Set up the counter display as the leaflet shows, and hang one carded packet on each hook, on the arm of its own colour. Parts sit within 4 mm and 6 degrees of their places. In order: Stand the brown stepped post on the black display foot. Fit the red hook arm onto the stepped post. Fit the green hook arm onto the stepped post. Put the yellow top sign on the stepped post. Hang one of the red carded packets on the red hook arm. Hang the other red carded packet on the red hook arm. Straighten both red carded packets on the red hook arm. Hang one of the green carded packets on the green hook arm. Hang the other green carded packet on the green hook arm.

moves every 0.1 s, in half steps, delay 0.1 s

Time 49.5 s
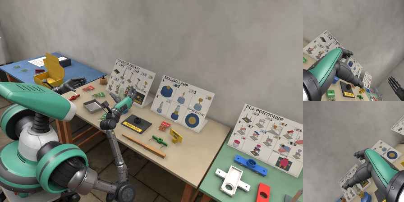C533 R474645488473489596594473523096t515488623i521606624m504606625r487607622l472604602e486728394 L396677554591483462468530410096t515512623i521394624m504394625r487393622l472396602e343751488

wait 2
Ri501500500r500489501l500498501
Ri502500500m501500500r500458494l502476507
Rm502500500r502436467l506446496
Rm502500500r503448447l507438468
Ri501500500r502475456l504461454
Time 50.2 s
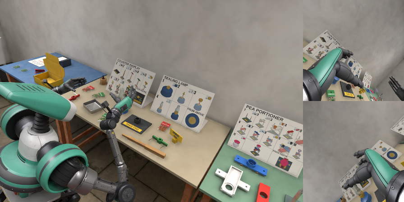C533 R474645488473489596594473523096t515488623i523605624m505606625r488564615l474579609e486728394 L396677554591483462468530410096t515512623i521394624m504394625r487393622l472396602e343751488

Rl502488462
hold
Ri500498501r500501495l501500494
R508500507495500496500t500506501i500491501m500494500 L502500501501500502500
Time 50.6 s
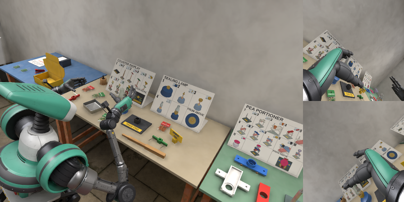C533 R474645488473489596594473523096t515488623i524605624m506606625r490539571l479539562e486728394 L396677554591483462468530410096t515512623i521394624m504394625r487393622l472396602e343751488

R523500520488500492500t500511501i500486501m500488500l500500499 L504502501504498507500
R538500533481498488500t500512501i500488500m500488500 L508506502509496513500
R548500540474496484500t500513500i500490499m500488500 L510508503512496516500
R546502533468498480500t500513500i500489500m500488500 L511510503513496519500
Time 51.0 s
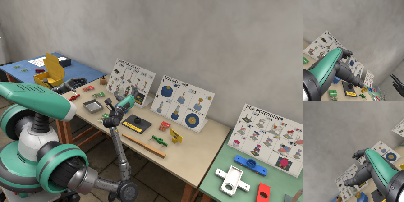C533 R478646492472498596592471526082t515498624i524592626m506596625r490540567l479539560e490723394 L396678554592489463468531411096t515512623i521394624m504394625r487393622l472396602e341751489

R538506520467498479500t500513500i500488500m500488500 L511510503515494519500
R527512508467498479500t500512500i500494500m500488500 L512508502515494519500
R518516501467498479500t500504500i500495500m500495500 L512508502515494519500
R511516497467498479500t500503500i500497500m500495500e519452485 L511508503515494519500
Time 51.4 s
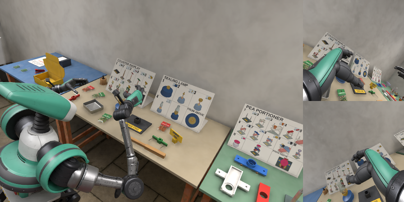C533 R486648497472525593587465536053t515513624i523580625m506582625r490540567l479539560e496711392 L399681555594505466466536413096t515512623i521394624m504394625r487393622l472396602e338749492

R506518494467496479500t500499500i500499500m500499500e517454486 L511510503513494519500
R503518489468496480500t500508499i500496500m500495499r500500498l500500499 L511510503513494519500
R502520486468498480500t500502500i500499500m500498500r500500499l501500500 L512510502513494519500
R502520486467498479500t500507499i500496499m500496499 L514508502514494521500
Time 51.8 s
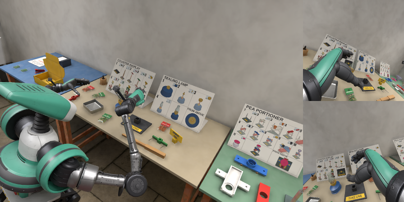C533 R488653496475550583580463546047t515516624i523577625m506577625r490540566l479539559e500702389 L402684556593522471465540415096t515512623i521394624m504394625r487393622l472396602e334747494

R500522485467498479500t500499500i500501500m500501500l500500501 L514510502514494521500
R500524487467496479500 L512508502515494519500
R502526488467496479500 L512510502513494519500
R504526487467498477500 L512510502513494519500
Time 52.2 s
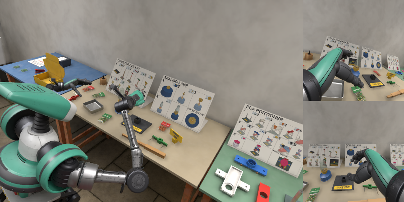C533 R489658493482569570575463555041t515520624i523575625m506575625r490540566l479539560e501695390 L404686557590536477462543418096t515512623i521394624m504394625r487393622l472396602e331745497

R506530487468498480500 L514510502513496519500
R514540490468498480500 L514510502513496519500
R526554491467496479500 L514510502515494519500
R538566493467496479500 L514510502515494519500
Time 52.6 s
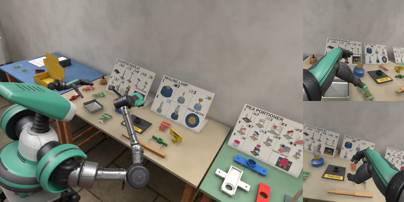C533 R490665489492585552568467565044t515518624i523576625m506576625r490540566l478539560e502691391 L406689558585550485459546421096t515512623i521394624m504394625r487393622l472396602e327742500

R544578493467498479500 L514510502515494519500
R544584493467498479500 L514510502513494519500
R540586491468498480500e501506484 L514510502513494519500
R539586489468498480500 L514508502515494519500
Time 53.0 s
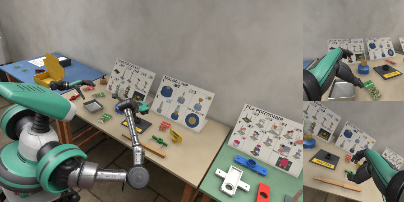C533 R500683487507596526562475575044t515518624i523576625m506576625r490540566l478539560e502692389 L410692559577564495455548425096t515512623i521394624m504394625r487393622l472396602e325739503

R540586487469496478500 L515510500515494519500
R540584487467496477500 L515510500513494519500
R538584486467498479500 L514510502513494519500
R538582486468498480500 L514510502515496519500
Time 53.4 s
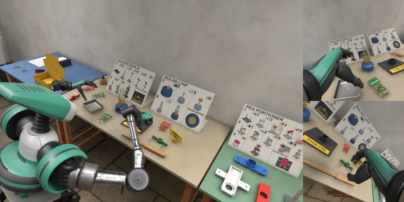C533 R509701483522598503557485581044t515518624i523576625m506576625r490540566l478539560e502694386 L412695560567574506451549428096t515512623i521394624m504394625r487393622l472396602e322735506

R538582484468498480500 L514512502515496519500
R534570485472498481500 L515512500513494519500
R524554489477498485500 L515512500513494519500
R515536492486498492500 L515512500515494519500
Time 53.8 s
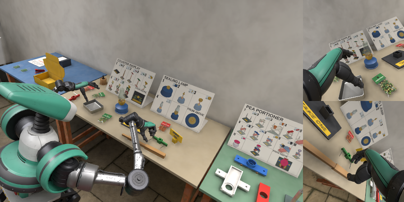C533 R517716480533593484555495584044t515518624i523576625m506576625r490540566l478539560e501698387 L414698561557581515447549431096t515512623i521394624m504394625r487393622l472396602e321731510

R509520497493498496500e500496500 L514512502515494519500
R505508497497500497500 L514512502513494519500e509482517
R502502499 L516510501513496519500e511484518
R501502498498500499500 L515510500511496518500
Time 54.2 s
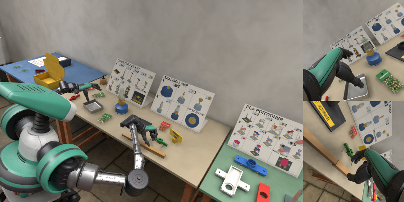C533 R520723478539589475554500584044t515518624i523576625m506576625r490540566l478539560e501698387 L417701562542587527443548433096t515512623i521394624m504394625r487393622l472396602e321727514

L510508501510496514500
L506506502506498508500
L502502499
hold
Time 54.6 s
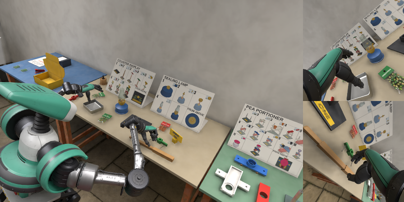C533 R521723478539588475554500584044t515518624i523576625m506576625r490540566l478539560e501698387 L419703562532588534440547435096t515512623i521394624m504394625r487393622l472396602e323724517

hold
R502500501
R513500498502500501500
R527502494504498501500
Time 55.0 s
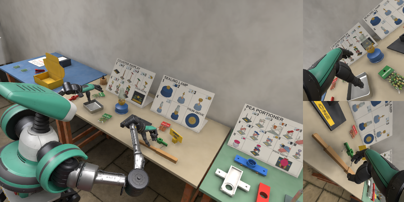C533 R520723478540588475554500584044t515518624i523576625m506576625r490540566l478539560e501698387 L419703562532588534440547435096t515512623i521394624m504394625r487393622l472396602e323724517

R542506486
R546510479502502501500
R537508480500504500500
R524506484
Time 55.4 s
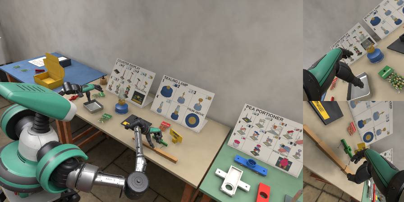C533 R528725475539589476553499585044t515518624i523576625m506576625r490540566l478539560e501698383 L419703562532588534440547436096t515512623i521394624m504394625r487393622l472396602e323724517

R511502491
R506500495
R503500497
hold
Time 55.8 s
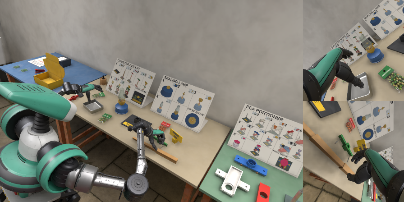C533 R532726473539589476554499584044t515518624i523576625m506576625r490540566l478539560e501698381 L419703562532588534440547435096t515512623i521394624m504394625r487393622l472396602e323724517

hold
R500498500
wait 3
R512502493500502500500
R527506485
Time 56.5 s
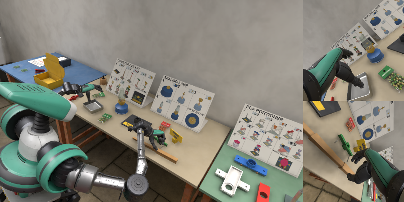C533 R532726473539589476554499584044t515518624i523576625m506576625r490540566l478539560e501698380 L419703562532588534440547435096t515512623i521394624m504394625r487393622l472396602e323724517

R540514479
R543520475
R531530482
R513538491
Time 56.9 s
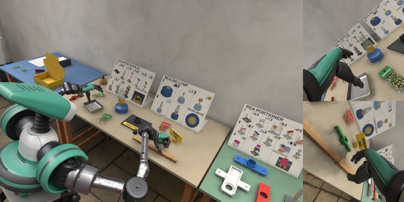C533 R540729468538589475555500583044t515518624i523576625m506576625r490540566l478539560e500698377 L419703562532588534440547436096t515512623i521394624m504394625r487393622l472396602e323724517

R502536499
R500526500
R500512500
hold
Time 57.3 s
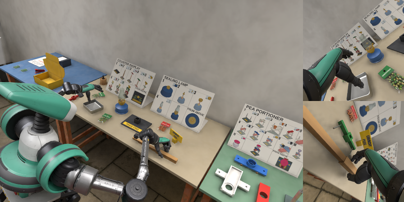C533 R541735468538589475555499583044t515518624i523576625m506576625r490540566l478539560e500700375 L419703562532588534440547435096t515512623i521394624m504394625r487393622l472396602e323724517

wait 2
Rt500504500i500495500m500496500
hold
Ri500495500m500496500
Rt500503500i500495500m500496500
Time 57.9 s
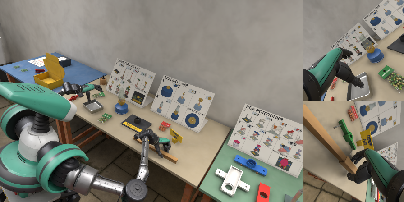C533 R541736468539589475555499583038t515521624i523573625m506574625r490540566l478539560e500700375 L419703562532588534440547435096t515512623i521394624m504394625r487393622l472396602e323724517

Rt500503500i500495500m500496500
Ri500495500m500496500
Rt500503500i500495500m500496500
Rt500503500i500495500m500496500
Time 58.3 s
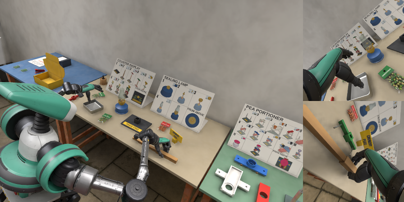C533 R541736468539589475555499583030t515524624i523567625m506569625r490540566l478539560e500700375 L419703562532588534440547435096t515512623i521394624m504394625r487393622l472396602e323724517

Rt500503500i500495500m500496500
Rt500503500i500495500m500496500
Rt500499501i500499500m500496501
Rt500499500m500496500
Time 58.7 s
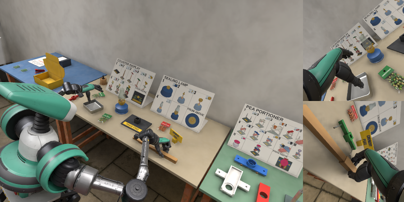C533 R541736468539589475555499583023t515526624i524563626m506564625r490540566l478539560e500700375 L419703562532588534440547435096t515512623i521394624m504394625r487393622l472396602e323724517

Ri500501499m500495500
Rt500503499i500498499m500499499
Rt500512498i499494499m500497499r500500499l501500499
Rt501520495i499491498m500494497r500500497l501500497
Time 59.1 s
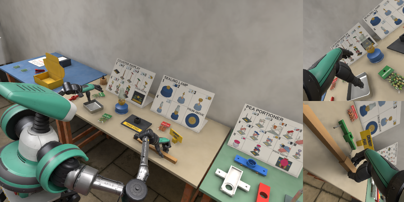C533 R541736468539589475555499583023t515524624i524562625m506561626r490540566l478539560e500700375 L419703562532588534440547435096t515512623i521394624m504394625r487393622l472396602e323724517

Rt502524493i498489496m500490495
Rt502522493r500500497l501500497
Ri498488496m499489495r500500497l501501497
Rm499490496
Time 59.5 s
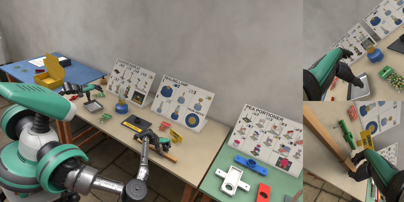C533 R541736468539589475555499583019t515527624i523561625m506561625r490540563l479539557e500700375 L419703562532588534440547435096t515512623i521394624m504394625r487393622l472396602e323724517

Rr500500497l500500498
Rr500501497l500500498
hold
R500490500r500501498l500501498
R500472500
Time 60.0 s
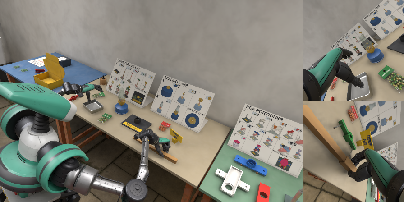C533 R541736468539589475555499583019t515527624i524561625m506561625r490541558l479540553e500700375 L419703562532588534440547435096t515512623i521394624m504394625r487393622l472396602e323724517

R496450505501502502500r500501498l500501498e505480510
R491430516504502507500
R485420537508500515500
R474422559514500523500r499501499l500501499
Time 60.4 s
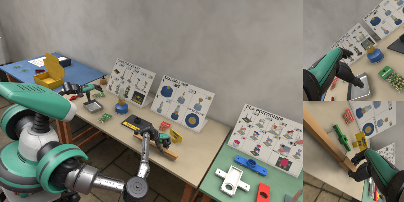C533 R541729469537590476556500583019t515528624i524561625m506561625r490541557l478541552e501697377 L419703562532588534440547436096t515512623i521394624m504394625r487393622l472396602e323724517

R468428572518500529500
R467436574522500532500
R468446572522500532500
R467456567522500532500
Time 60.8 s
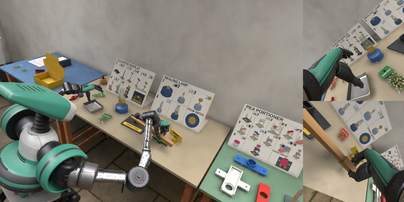C533 R534712484518598488555500583019t515528624i524561625m506561625r490542556l478542551e501694390 L419703562532588534440547435096t515512623i521394624m504394625r487393622l472396602e323724517

R468466565522500532500
R468472563522500532500e493494544
R468478563522500532500e492496541
R469480562522500532500
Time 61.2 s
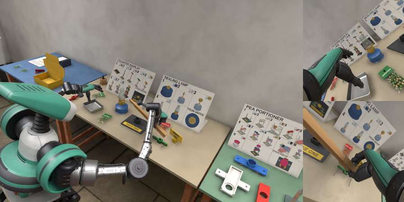C533 R526705499494600503555501583019t515528624i524561625m506561625r490542556l478542550e500693402 L419703562532588534440547435096t515512623i521394624m504394625r487393622l472396602e323724517

R469484560522500532500
R469488560524500532500
R469490560523500534500
R468492557521500534500
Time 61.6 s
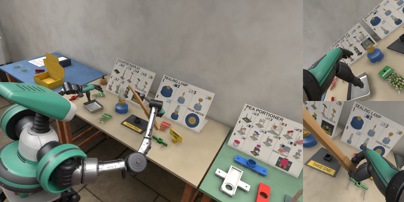C533 R519701512471594518555500584019t515528624i524561625m506561625r490542556l478542550e497694410 L419703562532588534440547435096t515512623i521394624m504394625r487393622l472396602e323724517

R468494557522500532500
R467494559522500532500
R469494560522500532500
R467496559522502532500
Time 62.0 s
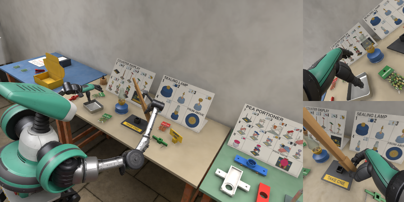C533 R511699525450581532554501584019t515528624i524561625m506561625r490542556l478542550e494697418 L419703562532588534440547435096t515512623i521394624m504394625r487393622l472396602e323724517

R468496557522502532500
R467496559522500532500
R472496552518500529500
R477498541514500523500
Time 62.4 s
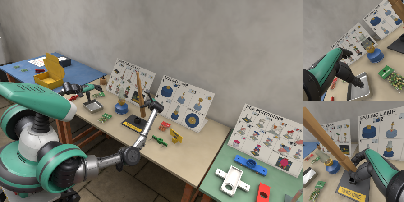C533 R505698537435564542554500584019t515528624i524561625m506561625r490542556l478542550e488700426 L419703562532588534440547435096t515512623i521394624m504394625r487393622l472396602e323724517

R486496527510502516500t503521493i498487495r500501500
R491498516508502509500
R496498507
R497498503
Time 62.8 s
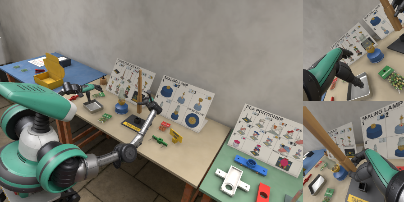C533 R500697545426548548555501584019t515527624i523561625m506561625r490543556l478542550e484701431 L419703562532588534440547435096t515512623i521394624m504394625r487393622l472396602e323724517

hold
hold
hold
hold
hold
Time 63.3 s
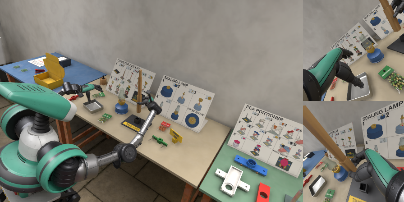C533 R500697546426548548555500584019t515527624i523561625m506561625r490543556l478542550e484701431 L419703562532588534440547435096t515512623i521394624m504394625r487393622l472396602e323724517

hold
hold
R499498498
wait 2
R500498500
R499500498501500502500
R497508489503500503500
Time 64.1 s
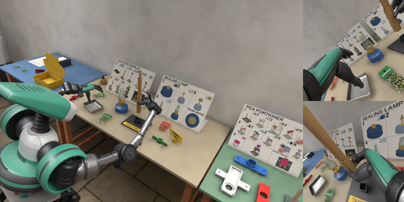C533 R500697546427548548555500584019t515527624i523561625m506561625r490543556l478542550e484701431 L419703562532588534440547435096t515512623i521394624m504394625r487393622l472396602e323724517

R496520478505500504500e511532470
R496526472505500504500
R496528472505502504500t504522494m500491497
R498526479
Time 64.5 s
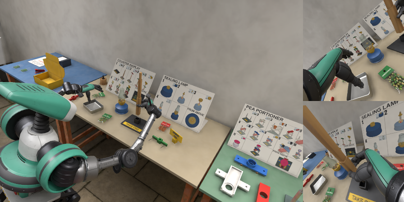C533 R499700542426545549555499584019t515527624i523561625m506561625r490543556l478542550e486707426 L419703562532588534440547436096t515512623i521394624m504394625r487393622l472396602e323724516

R500522487501500502500
R499518496
R498518499
R498516499
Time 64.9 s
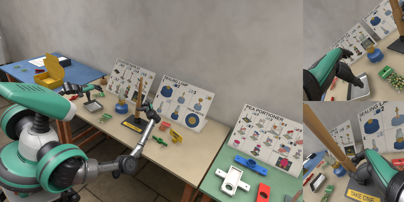C533 R499705539425543551556498583019t516527625i524561625m506561626r490543556l478542550e486712422 L419703562532588534440547435096t515512623i521394624m504394625r487393622l472396602e323724516

R500516500
R500524500
R498534501
R498542501t498522493
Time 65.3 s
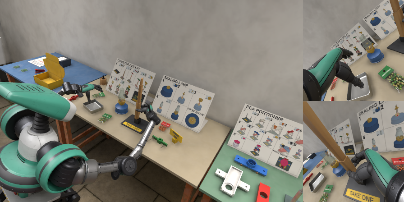C533 R499708539425542551556498583019t519527625i524560625m506560625r490543556l478542550e485713422 L419703562532588534440547436096t515512623i521394624m504394625r487393622l472396602e323724516

R499542502
R499530502
Rt496522493
hold
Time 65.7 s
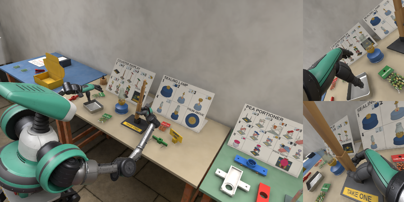C533 R499713539425542551556498583019t519527625i524560625m506560625r490543556l478542550e485715421 L419703562532588534440547436096t515512623i521394624m504394625r487393622l472396602e323724516

hold
R498504499500498500500
R501500496t496522493
R501498498
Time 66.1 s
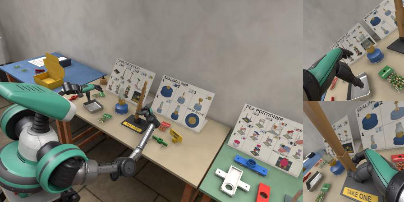C533 R499713539425542551555498583019t518527625i524560625m506560626r490543556l478542550e484716421 L419703562532588534440547436096t515512623i521394624m504394625r487393622l472396602e323724516

hold
R498500499500500500500
hold
R500500500
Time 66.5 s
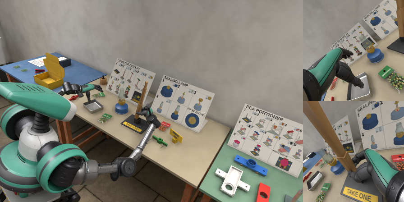C533 R499713539425542551555498583019t516527625i523560625m506561626r490543556l478542550e485715421 L419703562532588534440547435096t515512623i521394624m504394625r487393622l472396602e323724517

R499492502498500499500
R498486501497500495500
R495484503491502487500
R495486503485504481500t500521494i499489496m499489495
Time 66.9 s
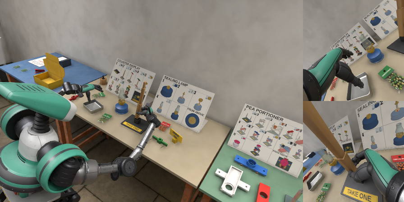C533 R499712539425543550555499583019t515527624i523560625m506562626r490543556l478542550e485715421 L419703562532588534440547435096t515512623i521394624m504394625r487393622l472396602e323724516

R495490503485504481500
R498494501488502484500
R499498502493500489500t502522494
R499498502495500494500
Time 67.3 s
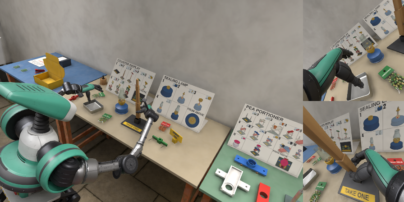C533 R499711539433557547557499582019t513527625i524559625m506562626r490543556l478542550e487710422 L419703562532588534440547435096t515512623i521394624m504394625r487393622l472396602e323724516

R498498499t504522493
hold
hold
hold
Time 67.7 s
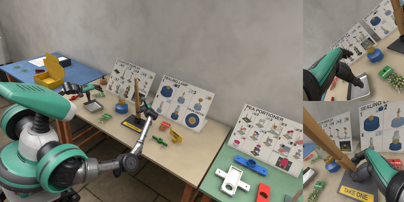C533 R499710539434560546557500582019t514527625i524559625m506562626r490543556l478542550e487709422 L419703562532588534440547435096t515512623i521394624m504394625r487393622l472396602e323724516

R500500500
hold
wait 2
R500500500496504507500
R500502500494508513500
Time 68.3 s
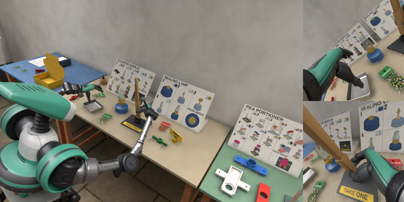C533 R499711540434560546557500582019t514527625i524559625m506562626r490543556l478542550e487709422 L419703562532588534440547435096t515512623i521394624m504394625r487393622l472396602e323724516

R500500500494508513500
R500500500497506510500t504522493
R500500500498504506500
hold
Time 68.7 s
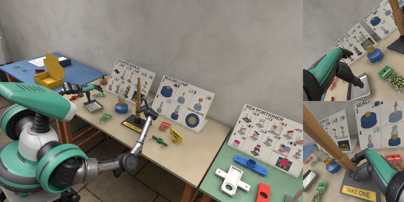C533 R499711540432556547561507579019t514527625i524559625m506562626r490543556l478542550e487709422 L419703562532588534440547435096t515512623i521394624m504394625r487393622l472396602e323724516

hold
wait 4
R500500500
R500502500502500501500
R498506499502498501500
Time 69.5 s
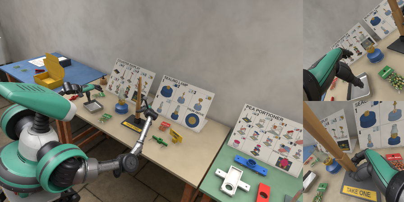C533 R499711540431555547561508579019t515527625i525560625m506562626r490543556l478542550e487710422 L419703562532588534440547435096t515512623i521394624m504394625r487393622l472396602e323724516

R499508498
R500508500
R500508500
R500510500
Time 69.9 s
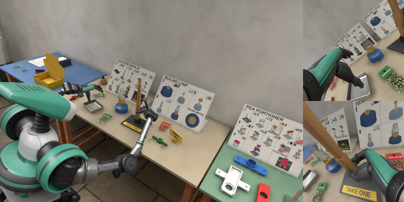C533 R499713540431555547560508579019t515527625i525560625m506562626r490543556l478542550e487710422 L419703562532588534440547435096t515512623i521394624m504394625r487393622l472396602e323724516

R501510498
R501510498t504522493i497489496
R500508500
R500510500
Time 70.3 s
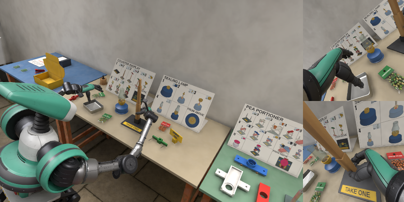C533 R499715540431555547560508579019t515527625i524560625m506562626r490543556l478542550e486712422 L419703562532588534440547435096t515512623i521394624m504394625r487393622l472396602e323724516

R498510499
R499510498
R499508498
R501510498
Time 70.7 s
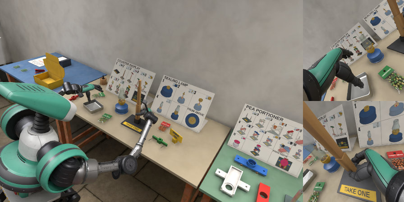C533 R499717540431555547560508579019t515527625i523560625m506562626r490543556l478542550e486713422 L419703562532588534440547435096t515512623i521394624m504394625r487393622l472396602e323724516

R500510500
R498510499
R498508499
R501508498
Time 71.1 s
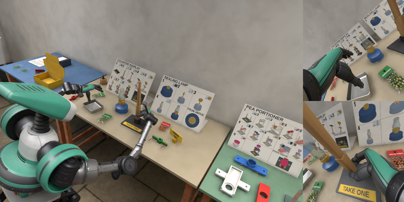C533 R499720540431555547560508579019t515527625i523560625m506562626r490543556l478542550e485714422 L419703562532588534440547435096t515512623i521394624m504394625r487393622l472396602e323724516

R500510500
R498510499
R498510499
R501498498
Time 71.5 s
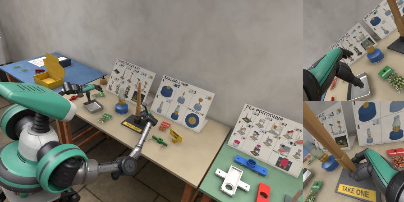C533 R499721540431555547560508579019t516527625i523560625m506561626r490543556l478542550e485714421 L419703562532588534440547435096t515512623i521394624m504394625r487393622l472396602e323724516

hold
hold
R498498499
hold
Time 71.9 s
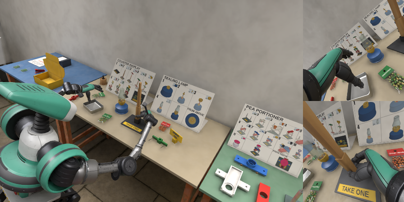C533 R499721540431555547560508579019t516527625i523560625m506561626r490543556l478542550e485714421 L419703562532588534440547435096t515512623i521394624m504394625r487393622l472396602e323724516

hold
Rt502511497i499494498m500494497
Rt501500500i500499500m500499500
Rt500499500i500501500m500501500
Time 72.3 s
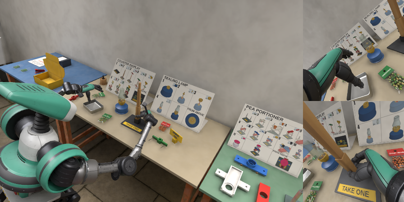C533 R499721540431555547560508579020t515526625i523560625m506562625r490543556l478542550e485714421 L419703562532588534440547435096t515512623i521394624m504394625r487393622l472396602e323724516

Rt500499500i500502500m500502500
Rt500499500i500503500m500502500
Rt500498500i500503500m500503500
Rt500493500i500510500m500510500r500498504l500499503
Rt500495499r500499504
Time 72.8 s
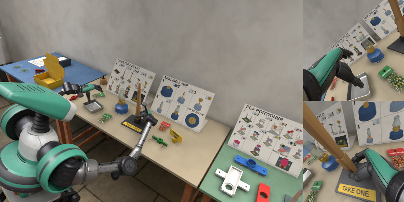C533 R499721540431555547560508579026t515523625i524564625m506565626r490543556l478542550e485714421 L419703562532588534440547435096t515512623i521394624m504394625r487393622l472396602e323724516

Rt500498499i500507500m500506499r500498507l501498506
Rt500501500r500500504l501499503
R506494495i500501500r500500504l501498504
R516486488r500500502l501499503
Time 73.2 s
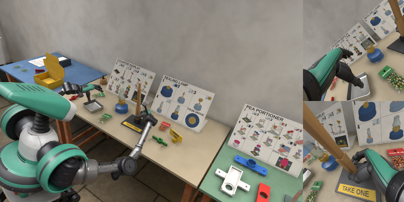C533 R499721540431555547560508579038t515520624i524572625m506573625r490541562l478540556e485714421 L419703562532588534440547435096t515512623i521394624m504394625r487393622l472396602e323724516

R532476478r500500502
R542466471r500500502l500500502
R543464469r500499501
R537470474r500499501
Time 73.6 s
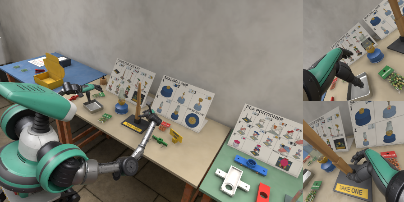C533 R506716535431555547561508579037t515520625i524572625m506573625r490541565l479539559e487712420 L419703562532588534440547435096t515512623i521394624m504394625r487393622l472396602e323724516

R524482484r500499501
R510490495
R502496499
hold
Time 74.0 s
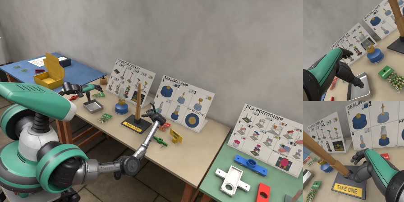C533 R510713532431555547560508579037t515520625i524572625m506573625r490540566l478539560e489710419 L419703562532588534440547435096t515512623i521394624m504394625r487393622l472396602e323724516

hold
R503496482499502491500
R507492462497506482500
R510486440496508474500
R512486426493508469500
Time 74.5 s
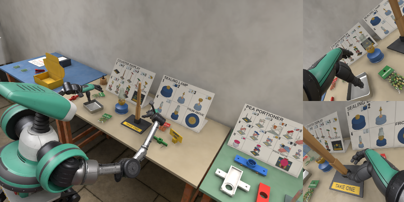C533 R511712529436559548563505578037t515520625i524572625m506573625r490540566l478539560e491711414 L419703562532588534440547435096t515512623i521394624m504394625r487393622l472396602e323724517

R512484420492508464500
R511486422492508464500
R511486422492508464500e518488420
R513486424492508466500
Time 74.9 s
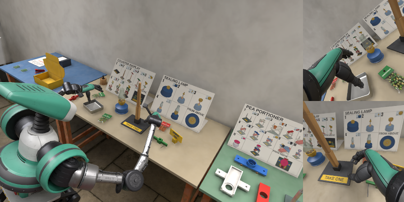C533 R514710513456576548568492573037t515520625i524572625m506573625r490540566l478539560e495712398 L419703562532588534440547436096t515512623i521394624m504394625r487393622l472396602e323724516

R512488435492506470500
R508492452494504479500
R504496474497502489500
hold
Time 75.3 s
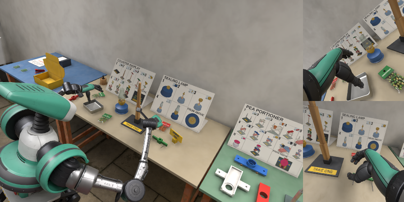C533 R517708499476585546569481570037t515520625i524572625m506573625r490540566l478539560e497709384 L419703562532588534440547436096t515512623i521394624m504394625r487393622l472396602e323724516

hold
hold
hold
R500498500
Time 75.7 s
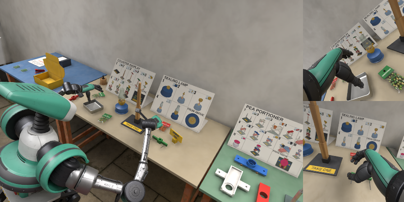C533 R517708498477586546568480570037t515520625i524572625m506573625r490540566l478539560e497709383 L419703562532588534440547435096t515512623i521394624m504394625r487393622l472396602e323724516

R500492500 L498492499
R499480498e495490503 L498482499e501486498
R499468498e489478503 L499470498e500474492
R499460498501500498500e485466502 L499460498502500499500e499462489
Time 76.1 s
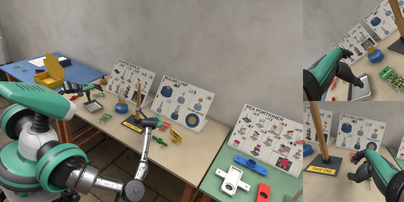C533 R517706498477586546568481570037t515520625i524572625m506573625r490540566l478539560e497708383 L419701562532588534440547435096t515512623i521394624m504394625r487393622l472396602e323723517

R499458498e485462502 L499456498e497456489
R498450499e486458506 L498450499e500452492
R500446500e486454506 L500446500e502450492
R500450500e486454504 L501452498e502452492
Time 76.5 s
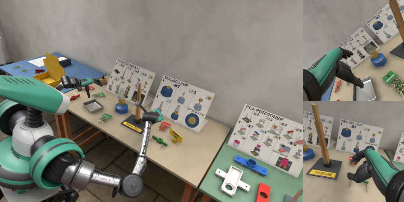C533 R517694497478586546568480570037t515520625i524572625m506573625r490540566l478539560e494700385 L419690562533588535440548436096t515512623i521394624m504394625r487393622l472396602e323714515

R500454500e487456502 L501456498e499454489
R498460499e487456500 L498458499e497454489
R498458499e487456500 L499458502e499454489
R500456500e487456500 L500456500e500454492
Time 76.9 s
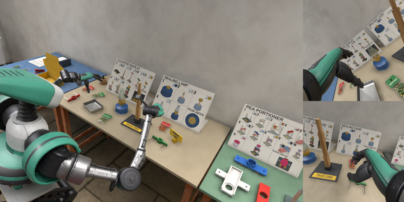C533 R517686498478586546568480570037t515520625i524572625m506573625r490540566l478539560e492690386 L419681562533588535440548436096t515512623i521394624m504394625r487393622l472396602e324704513

R500458500e487458500 L500458500e499456491
R500460500e487458500 L500458500e499456491
R500460500e487456500 L500460500e499458489
R500458500e489456501 L500458500e500456492
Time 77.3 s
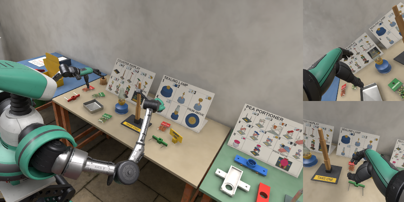C533 R517676497478586546568480570037t515520625i524572625m506573625r490540566l478539560e489681386 L419671562533588535440548436096t515512623i521394624m504394625r487393622l472396602e324694511

R500460500e489458501 L500460500e500456492
R502458501e489458501 L500458500e500456494
R502460501e489458501 L500460500e500458492
R500460500e489458501 L500460500e500458492
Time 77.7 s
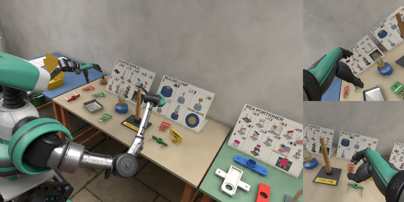C533 R517667498478586546568480570037t515520625i524572625m506573625r490540566l478539560e487671387 L419662562533588535440548436096t515512623i521394624m504394625r487393622l472396602e324685510

R500458500e489458501 L500458500e500456494
R500458500e491458503 L500458500e502456494
R500462500e491460501 L500460500e502458494
R500464500e491460501 L500462500498500499500e500460494
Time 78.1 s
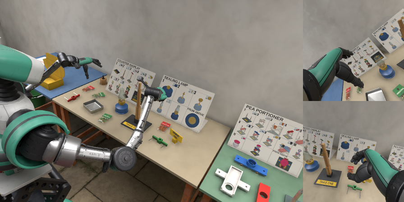C533 R517658498478586546568480570037t515520625i524572625m506573625r490540566l478539560e485662387 L419654562533588535440548436096t515512623i521394624m504394625r487393622l472396602e324675508

R500462500e491460503 L500462500e502458494
R500460500e491458503 L502460501e502458494
R500458500e491458503 L502458501e502456494
R500460500e490458505 L500460500e502458494
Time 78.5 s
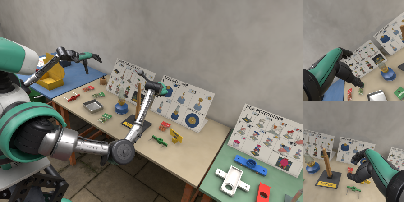C533 R517650498478586546568480570037t515520625i524572625m506573625r490540566l478539560e483654388 L419645562533588534440547436096t515512623i521394624m504394625r487393622l472396602e324667507

R500466500e491462503 L500466500e499460491
R500474500e491468501 L500474500e497466491
R500482500e493480504 L500484500e500478494
Re494494505
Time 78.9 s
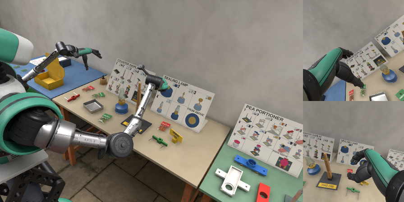C533 R517643498478586546568480570037t515520625i524572625m506573625r490540566l478539560e481646389 L419639562533588534440547436096t515512623i521394624m504394625r487393622l472396602e324658506

L500498500
hold
hold
R500496500
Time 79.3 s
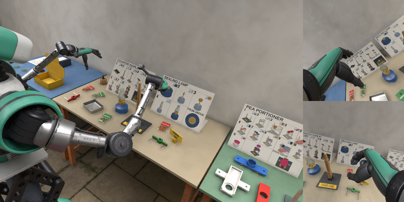C533 R517644498478586546568480570037t515520625i524572625m506573625r490540566l478539560e480645389 L419639562533588534440547436096t515512623i521394624m504394625r487393622l472396602e324657505

hold
B500502500
B500506501
B500511501
B500516502
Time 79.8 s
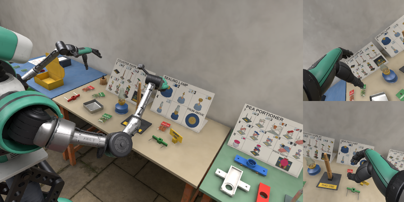C533 R517643498478586546568480570037t515520625i524572625m506573625r490540566l478539560e479645390 L419638562533588534440547436096t515512623i521394624m504394625r487393622l472396602e323657506

B501521503
B501526503
B501531504
B500536504
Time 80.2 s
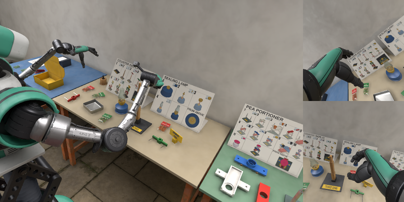C533 R510643505477586546568480571037t515520625i524572625m506573625r490540566l478539560e473645397 L411638569532588534440547435096t515512623i521394624m504394625r487393622l472396602e316657511

B501540505
B501544505
B501547506
B500551506
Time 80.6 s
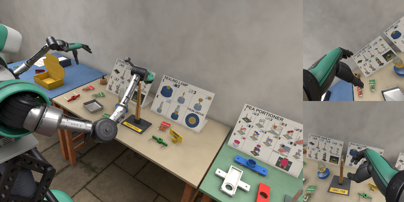C533 R497643519477586546567480572037t515520625i524572625m506573625r490540566l478539560e462645410 L397638581532588535441547434096t515512623i521394624m504394625r487393622l472396602e303657522

B501554507
B501556507
B501558507
B501561507
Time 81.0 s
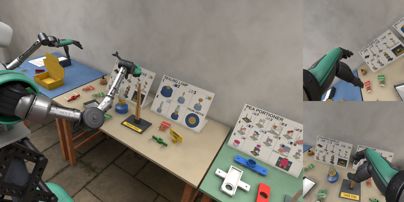C533 R478643537476586545565480573037t515520625i524572625m506573625r490540566l478539560e445645427 L378638597531588535443547433096t515512623i521394624m504394625r487393622l472396602e285657536

B501563508
B501563508
B501564508
B501564508
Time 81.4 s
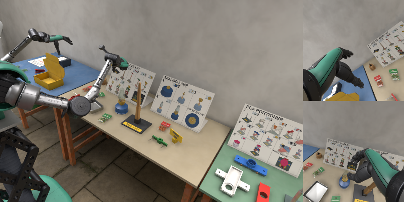C533 R456643557475586544564480575037t515520625i524572625m506573625r490540566l478539560e426645446 L354639615530588536444547432096t515512623i521394624m504394625r487393622l472396602e263657552

B501564507
B501563507
B501562508
B501560508
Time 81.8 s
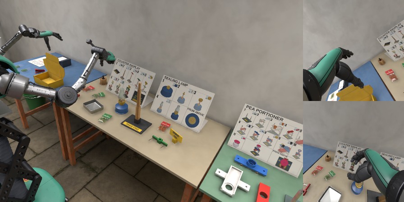C533 R433643578474586544562480576037t515520625i524572625m506573625r490540566l478539560e405645466 L330639633530588537446547431096t515512623i521394624m504394625r487393622l472396602e240657568

B501558507
B501556507
B501554506
B501551506
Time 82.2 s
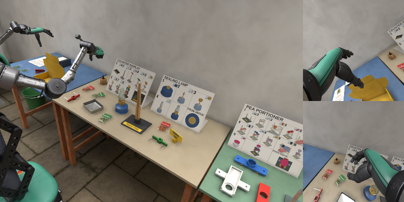C533 R411643596473586543560480577037t515520625i524572625m506573625r490540566l478539560e386645484 L307639649529588537447547429096t515512623i521394624m504394625r487393622l472396602e219657582

B501547506
B501543506
R503500497499500502500 B501539505
B501535504
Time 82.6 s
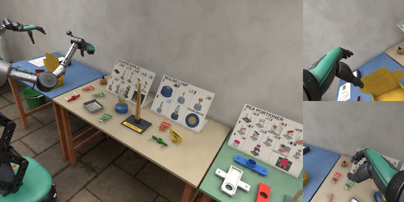C533 R393643611472586543559480578037t515520625i524572625m506573625r490540566l478539560e370645498 L288639663528588538448547428096t515512623i521394624m504394625r487393622l472396602e201657594

B500531503
B500526503
B500521503
B501516502
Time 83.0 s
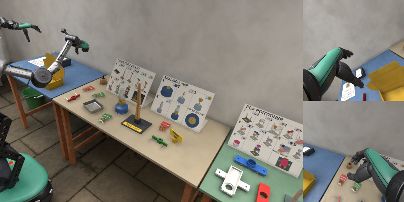C533 R381643620471586542558481579037t515520625i524572625m506573625r490540566l478539560e360645507 L276639671528588538449547428096t515512623i521394624m504394625r487393622l472396602e189657601

B500511501
hold
hold
hold
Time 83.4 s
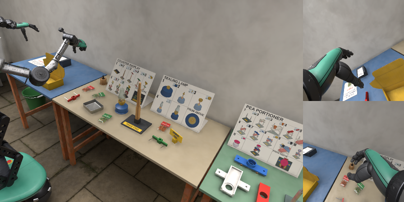C533 R377643624471586542558481579037t515520625i524572625m506573625r490540566l478539560e356645511 L271639674528588538450547428096t515512623i521394624m504394625r487393622l472396602e185657604

hold
hold
hold
R494518494500508500500t500497499i500504500m500503500
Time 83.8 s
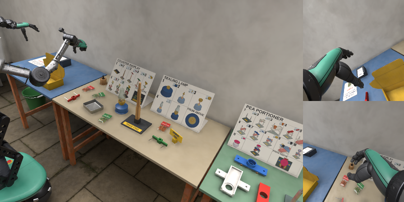C533 R378643623471586542558481579037t515520625i524572625m506573625r490540566l478539560e356645511 L272638673528588538449547428096t515512623i521394624m504394625r487393622l472396602e185657604

R490540486501516502500t500491499i500509500m500509500
R486564477501526504500t500486500i500514500m500514500
R481578473500532506500t500486500i500514500m500514500
R478580475500534506500i500509500
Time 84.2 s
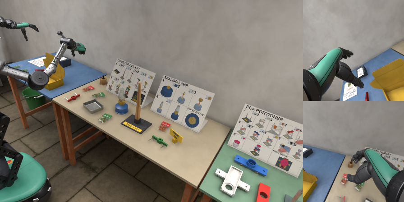C533 R376651621475585545567481572053t515513624i524581625m506581625r490540566l478539560e354650506 L271639673528588538449547428096t515512623i521394624m504394625r487393622l472396602e185657604

R480576477503534505500
R479572479503536505500
R481570480500536506500
R483566480500536506500
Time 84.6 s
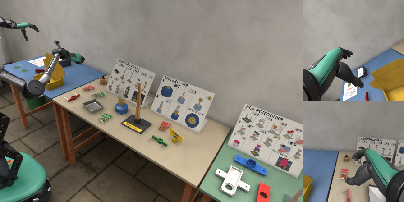C533 R373665617482584551582483555071t515504624i524590625m506590625r490540566l478539560e349661498 L271639673528588538449547428096t515512623i521394624m504394625r487393622l472396602e185657604

R483564480501534504500
R481564480501534504500
R482562482500536506500e461530497
R482562482500536506500
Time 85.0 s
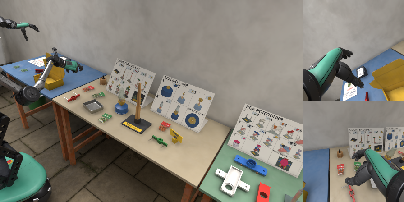C533 R369681612494583556595487529071t515504624i524590625m506590625r490540566l478539560e340670496 L271638673528588538449547428096t515512623i521394624m504394625r487393622l472396602e185657604

R484562483501536504500
R482562482501534504500
R482560482500534506500
R484560483500536506500
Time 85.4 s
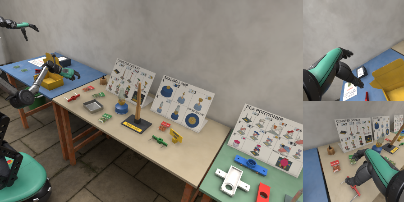C533 R366694608505582557600491504071t515504624i524590625m506590625r490540566l478539560e331675496 L271638673528588538449547428096t515512623i521394624m504394625r487393622l472396602e185657604

R484560483501536504500e462516516
R484560483501536504500e466514517
R484560483500536506500e466510521
R484560485500534506500e478504523
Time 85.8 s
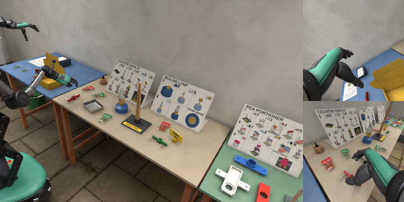C533 R363707604517582555597495478071t515504624i524590625m506590625r490540566l478539560e323679499 L271638673528588538449547428096t515512623i521394624m504394625r487393622l472396602e185657604

R484556485501534504500e497496522
R488546486499528504500e506494521
R493534489499520504500e499496516
R495522494499512502500
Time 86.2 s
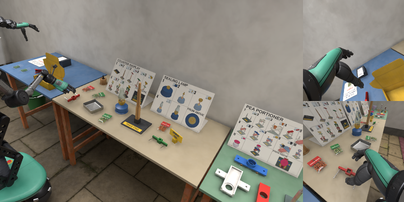C533 R360719601526583550589499455071t515504624i524590625m506590625r490540566l478539560e321679503 L271639673528588538449547428096t515512623i521394624m504394625r487393622l472396602e185657604

R497510497499508502500
R499504498
hold
hold
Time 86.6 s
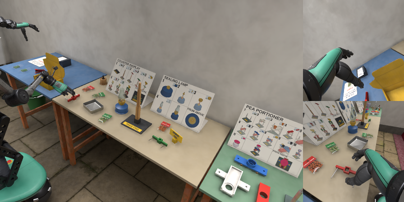C533 R360722600528583548586500449071t515504624i524590625m506590625r490540566l478539560e320679505 L271638673528588538449547428096t515512623i521394624m504394625r487393622l472396602e185657604

R500500500
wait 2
R506508508502502501500t500507500i500494500m500495500
R514520515
R521532519502502499500t500507500m500495500
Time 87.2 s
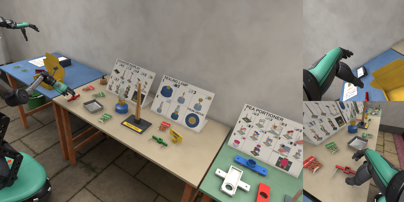C533 R360723601528583548586500449069t515505624i524589625m506589625r490540566l478539560e319679506 L271638673528588538449547428096t515512623i521394624m504394625r487393622l472396602e185657604

R521538521t500506500i500495500m500495500
R514540515500502500500i500495500m500495500
R505540506t500504500i500495500m500495500
R500532500t500504500i500495500m500495500
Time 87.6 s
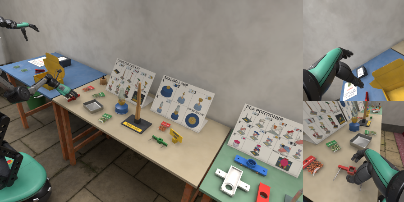C533 R364730604529582549585500448055t515512624i524582625m506583625r490540566l478539560e319677511 L271639673528588538449547428096t515512623i521394624m504394625r487393622l472396602e185657604

R499522498t500504500i500495500m500495500
R501512498i500495500m500495500
Rt500504500i500495500m500496500
Ri500495500m500496500
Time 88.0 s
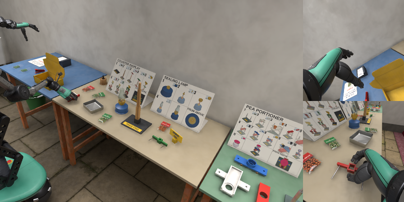C533 R364736604529583548585500448043t515517624i524575625m506576625r490540566l478539560e317677513 L271638673528588538449547428096t515512623i521394624m504394625r487393622l472396602e185657604

Rt500503500i500495500m500496500
Rt500503500i500495500m500496500
Rt500504500i500495500m500496500
Ri500495500m500496500
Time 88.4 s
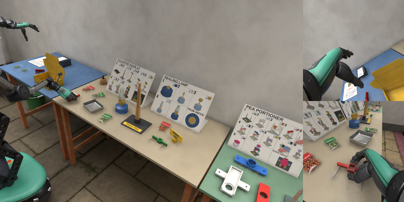C533 R364736604529583548585500448036t515520624i524570625m506572625r490540566l478539560e317677513 L271638673528588538449547428096t515512623i521394624m504394625r487393622l472396602e185657604

Rt500504500i500495500m500496500
Rt500504500i500495500m500496500
Ri500495500m500496500
Rt500499500i500500499m500496500
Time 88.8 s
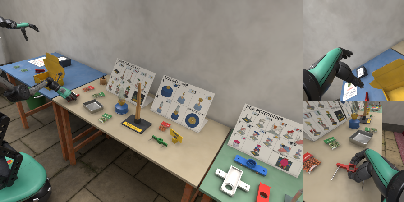C533 R364736604529583548585500448026t515524624i524564626m506566625r490540566l478539560e318677513 L271638673528588538449547428096t515512623i521394624m504394625r487393622l472396602e185657604

Ri500501499m500495500
Rt500505499i499496499m500499499
Rt501515497i499492499m500497498r500500498l501501498
Rt501522494i498489497m500494497r500500497
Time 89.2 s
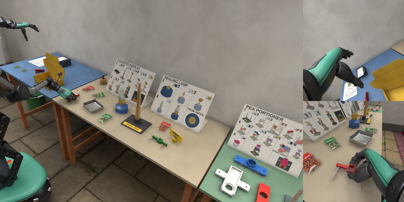C533 R364736604529583548585500448025t515523624i524563625m506563625r490540566l478539560e318677513 L271638673528588538449547428096t515512623i521394624m504394625r487393622l472396602e185657604

Rt502522494i498489497m500492497l501500497
Ri498488496r500500497l501500497
Rr500500497
Rl500500498
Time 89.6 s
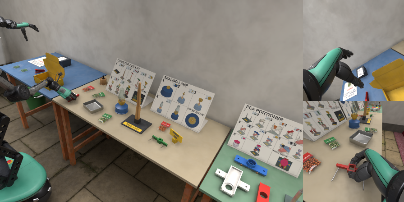C533 R364736604529583548585500448022t515526624i523562626m507564625r490540563l479539557e318677513 L271638673528588538449547428096t515512623i521394624m504394625r487393622l472396602e185657604

R499500502r500500497l500500498
hold
Rr500501497l500501498
hold
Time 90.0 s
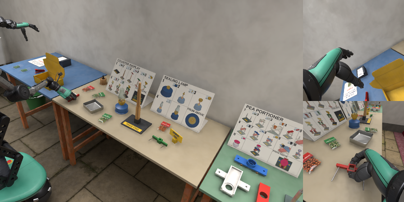C533 R364736605529583548585500448022t515526624i524562626m507564625r490540559l479540553e317677513 L271638673528588538449547428096t515512623i521394624m504394625r487393622l472396602e185657604

hold
R500482500r500501498l500501498
R500462500500498500500
R496436499500494500500e518502476
R488420498500486500500t503520494r499501499e523504467
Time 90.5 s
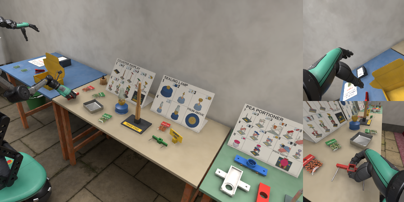C533 R364732605529583548585500448022t515526624i524562626m507564625r490541557l478541551e318677512 L271639673528588538449547428096t515512623i521394624m504394625r487393622l472396602e185657604

R477412499500476500500e525504459
R469414499500466500500e526504456
R465416500500462500500e528500456
R462418501500460500500e530496463
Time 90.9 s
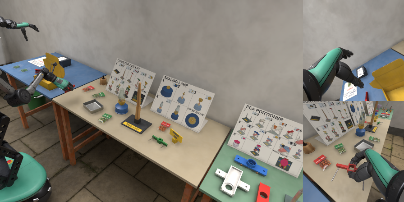C533 R358713605519583553594500466022t515526624i524562626m507564625r490542556l478541551e323678504 L271638673528588538449547428096t515512623i521394624m504394625r487393622l472396602e185657604

R462420501500460500500e531492468
R465420500500462500500e531490474
R466418500500462500500e531486480
R466418502500460500500e531484487
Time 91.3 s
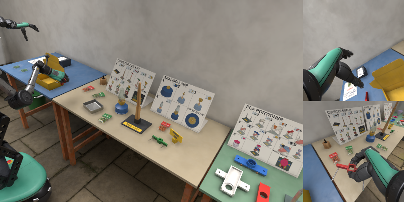C533 R350696605504583556600500493022t515526624i524562626m507564625r490542556l478541551e329677497 L271639673528588538449547428096t515512623i521394624m504394625r487393622l472396602e185657604

R463418503500460500500e530482492
R464420502500462500500e530482499
R466418502500462500500e530480503
R464420502500460500500e529478509
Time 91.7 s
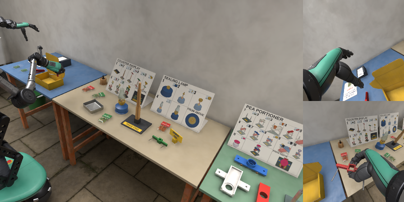C533 R343681605490583555598500518022t515526624i524562626m507564625r490542556l478541551e336673495 L271638673528588538449547428096t515512623i521394624m504394625r487393622l472396602e185657604

R463418503500460500500e526476516
R463418505499460502500e524476524
R462418507499462502500e522474532
R462416509500462500500e520470537
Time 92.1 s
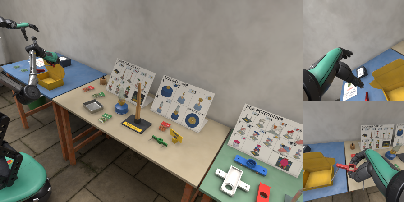C533 R333662606473583549587500549022t515526624i524562626m507564625r490542556l478541551e341668499 L271638673528588538449547428096t515512623i521394624m504394625r487393622l472396602e185657604

R459414511500460500500e518468545
R456414514500460500500e513464554
R452414521500462500500t504519495i498487496m499492497r500501500e508460563
R450414527502464501500
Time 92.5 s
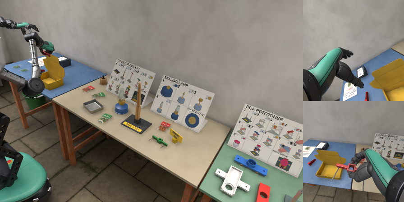C533 R324644608461583539570500571022t515526624i524562626m507564625r490542556l478541551e345661508 L271639673528588538449547428096t515512623i521394624m504394625r487393622l472396602e185657604

R454428526499468502500
R464444521499476502500
R482468511500488500500
hold
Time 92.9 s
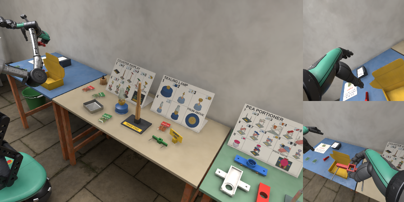C533 R315630613453583530554500584022t516526624i523562626m506563625r490543556l478541551e345653521 L271639673528588538449547428096t515512623i521394624m504394625r487393622l472396602e185657604

hold
R501500498502500501500
Rt502520495m500494498
hold
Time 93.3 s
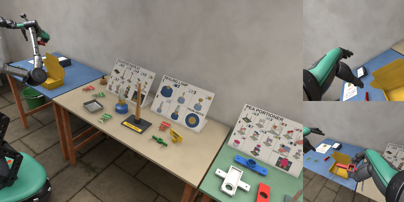C533 R315629613453583530553500585022t516526624i523562626m506563625r490543556l478541551e344652522 L271638673528588538449547428096t515512623i521394624m504394625r487393622l472396602e185657604

B501497500
B502492500
B503486500
B504480500
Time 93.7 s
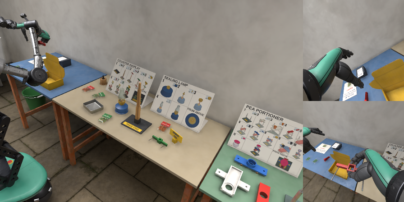C533 R316629613453583530553499585022t516526625i523562626m506563625r490543556l478541551e346652522 L273639673528588538450547428096t515512623i521394624m504394625r487393622l472396602e186657603

B506474500
B508469500
B509464500
B510459501
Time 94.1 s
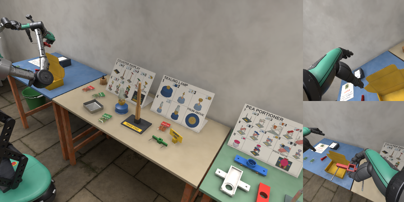C533 R327629608453583530554499584022t516526625i523562626m506563625r490543556l478541551e356652518 L284638668528588538450547428096t515512623i521394624m504394625r487393622l472396602e196657599

B511454501
B512449500
B513445500
B514441500
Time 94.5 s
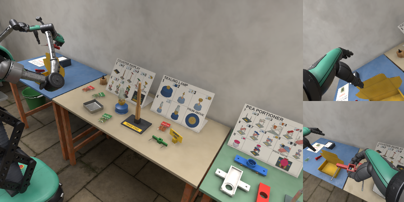C533 R346630601453583530553499585022t516526625i523562626m506563625r490543556l478541551e374652511 L303639661528588538450547428096t515512623i521394624m504394625r487393622l472396602e214657592

Rt501520494 B514437500
B515434501
B516432501
B517430500
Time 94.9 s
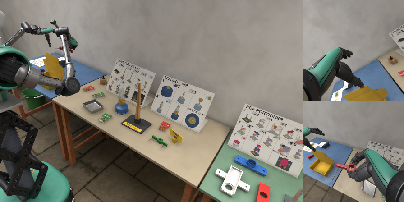C533 R372629590453583530553499585022t515526624i523562626m506563625r490543556l478541551e399652501 L329638650528588538450547428096t515512623i521394624m504394625r487393622l472396602e239657582

B517428500
B517427501
B517426501
B517426500
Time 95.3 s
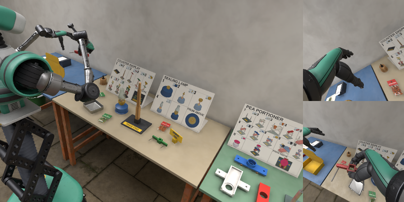C533 R401630579453583530553500585022t515526624i523562626m506563625r490543556l478541551e428652489 L358639639527588538450547428096t515512623i521394624m504394625r487393622l472396602e268657570

B517426500
B517427501
B517428501
B517430500
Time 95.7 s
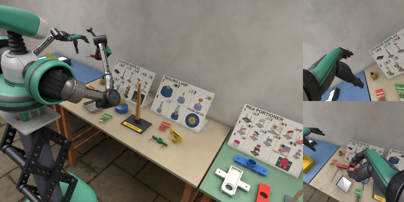C533 R431630567453583530553499585022t515526624i523562626m506563625r490543556l478541551e458652478 L387638627527588539450547428096t515512623i521394624m504394625r487393622l472396602e298657558

B517432500
B516435500
B514437501
B513441501
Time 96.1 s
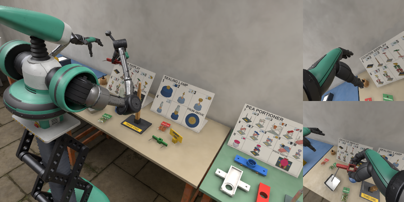C533 R459630557453583530553500585022t515526624i523562626m506563625r490543556l478541551e485652467 L415639617527588538450547427096t515512623i521394624m504394625r487393622l472396602e325657548

Rt503520494 B513445500
B512449500
B511453500
B510458500
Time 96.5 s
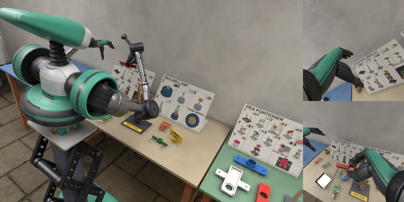C533 R480630548453583530553500585022t515526624i523562626m506563625r490543556l478541551e508652458 L436638608527588539450547427096t515512623i521394624m504394625r487393622l472396602e348657539

B509464500
B507469501
B506474500
B505480500
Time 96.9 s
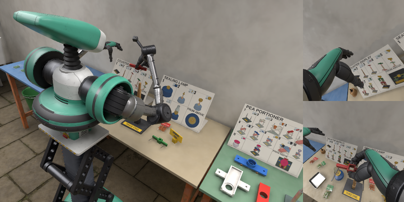C533 R494630543453583530553500585022t515526624i523562626m506563625r490543556l478541551e523652453 L451638602527588539450547427096t515512623i521394624m504394625r487393622l472396602e363657533

B504486500
B502492500
hold
hold
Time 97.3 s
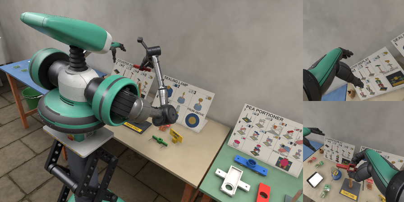C533 R500630541453583530553500585022t515526624i523562626m506563625r490543556l478541551e530652450 L456638601527588539450547427096t515512623i521394624m504394625r487393622l472396602e369657530

R501516502
R511536503
R524556505500502500500
R529564507500504500500
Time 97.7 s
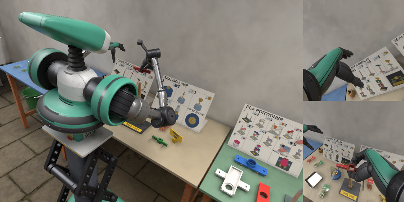C533 R500633541453583530553499585022t515526624i523562626m506563625r490543556l478541551e529654448 L455638601527588539450547427096t515512623i521394624m504394625r487393622l472396602e369657530

R523558507
R515544505
R508526502
R504514501
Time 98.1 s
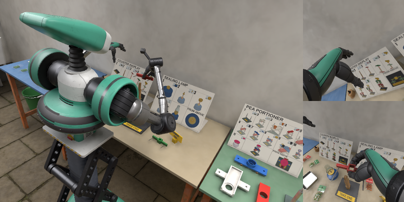C533 R505645543453583530554500584022t515526624i523562626m506563625r490543556l478541551e529659442 L455639601527588539450547427096t515512623i521394624m504394625r487393622l472396602e369657530

R502506501500502500500t504519495i498486495
R502504501
hold
hold
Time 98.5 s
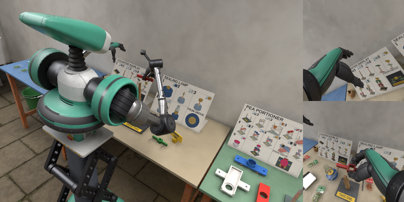C533 R506647543454583531555500584022t516526624i524562626m506563625r490543556l478541551e529660441 L455638601527588539450547427096t515512623i521394624m504394625r487393622l472396602e369657530

hold
R487500494500502500500
R476502489499506502500
R465508485499510502500
R463512485499510502500
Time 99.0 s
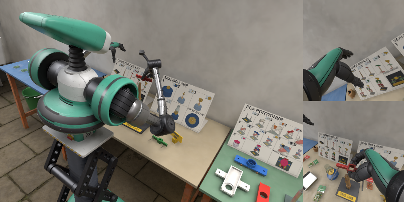C533 R504647542454583531556500583022t516526625i524562626m506563625r490543556l478541551e528661441 L455639601527588539450547427096t515512623i521394624m504394625r487393622l472396602e369657530

R474520490t502520494m499494498
R489528497
R498540499
R500546500
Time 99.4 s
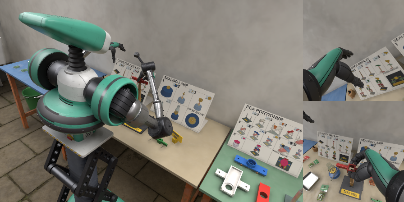C533 R498652540455583534560501580022t515526624i524562626m506563625r490543556l478541551e526664439 L455638601527588539450547427096t515512623i521394624m504394625r487393622l472396602e369657530

R501550498
R501546498
R500538500
R500532500
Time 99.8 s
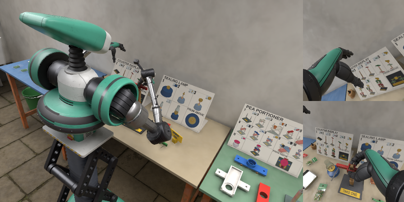C533 R498661540455583533560501580022t515526624i524562626m505563625r490543556l478541551e524668434 L455639601527588539450547427096t515512623i521394624m504394625r487393622l472396602e369657530

R500538500
R500550500
R500562500
R501570498
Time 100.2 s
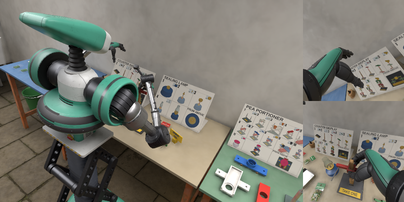C533 R498671540455583533560501580022t515526624i524562626m505563625r490543556l478541551e523670430 L455638601527588539450547427096t515512623i521394624m504394625r487393622l472396602e369657530

R499572498e492512472
R501570498e493510475
R500566500
R500558500
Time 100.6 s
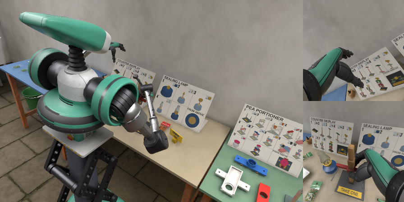C533 R498686540455583533560501580022t515526624i524562626m505563625r490543556l478541551e521673424 L455638601527588539450547427096t515512623i521394624m504394625r487393622l472396602e369657530

R498546499
R498534499
R500520500
Rt502519495m500494498
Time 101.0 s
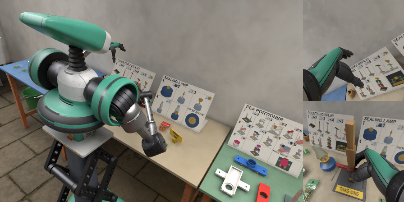C533 R498696540455583533560501580022t515526624i524562626m505563625r490543556l478541551e519675421 L455638601527588539450547427096t515512623i521394624m504394625r487393622l472396602e369657530

hold
hold
hold
hold
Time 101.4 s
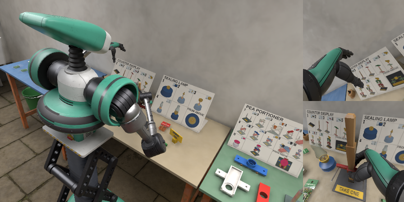C533 R498697540455583533560501580022t515526624i524562626m506564625r490543556l478541551e518675421 L455638601527588539450547427096t515512623i521394624m504394625r487393622l472396602e369657530

R498502499
R498508499500502500500
R500510500
R500508500
R500498500
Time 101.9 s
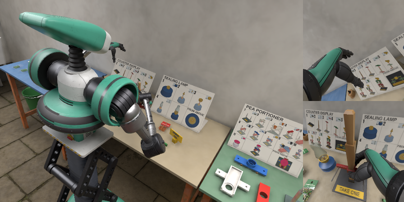C533 R498698540455583534561500579022t515526624i524562626m506564625r490543556l478541551e518675421 L455638601527588539450547427096t515512623i521394624m504394625r487393622l472396602e369657530

hold
R500500500
hold
hold
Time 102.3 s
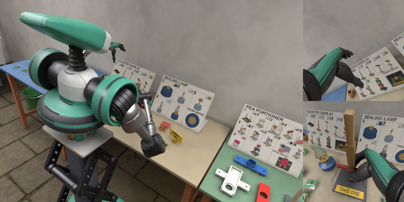C533 R498698540455583534561501579022t515526624i524562626m506564625r490543556l478541551e518675421 L455639601527588539450547427096t515512623i521394624m504394625r487393622l472396602e369657530

hold
Rt502514497i499490497m500496499
R502500501t500504499i500497499m500499499
Rt500499500i500501500m500501500
Rt500499500i499502500m500502500
Rt500498500i499502500m500502500
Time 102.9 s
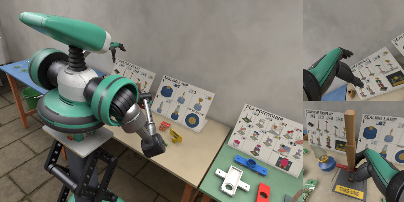C533 R498698540455583534561501579025t514524625i524563626m506565625r490543556l478541551e518675421 L455638601527588539450547427096t515512623i521394624m504394625r487393622l472396602e369657530

Rt500498500i500502500m500503500
Rt500494500i500508500m500506500r500499502l500499501
Ri500510500m500508500l500499503
Rt501497500r500498506
Rr500499504l501499506
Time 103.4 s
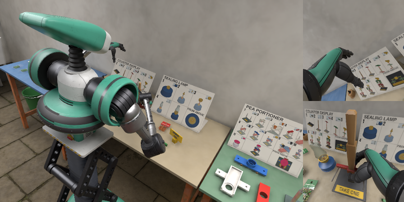C533 R498698540455583534561501579037t514519625i523570626m506571626r490542558l478541552e518675421 L455638601527588539450547427096t515512623i521394624m504394625r487393622l472396602e369657530

Rl501500504
Rr500500502
R501496498r500500502l500500502
R508484494t500501500r500500502
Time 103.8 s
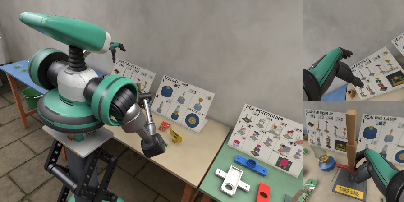C533 R498698540455583534561501579041t515519625i523574626m506574625r490541562l479540557e518675421 L455638601527588539450547427096t515512623i521394624m504394625r487393622l472396602e369657530

R517470486r500500502
R525454480r500500502l501500501
R530446478
R527452481r500500502l501499501
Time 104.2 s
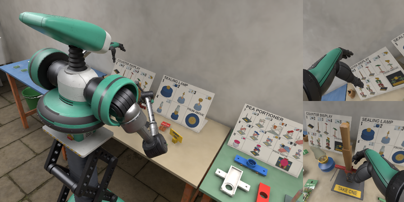C533 R501692538455583534561500579040t515519625i523574626m506574625r490541565l478540559e520674419 L455639601527588539450547427096t515512623i521394624m504394625r487393622l472396602e369657530

R519466485
R509482492
hold
hold
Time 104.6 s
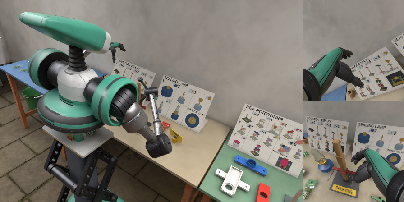C533 R505685535455583534561501579040t515519625i523575626m506574625r490541566l479539560e524672418 L455638601527588539450547427096t515512623i521394624m504394625r487393622l472396602e369657530

R501500498499500502500
R508504480501500504500t500496500i500503500m500504500
R521510458500500508500
R543522440500498508500
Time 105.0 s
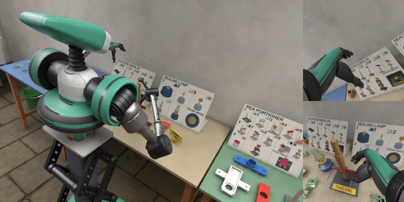C533 R506685532453582534561502579043t515518625i523576626m506576626r490541566l479539560e524671416 L455639601527588538450547427096t515512623i521394624m504394625r487393622l472396602e369657530

R561532431500498508500
R568544427500498506500
R565552430
R558558432
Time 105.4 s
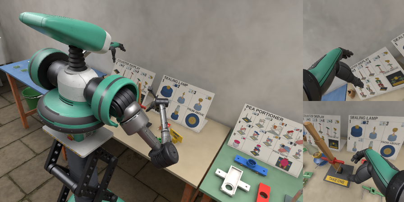C533 R518693517449579533560505580047t515516625i523577626m506578626r490541566l479539560e528667399 L455638601527588539450547427096t515512623i521394624m504394625r487393622l472396602e369657530

R554564433500502500500
R550568432501504498500
R548570431501506496500e504462445
R546570432499506496500
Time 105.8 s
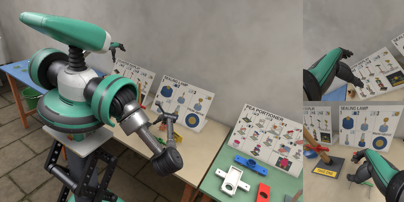C533 R530706503450580535561504579047t515516625i523577626m506578626r490541566l479539560e530659384 L455639601527588538450547427096t515512623i521394624m504394625r487393622l472396602e369657530

R543568434498506493500
R533556445498506493500
R522542461499504496500
R513526477499502496500
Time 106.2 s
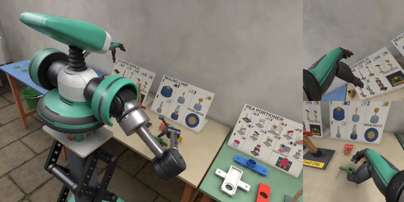C533 R538719491455582536564502576047t515516625i523577626m506578626r490541566l479539560e530653376 L455638601527588539450547427096t515512623i521394624m504394625r487393622l472396602e369657530

R508516486
R504508493
hold
hold
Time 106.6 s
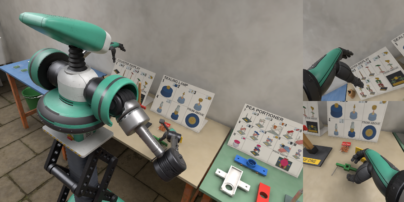C533 R540722488457583536565501576047t515516625i523577626m506578626r490541566l479539560e530652374 L455638601527588539450547427096t515512623i521394624m504394625r487393622l472396602e369657530

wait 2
R497506511
R492516525
R489528536
R486534540
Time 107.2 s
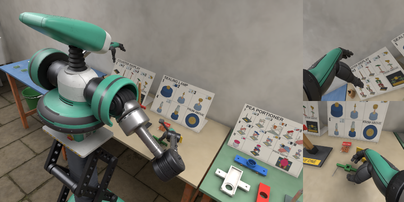C533 R539724490457583536565501576047t515516625i523577626m506578626r490541566l479539560e529655376 L455638601527588539450547427096t515512623i521394624m504394625r487393622l472396602e369657530

R491540529501500498500
R497542511
R500536500
R501524498
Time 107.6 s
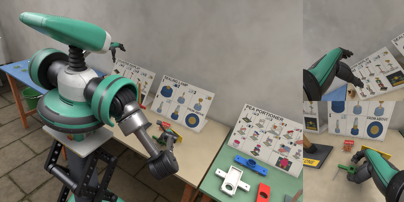C533 R537731496457583536565501576047t515516625i523577626m506578626r490541566l479539560e526663383 L455639601527588539450547427096t515512623i521394624m504394625r487393622l472396602e369657530

R501514498
R500504500
hold
hold
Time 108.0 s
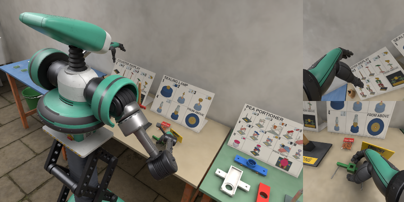C533 R537736496457583536565500576047t515516625i523577626m506578626r490541566l479539560e525664384 L455638601527588539450547427096t515512623i521394624m504394625r487393622l472396602e369657530

Rt500506500i500494500m500495500
hold
Rt500506500i500494500m500495500
Rt500505500i500493500m500495500
Rt500505500i500493500m500495500
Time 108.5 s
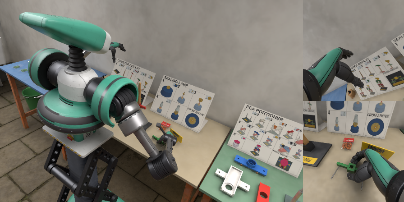C533 R537736496457583536565500576037t515521625i523572626m506573625r490541566l479539560e525664384 L455638601527588539450547427096t515512623i521394624m504394625r487393622l472396602e369657530

Rt500505500i500493500m500495500
Rt500505500i500493500m500495500
Rt500502500i500498500m500495500
Rt500500499m500495500
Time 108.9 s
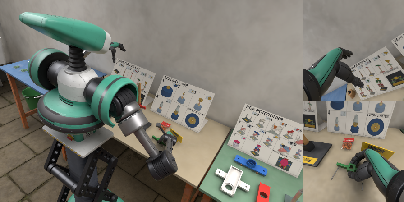C533 R537736496457583536565500576026t515526625i524565626m506567626r490541566l479539560e525664384 L455638601527588539450547427096t515512623i521394624m504394625r487393622l472396602e369657530

Ri500499499m500494500
Rt500510498i500492498m500497499r500500499l500500499
Rt501519496i499489497m500495497r500500497l500500498
Rt502525493i498487496m500493496l501500497
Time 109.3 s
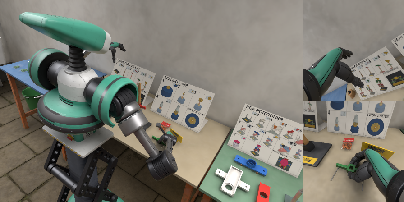C533 R537736496457583536565500576024t515524624i524563626m506563626r490541566l479539560e525664384 L455638601527588539450547427096t515512623i521394624m504394625r487393622l472396602e369657530

Rm500492496r500500497
Rm500491496r500500497l501501497
Rt503522494
Rr500500497l500500498
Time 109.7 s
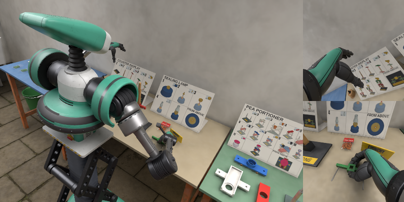C533 R537736496457583536565500576022t515527624i524563626m506564625r490540562l479539556e525664384 L455638601527588539450547427096t515512623i521394624m504394625r487393622l472396602e369657530

Rr500500497l500500498
hold
R500490500r500501497l500501498
R500474500
R497450503
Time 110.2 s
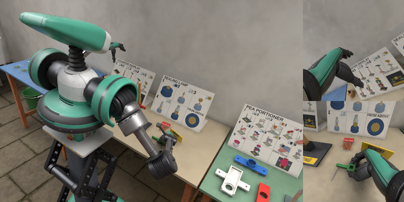C533 R537736496457583536565500576022t515527625i524563626m507564625r490540559l479540554e525663383 L455638601527588539450547427096t515512623i521394624m504394625r487393622l472396602e369657530

R494428506r500501498l500501499
R489410515
R482402524
R477396533i498487496r499501499l500501499
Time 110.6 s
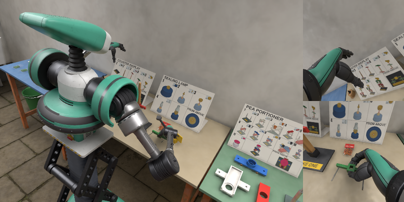C533 R536724497457583536565500576022t515527625i524563626m507564625r490542557l478541552e526660380 L455638601527588539450547427096t515512623i521394624m504394625r487393622l472396602e369657530

R477396535500498500500
R476396537
R475398534
R475396534499498502500
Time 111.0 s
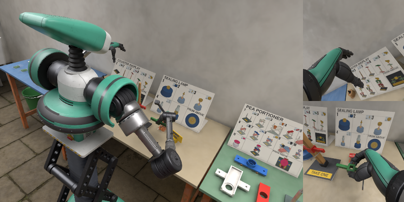C533 R531700504457583536564500576022t515527625i524563626m507564625r490543556l478542551e529660383 L455638601527588539450547427096t515512623i521394624m504394625r487393622l472396602e369657530

R475396534
R474396536500498500500
R474398536
R474398536500498500500t504522494r500501500
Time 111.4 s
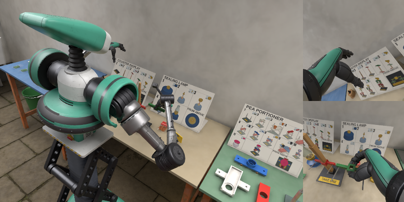C533 R527680511457583535564501577022t515527625i524563626m507564625r490543556l478542551e533660393 L455638601527588539450547427096t515512623i521394624m504394625r487393622l472396602e369657530

R472398537
R471400541502496501500
R468402544
R461418553500494500500
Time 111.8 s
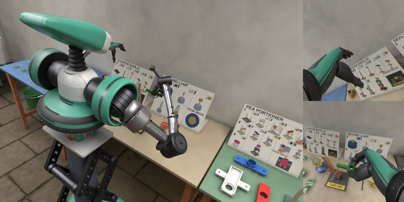C533 R520656520456583535563500578022t516527625i524563626m507564625r490543556l478542551e537659410 L455638601527588539450547427096t515512623i521394624m504394625r487393622l472396602e369657530

R451442565500490500500
R450472566501488498500
R460500555501490498500
R472514536502494501500
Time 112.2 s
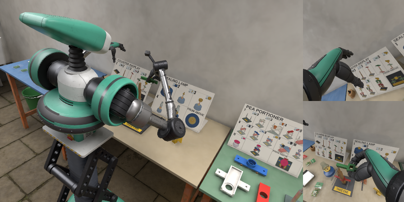C533 R511644532454583532558500582022t516527625i524563626m507564625r490543556l478542551e537655430 L455639601527588539450547427096t515512623i521394624m504394625r487393622l472396602e369657530

R485514521502496501500
R493508508
R497502503
R498500501
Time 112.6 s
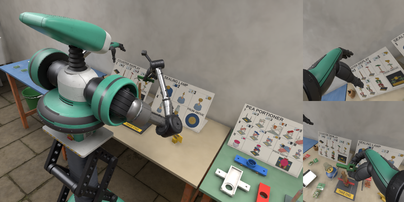C533 R507646538453583530555500584022t516527625i524563626m507564625r490543556l478542551e535656435 L455639601527588539450547427096t515512623i521394624m504394625r487393622l472396602e369657530

hold
R500500500t503522493m499492497
hold
hold
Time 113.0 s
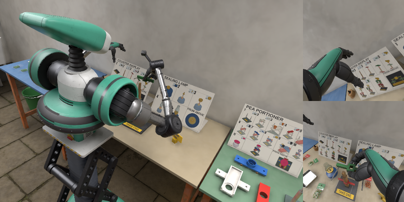C533 R506646538453583531555500584022t516527625i524563626m506564625r490543556l478542551e535656435 L455639601527588539450547427096t515512623i521394624m504394625r487393622l472396602e369657530

hold
R489502503499502502500
R475506505501504502500
R463510505503506505500
R458514506502506507500
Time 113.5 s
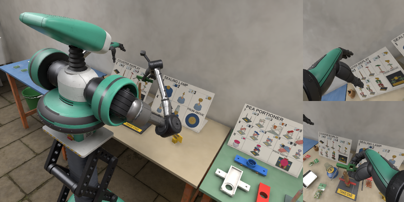C533 R505647539453583531556500583022t516527625i524563626m506564625r490543556l478542551e534657436 L455638601527588539450547427096t515512623i521394624m504394625r487393622l472396602e369657530

R472518504
R487518502
R498518499
R501518498
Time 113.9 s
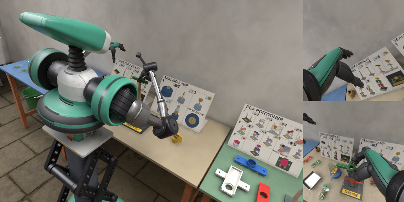C533 R498651540452581534558501581022t516527625i524563626m506564625r490543556l478542551e531660436 L455638601527588539450547427096t515512623i521394624m504394625r487393622l472396602e369657530

R501522498
R498524499
R500528500
R500532500e501506484
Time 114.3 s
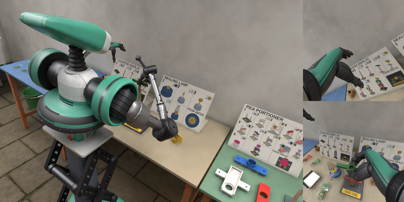C533 R498654540451581534558501581022t516527625i524563626m506564625r490543556l478542551e531662434 L455638601527588539450547427096t515512623i521394624m504394625r487393622l472396602e369657530

R500534500
R500534500
R500522500
Ri498486495m500493497
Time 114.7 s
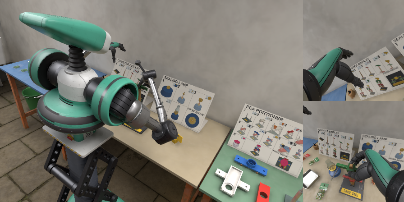C533 R498662540451581533558501581022t516527625i524563626m506564625r490543556l478542551e530663431 L455638601527588539450547427096t515512623i521394624m504394625r487393622l472396602e369657530

hold
hold
R501500498
R500504500
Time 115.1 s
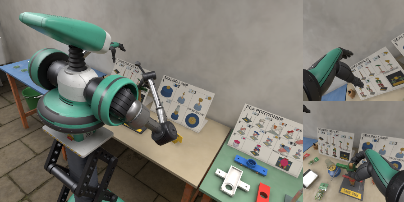C533 R498663540452581534558501581022t516527625i525563626m506564625r490543556l478542551e530664431 L455638601527588539450547427096t515512623i521394624m504394625r487393622l472396602e369657530

R500506500
R498508499
R498508499
R500498500
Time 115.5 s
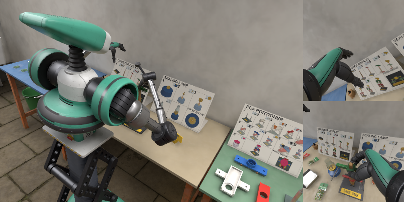C533 R498664540452581534558501581022t516527625i525563626m506564625r490543556l478542551e530664430 L455638601527588539450547427096t515512623i521394624m504394625r487393622l472396602e369657530

hold
hold
hold
hold
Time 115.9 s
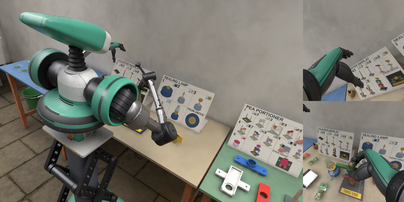C533 R498664540452581534558501581022t516527625i525563626m506564625r490543556l478542551e530664430 L455639601527588539450547427096t515512623i521394624m504394625r487393622l472396602e369657530

hold
Rt502514496i498490497m500495498
Rt500503500i499498500m500499500
R500500500t500499500i500501500m500501500
Rt500499500i500502500m500502500
Rt500499500i500502500m500502500
Rt500498500i500502500m500503500
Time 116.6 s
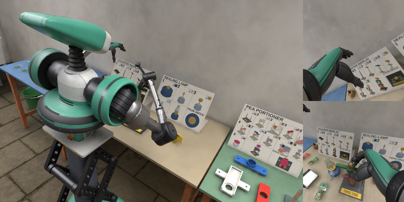C533 R498664540452581534558501581026t516524625i525565626m507566625r490543556l478542551e530664430 L455638601527588539450547427096t515512623i521394624m504394625r487393622l472396602e369657530

Rt500494499i500508499m500506500r500499502l500499501
Rt500494499i500510499m500508500r501496504l501497503
Rt500496499i499508499m500506500r500499505l500499504
Ri499503500r500499503l501499503
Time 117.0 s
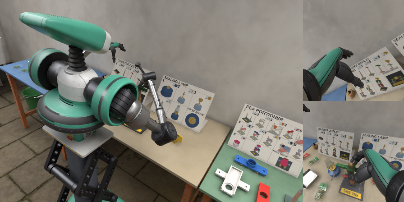C533 R498664540452581534558501581039t516519624i524573625m507573625r490541558l478540553e530664430 L455638601527588539450547427096t515512623i521394624m504394625r487393622l472396602e369657530

R503496497r500501505l501499506
R509484492
R519468487t499500500
R529452482r500500502
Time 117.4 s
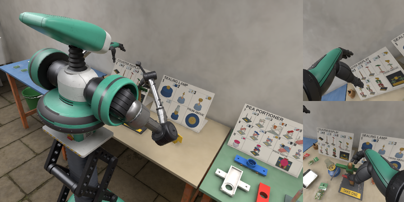C533 R499663539451581534558501581041t516519624i524574625m507574625r490541563l479539558e530664430 L455639601527588539450547427096t515512623i521394624m504394625r487393622l472396602e369657530

R532448478
R527454481r500499501
R519466487r500499501
R510482495
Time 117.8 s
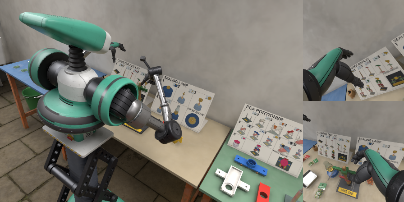C533 R505652535452581534558501581041t515519624i524574625m507574625r490541565l479539559e534660429 L455638601527588539450547427096t515512623i521394624m504394625r487393622l472396602e369657530

hold
hold
R519504485498504499500t500499500i500502500m500502500
R540510470498506499500t500497500i500503500m500503500
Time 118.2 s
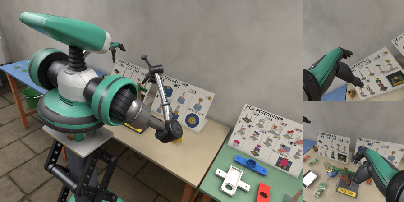C533 R506651534452581534558501581041t515519624i524574625m507575625r490540566l479539559e535659429 L455639601527588539450547427096t515512623i521394624m504394625r487393622l472396602e369657530

R561522458499508498500i500503500
R575536452497510495500
R579550455497512497500
R576560463499510498500
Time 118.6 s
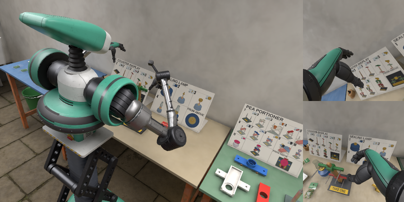C533 R520657525456582535564501577047t515516624i524577625m507577625r490540566l479539559e537659417 L455638601527588539450547427096t515512623i521394624m504394625r487393622l472396602e369657530

R574568470499508498500
R573572474497508497500
R570574475497510497500
R570576475497510497500
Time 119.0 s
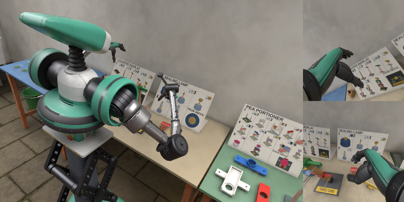C533 R534669520459583537568501573047t515516624i524577625m507577625r490540566l479539559e537658403 L455638601527588538450547427096t515512623i521394624m504394625r487393622l472396602e369657530

R570578475499508498500
R570576475499508498500
R568576477499508498500
R568576477497508497500e496498486
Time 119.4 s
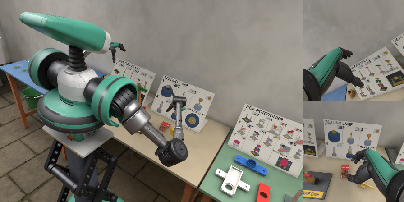C533 R551688514463585538573501569047t515516624i524577625m507577625r490540566l479539559e535658396 L455638601527588539450547427096t515512623i521394624m504394625r487393622l472396602e369657530

R570578477497508495500e498500493
R567574479499508496500
R554562481499508498500
R540542487
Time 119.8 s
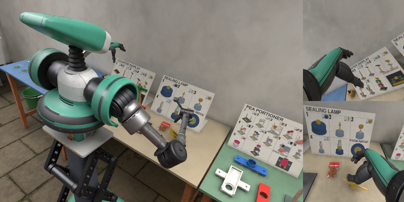C533 R565704509467586539576500565047t515516624i524577625m507577625r490540566l479539559e535659394 L455639601527588539450547427096t515512623i521394624m504394625r487393622l472396602e369657530

R523526492499504498500
R514514496
R505508497
R502504499
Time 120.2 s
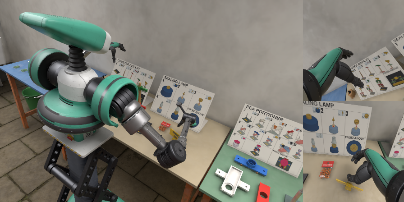C533 R570709508468587539578500563047t515516624i524577625m507577625r490540566l479539559e534660395 L455638601527588539450547427096t515512623i521394624m504394625r487393622l472396602e369657530

hold
hold
hold
R489504488t500505501i500495500m500495500
R478512477
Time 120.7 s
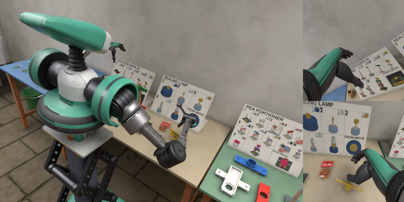C533 R570709508468587539578500563047t515516624i524577625m507577625r490540566l479539559e534660395 L455638601527588539450547427096t515512623i521394624m504394625r487393622l472396602e369657530

R467524463499502502500t500505500i500495500m500495500
R463530457t500505500i500495500m500495500
R472538468t500505500i500495500m500495500
R486544485i500495500m500495500
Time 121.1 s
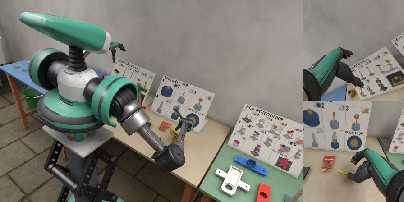C533 R564714501468587539578501562035t515521624i524572625m507572625r490540566l479539559e531659388 L455638601527588538450547427096t515512623i521394624m504394625r487393622l472396602e369657530

R495540496500500500500t500505500i500495500m500495500
R498532499t500505500i500495500m500495500
R500516500t500505500i500495500m500495500
Rt500505500i500495500m500495500
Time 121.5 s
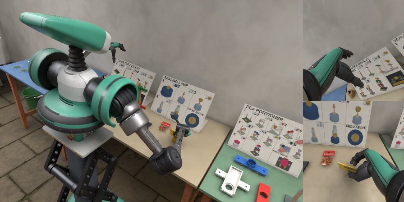C533 R562721499468587539578501562025t515526625i524566625m507566625r490540566l479539559e529662387 L455638601527588539450547427096t515512623i521394624m504394625r487393622l472396602e369657530

Rt500505500i500495500m500495500
R500500500t500505500i500495500m500495500
R500500500t500505500i500494500m500495500
Rt500506500i500494500m500495500
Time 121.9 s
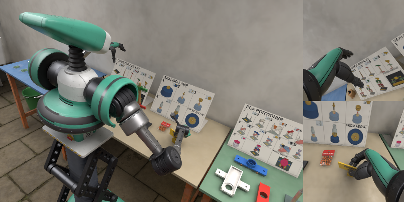C533 R562723499468587539578501562011t515533625i524559626m507559625r490540566l479539559e529662387 L455638601527588539450547427096t515512623i521394624m504394625r487393622l472396602e369657530

Rt500506500i500494500m500494500
Rt500506500i500495500m500494500
Rt500503499i500498499m500499499
Rt501509496i499496497m499497497r500500498l500501499
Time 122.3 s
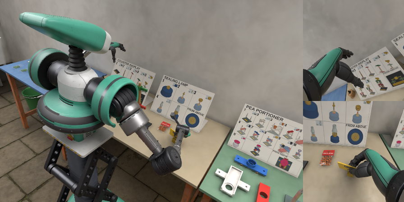C533 R562723499468587539578501562002t515537625i524554626m507554626r490540566l479539559e529662387 L455638601527588539450547427096t515512623i521394624m504394625r487393622l472396602e369657530

Rt501515494i498494497m499495496r500500497l500500497
Rt502515494m499493496l501500497
Ri498493498r500500497l501500497
Rr500500497l501501497
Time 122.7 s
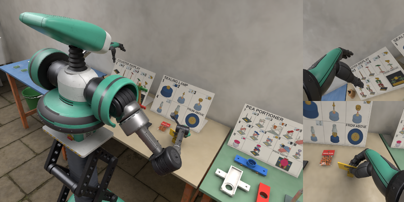C533 R562723499468587539578501562000t515539624i524553625m506554625r490540563l479539557e529662387 L455639601527588539450547427096t515512623i521394624m504394625r487393622l472396602e369657530

hold
Ri498493497r500500497l500500498
R500496500l500500498
R500482500r500501497l500500498
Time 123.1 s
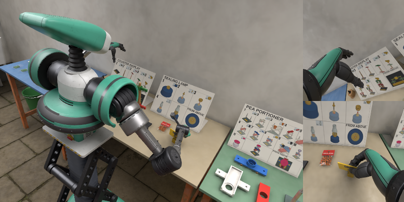C533 R562723499468587539578501562000t515539624i524553626m506554625r491540560l479540554e529662387 L455638601527588539450547427096t515512623i521394624m504394625r487393622l472396602e369657530

R500464500
R494442506
R485426514502500501500r499501498l500501499
R474420530503498503500
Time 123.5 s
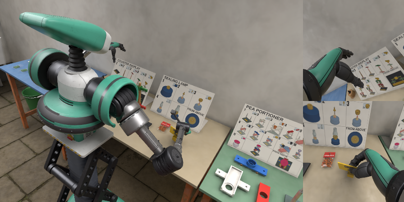C533 R562716499468587539578501562000t515539624i523553625m506554625r491541558l479540552e530660386 L455638601527588539450547427096t515512623i521394624m504394625r487393622l472396602e369657530

R462420543503496505500
R455420551503494503500
R452420554505494504500r500502499l500501499
R452422554505494506500
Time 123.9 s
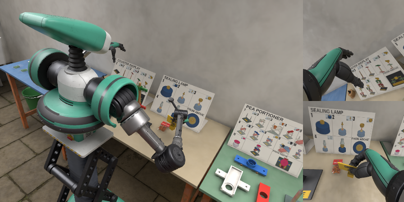C533 R554699508466585540577501564000t515539624i523553625m506554625r490542556l479541551e532659389 L455638601527588539450547427096t515512623i521394624m504394625r487393622l472396602e369657530

R453422552505494506500
R453422551505492504500
R453420552505490504500
R451420552505490506500
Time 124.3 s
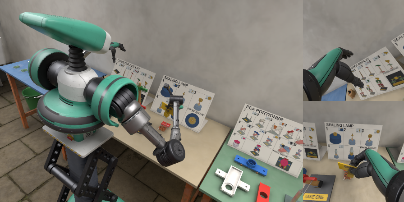C533 R546684518462583541575501567000t515539624i523553625m506554625r490543555l478542550e534661399 L455638601527588539450547427096t515512623i521394624m504394625r487393622l472396602e369657530

R451420550505490506500
R451420550505490504500
R451420550505490504500
R449420549505488504500
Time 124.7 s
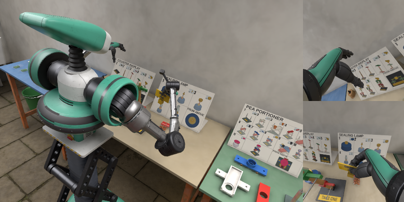C533 R534665530456580541569501573000t515539624i523553625m506554625r490543555l478542550e536661413 L455638601527588539450547427096t515512623i521394624m504394625r487393622l472396602e369657530

R448422547503488503500e506476575
R444422546502488501500
R440424545499488496500
R429428535493488489500
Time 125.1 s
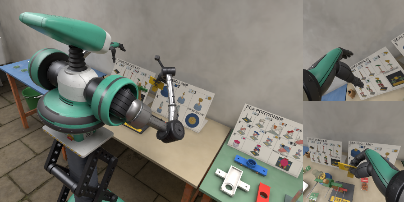C533 R524651539451578539563500577000t515539624i523553625m506554625r490543555l478542550e537657429 L455639601527588539450547427096t515512623i521394624m504394625r487393622l472396602e369657530

R423434520490488484500
R432452502490492484500
R450470487493496488500
R469484484t501513495m499494497
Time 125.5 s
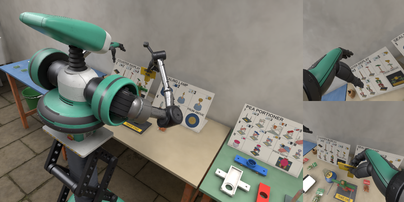C533 R508636545456585530556500583000t515539624i523553625m506554625r490543555l478542550e536649445 L455639601527588539450547427096t515512623i521394624m504394625r487393622l472396602e369657530

R483490488499498498500
R493496496
R496498499498498499500
hold
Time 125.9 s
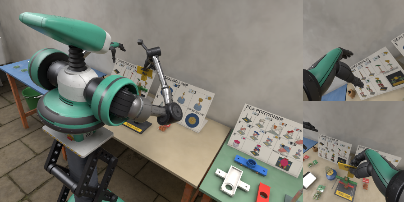C533 R503634542459587528555499583000t514539624i523553625m505554625r490543555l478542550e535647447 L455638601527588539450547427096t515512623i521394624m504394625r487393622l472396602e369657530

hold
hold
hold
R491502495502502501500
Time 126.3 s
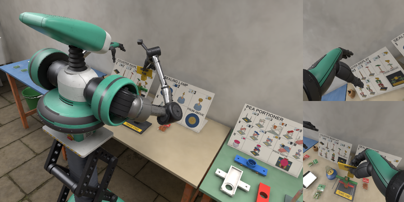C533 R503634542458587527555500584000t514539624i523553625m505554625r490543555l478542550e535647447 L455638601527588539450547427096t515512623i521394624m504394625r487393622l472396602e369657530

R480506490504506499500
R471510487506508500500
R469512486506508500500
R480516492
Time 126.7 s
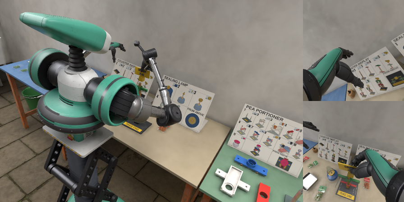C533 R499635541460586532558497581000t514539624i523553625m505554625r490543555l478542550e535649446 L455639601527588538450547427096t515512623i521394624m504394625r487393622l472396602e369657530

R493518496
R500516500
R500516500
R500516500
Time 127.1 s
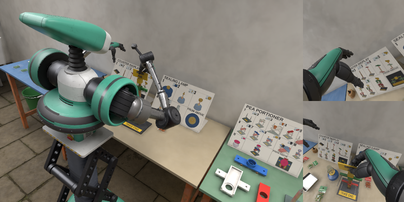C533 R497639540460586533559496580000t514539624i523553625m505554625r490543555l478542550e534652444 L455638601527588539450547427096t515512623i521394624m504394625r487393622l472396602e369657530

R500518500
R500520500
R499520498
R501512498
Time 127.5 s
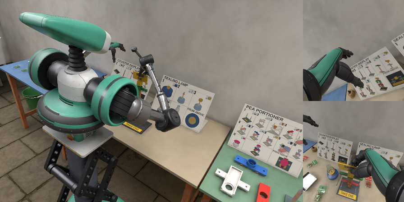C533 R497643540460586533559496581000t514539624i523553625m505554625r490543555l478542550e534654442 L455638601527588539450547427096t515512623i521394624m504394625r487393622l472396602e369657530

R500504500
hold
hold
hold
R500502500
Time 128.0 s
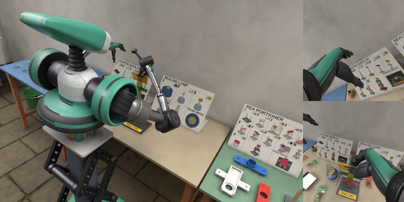C533 R497644540460586533559496581000t514539624i523553625m505554625r490543555l478542550e533654442 L455638601527588539450547427096t515512623i521394624m504394625r487393622l472396602e369657530

R500506500
R498508501
R498508501
R500498500t501513496i499492497
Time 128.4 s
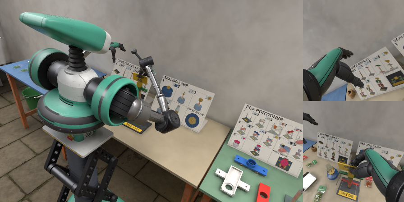C533 R497645540460585533559496581000t514539624i523553625m505554625r490543555l478542550e533655441 L455638601527588539450547427096t515512623i521394624m504394625r487393622l472396602e369657530

R502498499
hold
hold
hold
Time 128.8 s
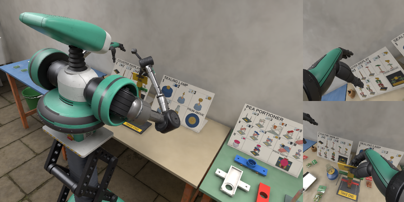C533 R497645540460586533559496581000t514539624i524552625m505554625r490543555l478542550e533655441 L455638601527588539450547427096t515512623i521394624m504394625r487393622l472396602e369657530

hold
Rt501510497i498494498m500496499
Rt500503499i499498499m500499499
Rt500499500i500501500m500501500
Rt500499500i500501500
Rt500498500i500502500m500502500
R498500499t500498500i500502500m500502500
Rt500494500i500507500m500506500r500499501l500499501
Rt501493500i500509500m500508500r500499502l501497503
Rr500498506l500499504
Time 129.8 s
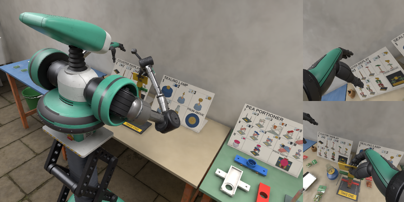C533 R497645540460586533559496581007t514535625i524556625m506557625r490543556l478542551e533655441 L455638601527588539450547427096t515512623i521394624m504394625r487393622l472396602e369657530

Rr500499504l500499503
Rm501501500r500498507l500500506
Rr500499505
R502496499r500499505
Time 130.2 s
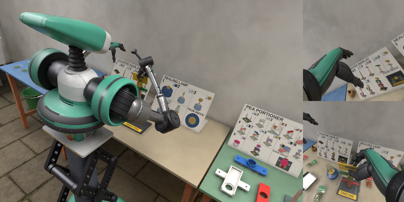C533 R497645540460586533559496581020t515529624i524564625m506564625r490541561l478539555e533655441 L455638601527588539450547427096t515512623i521394624m504394625r487393622l472396602e369657530

R508486494r500500502
R514470490l501500501
R520454483
R525444478
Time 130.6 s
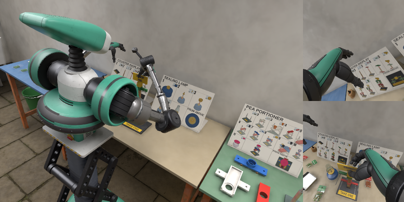C533 R498642539460586533559496581020t515529624i524564625m507564625r490540566l478539559e534654441 L455639601527588539450547427096t515512623i521394624m504394625r487393622l472396602e369657530

R525448480
R519462485
R511478493
hold
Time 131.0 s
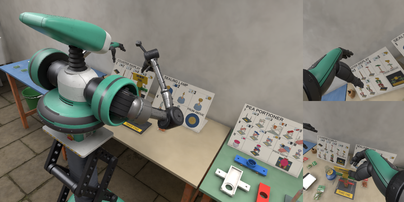C533 R503633535460585534559496581020t515529624i524564625m507564625r490540566l479539560e537649442 L455638601527588539450547427096t515512623i521394624m504394625r487393622l472396602e369657530

R500498500
hold
R503500497501500498500
R520500489502500492500
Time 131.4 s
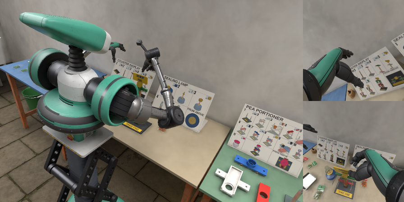C533 R503631535460586533559496581020t515529624i524564625m507564625r490540566l479539560e537649442 L455639601527588539450547427096t515512623i521394624m504394625r487393622l472396602e369657530

R540498479502502486500
R563498465503504478500
R580500456502504473500
R588502452502504471500
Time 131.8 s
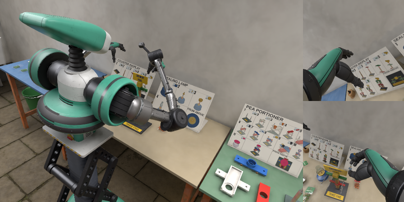C533 R512631531469589535560489580020t515529624i524564625m507564625r490540566l479539560e540648436 L455639601527588538450547427096t515512623i521394624m504394625r487393622l472396602e369657530

R585502455502506471500
R570502461501504475500
R551502471500502481500
R527502485499502489500
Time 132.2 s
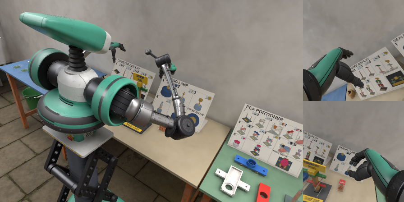C533 R531632520490592537558475577020t515529624i524564625m507564625r490540566l479539560e545646421 L455638601527588539450547427096t515512623i521394624m504394625r487393622l472396602e369657530

hold
hold
R500500500
hold
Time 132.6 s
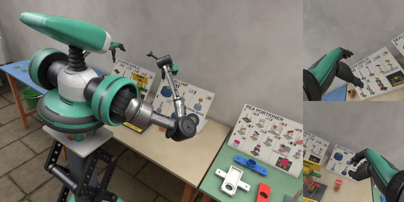C533 R533632519493593537558474577020t515529624i524564625m507564625r490540566l479539560e546645418 L455639601527588538450547427096t515512623i521394624m504394625r487393622l472396602e369657530

R501506498e501504498 L500506500e502508501
R500518500e500520500 L500518500e502520501
R499530502e498538506 L500532500e504534501
R499540502e498550508 L500540500e504544501
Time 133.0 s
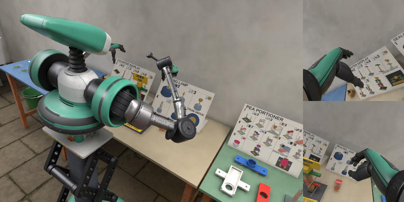C533 R533635519493593537558474577020t515529624i524564625m507564625r490540566l479539560e546647418 L455641601527588539450547427096t515512623i521394624m504394625r487393622l472396602e369659530

R499550502e499556504 L499550502e502550501
R500552500e499556504 L499552502e502552501
R500548500e501554504 L500548500e504550501
R502542501e500550506 L501544498500500500500e503548503
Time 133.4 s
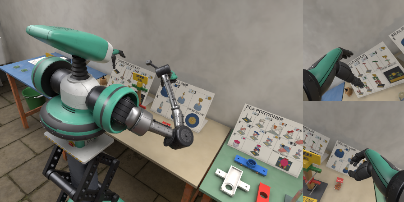C533 R533645519493593537558474577020t515529624i524564625m507564625r490540566l479539560e545658418 L455652601527588538450547427096t515512623i521394624m504394625r487393622l472396602e370669530

R502542501e502550507 L500542500e503546505
R500542500e502550507 L500542500e503546505
R500540500e503548509 L500540500e502544507
R500540500e503548509 L500540500e502544507
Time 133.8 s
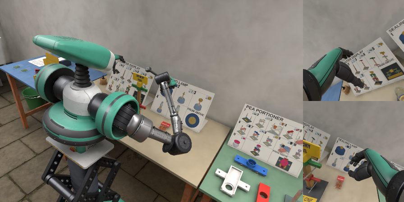C533 R534654520493593537558474577020t515529624i524564625m507564625r490540566l479539560e546669420 L455661601527588538450547427096t515512623i521394624m504394625r487393622l472396602e370679531

R500542500e503550509 L500540500e504546507
R500544500e503552509 L500544500e503548505
R500542500e503550509 L500544500e503548505
R500542500e503548509 L500544500e503548505
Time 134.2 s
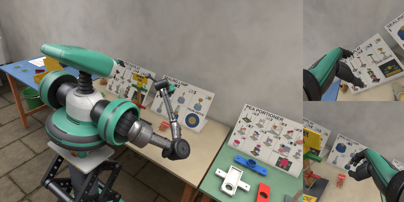C533 R534664520493593537558474577020t515529624i524564625m507564625r490540566l479539560e546680421 L455671601527588538450547427096t515512623i521394624m504394625r487393622l472396602e370690532

R500540500e505548510 L500540500e504546507
R498540499e505550512 L498540499e503546509
R499540498e505550512 L498538499e503548509
R499536498e505550516 L501534498e505546512
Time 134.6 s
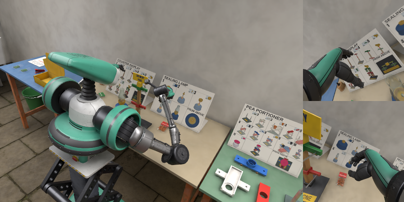C533 R534673520493593537558473577020t515529624i524564625m507564625r490540566l479539560e547690423 L455680601527588538450547427096t515512623i521394624m504394625r487393622l472396602e371700533

R501524498e508542521 L501524498e506540514
R500510500e505526516 L498510499e505524510
R498500499e501510509 L498500499
hold
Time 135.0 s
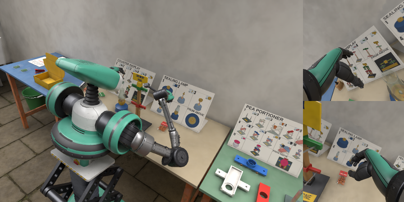C533 R534677520493593537558473577020t515529624i524564625m507564625r490540566l479539560e549699427 L455684601527588538450547427096t515512623i521394624m504394625r487393622l472396602e372708535

hold
R500504500500500500500
hold
hold
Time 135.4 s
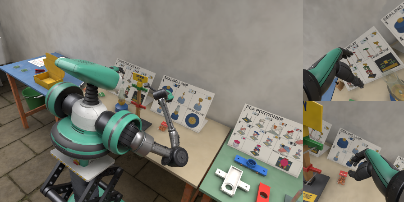C533 R533677519493593537558473577020t515529624i524564625m507564625r490540566l479539560e549699427 L455683601527588538450547427096t515512623i521394624m504394625r487393622l472396602e372708535

Li501500500r500507501l500501501
Li502500500m501500500r500533498l502518507
Lm502500500r502562474l505549500
Li502500500r502556453l507563474
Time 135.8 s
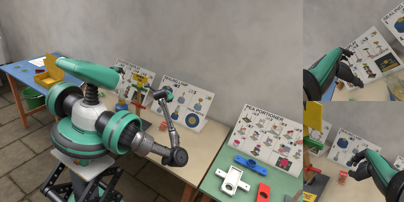C533 R533677519493593537558473577020t515529624i524564625m507564625r490540566l479539560e549699427 L455684601527588538450547427096t515512623i522395624m504394625r487414622l473406607e372708535

Lr503532451l505545454
Ll503517458
Lr500501490l500501479
Ll501500496
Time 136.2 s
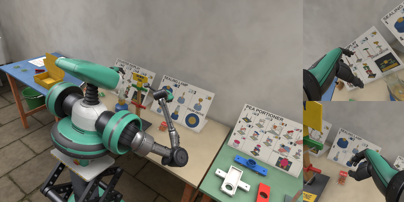C533 R533677519493593537558473577020t515529624i524564625m507564625r490540566l479539560e549699427 L455684601527588538450547427096t515512623i524395624m506394625r490460572l478462567e372708535

R502500499 L491504503500496500500t500495501i500508501m500505500r500499496l501499498
R508500500501500498500 L475512513496488499500t500490501m500511500
R515500500501500496500 L454520526492480500500t500492501i500507501m500505500l500499498
R521502500499500496500 L436530537490472499500t500494500i500503500m500505500
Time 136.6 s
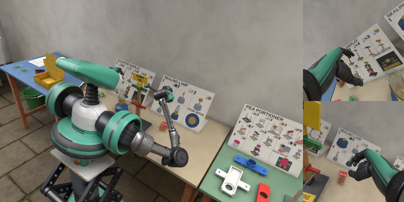C533 R535677519494593537558473577020t515529624i524564625m507564625r490540566l479539560e549699427 L452685603526589538454546424089t515505624i524402625m506401625r490460567l479461560e371708535

R525502501499502496500 L425534542488468498500t500496501i500502500
R525500501502502494500 L420538544486466498500t500490501i500506500m500506500r500500498l500500498
R525500501502502494500 L419536546488464498500t500498500i500499500m500501500r501500500l501500500
R527502502500500494500 L421536545488464498500t500502500i500499500m500501500
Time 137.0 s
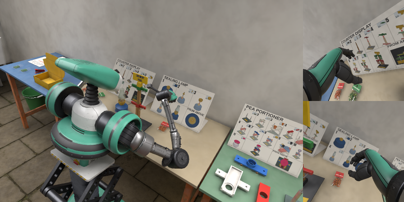C533 R540677519498593538557470576020t515529624i524564625m507564625r490540566l479539560e549699424 L436693612519592535474539412077t515497625i524407626m506405625r490460565l479461559e367710531

R527502502500500494500 L421536545487464500500t500505499r500500501l500500501
R525502501502502494500 L421538545487466500500
R525502501502502494500 L421536545488466498500
R527502500 L423534546486464498500
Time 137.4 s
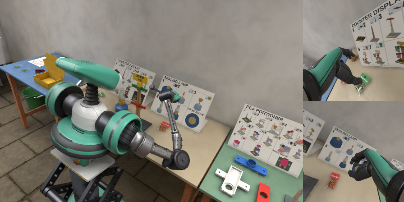C533 R545678520502593538557468576020t515529624i524564625m507564625r490540566l479539560e550698422 L419701621511595530498531405082t515501624i524405626m506405625r490460566l479461559e366710530

R527500502499500496500 L426534542486464498500
R525502501500502494500 L429534541487466500500
R525502501500502494500 L433534540487466500500
R525502499500500494500 L436532539488464498500
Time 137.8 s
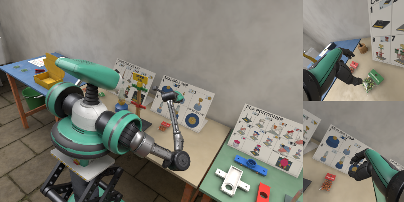C533 R551678520506592538556466575020t515529624i524564625m507564625r490540566l479539560e550698420 L403708630506597523523521405082t515501624i524405626m506405625r490460566l478461560e367709531

R525500499502500494500 L441532536488464498500
R525502499502502494500 L445530536488466498500
R525502499500502494500 L450528533487466500500
R525502499500502494500 L455528530487464500500
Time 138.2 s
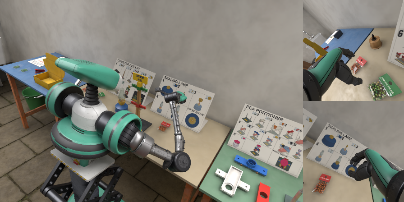C533 R557679520510592538555463575020t515529624i524564625m507564625r490540566l479539560e550697418 L390715637503599514547511412082t515501624i524405626m506405625r490460566l478461560e370706536

R526502497502502492500 L458528527488464498500
R526502496502500492500 L461526526488466498500
R525502495500500494500 L466522521490470499500
R525502493500502494500 L476516518492476500500
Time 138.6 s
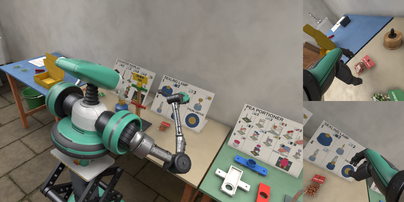C533 R562679520514591539554460574020t515529624i524564625m507564625r490540566l479539560e550697415 L382720642501600506566504425082t515501624i524405626m506405625r490460566l478461560e376701542

R522502490500502492500 L483512514494482500500
R519504487501502490500 L489506507
R516504482501502490500 L493502502500496500500
R513504479500502492500 L496500501500498500500
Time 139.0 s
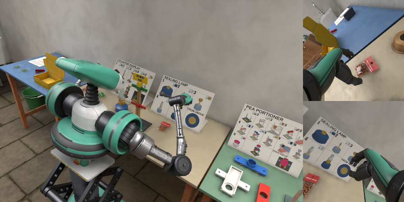C533 R567680517521590538552456574020t515529624i524564625m507564625r490540566l479539560e550696412 L378723645501600501575500434082t515501624i524405626m506405625r490460566l478461560e380697546

R508504480500500492500 L498500501500498500500
R507504483500500494500
R503502489501502496500
R502502494
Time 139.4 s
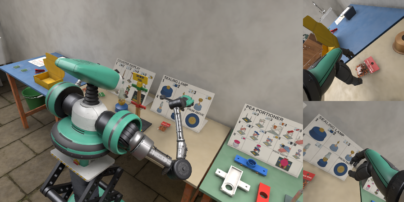C533 R569681513526589538550454573020t515529624i524564625m507564625r490540566l479539560e549696406 L378723645501600501576500435082t515501624i524405626m506405625r490460566l478461560e380697546

hold
hold
L501514498
L499530498
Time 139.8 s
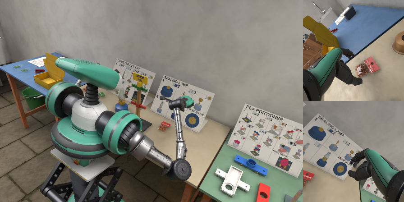C533 R569681513526588539550453573020t515529624i524564625m507564625r490540566l479539560e549696405 L378724645501600502576500435082t515501624i524405626m506405625r490460566l478461560e380697546

L497544497498500499500
L497548497
L501544498
L501538498
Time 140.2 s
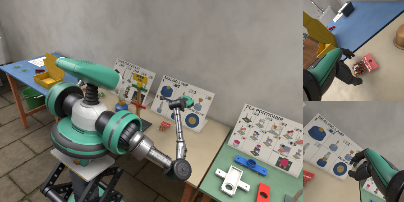C533 R569681513526588539550453573020t515529624i524564625m507564625r490540566l479539560e549696405 L377733644501600501576499435082t515501624i524405626m506405625r490460566l478461560e380699545

L500526500
L500518500
hold
hold
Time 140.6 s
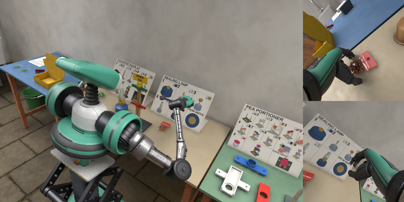C533 R569681513526588539550453573020t515529624i524564625m507564625r490540566l479539560e549696405 L377738644501600501576499435082t515501624i524405626m506405625r490460566l478461560e380701544

hold
L498502499
L498504499
L500504500
Lm500499500
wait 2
Lt500494500i500504500m500505500
hold
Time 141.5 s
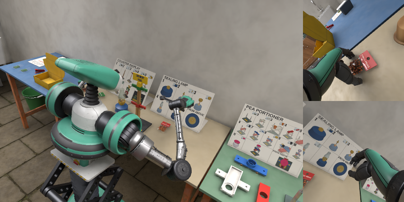C533 R569681513526588539550453573020t515529624i524564625m507564625r490540566l479539560e549696405 L377738644501600501576500435082t515501624i524405626m506405625r490460566l478461560e380701543

Lt500494500i500504500
R500498500 Lt500494500i500504500m500506501
Lt500494500i500504500
Li500504500m500505501
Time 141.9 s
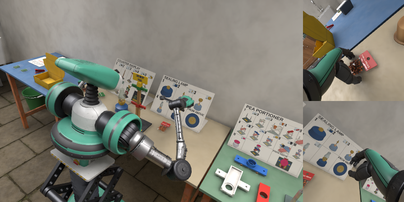C533 R569681513526588539550453573020t515529624i524564625m507564625r490540566l479539560e549696405 L377738644501600501576500435071t515495624i524409626m506408625r490460566l478461560e380701543

Lt500495500i500504500m500505500
Lt500495500i500504500m500505500
Li500504500m500505500
Lt500501500i500499500m500505500
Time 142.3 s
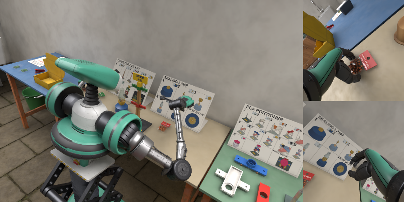C533 R569681513526588539550453573020t515529624i524564625m507564625r490540566l479539560e549696405 L377738644501600501576500435061t515489624i524414626m506412625r490460566l478461560e380701543

Li500499500m500505500
Lm500505500
Lt500496500i500501500m500501500
Lt500490500i500504500m500503500r500500498l501500499
Lt501485499i499507500m500506499r500500497l501500497
Lt500486499i499507500m500507499
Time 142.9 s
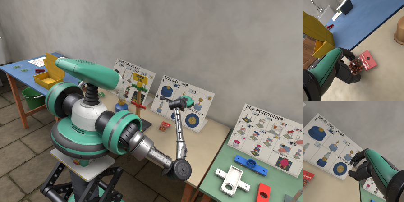C533 R569681513526588539550453573020t515529624i524564625m507564625r490540566l479539560e549696405 L377738644501600501576500435060t515488624i524414626m506414625r490460566l479461559e380701543

Lt500486498i499508499m500509499r500500497l501500497
Lr500500497l501500498
Ll500500498
Li500507500r500500497l500500498
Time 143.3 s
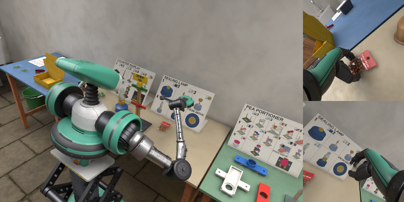C533 R569680513526588539550453573020t515529624i524564625m507564625r490540566l479539560e549696405 L377738644501600501576500435058t515487624i523415625m506414625r490460562l479461555e380701543

hold
Lr500499497l500499498
hold
hold
Lt501486499r500499498l500499498
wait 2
L501486498r499499499
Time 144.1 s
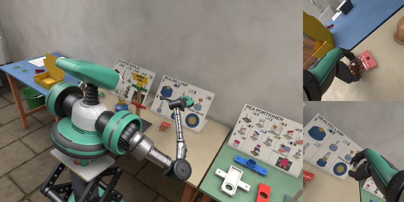C533 R569680513526588539550453573020t515529624i524564625m507564625r490540566l479539560e549696405 L377738644501600501576500435058t515487624i524415625m506414625r490459556l478459551e380701543

L501466498e491490503
L502440494506500494500e480494498
L506428487512500487500
L508434480518500482500
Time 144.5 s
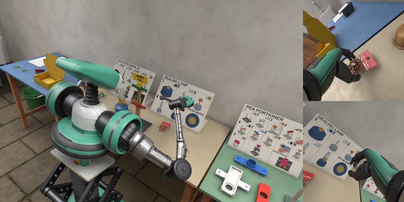C533 R569681513526588539550453573020t515529624i524564625m507564625r490540566l479539560e549696405 L378730644504600504576499435058t515487624i524415625m506415625r490458556l478459551e378700543

L509444476523500478500
L510448474527500475500
L513446472527500475500
L516436474527498475500
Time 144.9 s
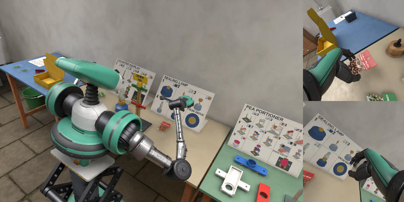C533 R569681513526588539550453573020t515529624i524564625m507564625r490540566l479539560e549696405 L380719640518597519576499435058t515487624i524415625m506415625r490458556l478459551e373706537

L519428472527498475500
L519422472526500477500
L521418473526500477500e502516486
L520412475527500475500
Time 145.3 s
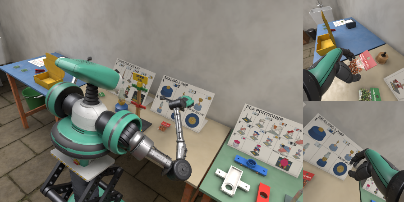C533 R569681513526588539550453573020t515529624i524564625m507564625r490540566l479539560e549696405 L386702634536585539576498435058t515487624i524415625m506415625r490458556l478459551e372712532

L518412474527500475500
L516412474527498475500
L516412476528498475500
L516410476528500475500
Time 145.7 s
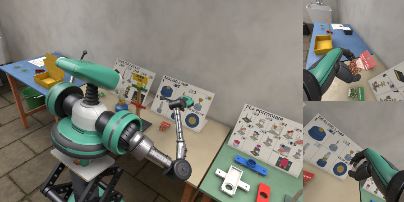C533 R569680513526588539550453573020t515529624i524564625m507564625r490540566l479539560e549696405 L390683630549567555576497435058t515487624i524415625m506415625r490458556l478459551e375714530

L514412475528500475500
L513412477528500477500e519498508
L515412477528502477500e518496510
L520412477528502477500e523494513
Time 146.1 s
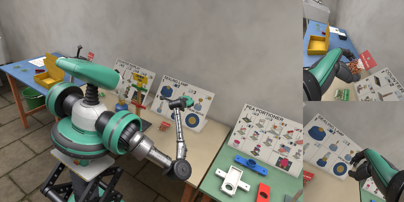C533 R569680513526588539550453573020t515529624i524564625m507564625r490540566l479539560e549696405 L394663625559545567576497435058t515487624i524415625m506415625r490458556l478459551e380715532

L522412477528502477500e529494515
L523412478528502477500e531492516
L523414480528502477500e529490515
L522428484525502480500t502485498i499507500r500499500
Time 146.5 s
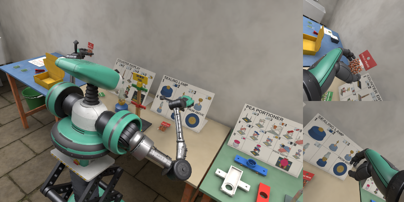C533 R569680513526588539550453573020t515529624i524564625m507564625r490540566l479539560e549696405 L398643621566520573574498433058t515487624i524415625m506415625r490458556l478459551e385713535

L517446486519502485500
L509470492
hold
L500500500502500501500
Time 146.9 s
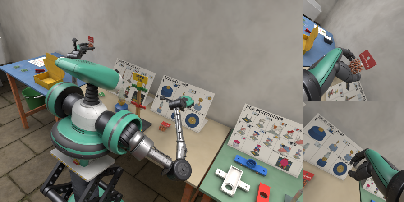C533 R569681513526588539550453573020t515529624i524564625m507564625r490540566l479539560e549696405 L402633618568506573574499432058t516487624i524415625m506415625r490457556l478459551e389711537

hold
hold
hold
B500497500
B499493501
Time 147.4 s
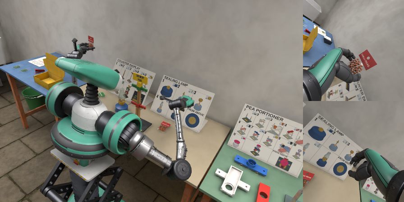C533 R569681513526588539550453573020t515529624i524564625m507564625r490540566l479539560e549696405 L402633618568506573574500432058t516487624i524415625m506415625r490457556l478459551e389712537

L501498498t500486498 B498488502
B497483503
B496477504
B495472504
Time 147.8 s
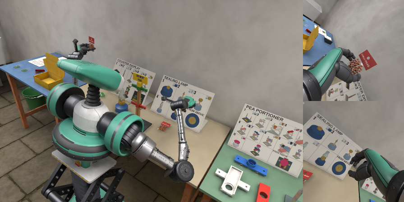C533 R572680511526588539550453573020t515529624i524564625m507564625r490540566l479539560e552696402 L404633615567506574574500433058t516487624i524415625m506415625r490457556l478459551e392712533

B495468505
B494464506
B493460506
B493456506
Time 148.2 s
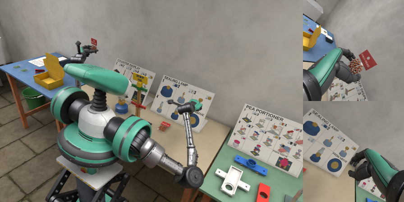C533 R581680503526588539549453574020t515529624i524564625m507564625r490540566l479539560e562696395 L411633606566506575575500434058t516487624i524415625m506415625r490457556l478459551e401712523

B492452507
B492448508
Lt499485498i500507500m500507499 B491446509
B491444509
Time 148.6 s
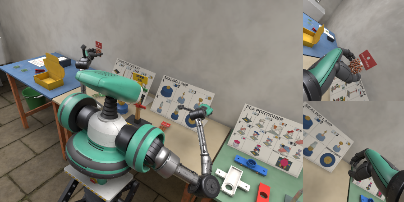C533 R592681494525588540548453575020t515529624i524564625m507564625r490540566l479539560e578696383 L420633593565506576576500435058t516487624i524415625m506415625r490457556l478459551e414712509

B490442509
B491440509
B490439509
B490438509
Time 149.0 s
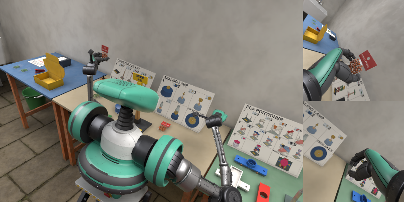C533 R611680480524588540545453576020t515529624i524564625m507564625r490540566l479539560e597696370 L436633574563506578578500437058t514487624i524415625m506415625r490457556l478459551e430712491

B490438510
B491439510
B490440509
B490440509
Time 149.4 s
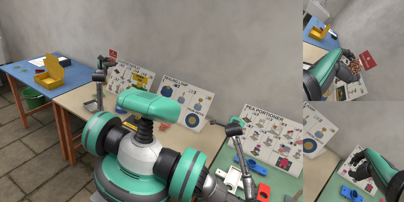C533 R629680466523588541543453577020t515529624i524564625m507564625r490540566l479539560e619696357 L452633555560506580580500440058t514487624i524415625m506415625r490457556l478459551e448712473

Lt502486499 B491442509
B491444509
B491447508
B492450508
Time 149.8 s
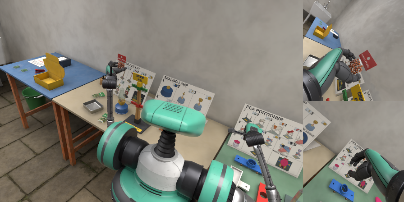C533 R647681454521588542541453578020t515529624i524564625m507564625r490540566l479539560e639696345 L467633539558506581581500442058t515488624i524415625m506415625r490457556l478459551e465712456

B493453507
B493456507
B493461506
B494465505
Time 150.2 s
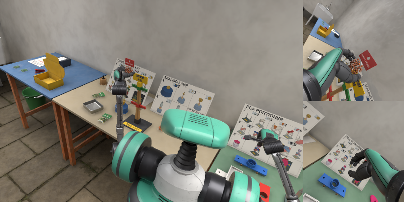C533 R659681446521588542540453579020t515529624i524564625m507564625r490540566l479539560e656696335 L478633527557506582582500443058t515487624i524415625m506415625r490457556l478459551e479712443

B495469504
B496474504
B497479503
B497484503
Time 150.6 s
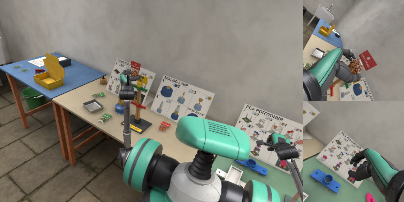C533 R671681439520588542538453580020t515529624i524564625m507564625r490540566l479539560e667696329 L489633517555506583583500445058t515487624i524415625m506415625r490457556l478459551e489712434

B498489502
B499494501
hold
hold
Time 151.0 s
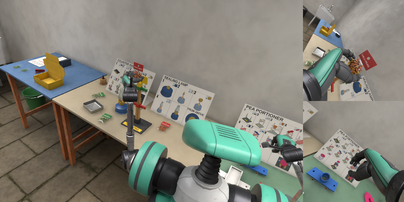C533 R675680437520588543538453580020t515529624i524564625m507564625r490540566l479539560e671696327 L492633513555506583584500445058t515487624i524415625m506415625r490457556l478459551e493712431

hold
hold
hold
L493520502501498498500
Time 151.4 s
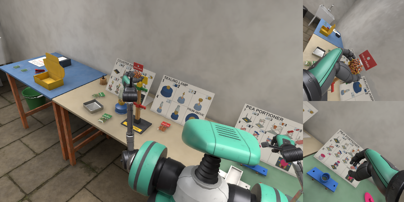C533 R674681437520588542538453580020t515529624i524564625m507564625r490540566l479539560e671696327 L491633514555506583584500445058t515487624i524415625m506415625r490457556l478459551e493712431

L483546507501496496500
L476572511504496495500
L472588510504494495500
L470598503504494495500
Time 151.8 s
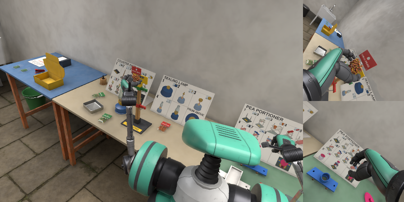C533 R674681437520588542538453580020t515529624i524564625m507564625r490540566l479539560e671696327 L489642515553504584585498447058t515487624i524415625m506415625r490457556l478459551e495717425

L471598498504494495500e518548420
L475600494503494497500e495542413
L479600494e465534403
L487600496e455524407
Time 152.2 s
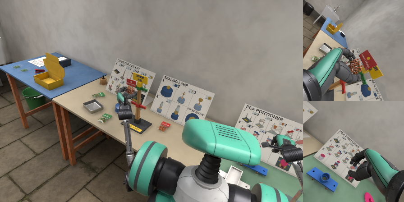C533 R674681437520588542538453580020t515529624i524564625m507564625r490540566l479539560e671696327 L483663515550500587587497450058t515487624i524415625m506415625r490457556l478459551e498728408

L492598498e455512413
L502602501499502502500e474508427
L510600503498504506500e481504440
L518600503496504505500e484502449
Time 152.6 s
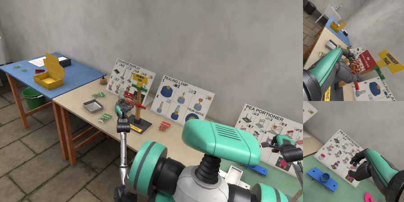C533 R674680437520588543538453580020t515529624i524564625m507564625r490540566l479539560e671696327 L481684515550500587587498450058t515487624i524415625m506415625r490457556l478459551e489731390

L523598501497504503500
L528598498497506503500
L533592495497506503500
L529574494
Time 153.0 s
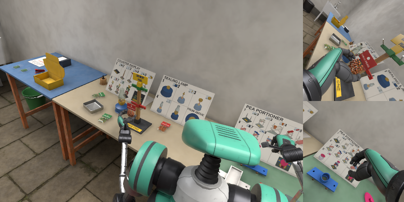C533 R674681437520588542538453580020t515529624i524564625m507564625r490540566l479539560e671696327 L485703515552503585585499448058t515487624i524415625m506415625r490457556l478459551e489732381

L520554496498502501500
L513532498
L506518500
L504508501
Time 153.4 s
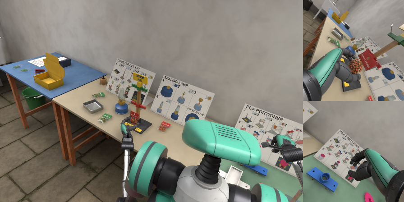C533 R674681437520588542538453580020t515529624i524564625m507564625r490540566l479539560e671696327 L490718514554505584584500446058t515487624i524415625m506415625r490457556l478459551e492733377

L502504501
hold
hold
hold
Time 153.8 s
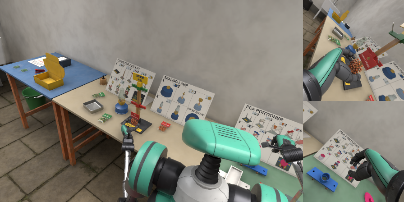C533 R674681437520588542538453580020t515529624i524564625m507564625r490540566l479539560e671696327 L491720514554506584584500445058t515487624i524415625m506415625r490457556l478459551e493733377

L509486505498500499500
L519472512
L524470516496500499500
L523476515
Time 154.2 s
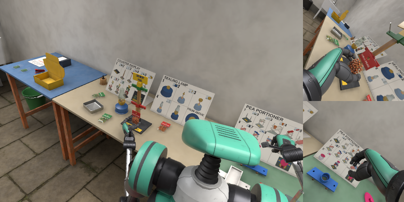C533 R674680437520588542538453580020t515529624i524564625m507564625r490540566l479539560e671696327 L494716516555506584584499445058t515487624i524415625m506415625r490457556l478459551e495733379

L518488516
L514496517
L510502516
L510502516
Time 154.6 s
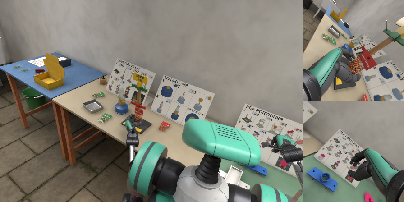C533 R674681437520588542538453580020t515529624i524564625m507564625r490540566l479539560e671696327 L498714519555507583584498445058t515487624i524415625m506415625r490457556l478459551e498734383

L511504518
L514506521
L514506521
L514506521
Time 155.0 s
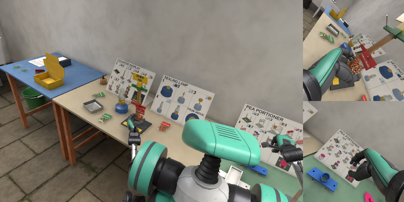C533 R674681437520588543538453580020t515529624i524564625m507564625r490540566l479539560e671696327 L500715523555507583584498445058t515487624i524415625m506415625r490457556l478459551e501734387

L510502516
L504500507
hold
hold
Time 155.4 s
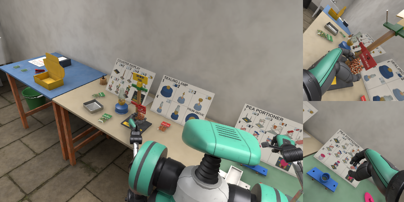C533 R674681437520588542538453580020t515529624i524564625m507564625r490540566l479539560e671696327 L502716526555507583584498445058t515487624i524415625m506415625r490457556l478459551e503733390

hold
hold
L500504500
L500506500
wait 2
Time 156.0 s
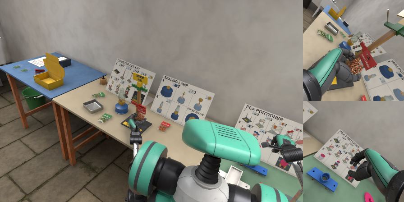C533 R674681437520588542538453580020t515529624i524564625m507564625r490540566l479539560e671696327 L502716526555507584584498445058t515487624i524415625m506415625r490457556l478459551e503733390

hold
Lt500489499i499505500m500505500
Lt500496500i500502500m500502500
Lt500501500i500499500m500499500
Lt500501500i500499500m500499500
Lt500502500i500498500m500498500
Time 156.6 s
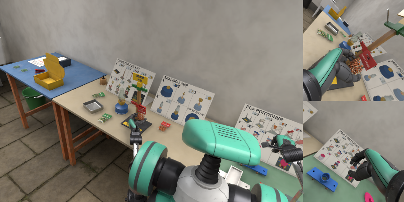C533 R674681437520588542538453580020t515529624i524564625m507564625r490540566l479539560e671696327 L502716526555507583584498445060t515489625i524414625m506414625r490457556l478459551e503733390

Lt500502500i500497500m500498500
Lt500507500i500494500m500495500r500501501l500501501
Lt500508500m500494500r500502504l501502503
Li500497500m500497500r500501504l501502505
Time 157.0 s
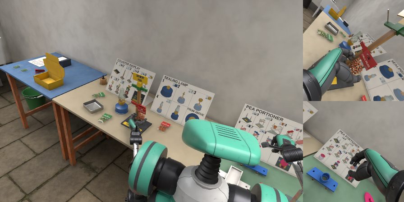C533 R674681437520588542538453580020t515529624i524564625m507564625r490540566l479539560e671696327 L502716526555507583584498445069t515493625i524410626m506410625r490458557l478459551e503733390

Lr500501507
L499500498
L490498484r500501505l500500502
L482496471r500500502l500500502e478500470
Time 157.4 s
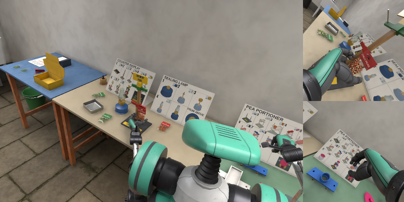C533 R674681437520588542538453580020t515529624i524564625m507564625r490540566l479539560e671696327 L502717525555507583584498445075t515498625i524408626m506408625r490459564l479461556e503733390

L472494454r500500502e467500457
L466494446l500500502e464498447
L467496450e467498450
L476494463e474496463
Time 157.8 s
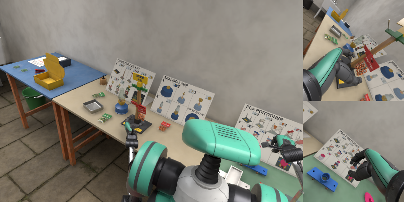C533 R674681437520588542538453580020t515529624i524564625m507564625r490540566l479539560e671696327 L495716516554507584584498446075t515498625i524408626m506408625r490460566l478461558e497733381

L487498479e486496479
Ll501500501e494498492
hold
hold
L499500496493500504500t500503500i500497500m500497500
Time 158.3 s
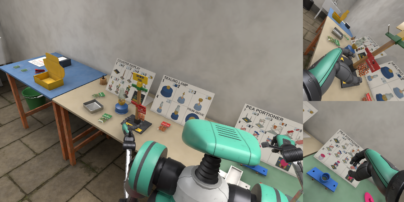C533 R674681437520588542538453580020t515529624i524564625m507564625r490540566l479539560e671696327 L493715512554507584584498446075t515498625i524408626m506408625r490460566l479461560e494733376

L499502489485500508500t500504500
L500506481477500514500m500497500e474494490
L501508477472500517500e457490491
L510508480469498518500e451486497
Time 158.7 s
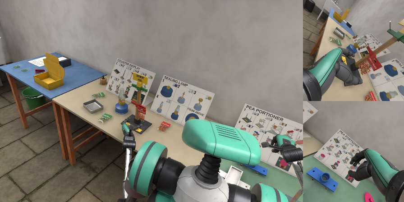C533 R674681437520588542538453580020t515529624i524564625m507564625r490540566l479539560e671696327 L493716510554518582584498446082t515502625i524405626m506405625r490460566l479461560e491732375

L522508482469498518500e455488509
L538506486469500520500e477494522
L552508489469500520500e496500534
L565506493469500518500
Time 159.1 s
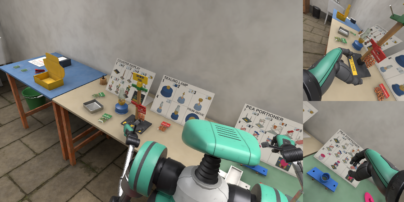C533 R674681437520588542538453580020t515529624i524564625m507564625r490540566l479539560e671696327 L497719505548543576585497448082t515502625i524405626m506405625r490460566l479461560e484730377

L573508495469500518500
L580508497469500520500
L585508501467500519500
L585508509468500517500
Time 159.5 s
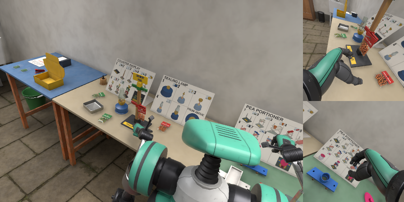C533 R674681437520588542538453580020t515529624i524564625m507564625r490540566l479539560e671696327 L511722504540565565586498449083t515502625i524405626m506405625r490460566l479461560e488731388

L581506516469500518500
L576506525469500518500e551478593
L568504537468500517500
L556502555467500519500
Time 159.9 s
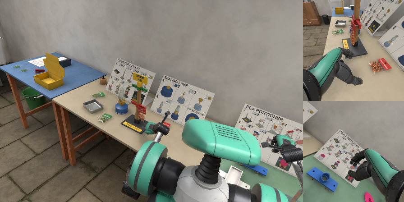C533 R674681437520588542538453580020t515529624i524564625m507564625r490540566l479539560e671696327 L528724506530582549587498450083t515502625i524405626m506405625r490460566l479461560e499729406

L545500570469502520500
L535498584469502518500
L527498590469500518500
L524500578469500518500
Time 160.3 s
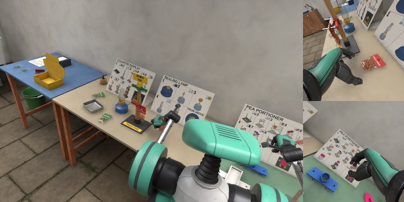C533 R674681437520588543538453580020t515529624i524564625m507564625r490540566l479539560e671696327 L537725519517595528587499450082t515502625i524405626m506405625r490460566l479461560e512717427

L522502559472500517500
L518504531479500514500
L512504508484500510500
L507504498490500505500
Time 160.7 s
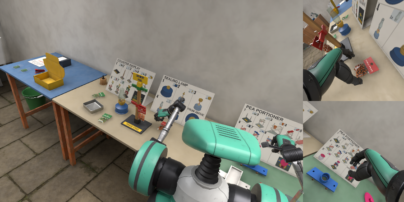C533 R675681437520588542538453580020t515529624i524564625m507564625r490540566l479539560e671696327 L541725531504600507587500451082t515502625i524405626m506405625r490460566l479461560e524699441

L504502499495500503500
hold
L502500501
hold
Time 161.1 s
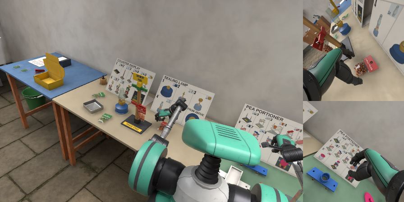C533 R674681437520588542538453580020t515529624i524564625m507564625r490540566l479539560e671696327 L542725531501600502587500452082t515502625i524405626m506405625r490460566l479461560e526695442

hold
hold
L496514499498502499500
L494528498
L494538498
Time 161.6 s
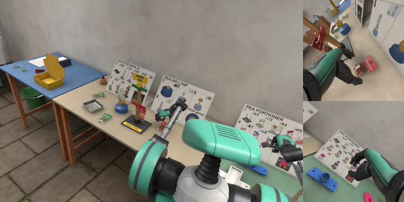C533 R674681437520588542538453580020t515529624i524564625m507564625r490540566l479539560e671696327 L542726531501600502587500451082t515502625i524405626m506405625r490460566l479461560e526696442

L496540499
L498536499500500500500
L500530500
L500522500
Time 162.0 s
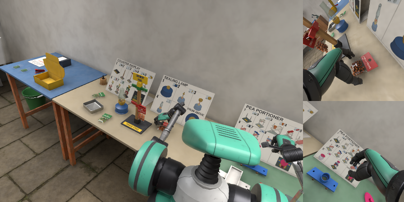C533 R674681437520588542538453580020t515529624i524564625m507564625r490540566l479539560e671696327 L541735530501600501587500451082t515502625i524405626m506405625r490460566l479461560e525698441

L500516500
hold
hold
Lt500498500i500502500m500503500
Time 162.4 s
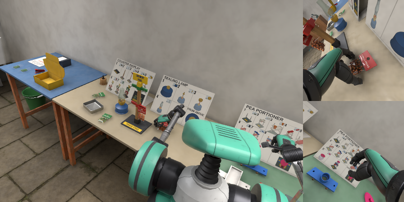C533 R674680437520588543538453580020t515529624i524564625m507564625r490540566l479539560e671696327 L541738530501600501587500451082t515502625i524405626m506405625r490460566l479461560e525699440

L500502500t500496500i500504500m500505500
Lt500496500i500504500
Lt500496500i500504500m500505501
L501502498498500499500t499496500i500504500m500505501
Lt499496500i500504500m500505500
Lt500496500i500504500m500505500
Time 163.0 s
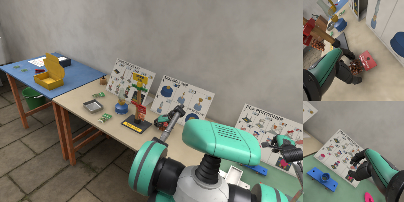C533 R674680437520588543538453580020t515529624i524564625m507564625r490540566l479539560e671696327 L541738530501600501587500451073t515497625i524411626m507408625r490460566l479461560e525699440

Lt500496500i500504500m500505500
L500502500t500496500i500505500m500505500
Lt500496500i500505500m500505500
Lt500496500i500505500m500505500
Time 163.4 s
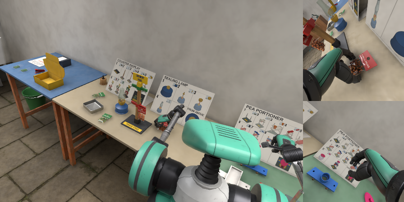C533 R674681437520588543538453580020t515529624i524564625m507564625r490540566l479539560e671696327 L541738530501600501587500451065t515493625i524415626m507412625r490460566l479461560e525698440

Lt500501500i499500500m500505500
hold
Lm500505501
hold
Lm500505500
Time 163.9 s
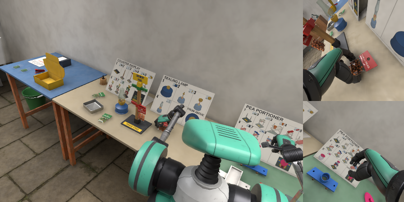C533 R674680437520588543538453580020t515529624i524564625m507564625r490540566l479539560e671696327 L541738530501600501587500451062t515493625i523417626m507417625r490460566l479461560e525698440

Lm500505500
Lt500497500i500501500m500501500
Lt501490500i500504500m500503500r500500498l500500498
Lt501485499i500507499m500506499r500500497
Lt501485499l501500497
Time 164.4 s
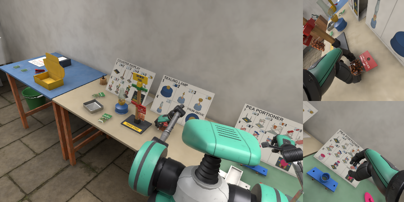C533 R674681437520588543538453580020t515529624i524564625m507564625r490540566l479539560e671696327 L541738530501600501587500451059t515492625i523418626m507418625r490460565l479461559e525698440

Lt500485499i500508500m500509499r500500497l501499497
Li500508500r500500497
Lr500500497l500500498
Lr500500497l500500498
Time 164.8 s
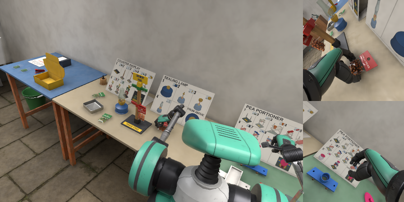C533 R674680437520588543538453580020t515529624i524564625m507564625r490540566l479539560e671696327 L541738530501600501587500451058t515491625i524418626m507418625r490460562l479460556e525698440

hold
Lm499509498r500499497l500499498
hold
hold
Lt501485499r500499498l500499498
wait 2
L500484500r499499499
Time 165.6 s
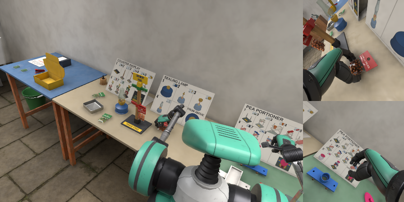C533 R674680437520588543538453580020t515529624i524564625m507564625r490540566l479539560e671696327 L541738530501600501587500451058t515491625i524419626m506419625r490458557l478459551e525698440

L501464498
L496438486507500496500
L490426470515500492500
L483432447523500486500e452562466
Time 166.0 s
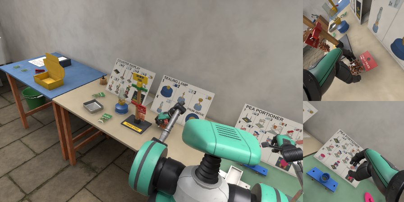C533 R675681437520588542538453580020t515529624i524564625m507564625r490540566l479539560e671696327 L541729529503600504587500451058t515491625i524419626m506419625r490458556l478459551e524699440

L479442431528502483500
L475452423531502482500
L472454427531500480500
L466456433532500478500
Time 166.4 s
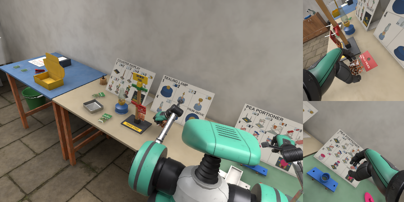C533 R674680437520588542538453580020t515529624i524564625m507564625r490540566l479539560e671696327 L537717516515596525586499449058t515491625i524419626m506419625r490458556l478459551e514714430

L457458441531500480500
L446464452533500481500
L434466463533500481500
L422468474533500481500e444528431
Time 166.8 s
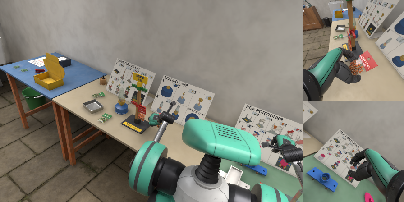C533 R674681437520588543538453580020t515529624i524564625m507564625r490540566l479539560e671696327 L528709505529584546586498449058t515491625i524419626m506419625r490458556l478459551e504724417

L413472484533500481500
L404476494533502481500
L395478501533502481500
L393482509532500483500
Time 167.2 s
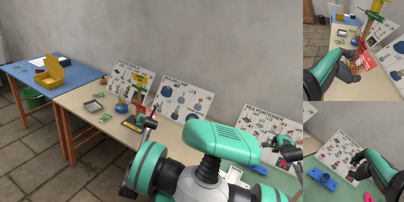C533 R674680437520588543538453580020t515529624i524564625m507564625r490540566l479539560e671696327 L513703503540568562585498447058t515491625i524419626m506419625r490458556l478459551e493729402

L391488515531498482500e475506446
L395498522531500480500e479502454
L400506528533500481500e484502462
L411524538535500481500e492502472
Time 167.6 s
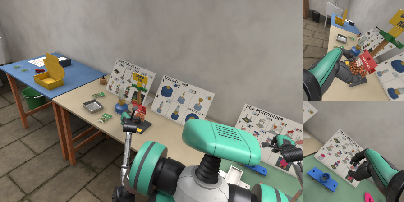C533 R674680437520588543538453580020t515529624i524564625m507564625r490540566l479539560e671696327 L488699508550543576584498446058t515491625i524419626m506419625r490458556l478459551e488731390

L427542547533500481500i499508499m500508499r500499500e495502484
L455566557531498480500e502502499
L481582561526498483500
L498578554521500487500
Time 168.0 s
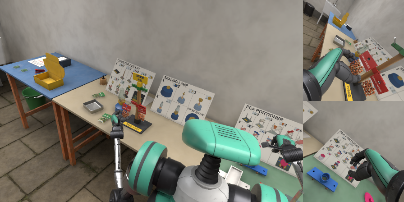C533 R674680437520588543538453580020t515529624i524564625m507564625r490540566l479539560e671696327 L475709519554517583584499446058t515491625i523419625m506419625r490457556l478459551e485730387

L504558541515500492500
L505536525508500494500
L504522514503500497500
L504510507
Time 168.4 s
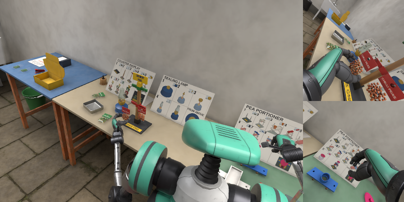C533 R674680437520588543538453580020t515529624i524564625m507564625r490540566l479539560e671696327 L475719526555506584584500445057t515491625i523419625m506419625r490457556l478459551e484730390

L503504505
L502502501
hold
hold
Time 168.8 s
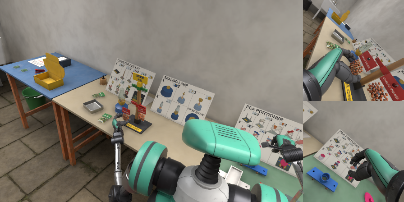C533 R674681437520588542538453580020t515529624i524564625m507564625r490540566l479539560e671696327 L475720527555506584584500445057t515491625i523419625m506419625r490457556l478459551e484730391

hold
L500484508
L500468515
L500462519
L503470518
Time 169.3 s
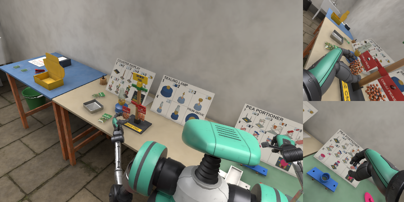C533 R674680437520588542538453580020t515529624i524564625m507564625r490540566l479539560e671696327 L475717528555506584584500445057t515491625i523419625m506419625r490457556l478459551e484729393

L507482517
L510496516
L510502516
L510504516
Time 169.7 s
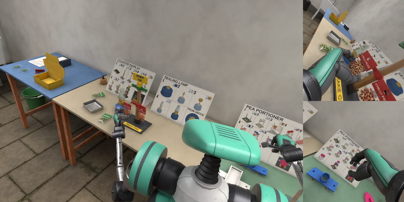C533 R674681437520588543538453580020t515529624i524564625m507564625r490540566l479539560e671696327 L477713532555506583584500445057t515491625i523419625m506419625r490457556l478459551e486729397

L511504518
L514506521
L514504523
L513506521501500498500
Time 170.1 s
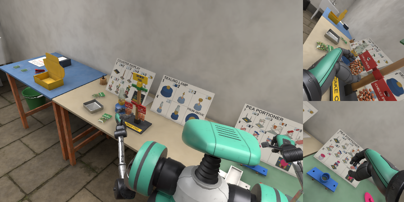C533 R674680437520588543538453580020t515529624i524564625m507564625r490540566l479539560e671696327 L479714536555506583584500445057t515491625i523419625m506419625r490457556l478459551e488729401

L509504513
L505502506
hold
hold
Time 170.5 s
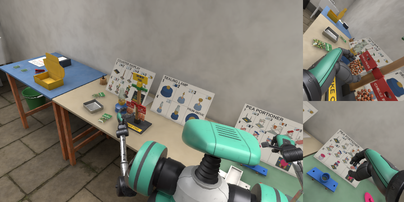C533 R674681437520588542538453580020t515529624i524564625m507564625r490540566l479539560e671696327 L481715539555505583584499445057t515491625i523419625m506419625r490457556l478459551e490728403

L500502500
L499504502
L500504500
hold
hold
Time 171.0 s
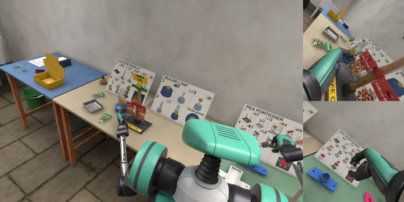C533 R674681437520588542538453580020t515529624i524564625m507564625r490540566l479539560e671696327 L481716539555505583584499445057t515491625i523419625m506419625r490457556l478459551e490728403

hold
hold
Lt500488499i499505499m500506499
Lt500496500i500502500m500502500
Lt500501500i500499500m500499500
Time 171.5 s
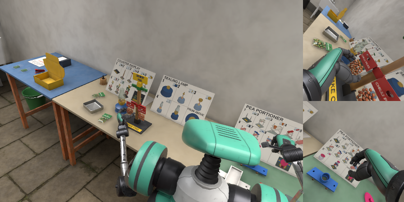C533 R674681437520588542538453580020t515529624i524564625m507564625r490540566l479539560e671696327 L481716539555505583584499445058t515491625i523419625m506419625r490457556l478459551e490728403

Lt500501500i500499500
Lt500502500i500498500m500498500
Lt500502500i500497500m500497500
Lt500505500i500493500m500493500r500501501l500501501
Lt500506500i500492500m500492500r500500503l501502503
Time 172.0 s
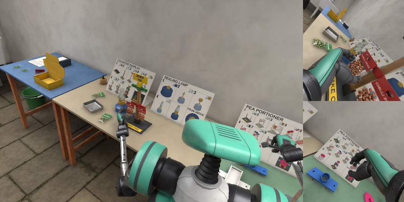C533 R674681437520588542538453580020t515529624i524564625m507564625r490540566l479539560e671696327 L481716539555505583584499445062t515494625i523417625m507417625r490457556l478459551e490728403

Lt500504500r500502506l501502505
Lt500501500r500501503
L499500498r500503504
L491498487r500501505l500500502
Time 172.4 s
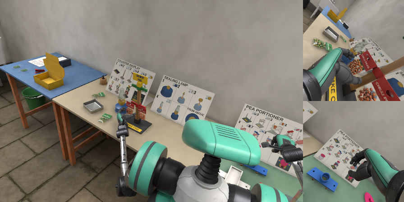C533 R674681437520588542538453580020t515529624i524564625m507564625r490540566l479539560e671696327 L481716539555505583584499445076t515499625i523409625m507409625r490459561l479461555e490728403

L482496471
L472496456r500500502l500500502
L464496445r500500501l500500502
L469496451
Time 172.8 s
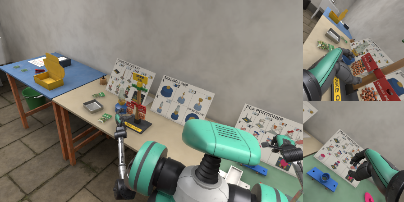C533 R674681437520588542538453580020t515529624i524564625m507564625r490540566l479539560e671696327 L478715534555506584584499445075t515498625i523408625m507409625r490460565l478461558e487729398

L476496463
L487498479l501500501
hold
hold
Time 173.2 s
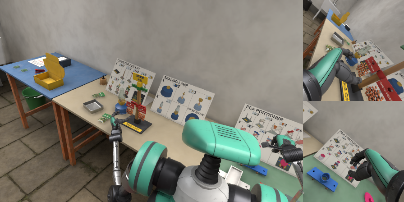C533 R674680437520588543538453580020t515529624i524564625m507564625r490540566l479539560e671696327 L472715526555506584584499445075t515498625i523408625m507409625r490460566l478461559e482729390

hold
hold
B498503500
B495508499
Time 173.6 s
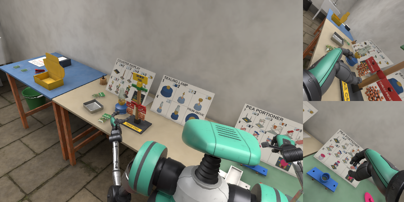C533 R674681437520588542538453580020t515529624i524564625m507564625r490540566l479539560e671696327 L472715526555505584584499445075t515498625i523408625m507409625r490460566l479461560e482729390

B491515497
B488520496
B485526496
B482530495
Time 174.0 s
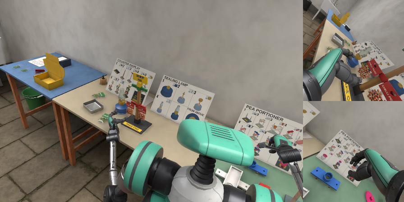C533 R669681435520588542538453580020t515529624i524564625m507564625r490540566l479539560e665696325 L467715525555505583583499445075t515498625i523408625m507409625r490460566l479461560e476729390

B480535494
B477538494
B475542493
B474544492
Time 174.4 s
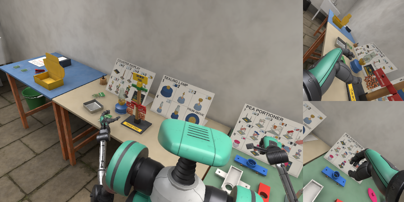C533 R656681432521588542540453579020t515529624i524564625m507564625r490540566l479539560e648696322 L456715525556505582583499444075t515498625i523408625m507409625r490460566l479461560e460729390

B473546492
B472547493
B472548492
B473547492
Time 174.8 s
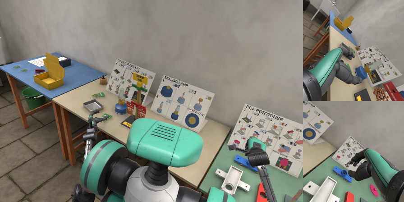C533 R633681428522588542541453578020t515529624i524564625m507564625r490540566l479539560e625696318 L436715525558505581581499442075t515498625i523408625m507409625r490460566l479461560e439729390

B473545492
B475543493
B476541493
B478538494
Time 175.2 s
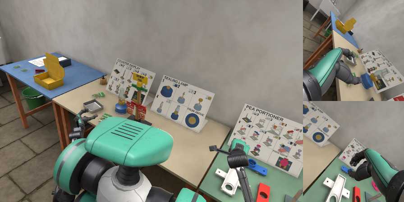C533 R613680424523588541543453577020t515529624i524564625m507564625r490540566l479539560e603696314 L417715526560505580580499440075t515498625i523408625m507409625r490460566l479461560e418729390

B480533495
B483528495
B486524496
B490518497
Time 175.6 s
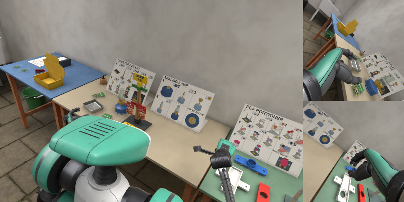C533 R597680421524588541544453576020t515529624i524564625m507564625r490540566l479539560e586696312 L403715527562505579579499438075t515498625i523408625m507409625r490460566l479461560e402729391

B493512498
B496506499
B500505499
B507509498
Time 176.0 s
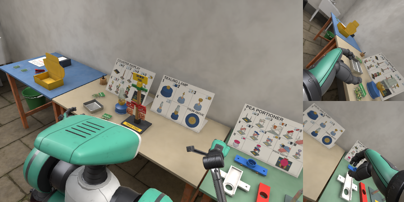C533 R591680420524588540545453576020t515529624i524564625m507564625r490540566l479539560e579696311 L398715527562505578578499438075t515498625i523408625m507409625r490460566l479461560e396729391

B514517497
B520526496
B525534494
B531541493
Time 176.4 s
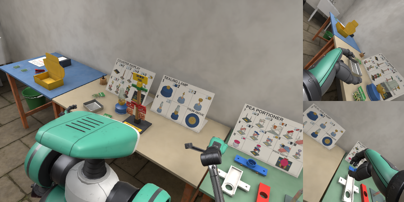C533 R590681426524588541546453576020t515529624i524564625m507564625r490540566l479539560e575696318 L397714535563505578578499437075t515498625i523408625m507409625r490460566l479461560e393729400

B535546492
B538551491
B541553491
B542555491
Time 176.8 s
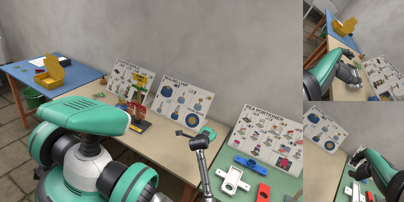C533 R582681446525588540547453575020t515529624i524564625m507564625r490540566l479539560e566696337 L392715558564505576576499435075t515498625i523408625m507409625r490460566l479461560e386729423

B541554491
B539552491
B537549492
B533544492
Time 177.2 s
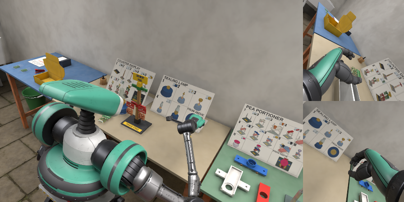C533 R574681469526588539549453573020t515529624i524564625m507564625r490540566l479539560e555696361 L387715587567505574575499433075t515498625i523408625m507409625r490460566l479461560e377729451

B528537493
B523530495
B517522497
B510513498
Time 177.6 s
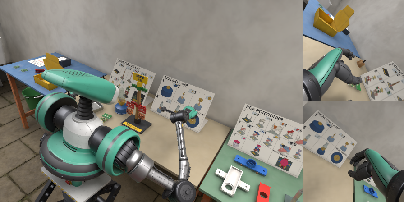C533 R569681485527588538551453573020t515529624i524564625m507564625r490540566l479539560e548696378 L385715606568506573573499432075t515498625i523408625m507409625r490460566l479461560e372729472

hold
hold
hold
hold
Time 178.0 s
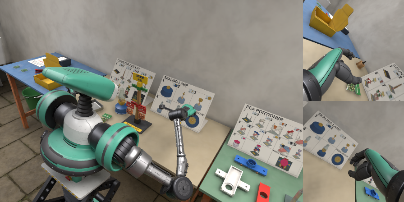C533 R568681490527588538551453572020t515529624i524564625m507564625r490540566l479539560e546696381 L384715612568505573573499432075t515498625i523408625m507409625r490460566l479461560e370729476

hold
hold
hold
hold
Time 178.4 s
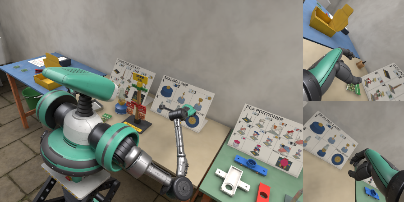C533 R568681489527588538551453572020t515529624i524564625m507564625r490540566l479539560e546696381 L384715611568505573573499432075t515498625i523408625m507409625r490460566l479461560e371729476

hold
hold
R488504513500498506500t500499500i500502500m500502500 L495490494498502508500
R475508526500496513500t500495500i500505500m500505500 L492480485497502518500
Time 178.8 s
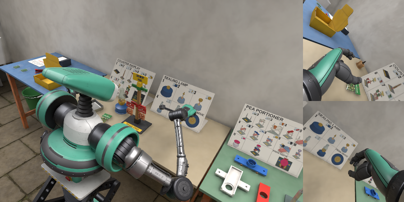C533 R568680489527588538551453572020t515529624i524564625m507564625r490540566l479539560e546696381 L384715611568505573573499432075t515498625i523408625m507409625r490460566l479461560e371729476

R463512539500496519500i500505500 L488470478496504528500
R455514545499494525500 L485466474494506534500
R448516547500492527500 L484462476493506536500
R445516542500492527500 L486464477493506538500
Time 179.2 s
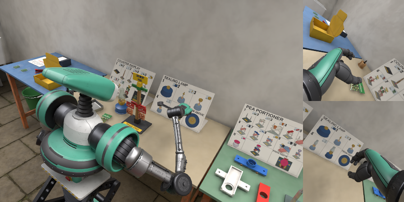C533 R560683496514591539554460574029t515525625i524569625m507569625r490540566l479539560e547699390 L381710607568520571570510430075t515498625i523408625m507409625r490460566l479461560e364727474

R445518538500494527500 L486466477493506538500
R446518534500494527500 L488466478493506538500
R444518533500494527500 L489466480491506535500
R443518531500492527500 L489466480491506535500
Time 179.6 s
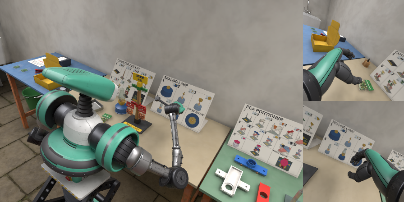C533 R548687505493592539557471577030t515524624i524569625m507569625r490540566l479539560e545703400 L378704602562542567563524426075t515498625i523408625m507409625r490460566l479461560e354722473

R443518529498492527500 L489468482493506538500
R443518529498494527500 L489470480493506538500
R443518529500494527500 L489470480493504538500
R443518529500494527500 L489468480493504538500
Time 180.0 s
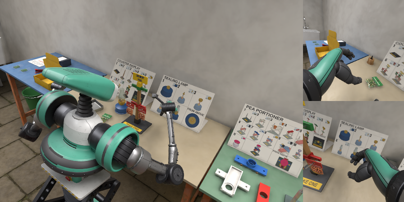C533 R535691511473589538558483580030t515524624i524569625m507569625r490540566l479539560e541706407 L375697598551560561552536422075t515498625i523408625m507408625r490460566l479461560e345714474

R443518529500492527500 L491468481493506538500
R446518527500494527500 L489470480493506536500
R454516521499494523500 L489470480493506536500e467458505
R466512517499496516500 L490470478491506537500
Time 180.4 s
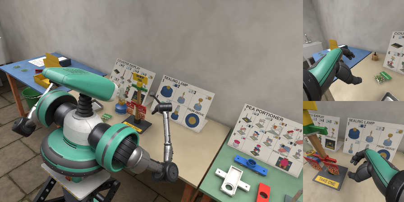C533 R523695518454581536556495583030t515524624i524569625m507569625r490540566l479539560e536711413 L372691593534575557538544419075t515498625i523408625m507408625r490460566l479461560e338706475

R480506511501498509500 L491470476491506537500
R490504505501500504500 L489470476493504538500
R496502501 L490470470493506538500
R498500501499500502500 L489472467493506536500
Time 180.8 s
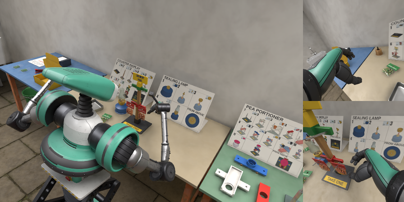C533 R517697520447577535555499584030t515524624i524569625m507569625r490540566l479539560e533713415 L369686588515585551522547415075t515498625i523408625m507408625r490460566l479461560e332698476

L490476470493504529500
L492482477496502522500
L496490486497502511500
hold
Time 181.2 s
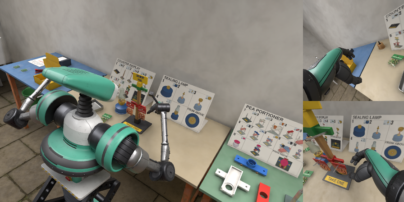C533 R517697520446577535555500584030t515524624i524569625m507569625r490540566l479539560e533713416 L366681582497588547509547412075t515498625i523408625m507408625r490460566l479461560e330695476

L500498500499500502500
hold
L500500500
R498500499t500504500i500497500m500498500
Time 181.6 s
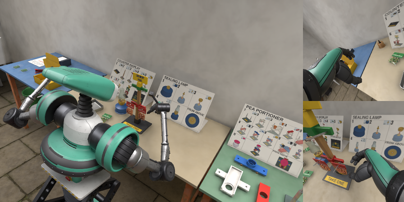C533 R517697520447577535555500584030t515524624i524569625m507569625r490540566l479539560e533713416 L366680581495588547508547412075t515498625i523408625m507408625r490460566l479461560e330694477

R493506504500498500500i500498500m500499500
R486512512500496500500t501509498i499496499m500497499r500500498l500500499
R480518517498496499500t500501500i500499500m499500500r499500500l500499500
R478522518498496501500t500505499i500497500m500498500r500500499l500500499
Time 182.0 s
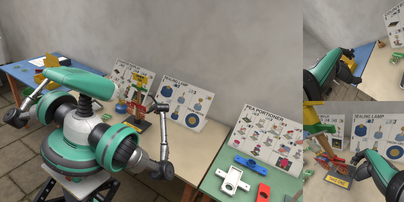C533 R515698522446577534553500585021t515530624i523566625m507567625r490540565l479539559e533713416 L366680581495588547508547412075t515498625i523408625m507408625r490460566l479461560e330694476

R478524516t499497501i500500501m500499501r500500501l500500501
R482522511t500502500i500499500m500499500
R485520508t500497501m500499500
R488518507
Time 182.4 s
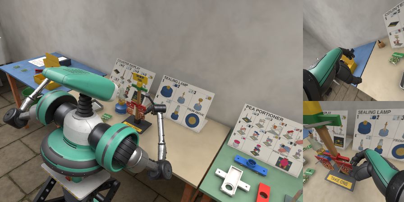C533 R511703525445577532552502585020t515531624i523565626m506566625r490540566l479539560e530714418 L366680581496588547508547412075t515498625i523408625m507408625r490460566l479461560e330694476

R491510503
Rt500499500i500501500
R500500500
hold
R500500500
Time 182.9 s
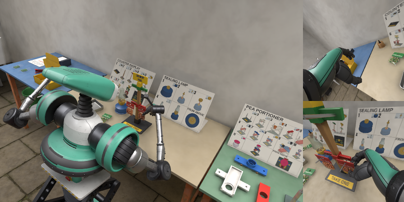C533 R509705526445577532552501585022t515529625i524565625m506565625r490540566l479539560e529715418 L366680581496588547508547412075t515498625i523408625m507408625r490460566l479461560e330694476

hold
Rt500506500i500495500m500496500
hold
Ri500495500m500495500
Rt500505500i500495500m500495500
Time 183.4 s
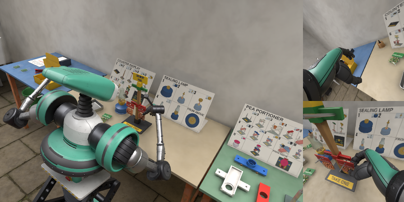C533 R509705526445577532552502585018t515531625i524563625m506563625r490540566l479539560e529715418 L366680581496588547508547412075t515498625i523408625m507408625r490460566l479461560e330694476

Rt500505500i500495500m500495500
Rt500505500i500495500m500495500
Rt500505500i500494500m500495500
Rt500501500i500494500m500495500
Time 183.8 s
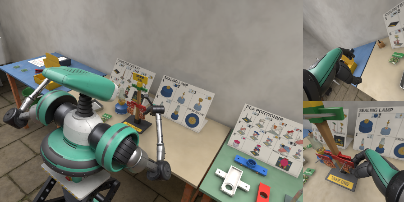C533 R509705526445577532552501585005t515537625i524557626m506557625r490540566l479539560e529715418 L366680581496588547508547412075t515498625i523408625m507408625r490460566l479461560e330694476

Rt500504498i500498499m500499499
Rt501509497i499498498m500498498r500500498l500500498
Rt501514495i499497498m499497497r500500497
Rm499495497l501500497
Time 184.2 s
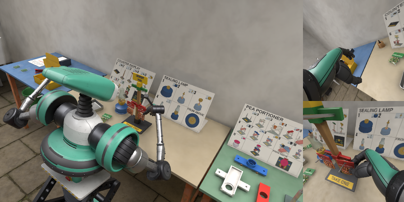C533 R509705526445577532552501585003t515538625i524555626m507556625r490540566l479539560e529715418 L366680581496588547508547412075t515498625i523408625m507408625r490460566l479461560e330694476

Ri499494498m499494497r500500497l501501497
Rr500500497
Rl501500498
Rr500500497l500500498
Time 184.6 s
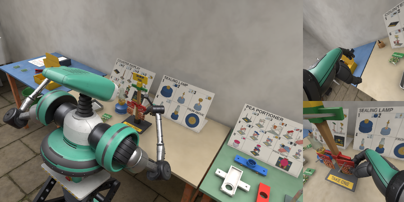C533 R509705526445577532552501585001t515540624i524555626m506556625r490540562l479540556e529715418 L366680581496588547508547412075t515498625i523408625m507408625r490460566l479461560e330694476

hold
Rr500501497l500500498
hold
Ri498494498r500501498l500501498 L508502500499502498500
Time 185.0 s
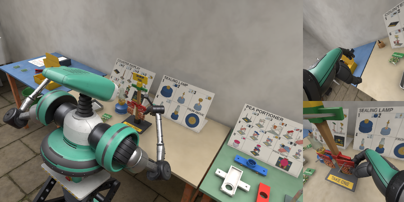C533 R509705526445577532552502585001t515540624i524555625m506556625r490540559l479540554e529715418 L366680581496588547508547412075t515498625i523408625m507408625r490460566l479461560e330694476

L527510500496506493500
L554518500494512486500e510510516
Rr499501499l500501499 L580524497489518480500e517518526
L605526492485522474500e522522536
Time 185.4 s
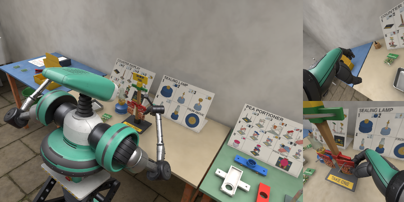C533 R509705526445577532552501585001t515540624i524555626m506556625r490541557l478541552e529715418 L372682581502590544506544410075t515498625i523408625m507408625r490460566l479461560e331695478

L628526485482528471500e528522544
Rr500502499 L646520475480534469500e533520550
L654514461478538470500e536518553
L656508447475540472500e538514555
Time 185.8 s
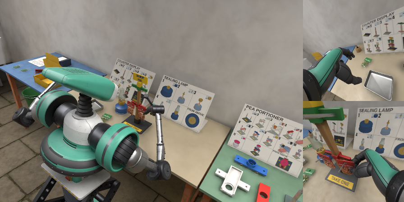C533 R509705526445577532552501585001t515540624i524555626m506556625r490542556l478542551e529715418 L399688578528591530496532405075t515498625i523408625m507408625r490460566l479461560e336699487

L653500436474540475500e539508558
L644496427475540480500e539502558
L627492419476538484500e538498553
L607492417476536489500e536494547
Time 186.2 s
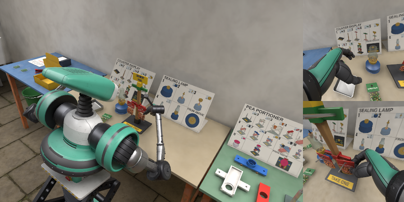C533 R509705526445577532552501585001t515540624i524555626m506556625r490543556l478542551e529715418 L428689566546589506476519405075t515498625i523408625m507408625r490460566l479461560e344700499

L587492420479532494500e531490541
L568494429482528497500
L551496442486522498500
L534496458490516499500
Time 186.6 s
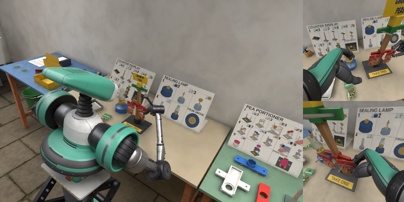C533 R509705526445577532552501585001t515540624i524555626m506556625r490543556l478542551e529715418 L451688547549584478452505412075t515498625i523408625m507408625r490460566l479461560e351698509

L521498473492510500500
hold
L501500496
hold
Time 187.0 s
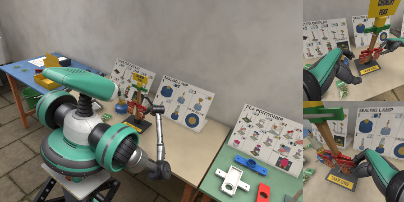C533 R509705526445577532552501585001t515540624i524555626m506556625r490543556l478542551e529715418 L456687540547583469446500416075t515498625i523408625m507408625r490460566l479461560e354697512

hold
R501498498500502500500 L511502512500498500500i500501500m500501500
R499498498 L523506522500496500500t500494500i500507500m500507500
R499500498500504500500 L527508527500496500500t500489500i500512500m500512500
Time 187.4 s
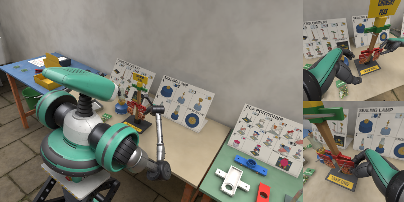C533 R509705526445577532552501585001t515540624i524555626m506556625r490543556l478542551e529715418 L457687541547583470446500416075t515498625i523409625m507409625r490460566l479461560e354697512

R497500497500504500500 L527508527500496500500t500489500i500512500m500512500
R497498497500504500500 L528508525498496499500t500490500i500512500m500512500
R497498497500506500500 L528508523500494500500t500490500i500512500m500512500
L527512521500496500500t500491500i500511500m500511500
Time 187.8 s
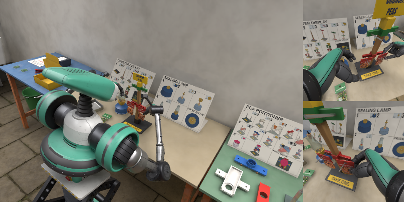C533 R509705525446577534555501584001t515540624i524555626m506556625r490543556l478542551e529716417 L463689547548583470448499414050t515487625i523422625m507422626r490460566l479461560e359697516

R497500497500504500500 L524514518500496500500t500490500i500505500m500506500
R499498498500504500500 L522518511t500499500
R497498495500504500500 L518520503500498500500t501494499i500504500m500504499r500500499l500500499
R497498495500504500500 L513518500t500497500i500501500m500501500r500499500l500500501
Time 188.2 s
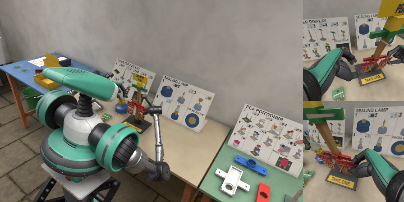C533 R508705525447577536558501582001t515540624i524555626m506556625r490543556l478542551e528716417 L468693550548583471451498413031t515477625i523431625m506432626r490460566l479461560e364698518

R497500497500506500500 L509514499t500495499i500502499m500502499l500500499
R499500498 L506508500t500499500i500499500m500499500r500500501l500500501
R499498498500504500500 L504504499m500499500
R499498498500504500500 L502502499
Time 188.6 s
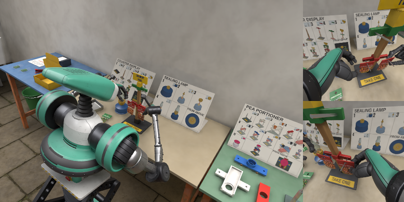C533 R508705524448577538560501580001t515540624i524555626m506556625r490543556l478542551e528717417 L470696550548583471451498413025t515473624i523434625m506434625r490459566l479461559e366700517

R497498497500504500500t502510497i498493497
R497500497500504500500
R497498497500504500500
R499498498500504500500
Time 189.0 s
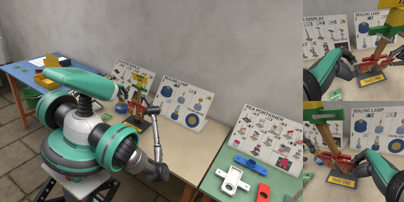C533 R508705524450577539563501578001t515539624i523554625m506556625r490543556l478542551e527717416 L471696550548583471451499413026t515473624i523433625m507433625r490460567l478461560e366700517

hold
hold
L509514499497502497500t500498500i500503500m500502500
L519526500494502494500t500497500i500502500m500501500r500500499l500500499
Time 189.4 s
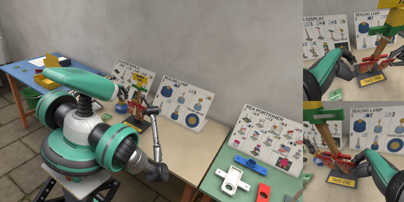C533 R507705524450577540564501577001t515539624i523554625m506556625r490543556l478542551e527718416 L471696550548583471451499413026t515473624i523433625m507433625r490460567l478461560e366700517

L521530498494502492500t500492499i500504499m500504499r500500497l501500498
L521526498496502493500t499500500i500501500m500501500r500500499l501500500
L516524495t500496499i500503499m500503499l501500500
L513520491t500503501i500499501m500499501r500500501l500500501
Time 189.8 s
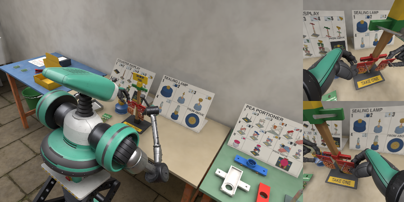C533 R508705524450577540564502577001t515539624i523554625m506556625r490543556l478542551e527718416 L475702550552579467449497414018t515468624i523436625m507436625r490460565l479461559e367704515

L513516491m500500501
L511516493t500502501m500499501
L506510495
hold
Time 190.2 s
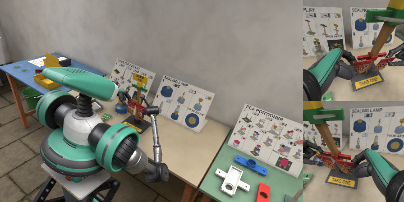C533 R508705524450577540564501577001t515539624i523554625m506556625r490543556l478542551e527718416 L477705548552579467449498414021t515471625i523435626m507436626r490460566l479461559e368706514

Rt502512496i499495498m500495498
hold
Lt500496500i500505500m500504500
Lt500494500i500507500m500506500
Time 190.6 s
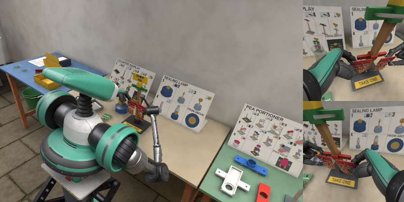C533 R508705524450577540564501577001t515539624i523554625m506556625r490543556l478542551e527718416 L478706548552579467449498414021t515471625i523435626m507435626r490460566l479461560e369706514

Lt500494500i500507500
Lt500494500i500507500m500506500
Lt500495500i500507500m500506500
Lt500495499i500507499m500506499
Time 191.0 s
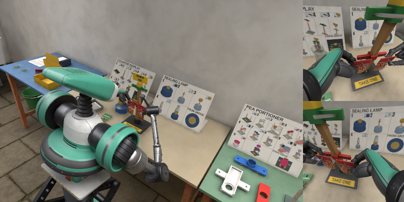C533 R508705524450577540564502577001t515539624i523554625m506556625r490543556l478542551e527718416 L478706548552579467449498414008t515464625i524443626m507442626r490460566l479461560e369706514

Lt500499499i500504499m500502499
Lt500494498i499504498m499502498
Lt501489496i499504498m499504498r500500497l500500498
Lt502486496i499505498m499505498l501500497
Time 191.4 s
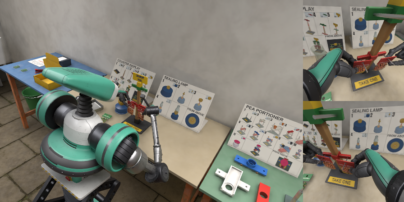C533 R508705524450577540564502577001t515539624i523554625m506556625r490543556l478542551e527718416 L478706548552579467449498414003t515464625i524447626m507445625r490460566l479461560e369706514

Lr500500497
Li498506498m500506497r500500497l501499497
Lr500500497
Lt501489496l500500498
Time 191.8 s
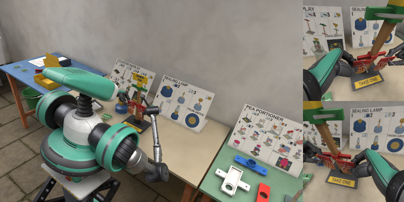C533 R508705524450577540564502577001t515539624i523554625m506556625r490543556l478542551e527718416 L478706548552579467449498414001t515461624i524447626m506445626r490460562l479461556e369706514

L497498497498496499500r500500497l500500498
L495496494499494498500
L494498492499492496500r500499497l500499498
L495498490499492498500
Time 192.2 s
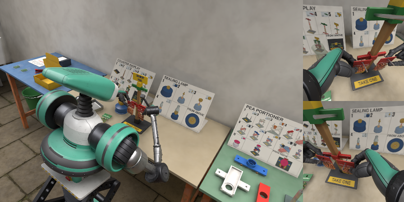C533 R508705524450577540564502577001t515539624i523554625m506556625r490543556l478542551e527718416 L477706547553578468451497413001t515462624i523447626m506445625r490460559l479460554e368706513

L495500490499494498500
Lr500499499l500499499
L499500498498498499500
hold
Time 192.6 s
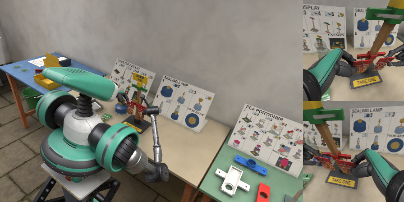C533 R508705524450577540564501577001t515539624i523554625m506556625r490543556l478542551e527718416 L477706546556577470455498411001t515462624i523447626m506445625r490459557l478459552e366707512

Lr499499499l500499499
hold
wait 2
R500500500498498499500 L499498498
R502500501499496498500 L499498498500498500500
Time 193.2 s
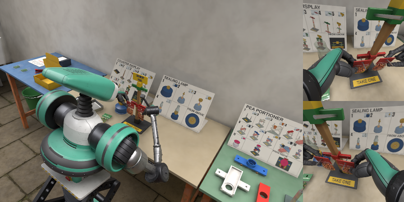C533 R508705524450577540564501577001t515539624i523554625m506556625r490543556l478542551e527718416 L477706546556577470456497410001t515462624i523447626m506445625r490458556l478458551e366707512

R502498501499496498500 L497500497502496501500
R501498498499496498500 L497500497502496501500
R501500498
hold
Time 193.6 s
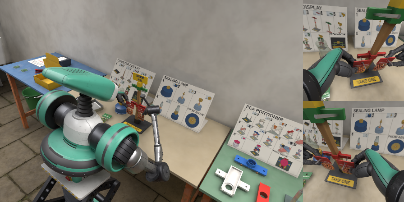C533 R508705524450578537562501579001t515539624i523554625m506556625r490543556l478542551e528717417 L476706545557577471458498409001t515462624i523447626m506445625r490458556l478458551e365707511

L501500498
R500500500
hold
L500500500
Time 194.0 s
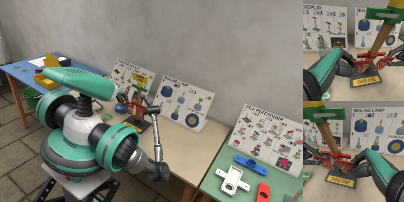C533 R508705524450578537562501579001t515539624i523554625m506556625r490543556l478542551e528717417 L476706545557577472458498409001t515462624i523447626m506445625r490458556l478458551e365707511

hold
hold
Rt501506498i500497499m500497498 Lt501494498i499503499m500503499
Rt499500500i500499500m500499500 Lt500499500i500501500m500501500
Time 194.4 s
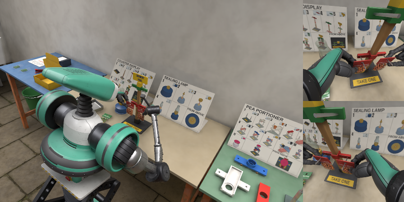C533 R508705524450578537562501579001t515539624i523554625m506556625r490543556l478542551e528717417 L476706545557577471458498409001t515462624i523447626m506445625r490458556l478458551e365707511

Rt500499500i500501500m500501500 Lt500501500i500499500m500499500
Rt500498500i499502500m500502500 Lt500502500i500498500m500498500
Rt500498500i500503500m500503500 Lt500502500i500497500m500497500
Rt500497500i500503500m500503500 Lt500502500i500497500m500497500
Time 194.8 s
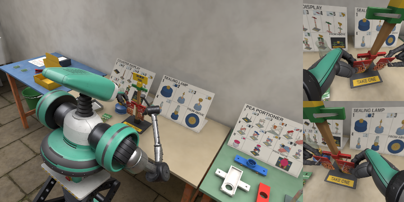C533 R508705524450578537562501579005t514537625i523556625m506557625r490543556l478542551e528717417 L476706545557577471458498409005t515464625i524445626m507444626r490458556l478458551e365707511

Rt500495500i500505500m500504500r500498504l501498502 Lt500504500i500493500m500495500r500500503l501502502
Ri500504500l501498503 Lr500501504l500501502
Rt501497500r500498507l501498506 Lr500502508l500501504
Ll500501503
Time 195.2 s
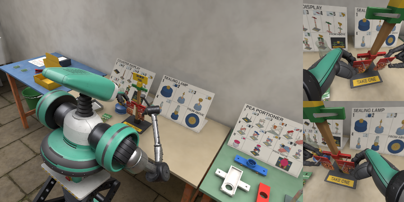C533 R508705524450578537562501579013t514533625i523560625m506561625r490541558l479540553e528717417 L476706545557577471458498409014t515467625i523439626m507439626r490458558l478459552e365707511

Rl500499503 Ll501502505
Rr500500502l500500502 Lr500500502
R503496497r500500502l500500502 L495494503r500500502l501501503
R513486491i501500500r500500502 L485484508
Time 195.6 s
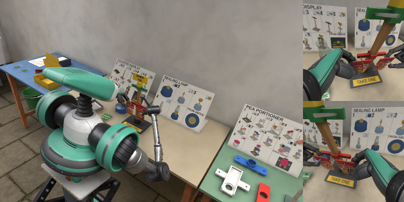C533 R508705524450578537562501579015t515532625i523561625m506562625r490541564l479539558e528717417 L476706545557577471458498409016t515468625i523438626m507438626r490460565l479461558e365707511

R521476486r500500502 L479476513l500500501
R522474482 L478474512499500502500l500500501
R518472481 L475472507
R515468477 L472468502
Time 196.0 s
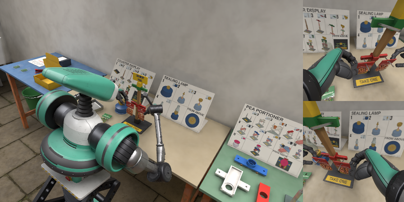C533 R512701520450578538562501579015t515532625i524561625m506562625r490541566l479539559e530715416 L472701548556578472458497409016t515468625i523438626m507438626r490460566l478461559e363705512

R509466476 L473468498
R506474479 L480474496
R502482486 L489482495
R502490492 L492490498
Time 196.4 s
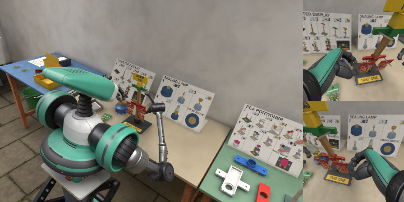C533 R514695516450578538562501579015t515532625i524561625m506562625r490541566l479539559e532714415 L467696547556578472458497409016t515468625i523438626m507438626r490460566l478461559e360702513

R501494496 L496494499
hold
L498498499
hold
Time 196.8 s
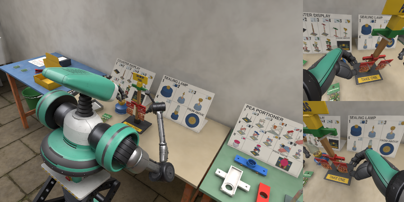C533 R514693515450578538562501579015t515532625i524561625m506562625r490541566l479539559e533713415 L466694547556578471458497409016t515468625i523438626m507438626r490460566l478461559e360701513

hold
hold
R510496495499502496500 L480502511501496504500t500505500i500496500m500496500
R520494489500502492500 L455506524500490506500t500510500i500490500m500490500
R528490483500502485500 L430512537499484510500t500515500i500485500m500485500
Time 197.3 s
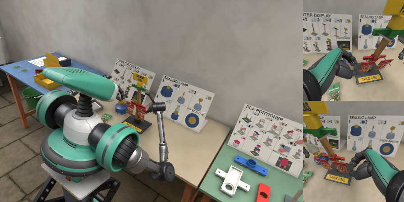C533 R515693515451579537562501578015t515532625i524561625m506562625r490541566l479539559e533713415 L465694548556578472459497409017t515469625i523437626m507437626r490460566l478461559e358701513

R535488481501502484500 L417516546500480515500t500517500i500483500m500483500
R540486479500502481500 L413516553500478519500t500518499i500482499m500482499
R540488479500502481500 L415518560500478519500t500519499i500482499m500482499
R540488479500502481500 L425524569500476521500t500514500m500487500
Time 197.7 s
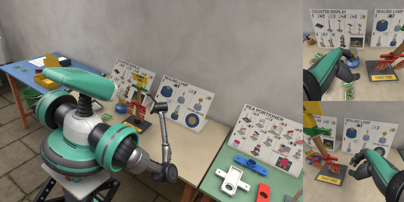C533 R522691511461584538563494577015t515532625i524561625m506562625r490541566l479539559e537711411 L448698558552583479472494404055t515488625i524418626m507418626r490460566l478461559e349696508

R539490481500502481500 L438528579500472521500i500493500
R541490481500502481500 L454532589499470523500
R542490479501502484500 L465534594501470523500
R542488479501502484500 L465536594501470523500
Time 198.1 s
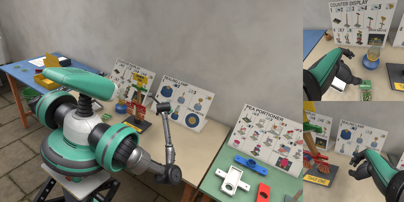C533 R531689507474589538563485577015t515532625i524561625m506562625r490541566l479539559e540708406 L434704574542590488492490401082t515502624i524405625m507405626r490460566l478461559e347691510

R540488479500502481500 L462536591501470523500
R537488480500504481500 L456536589501470523500
R537490480500504481500 L450536587501470523500
R540490479500502481500 L445536584502472521500
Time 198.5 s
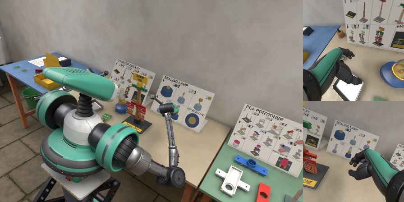C533 R540687502487591539562477575015t515532625i524561625m506562625r490541566l479539559e543705401 L425711594528596495515491402082t515502625i524405626m507405626r490460566l478461559e355690517

R540490479501502482500 L444536581502472521500
R540490479501502484500 L444538581501472523500
R540490479499502483500 L446536580502472521500
R539490481500502481500e510482467 L455528566503476518500
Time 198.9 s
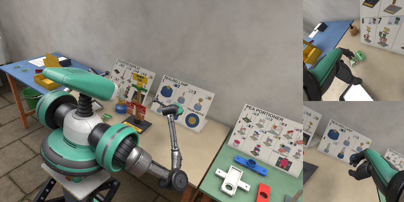C533 R548685498498592539559469574015t515532625i524561625m506562625r490541566l479539559e544702395 L414718609515599498533493406082t515502625i524405626m507405626r490460566l478461559e364691522

R539488481500502481500 L466520548504482514500
R540490479501502482500 L481512530503490509500
R540490479501502482500 L491506516502494507500
R540490479500504481500 L498502508
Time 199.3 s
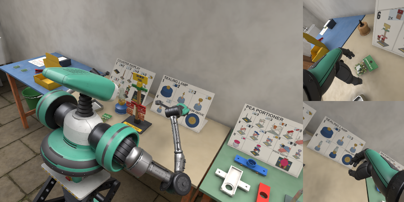C533 R557683494511592539556462574015t515532625i524561625m506562625r490541566l479539559e546699388 L404724621504600500548499412082t515502625i524405626m507405626r490460566l478461559e372690526

R537488480499504483500 L499500504
R532492483500502485500
R523494486502500488500
R512496493
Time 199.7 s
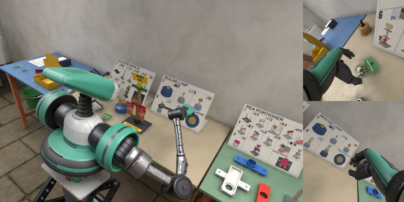C533 R566681490524589538552455573015t515532625i524561625m506562625r490541566l479539559e546697383 L404725623502600501549500413082t515502625i524405626m507405626r490460566l478461559e374690526

hold
hold
hold
L498514499
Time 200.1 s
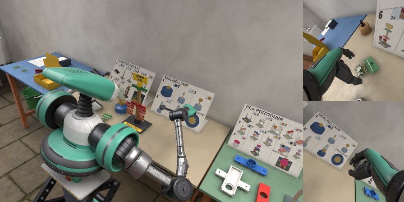C533 R568680489527588539550453572015t515532625i524561625m506562625r490541566l479539559e546697381 L404725623502600501549500413082t515502625i524405626m507405626r490460566l478461559e374690526

L499528498
L499540496498498499500
R500500500 L499544496
L499540498
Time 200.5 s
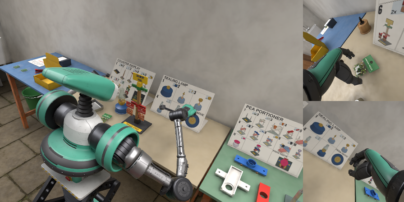C533 R568680489527588539550453572015t515532625i524561625m506562625r490541566l479539559e546697381 L403730623502600501550500413082t515502625i524405626m507405626r490460566l478461559e374691526

L500532500
L500524500
L500518500
hold
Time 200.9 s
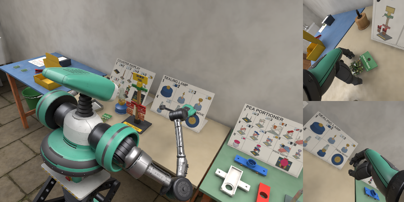C533 R568680489527588539550453572015t515532625i524561625m506562625r490541566l479539559e546697381 L403737622502600500550499413082t515502625i524405626m507405626r490460566l478461559e374693525

hold
Lt500498500i500502500m500503500
Lt500496500i500504500m500505500
Li500504500
Lt500496500i500504500m500505500
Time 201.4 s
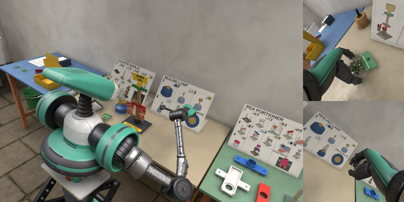C533 R568680489527588539550453572015t515532625i524561625m506562625r490541566l479539559e546697381 L403738623502600501550500413077t515499625i524408626m507406625r490460566l478461559e374694524

L501502498t500496500i500504500m500505500
Li500504500m500505500
Lt500496500i500504500m500505500
Lt500496500i500504500m500505500
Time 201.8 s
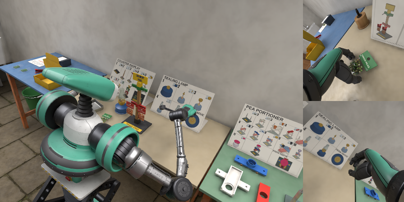C533 R568680489527588539550453572015t515532625i524561625m506562625r490541566l479539559e546697381 L403738622502600501550500413068t515494625i523413626m507411625r490460566l478461559e374694524

Li500504500m500505500
Lt500496500i500504500m500505501
Li500504500m500505501
Lt500501500i500499500m500505500
Li500499500
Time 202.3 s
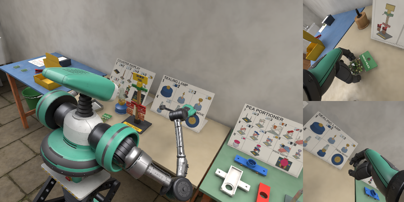C533 R568680489527588539550453572015t515532625i524561625m506562625r490541566l479539559e546697381 L403738622502600501550500413061t515491625i524417626m507414626r490460566l478461559e374694524

Lm500505500
Lm500505500
hold
Lt500497500i500501500m499501500
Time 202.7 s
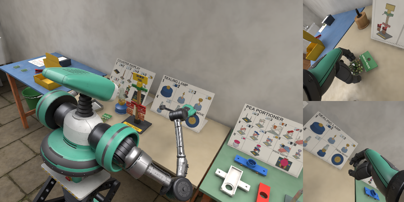C533 R568680489527588539550453572015t515532625i524561625m506562625r490541566l479539559e546697381 L403738622502600501550500413062t515493625i524416626m507417625r490460566l478461559e374694524

Lt501490500i500504500m499503500r500500498l501499498
Lt501484499i500507500m499505499r500500497
Lm500506499l501500497
Lt500485499i499507500m500509499r500500497l501500498
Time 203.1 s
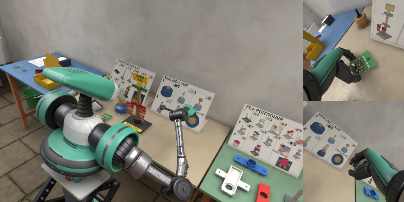C533 R568680489527588539550453572015t515532625i524561625m506562625r490541566l479539559e546697381 L403738622502600501550500413058t515490625i524417626m506417625r490460564l479460558e374694524

Li499508499r500500497l500500498
Ll500500498
Lr500500497l500500498
hold
Lr500499497l500499498
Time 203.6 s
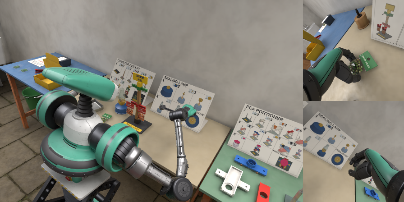C533 R568680489527588539550453572015t515532625i524561625m506562625r490541566l479539559e546697381 L403738622502600501550500413058t515490625i523418625m506418625r490460560l479460554e374694524

hold
hold
Lr500499498l500499498
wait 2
L498486499
L498466499r500498499
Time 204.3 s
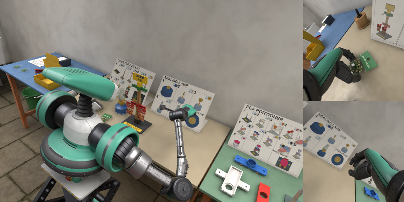C533 R568680489527588539550453572015t515532625i524561625m506562625r490541566l479539559e546697381 L403738622502600501550500413058t515490625i523418625m506418625r490459557l478459551e374694524

L500440500
L500426500e495472511
L500412500
L498406499
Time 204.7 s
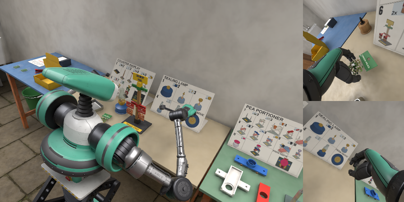C533 R568680489527588539550453572015t515532625i524561625m506562625r490541566l479539559e546697381 L403725622502600501550500413058t515490625i523418625m506418625r490457556l478459551e373690526

L500420500
L500440500
L500466500
hold
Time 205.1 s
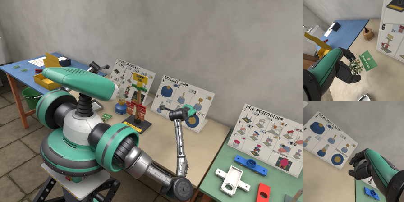C533 R568680489527588539550453572015t515532625i524561625m506562625r490541566l479539559e546696381 L403710622502600501550499413058t515490625i523418625m506418625r490457556l478459551e374685528

hold
hold
hold
B498496501
B494490504
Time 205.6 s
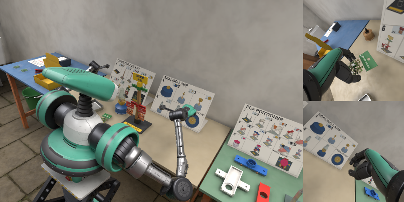C533 R568680489527588539550453572015t515532625i524561625m506562625r490541566l479539559e546696381 L403710622502600500550499413058t515490625i523418625m506418625r490457556l478459551e374684528

B490483507
B486476509
B482469512
B479464514
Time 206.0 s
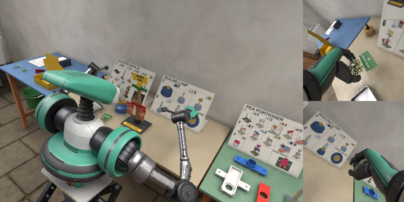C533 R570680483526588539549453574015t515532625i524561625m506562625r490541566l479539559e550696376 L402710613502600500552499414058t515490625i523418625m506418625r490457556l478459551e375684520

R501500496 B477460516
B475456517
L501498498 B473453518
B472452519
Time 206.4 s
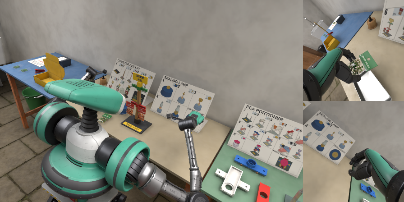C533 R576680472524588540545453576015t515532625i524561625m506562625r490541566l479539559e560696364 L402710594502600500556499417058t515490625i523418625m506418625r490457556l478459551e379684501

B472452519
B473453518
B475456517
B477459516
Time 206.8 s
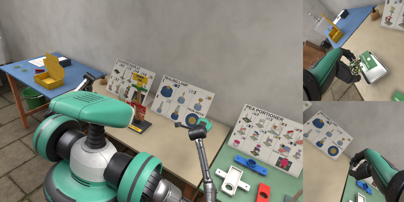C533 R582680460522588542541453578015t515532625i524561625m506562625r490541566l479539559e573696350 L402709573502600501560499420058t515490625i523418625m506418625r490457556l478459551e385684477

B479463514
Lt499485498m500509498 B481469512
B485475510
B489482508
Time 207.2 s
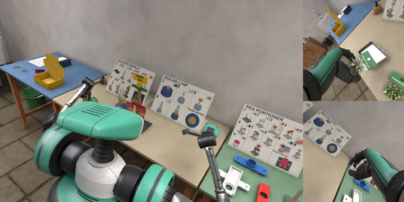C533 R589680449520588543538453580015t515532625i524561625m506562625r490541566l479539559e583696340 L404709554502600501563500423058t514491624i523418625m506418625r490457556l478459551e390684458

B494489505
hold
hold
hold
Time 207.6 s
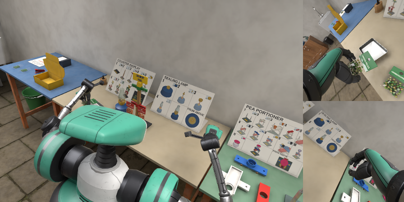C533 R590680447519588543537453580015t515532625i524561625m506562625r490541566l479539559e587697337 L404709549502600501564500423058t513491624i523419625m506418625r490457556l478459551e392684452

Lt502485499
hold
hold
hold
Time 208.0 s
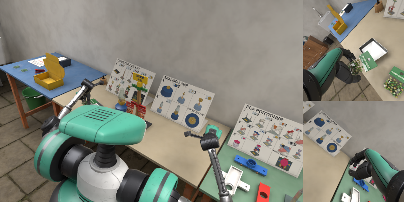C533 R590680447520588543537453580015t515532625i524561625m506562625r490541566l479539559e587696337 L404710550502600501564499423058t514491624i523419625m506419625r490457556l478459551e392684452

hold
hold
hold
L522492496506498495500
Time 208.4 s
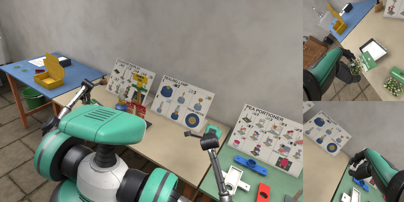C533 R590680447520588543537453580015t515532625i524561625m506562625r490541566l479539559e587697337 L404710550502600501564499423058t515491624i523419625m506419625r490457556l478459551e392684452

L546484493514498490500
L568478489520496481500
L579472487524494476500
L582474479527494475500
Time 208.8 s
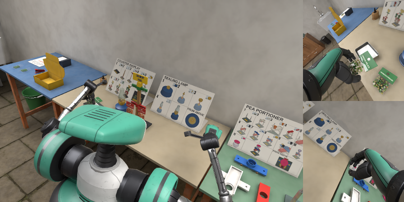C533 R590680447520588543537453580015t515532625i524561625m506562625r490541566l479539559e587696337 L415706549511599512566501425058t515491624i523419625m506419625r490457556l478459551e391687451

L575480473526494477500
L567484466526494477500
L562486462527494475500e483528474
L558488459527494475500e482528471
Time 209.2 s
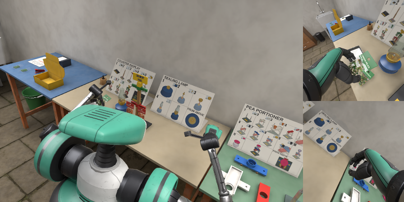C533 R590680447519588543537453580015t515532625i524561625m506562625r490541566l479539559e587696337 L431702544527591532570504429058t515491624i523419625m506419625r490457556l478459551e390693447

L556490459527494475500e486530471
L553492456526494477500
L553494456526494477500
L553494456527494475500
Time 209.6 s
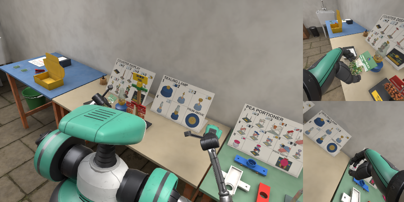C533 R590680447519588543537453580015t515532625i524561625m506562625r490541566l479539559e587696337 L444699535540577551574506433058t515491624i523419625m506419625r490457556l478459551e387700441

L553492456527496475500
L553490456526496477500
L556488459526494477500e517532480
L558486461527494475500
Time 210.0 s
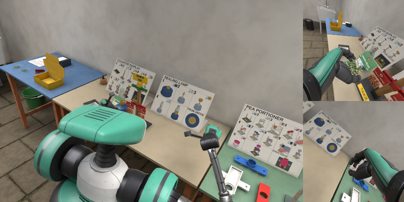C533 R590680447519588543537453580015t515532625i524561625m506562625r490541566l479539559e587696337 L456697527550557565577505437058t515491624i523419625m506419625r490457556l478459551e388708435

L561484464527494475500
L564478469527494475500
L569472473528494477500e554530495
L574466477528494477500e561524504
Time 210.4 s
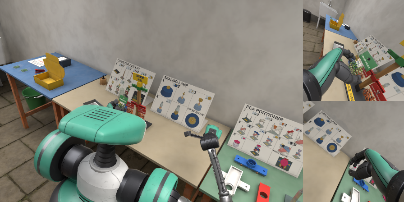C533 R590680447520588543537453580015t515532625i524561625m506562625r490541566l479539559e587696337 L469692520555534577581503441058t515491624i523419625m506419625r490457556l478459551e396715431

L575462481526494477500e567518506
L562468488521494479500e561514506
L545474491517496484500
L527486494511498491500t500484499
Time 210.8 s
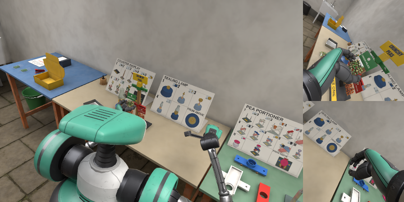C533 R590680447520588543537453580015t515532625i524561625m506562625r490541566l479539559e587696337 L483684516554511583584500445058t515491624i523419625m506419625r490457556l478459551e409719432

L516490496506500495500
hold
L502498499
hold
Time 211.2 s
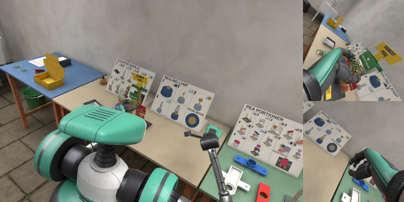C533 R590680447520588543537453580015t515532625i524561625m506562625r490541566l479539559e587696337 L487682516555506584584500445058t514491624i523419625m506419625r490457556l478459551e414720433

L500498500
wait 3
L516494503503500497500
L533488508504498495500
L541484510504498495500
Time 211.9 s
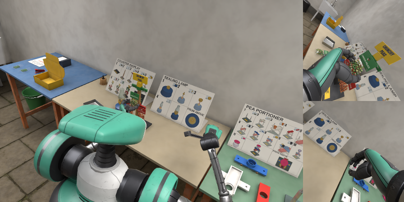C533 R590680447520588543537453580015t515532625i524561625m506562625r490541566l479539559e587697337 L489681516555505584584499445058t514491624i523419625m506419625r490457556l478459551e415720433

L537486509503500497500
L528494513
L516498515501500498500
L512502516e510492509
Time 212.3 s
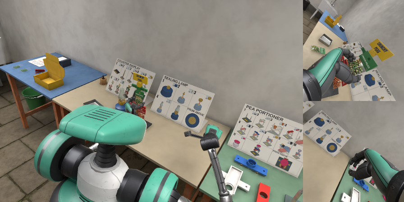C533 R590680447520588543537453580015t515532625i524561625m506562625r490541566l479539559e587697337 L496679519554502584584498446058t514491624i523419625m506419625r490457556l478459551e423719435

L510502516
L511504518
L513504521
L514504523
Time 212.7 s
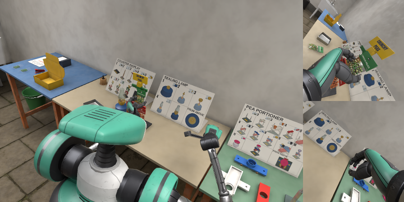C533 R590680447520588543537453580015t515532625i524561625m506562625r490541566l479539559e587696337 L498680523554502584584498446058t514491624i523419625m506419625r490457556l478459551e425717437

L514504521
L510504514
hold
L499500502
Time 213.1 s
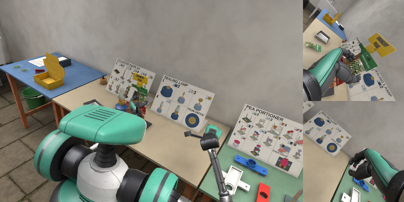C533 R590680447520588543537453580015t515532625i524561625m506562625r490541566l479539559e587696337 L501681526554502584584498446058t514491624i523419625m506419625r490457556l478459551e428716438

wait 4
L498502499
L498504499
hold
L500502500
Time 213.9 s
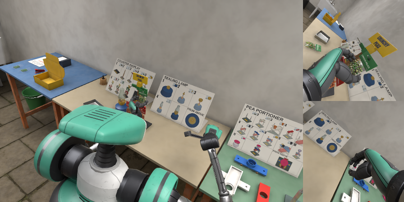C533 R590680447519588543537453580015t515532625i524561625m506562625r490541566l479539559e587696337 L501681526554502584584498446058t514491624i523419625m506419625r490457556l478459551e428716438

hold
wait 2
Lt500492500i500503500m500504499
Lt499500500i500501500m500501500
Lt500501500i500499500m500499500
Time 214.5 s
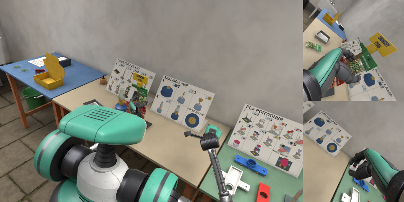C533 R590680447520588543537453580015t515532625i524561625m506562625r490541566l479539559e587696337 L501682526554502584584498446058t514491624i523419625m506419625r490457556l478459551e428716438

Lt500501500i500498500m500498500
Lt500501500i500497500m500497500
Lt500502500i500497500m500497500
Lt501507500i500492500m500492500r500502504l500500502
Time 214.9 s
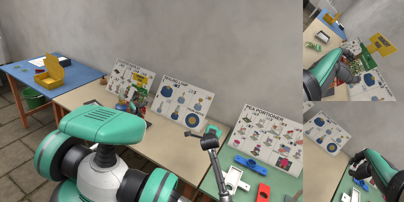C533 R590680447519588543537453580015t515532625i524561625m506562625r490541566l479539559e587696337 L501682526554502584584498446062t514493624i524417625m506417625r490457556l478459551e428716438

Lt501505500l500501503
Lr500502507l501502506
hold
L496500493l500500503
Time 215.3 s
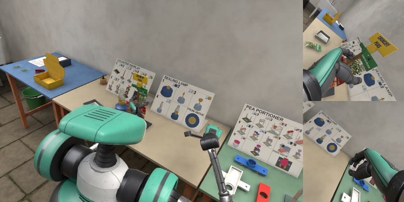C533 R590680447520588543537453580015t515532625i524561625m506562625r490541566l479539559e587696337 L501682526554502584584498446075t515498624i524409625m506409625r490459560l478460554e428716438

L488498478r500500502l500500502
L476498461r500500502l500500502e470512489
L465498450e459516483
L466498448r500500502e460516480
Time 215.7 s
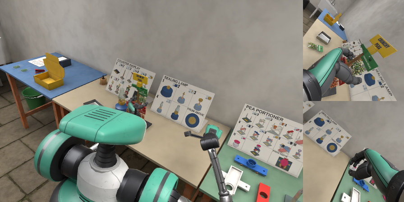C533 R590680447519588543537453580015t515532625i524561625m506562625r490541566l479539559e587697337 L499682523554502584584498446075t515499624i524409625m506408625r490459564l478460558e425718436

L472498456l501500501
L482498471
L491500487
hold
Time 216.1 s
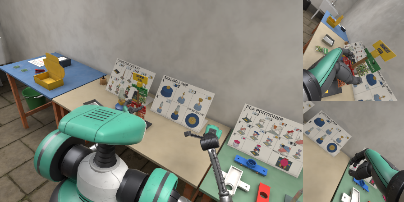C533 R590680447520588543537453580015t515532625i524561625m506562625r490541566l479539559e587696337 L492681513554502584584498446076t515499624i524409625m506408625r490459566l479461559e419720433

hold
hold
L489508503494500505500t500503500i500496500m500496500
L474518509485500508500
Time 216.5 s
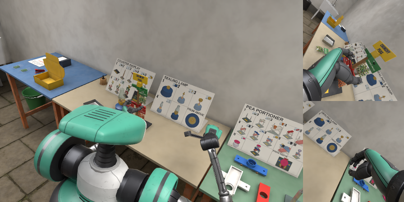C533 R590680447519588543537453580015t515532625i524561625m506562625r490541566l479539559e587696337 L492682513554502584584498446076t515499624i524409625m506408625r490459566l479461560e418721432

L458528514477498514500
L450534518471498518500e472492504
L446538521469498520500e469490507
L445536523467498519500e472490508
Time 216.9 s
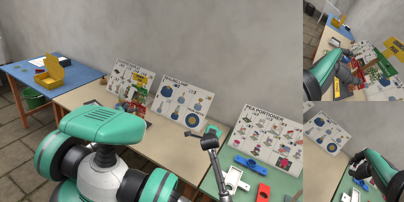C533 R590680447519588543537453580015t515532625i524561625m506562625r490541566l479539559e587696337 L484688516552519583585498447082t515502624i524405625m507405625r490459566l479461560e414720432

L447538524467498519500e479490508
L447536524468498517500e481488509
L447538522467498519500e482488511
L447538522467498519500e486486512
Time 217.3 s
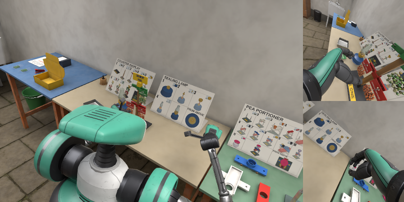C533 R590680447519588543537453580015t515532625i524561625m506562625r490541566l479539559e587696337 L472697520547545576586497449082t515502624i524405625m507405625r490459566l479461560e408718434

L449538524467498519500e489484515
L450538527467498519500
L450538527469498520500
L452538527469498520500
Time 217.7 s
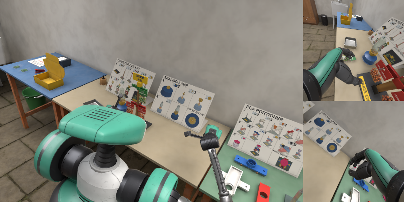C533 R590680447520588543537453580015t515532625i524561625m506562625r490541566l479539559e587697337 L461706525538568563587497451082t515502624i524405625m507405625r490459566l479461560e406715437

L453538530468498517500
L455538530467498519500
L459538531467498519500
L462538535469498520500
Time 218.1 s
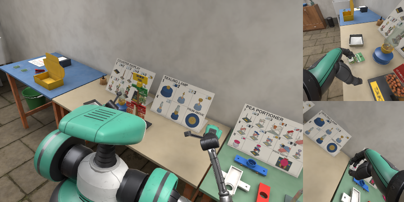C533 R590680447520588543537453580015t515532625i524561625m506562625r490541566l479539559e587697337 L449716531525587543588498453082t515502624i524405625m507405625r490459566l479461560e406711441

L466536536469498518500
L466534536469498518500
L466526538469498520500
L466518536469498520500
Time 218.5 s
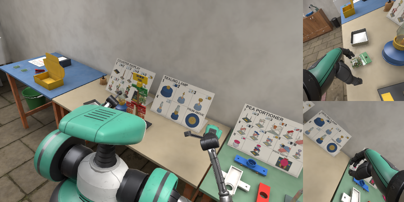C533 R590680447520588543537453580015t515532625i524561625m506562625r490541566l479539559e587696337 L441724538512597521589498455082t515502624i524405625m507405625r490459566l479461560e411705448

L468506528474498515500
L475496520482500511500
L484492510489500507500
L490494505
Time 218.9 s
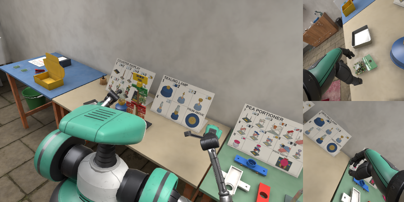C533 R590680447520588543537453580015t515532625i524561625m506562625r490541566l479539559e587696337 L435725543502600504590500456082t515502624i524405625m507405625r490459566l479461560e418695454

L495498503499500502500
hold
hold
L500498500500500500500
hold
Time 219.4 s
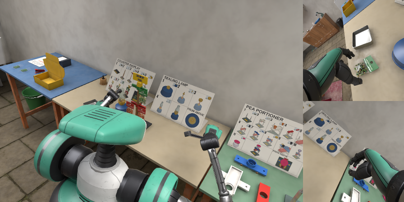C533 R590680447520588543537453580015t515532625i524561625m506562625r490541566l479539559e587696337 L434725543501600502590500456082t515502624i524405625m507405625r490459566l479461560e419694455

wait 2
L498512499
L496528499498498499500
L496540499
L496542499
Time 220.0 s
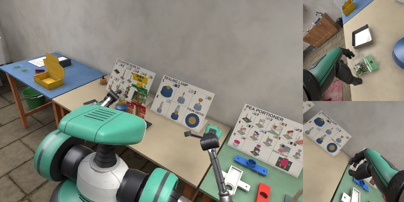C533 R590680447520588543537453580015t515532625i524561625m506562625r490541566l479539559e587696337 L433728543501600502590500456082t515502624i524405625m507405625r490459566l479461560e419694455

L498538499
L500530500
L501524498
L499518498
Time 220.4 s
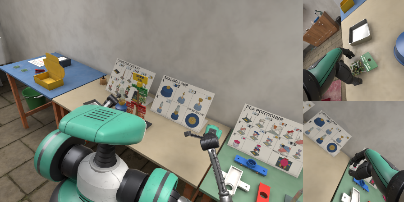C533 R590680447520588543537453580015t515532625i524561625m506562625r490541566l479539559e587696337 L433736543501600501590500457082t515502624i524405625m507405625r490459566l479461560e419697454

hold
hold
hold
L500502500t500494500i500505500m500505500
hold
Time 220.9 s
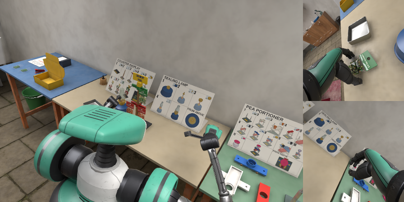C533 R590680447520588543537453580015t515532625i524561625m506562625r490541566l479539559e587696337 L433738543501600501590500457082t515502624i524405625m506405625r490459566l479461560e419698453

Li500505500m500506500
Lt500495500i500505500m500506500
Lt500495500i500505500
Lt500495500i500505500m500505501
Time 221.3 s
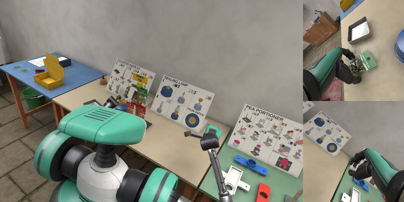C533 R590680447520588543537453580015t515532625i524561625m506562625r490541566l479539559e587696337 L433738543501600502590500457071t515496624i524411625m507409625r490459566l479461560e419698453

Lt500495500i500505500m500505501
Lt500495500i500505500m500505501
Lt500495500i500505500m500505500
Lt500501500i500499500m500505500
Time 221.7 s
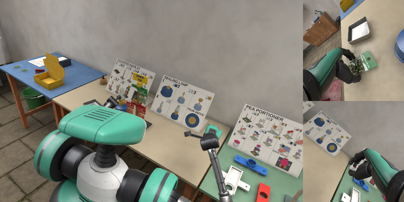C533 R590680447520588543537453580015t515532625i524561625m506562625r490541566l479539559e587696337 L433738543500600502590500457061t515490624i524416625m507413625r490459566l479461560e419698453

Li500499500m500505500
Lm500505500
Lm500505500
Lt500497500i500501500m500501500
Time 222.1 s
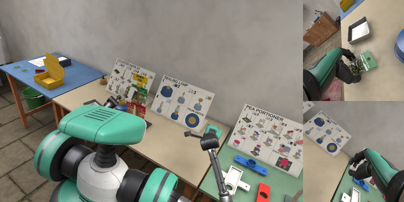C533 R590680447520588543537453580015t515532625i524561625m506562625r490541566l479539559e587697337 L433738543500600502590500457062t515492624i524415625m507416625r490459566l479461560e419698453

Lt501490500i500504500m500503500r500500498l500500499
Lt501485499i499507500m500505499r500500497l500500497
Lt501484499i499507500m500507499
Li499508500m499508499r500500497l501500497
Lt500485499m499509499r500500497l501500498
Ll501500498
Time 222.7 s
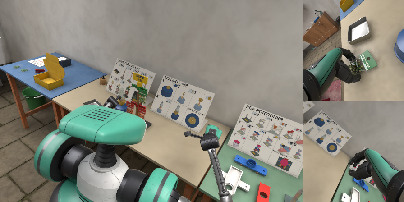C533 R590680447520588543537453580015t515532625i524561625m506562625r490541566l479539559e587696337 L433738543501600502590500457058t515489624i523417626m507416625r490459563l479461557e419698453

Li500508499r500500497l500500498
L500500500
L500486500m500508499r499500497l500500498e494490505
L500468500501500498500e490488505
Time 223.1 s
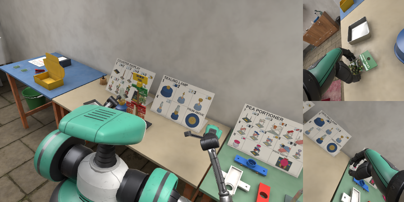C533 R590680447520588543537453580015t515532625i524561625m506562625r490541566l479539559e587697337 L433738543501600501590500457058t515489625i524417625m506417625r491460560l479461554e419698453

L500448500508500494500e477498499
L501444496517500491500r500499498l500499499e467510492
L501456496526502485500e460522481
L503472497531502482500e458528473
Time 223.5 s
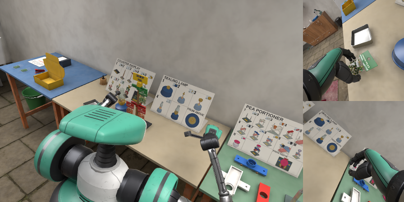C533 R590680447519588543537453580015t515532625i524561625m506562625r490541566l479539559e587697337 L434728543506599510590499456058t515490625i524418625m506417625r490459557l479460552e415697453

L501484496531502482500r500499499l500499499e459532469
L503488497531502482500e459532469
L503490497531502482500
L503490497531502482500r500498499
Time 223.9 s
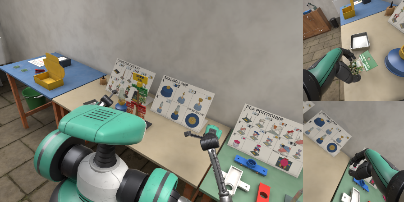C533 R590680447519588543537453580015t515532625i524561625m506562625r490541566l479539559e587696337 L435724543519593532589498454058t515490625i524418625m506417625r490458556l478459551e406704447

L506488495532502483500
L506486494533502481500
L507484492533502481500
L507480490531502482500
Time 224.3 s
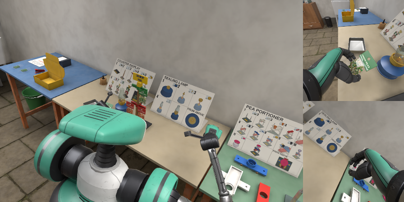C533 R590680447519588543537453580015t515532625i524561625m506562625r490541566l479539559e587697337 L436722543529582550588497452058t515490625i524418625m506417625r490457556l478459551e399710440

L510474486531502482500
L514468481532502483500e476516463
L518458474532502483500e478514464
L522448469532502483500e485516466
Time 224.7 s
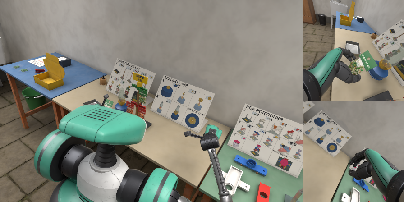C533 R590680447519588543537453580015t515532625i524561625m506562625r490541566l479539559e587697337 L439716541540564566587497450058t515490625i524418625m506417625r490457556l478459551e394714432

L528438464531502480500e494518471
L536434465531502480500e503518476
L545432468532502483500e515518484
L554434473532502483500e528520492
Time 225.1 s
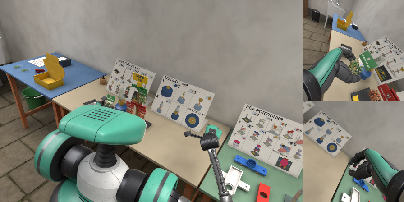C533 R590680447519588543537453580015t515532625i524561625m506562625r490541566l479539559e587697337 L447701534549538578585498448058t515490625i524418625m506417625r490457556l478459551e392717426

L563440479532502483500e540520500
L567444487531502482500e547518504
L559456493526502485500
L545466495518502489500
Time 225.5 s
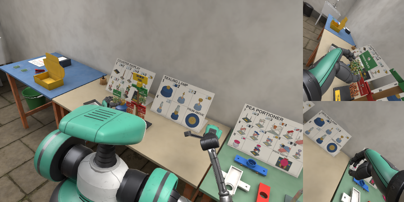C533 R590680447520588543537453580015t515532625i524561625m506562625r490541566l479539559e587697337 L460687530553513583584499446058t515490625i524418625m506417625r490457556l478459551e400721425

L528480496512502493500
L513490498507500496500
L504496499
L502496499502500499500
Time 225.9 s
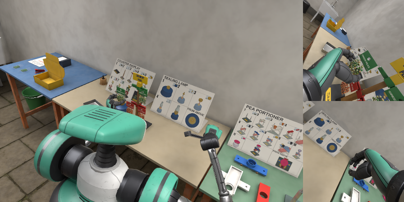C533 R590680447520588543537453580015t515532625i524561625m506562625r490541566l479539559e587697337 L466683529554504584584500446058t515490625i524418625m506417625r490457556l478459551e406723426

hold
hold
L500500500
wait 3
L516492501498502499500
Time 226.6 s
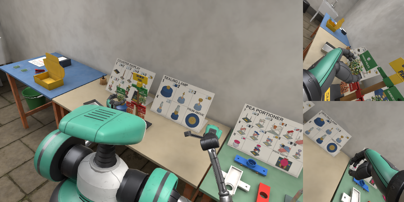C533 R590680447520588543537453580015t515532625i524561625m506562625r490541566l479539559e587697337 L466683529554503584584500446058t515490625i524418625m506417625r490457556l478459551e406723426

L534486504499502498500
L543482505
L541484504499500498500e532492520
L531490507
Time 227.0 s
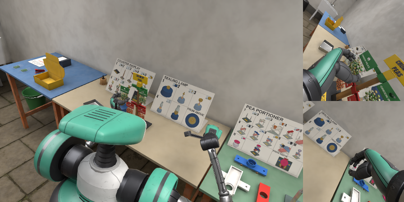C533 R590680447520588543537453580015t515532625i524561625m506562625r490541566l479539559e587697337 L472681530555503583583498445058t515490625i524418625m506417625r490457556l478459551e412722428

L519496514
L514502517
L512502516
L511502518
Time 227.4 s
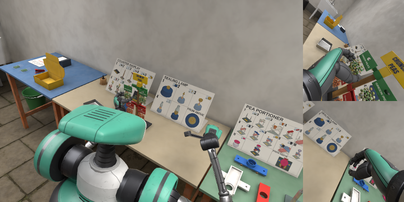C533 R590680447520588543537453580015t515532625i524561625m506562625r490541566l479539559e587696337 L477680533555503583583497445058t515490625i524418625m506417625r490457556l478459551e416721431

L513504521
L514506523
L514506523
L510504516
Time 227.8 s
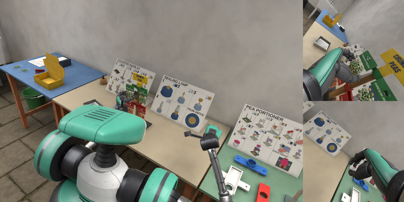C533 R590680447520588543537453580015t515532625i524561625m506562625r490541566l479539559e587696337 L480681537555503583583497445058t515490625i524418625m506417625r490457556l478459551e419720433

L504500507
hold
hold
L501500498
hold
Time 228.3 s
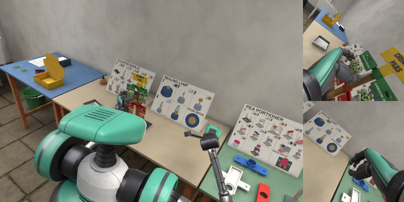C533 R590680447520588543537453580015t515532625i524561625m506562625r490541566l479539559e587696337 L481681539555503583583497445058t515490625i524418625m506417625r490457556l478459551e421719434

hold
hold
L500500500
L500502500
L500504500
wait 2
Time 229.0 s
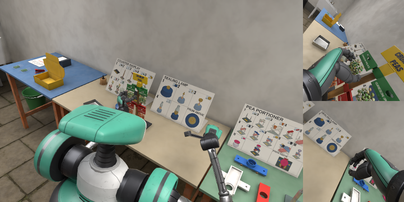C533 R590680447519588543537453580015t515532625i524561625m506562625r490541566l479539559e587696337 L481682539555503583583497445058t515490625i524418625m506417625r490457556l478459551e421719434

L498500499
hold
hold
L500500500
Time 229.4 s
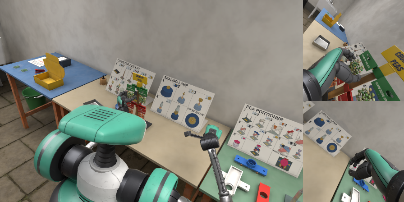C533 R590680447520588543537453580015t515532625i524561625m506562625r490541566l479539559e587696337 L481682539555503583583497445058t515490625i524418625m506417625r490457556l478459551e421719434

hold
Lt501488499i499505500m500505500
Lt500496500i500502500m500502500
Lt500501500i500499500m500499500
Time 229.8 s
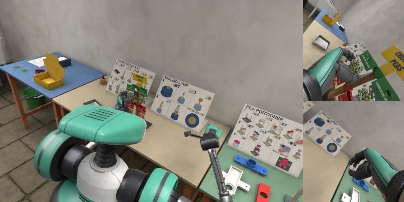C533 R590680447520588543537453580015t515532625i524561625m506562625r490541566l479539559e587696337 L481682539555503583583497445058t515490625i524417625m506417625r490457556l478459551e421719434

Lt500502500i500499500
Lt500502500i500498500m500498500
Lt500502500i500498500m500498500
Lt500505500i500494500m500494500r500501501l500501501
Lt500506500i500493500m500493500r500501502l501502503
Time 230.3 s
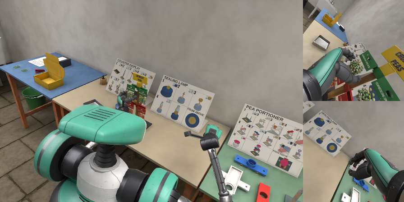C533 R590680447519588543537453580015t515532625i524561625m506562625r490541566l479539559e587696337 L481682539555503583583497445063t515492625i524415625m506415625r490457556l478459551e421719434

Lm500495500r500502506l501502505
Lr500501504
L497498497r500501507
L487498479r500501505l500500502e481506494
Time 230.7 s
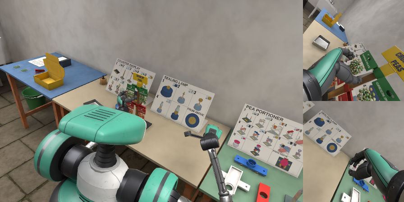C533 R590680447520588543537453580015t515532625i524561625m506562625r490541566l479539559e587696337 L481682539555503583583497445075t515498625i524408625m506409625r490459560l479461555e421719434

L474498461e466512481
L460496440l500500502e454518467
L449492426l500500502e444520456
L445490419r500500501e440518450
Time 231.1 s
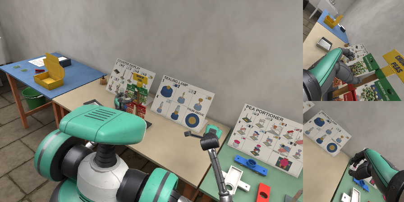C533 R590680447519588543537453580015t515532625i524561625m506562625r490541566l479539559e587696337 L476682532555503583583497445075t515498625i524408625m506409625r490460565l479461557e415722430

L446486417e442512451
L447480419e444508451
L449478422e447504455
L457480435e455500461
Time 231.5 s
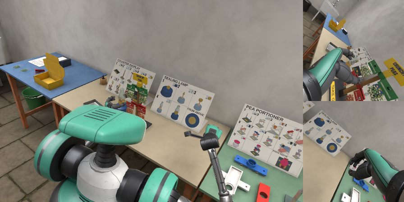C533 R590680447519588543537453580015t515532625i524561625m506562625r490541566l479539559e587696337 L465679514555503583583497445075t515498625i524408625m506409625r490460566l478461559e402725420

L467484450
L483490474
L494498492
hold
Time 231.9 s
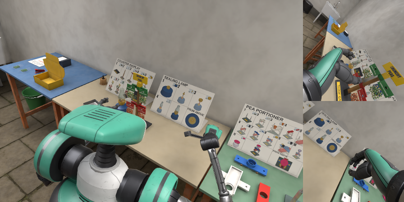C533 R590680447519588543537453580015t515532625i524561625m506562625r490541566l479539559e587696337 L458676504555503583583497445075t515498625i524408625m506409625r490460566l478461559e395725413

hold
hold
hold
hold
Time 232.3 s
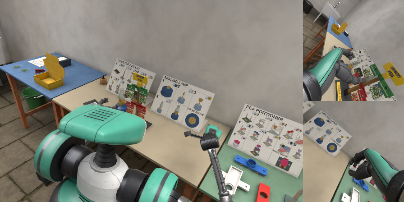C533 R590680447519588543537453580015t515532625i524561625m506562625r490541566l479539559e587696337 L458676504555503583583497445075t515498625i524408625m506409625r490460566l478461559e395725413

hold
hold
hold
hold
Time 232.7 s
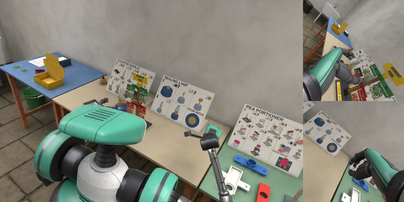C533 R590680447519588543537453580015t515532625i524561625m506562625r490541566l479539559e587696337 L458676504555503583583497445075t515498625i524408625m506409625r490460566l478461559e395725413

hold
hold
hold
hold
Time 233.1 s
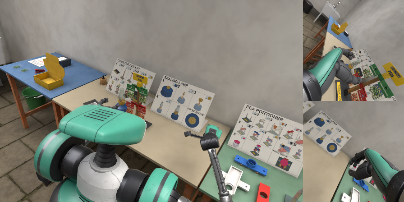C533 R590680447520588543537453580015t515532625i524561625m506562625r490541566l479539559e587696337 L458676504555503583583497445075t515498625i524408625m506409625r490460566l478461559e395725413

done
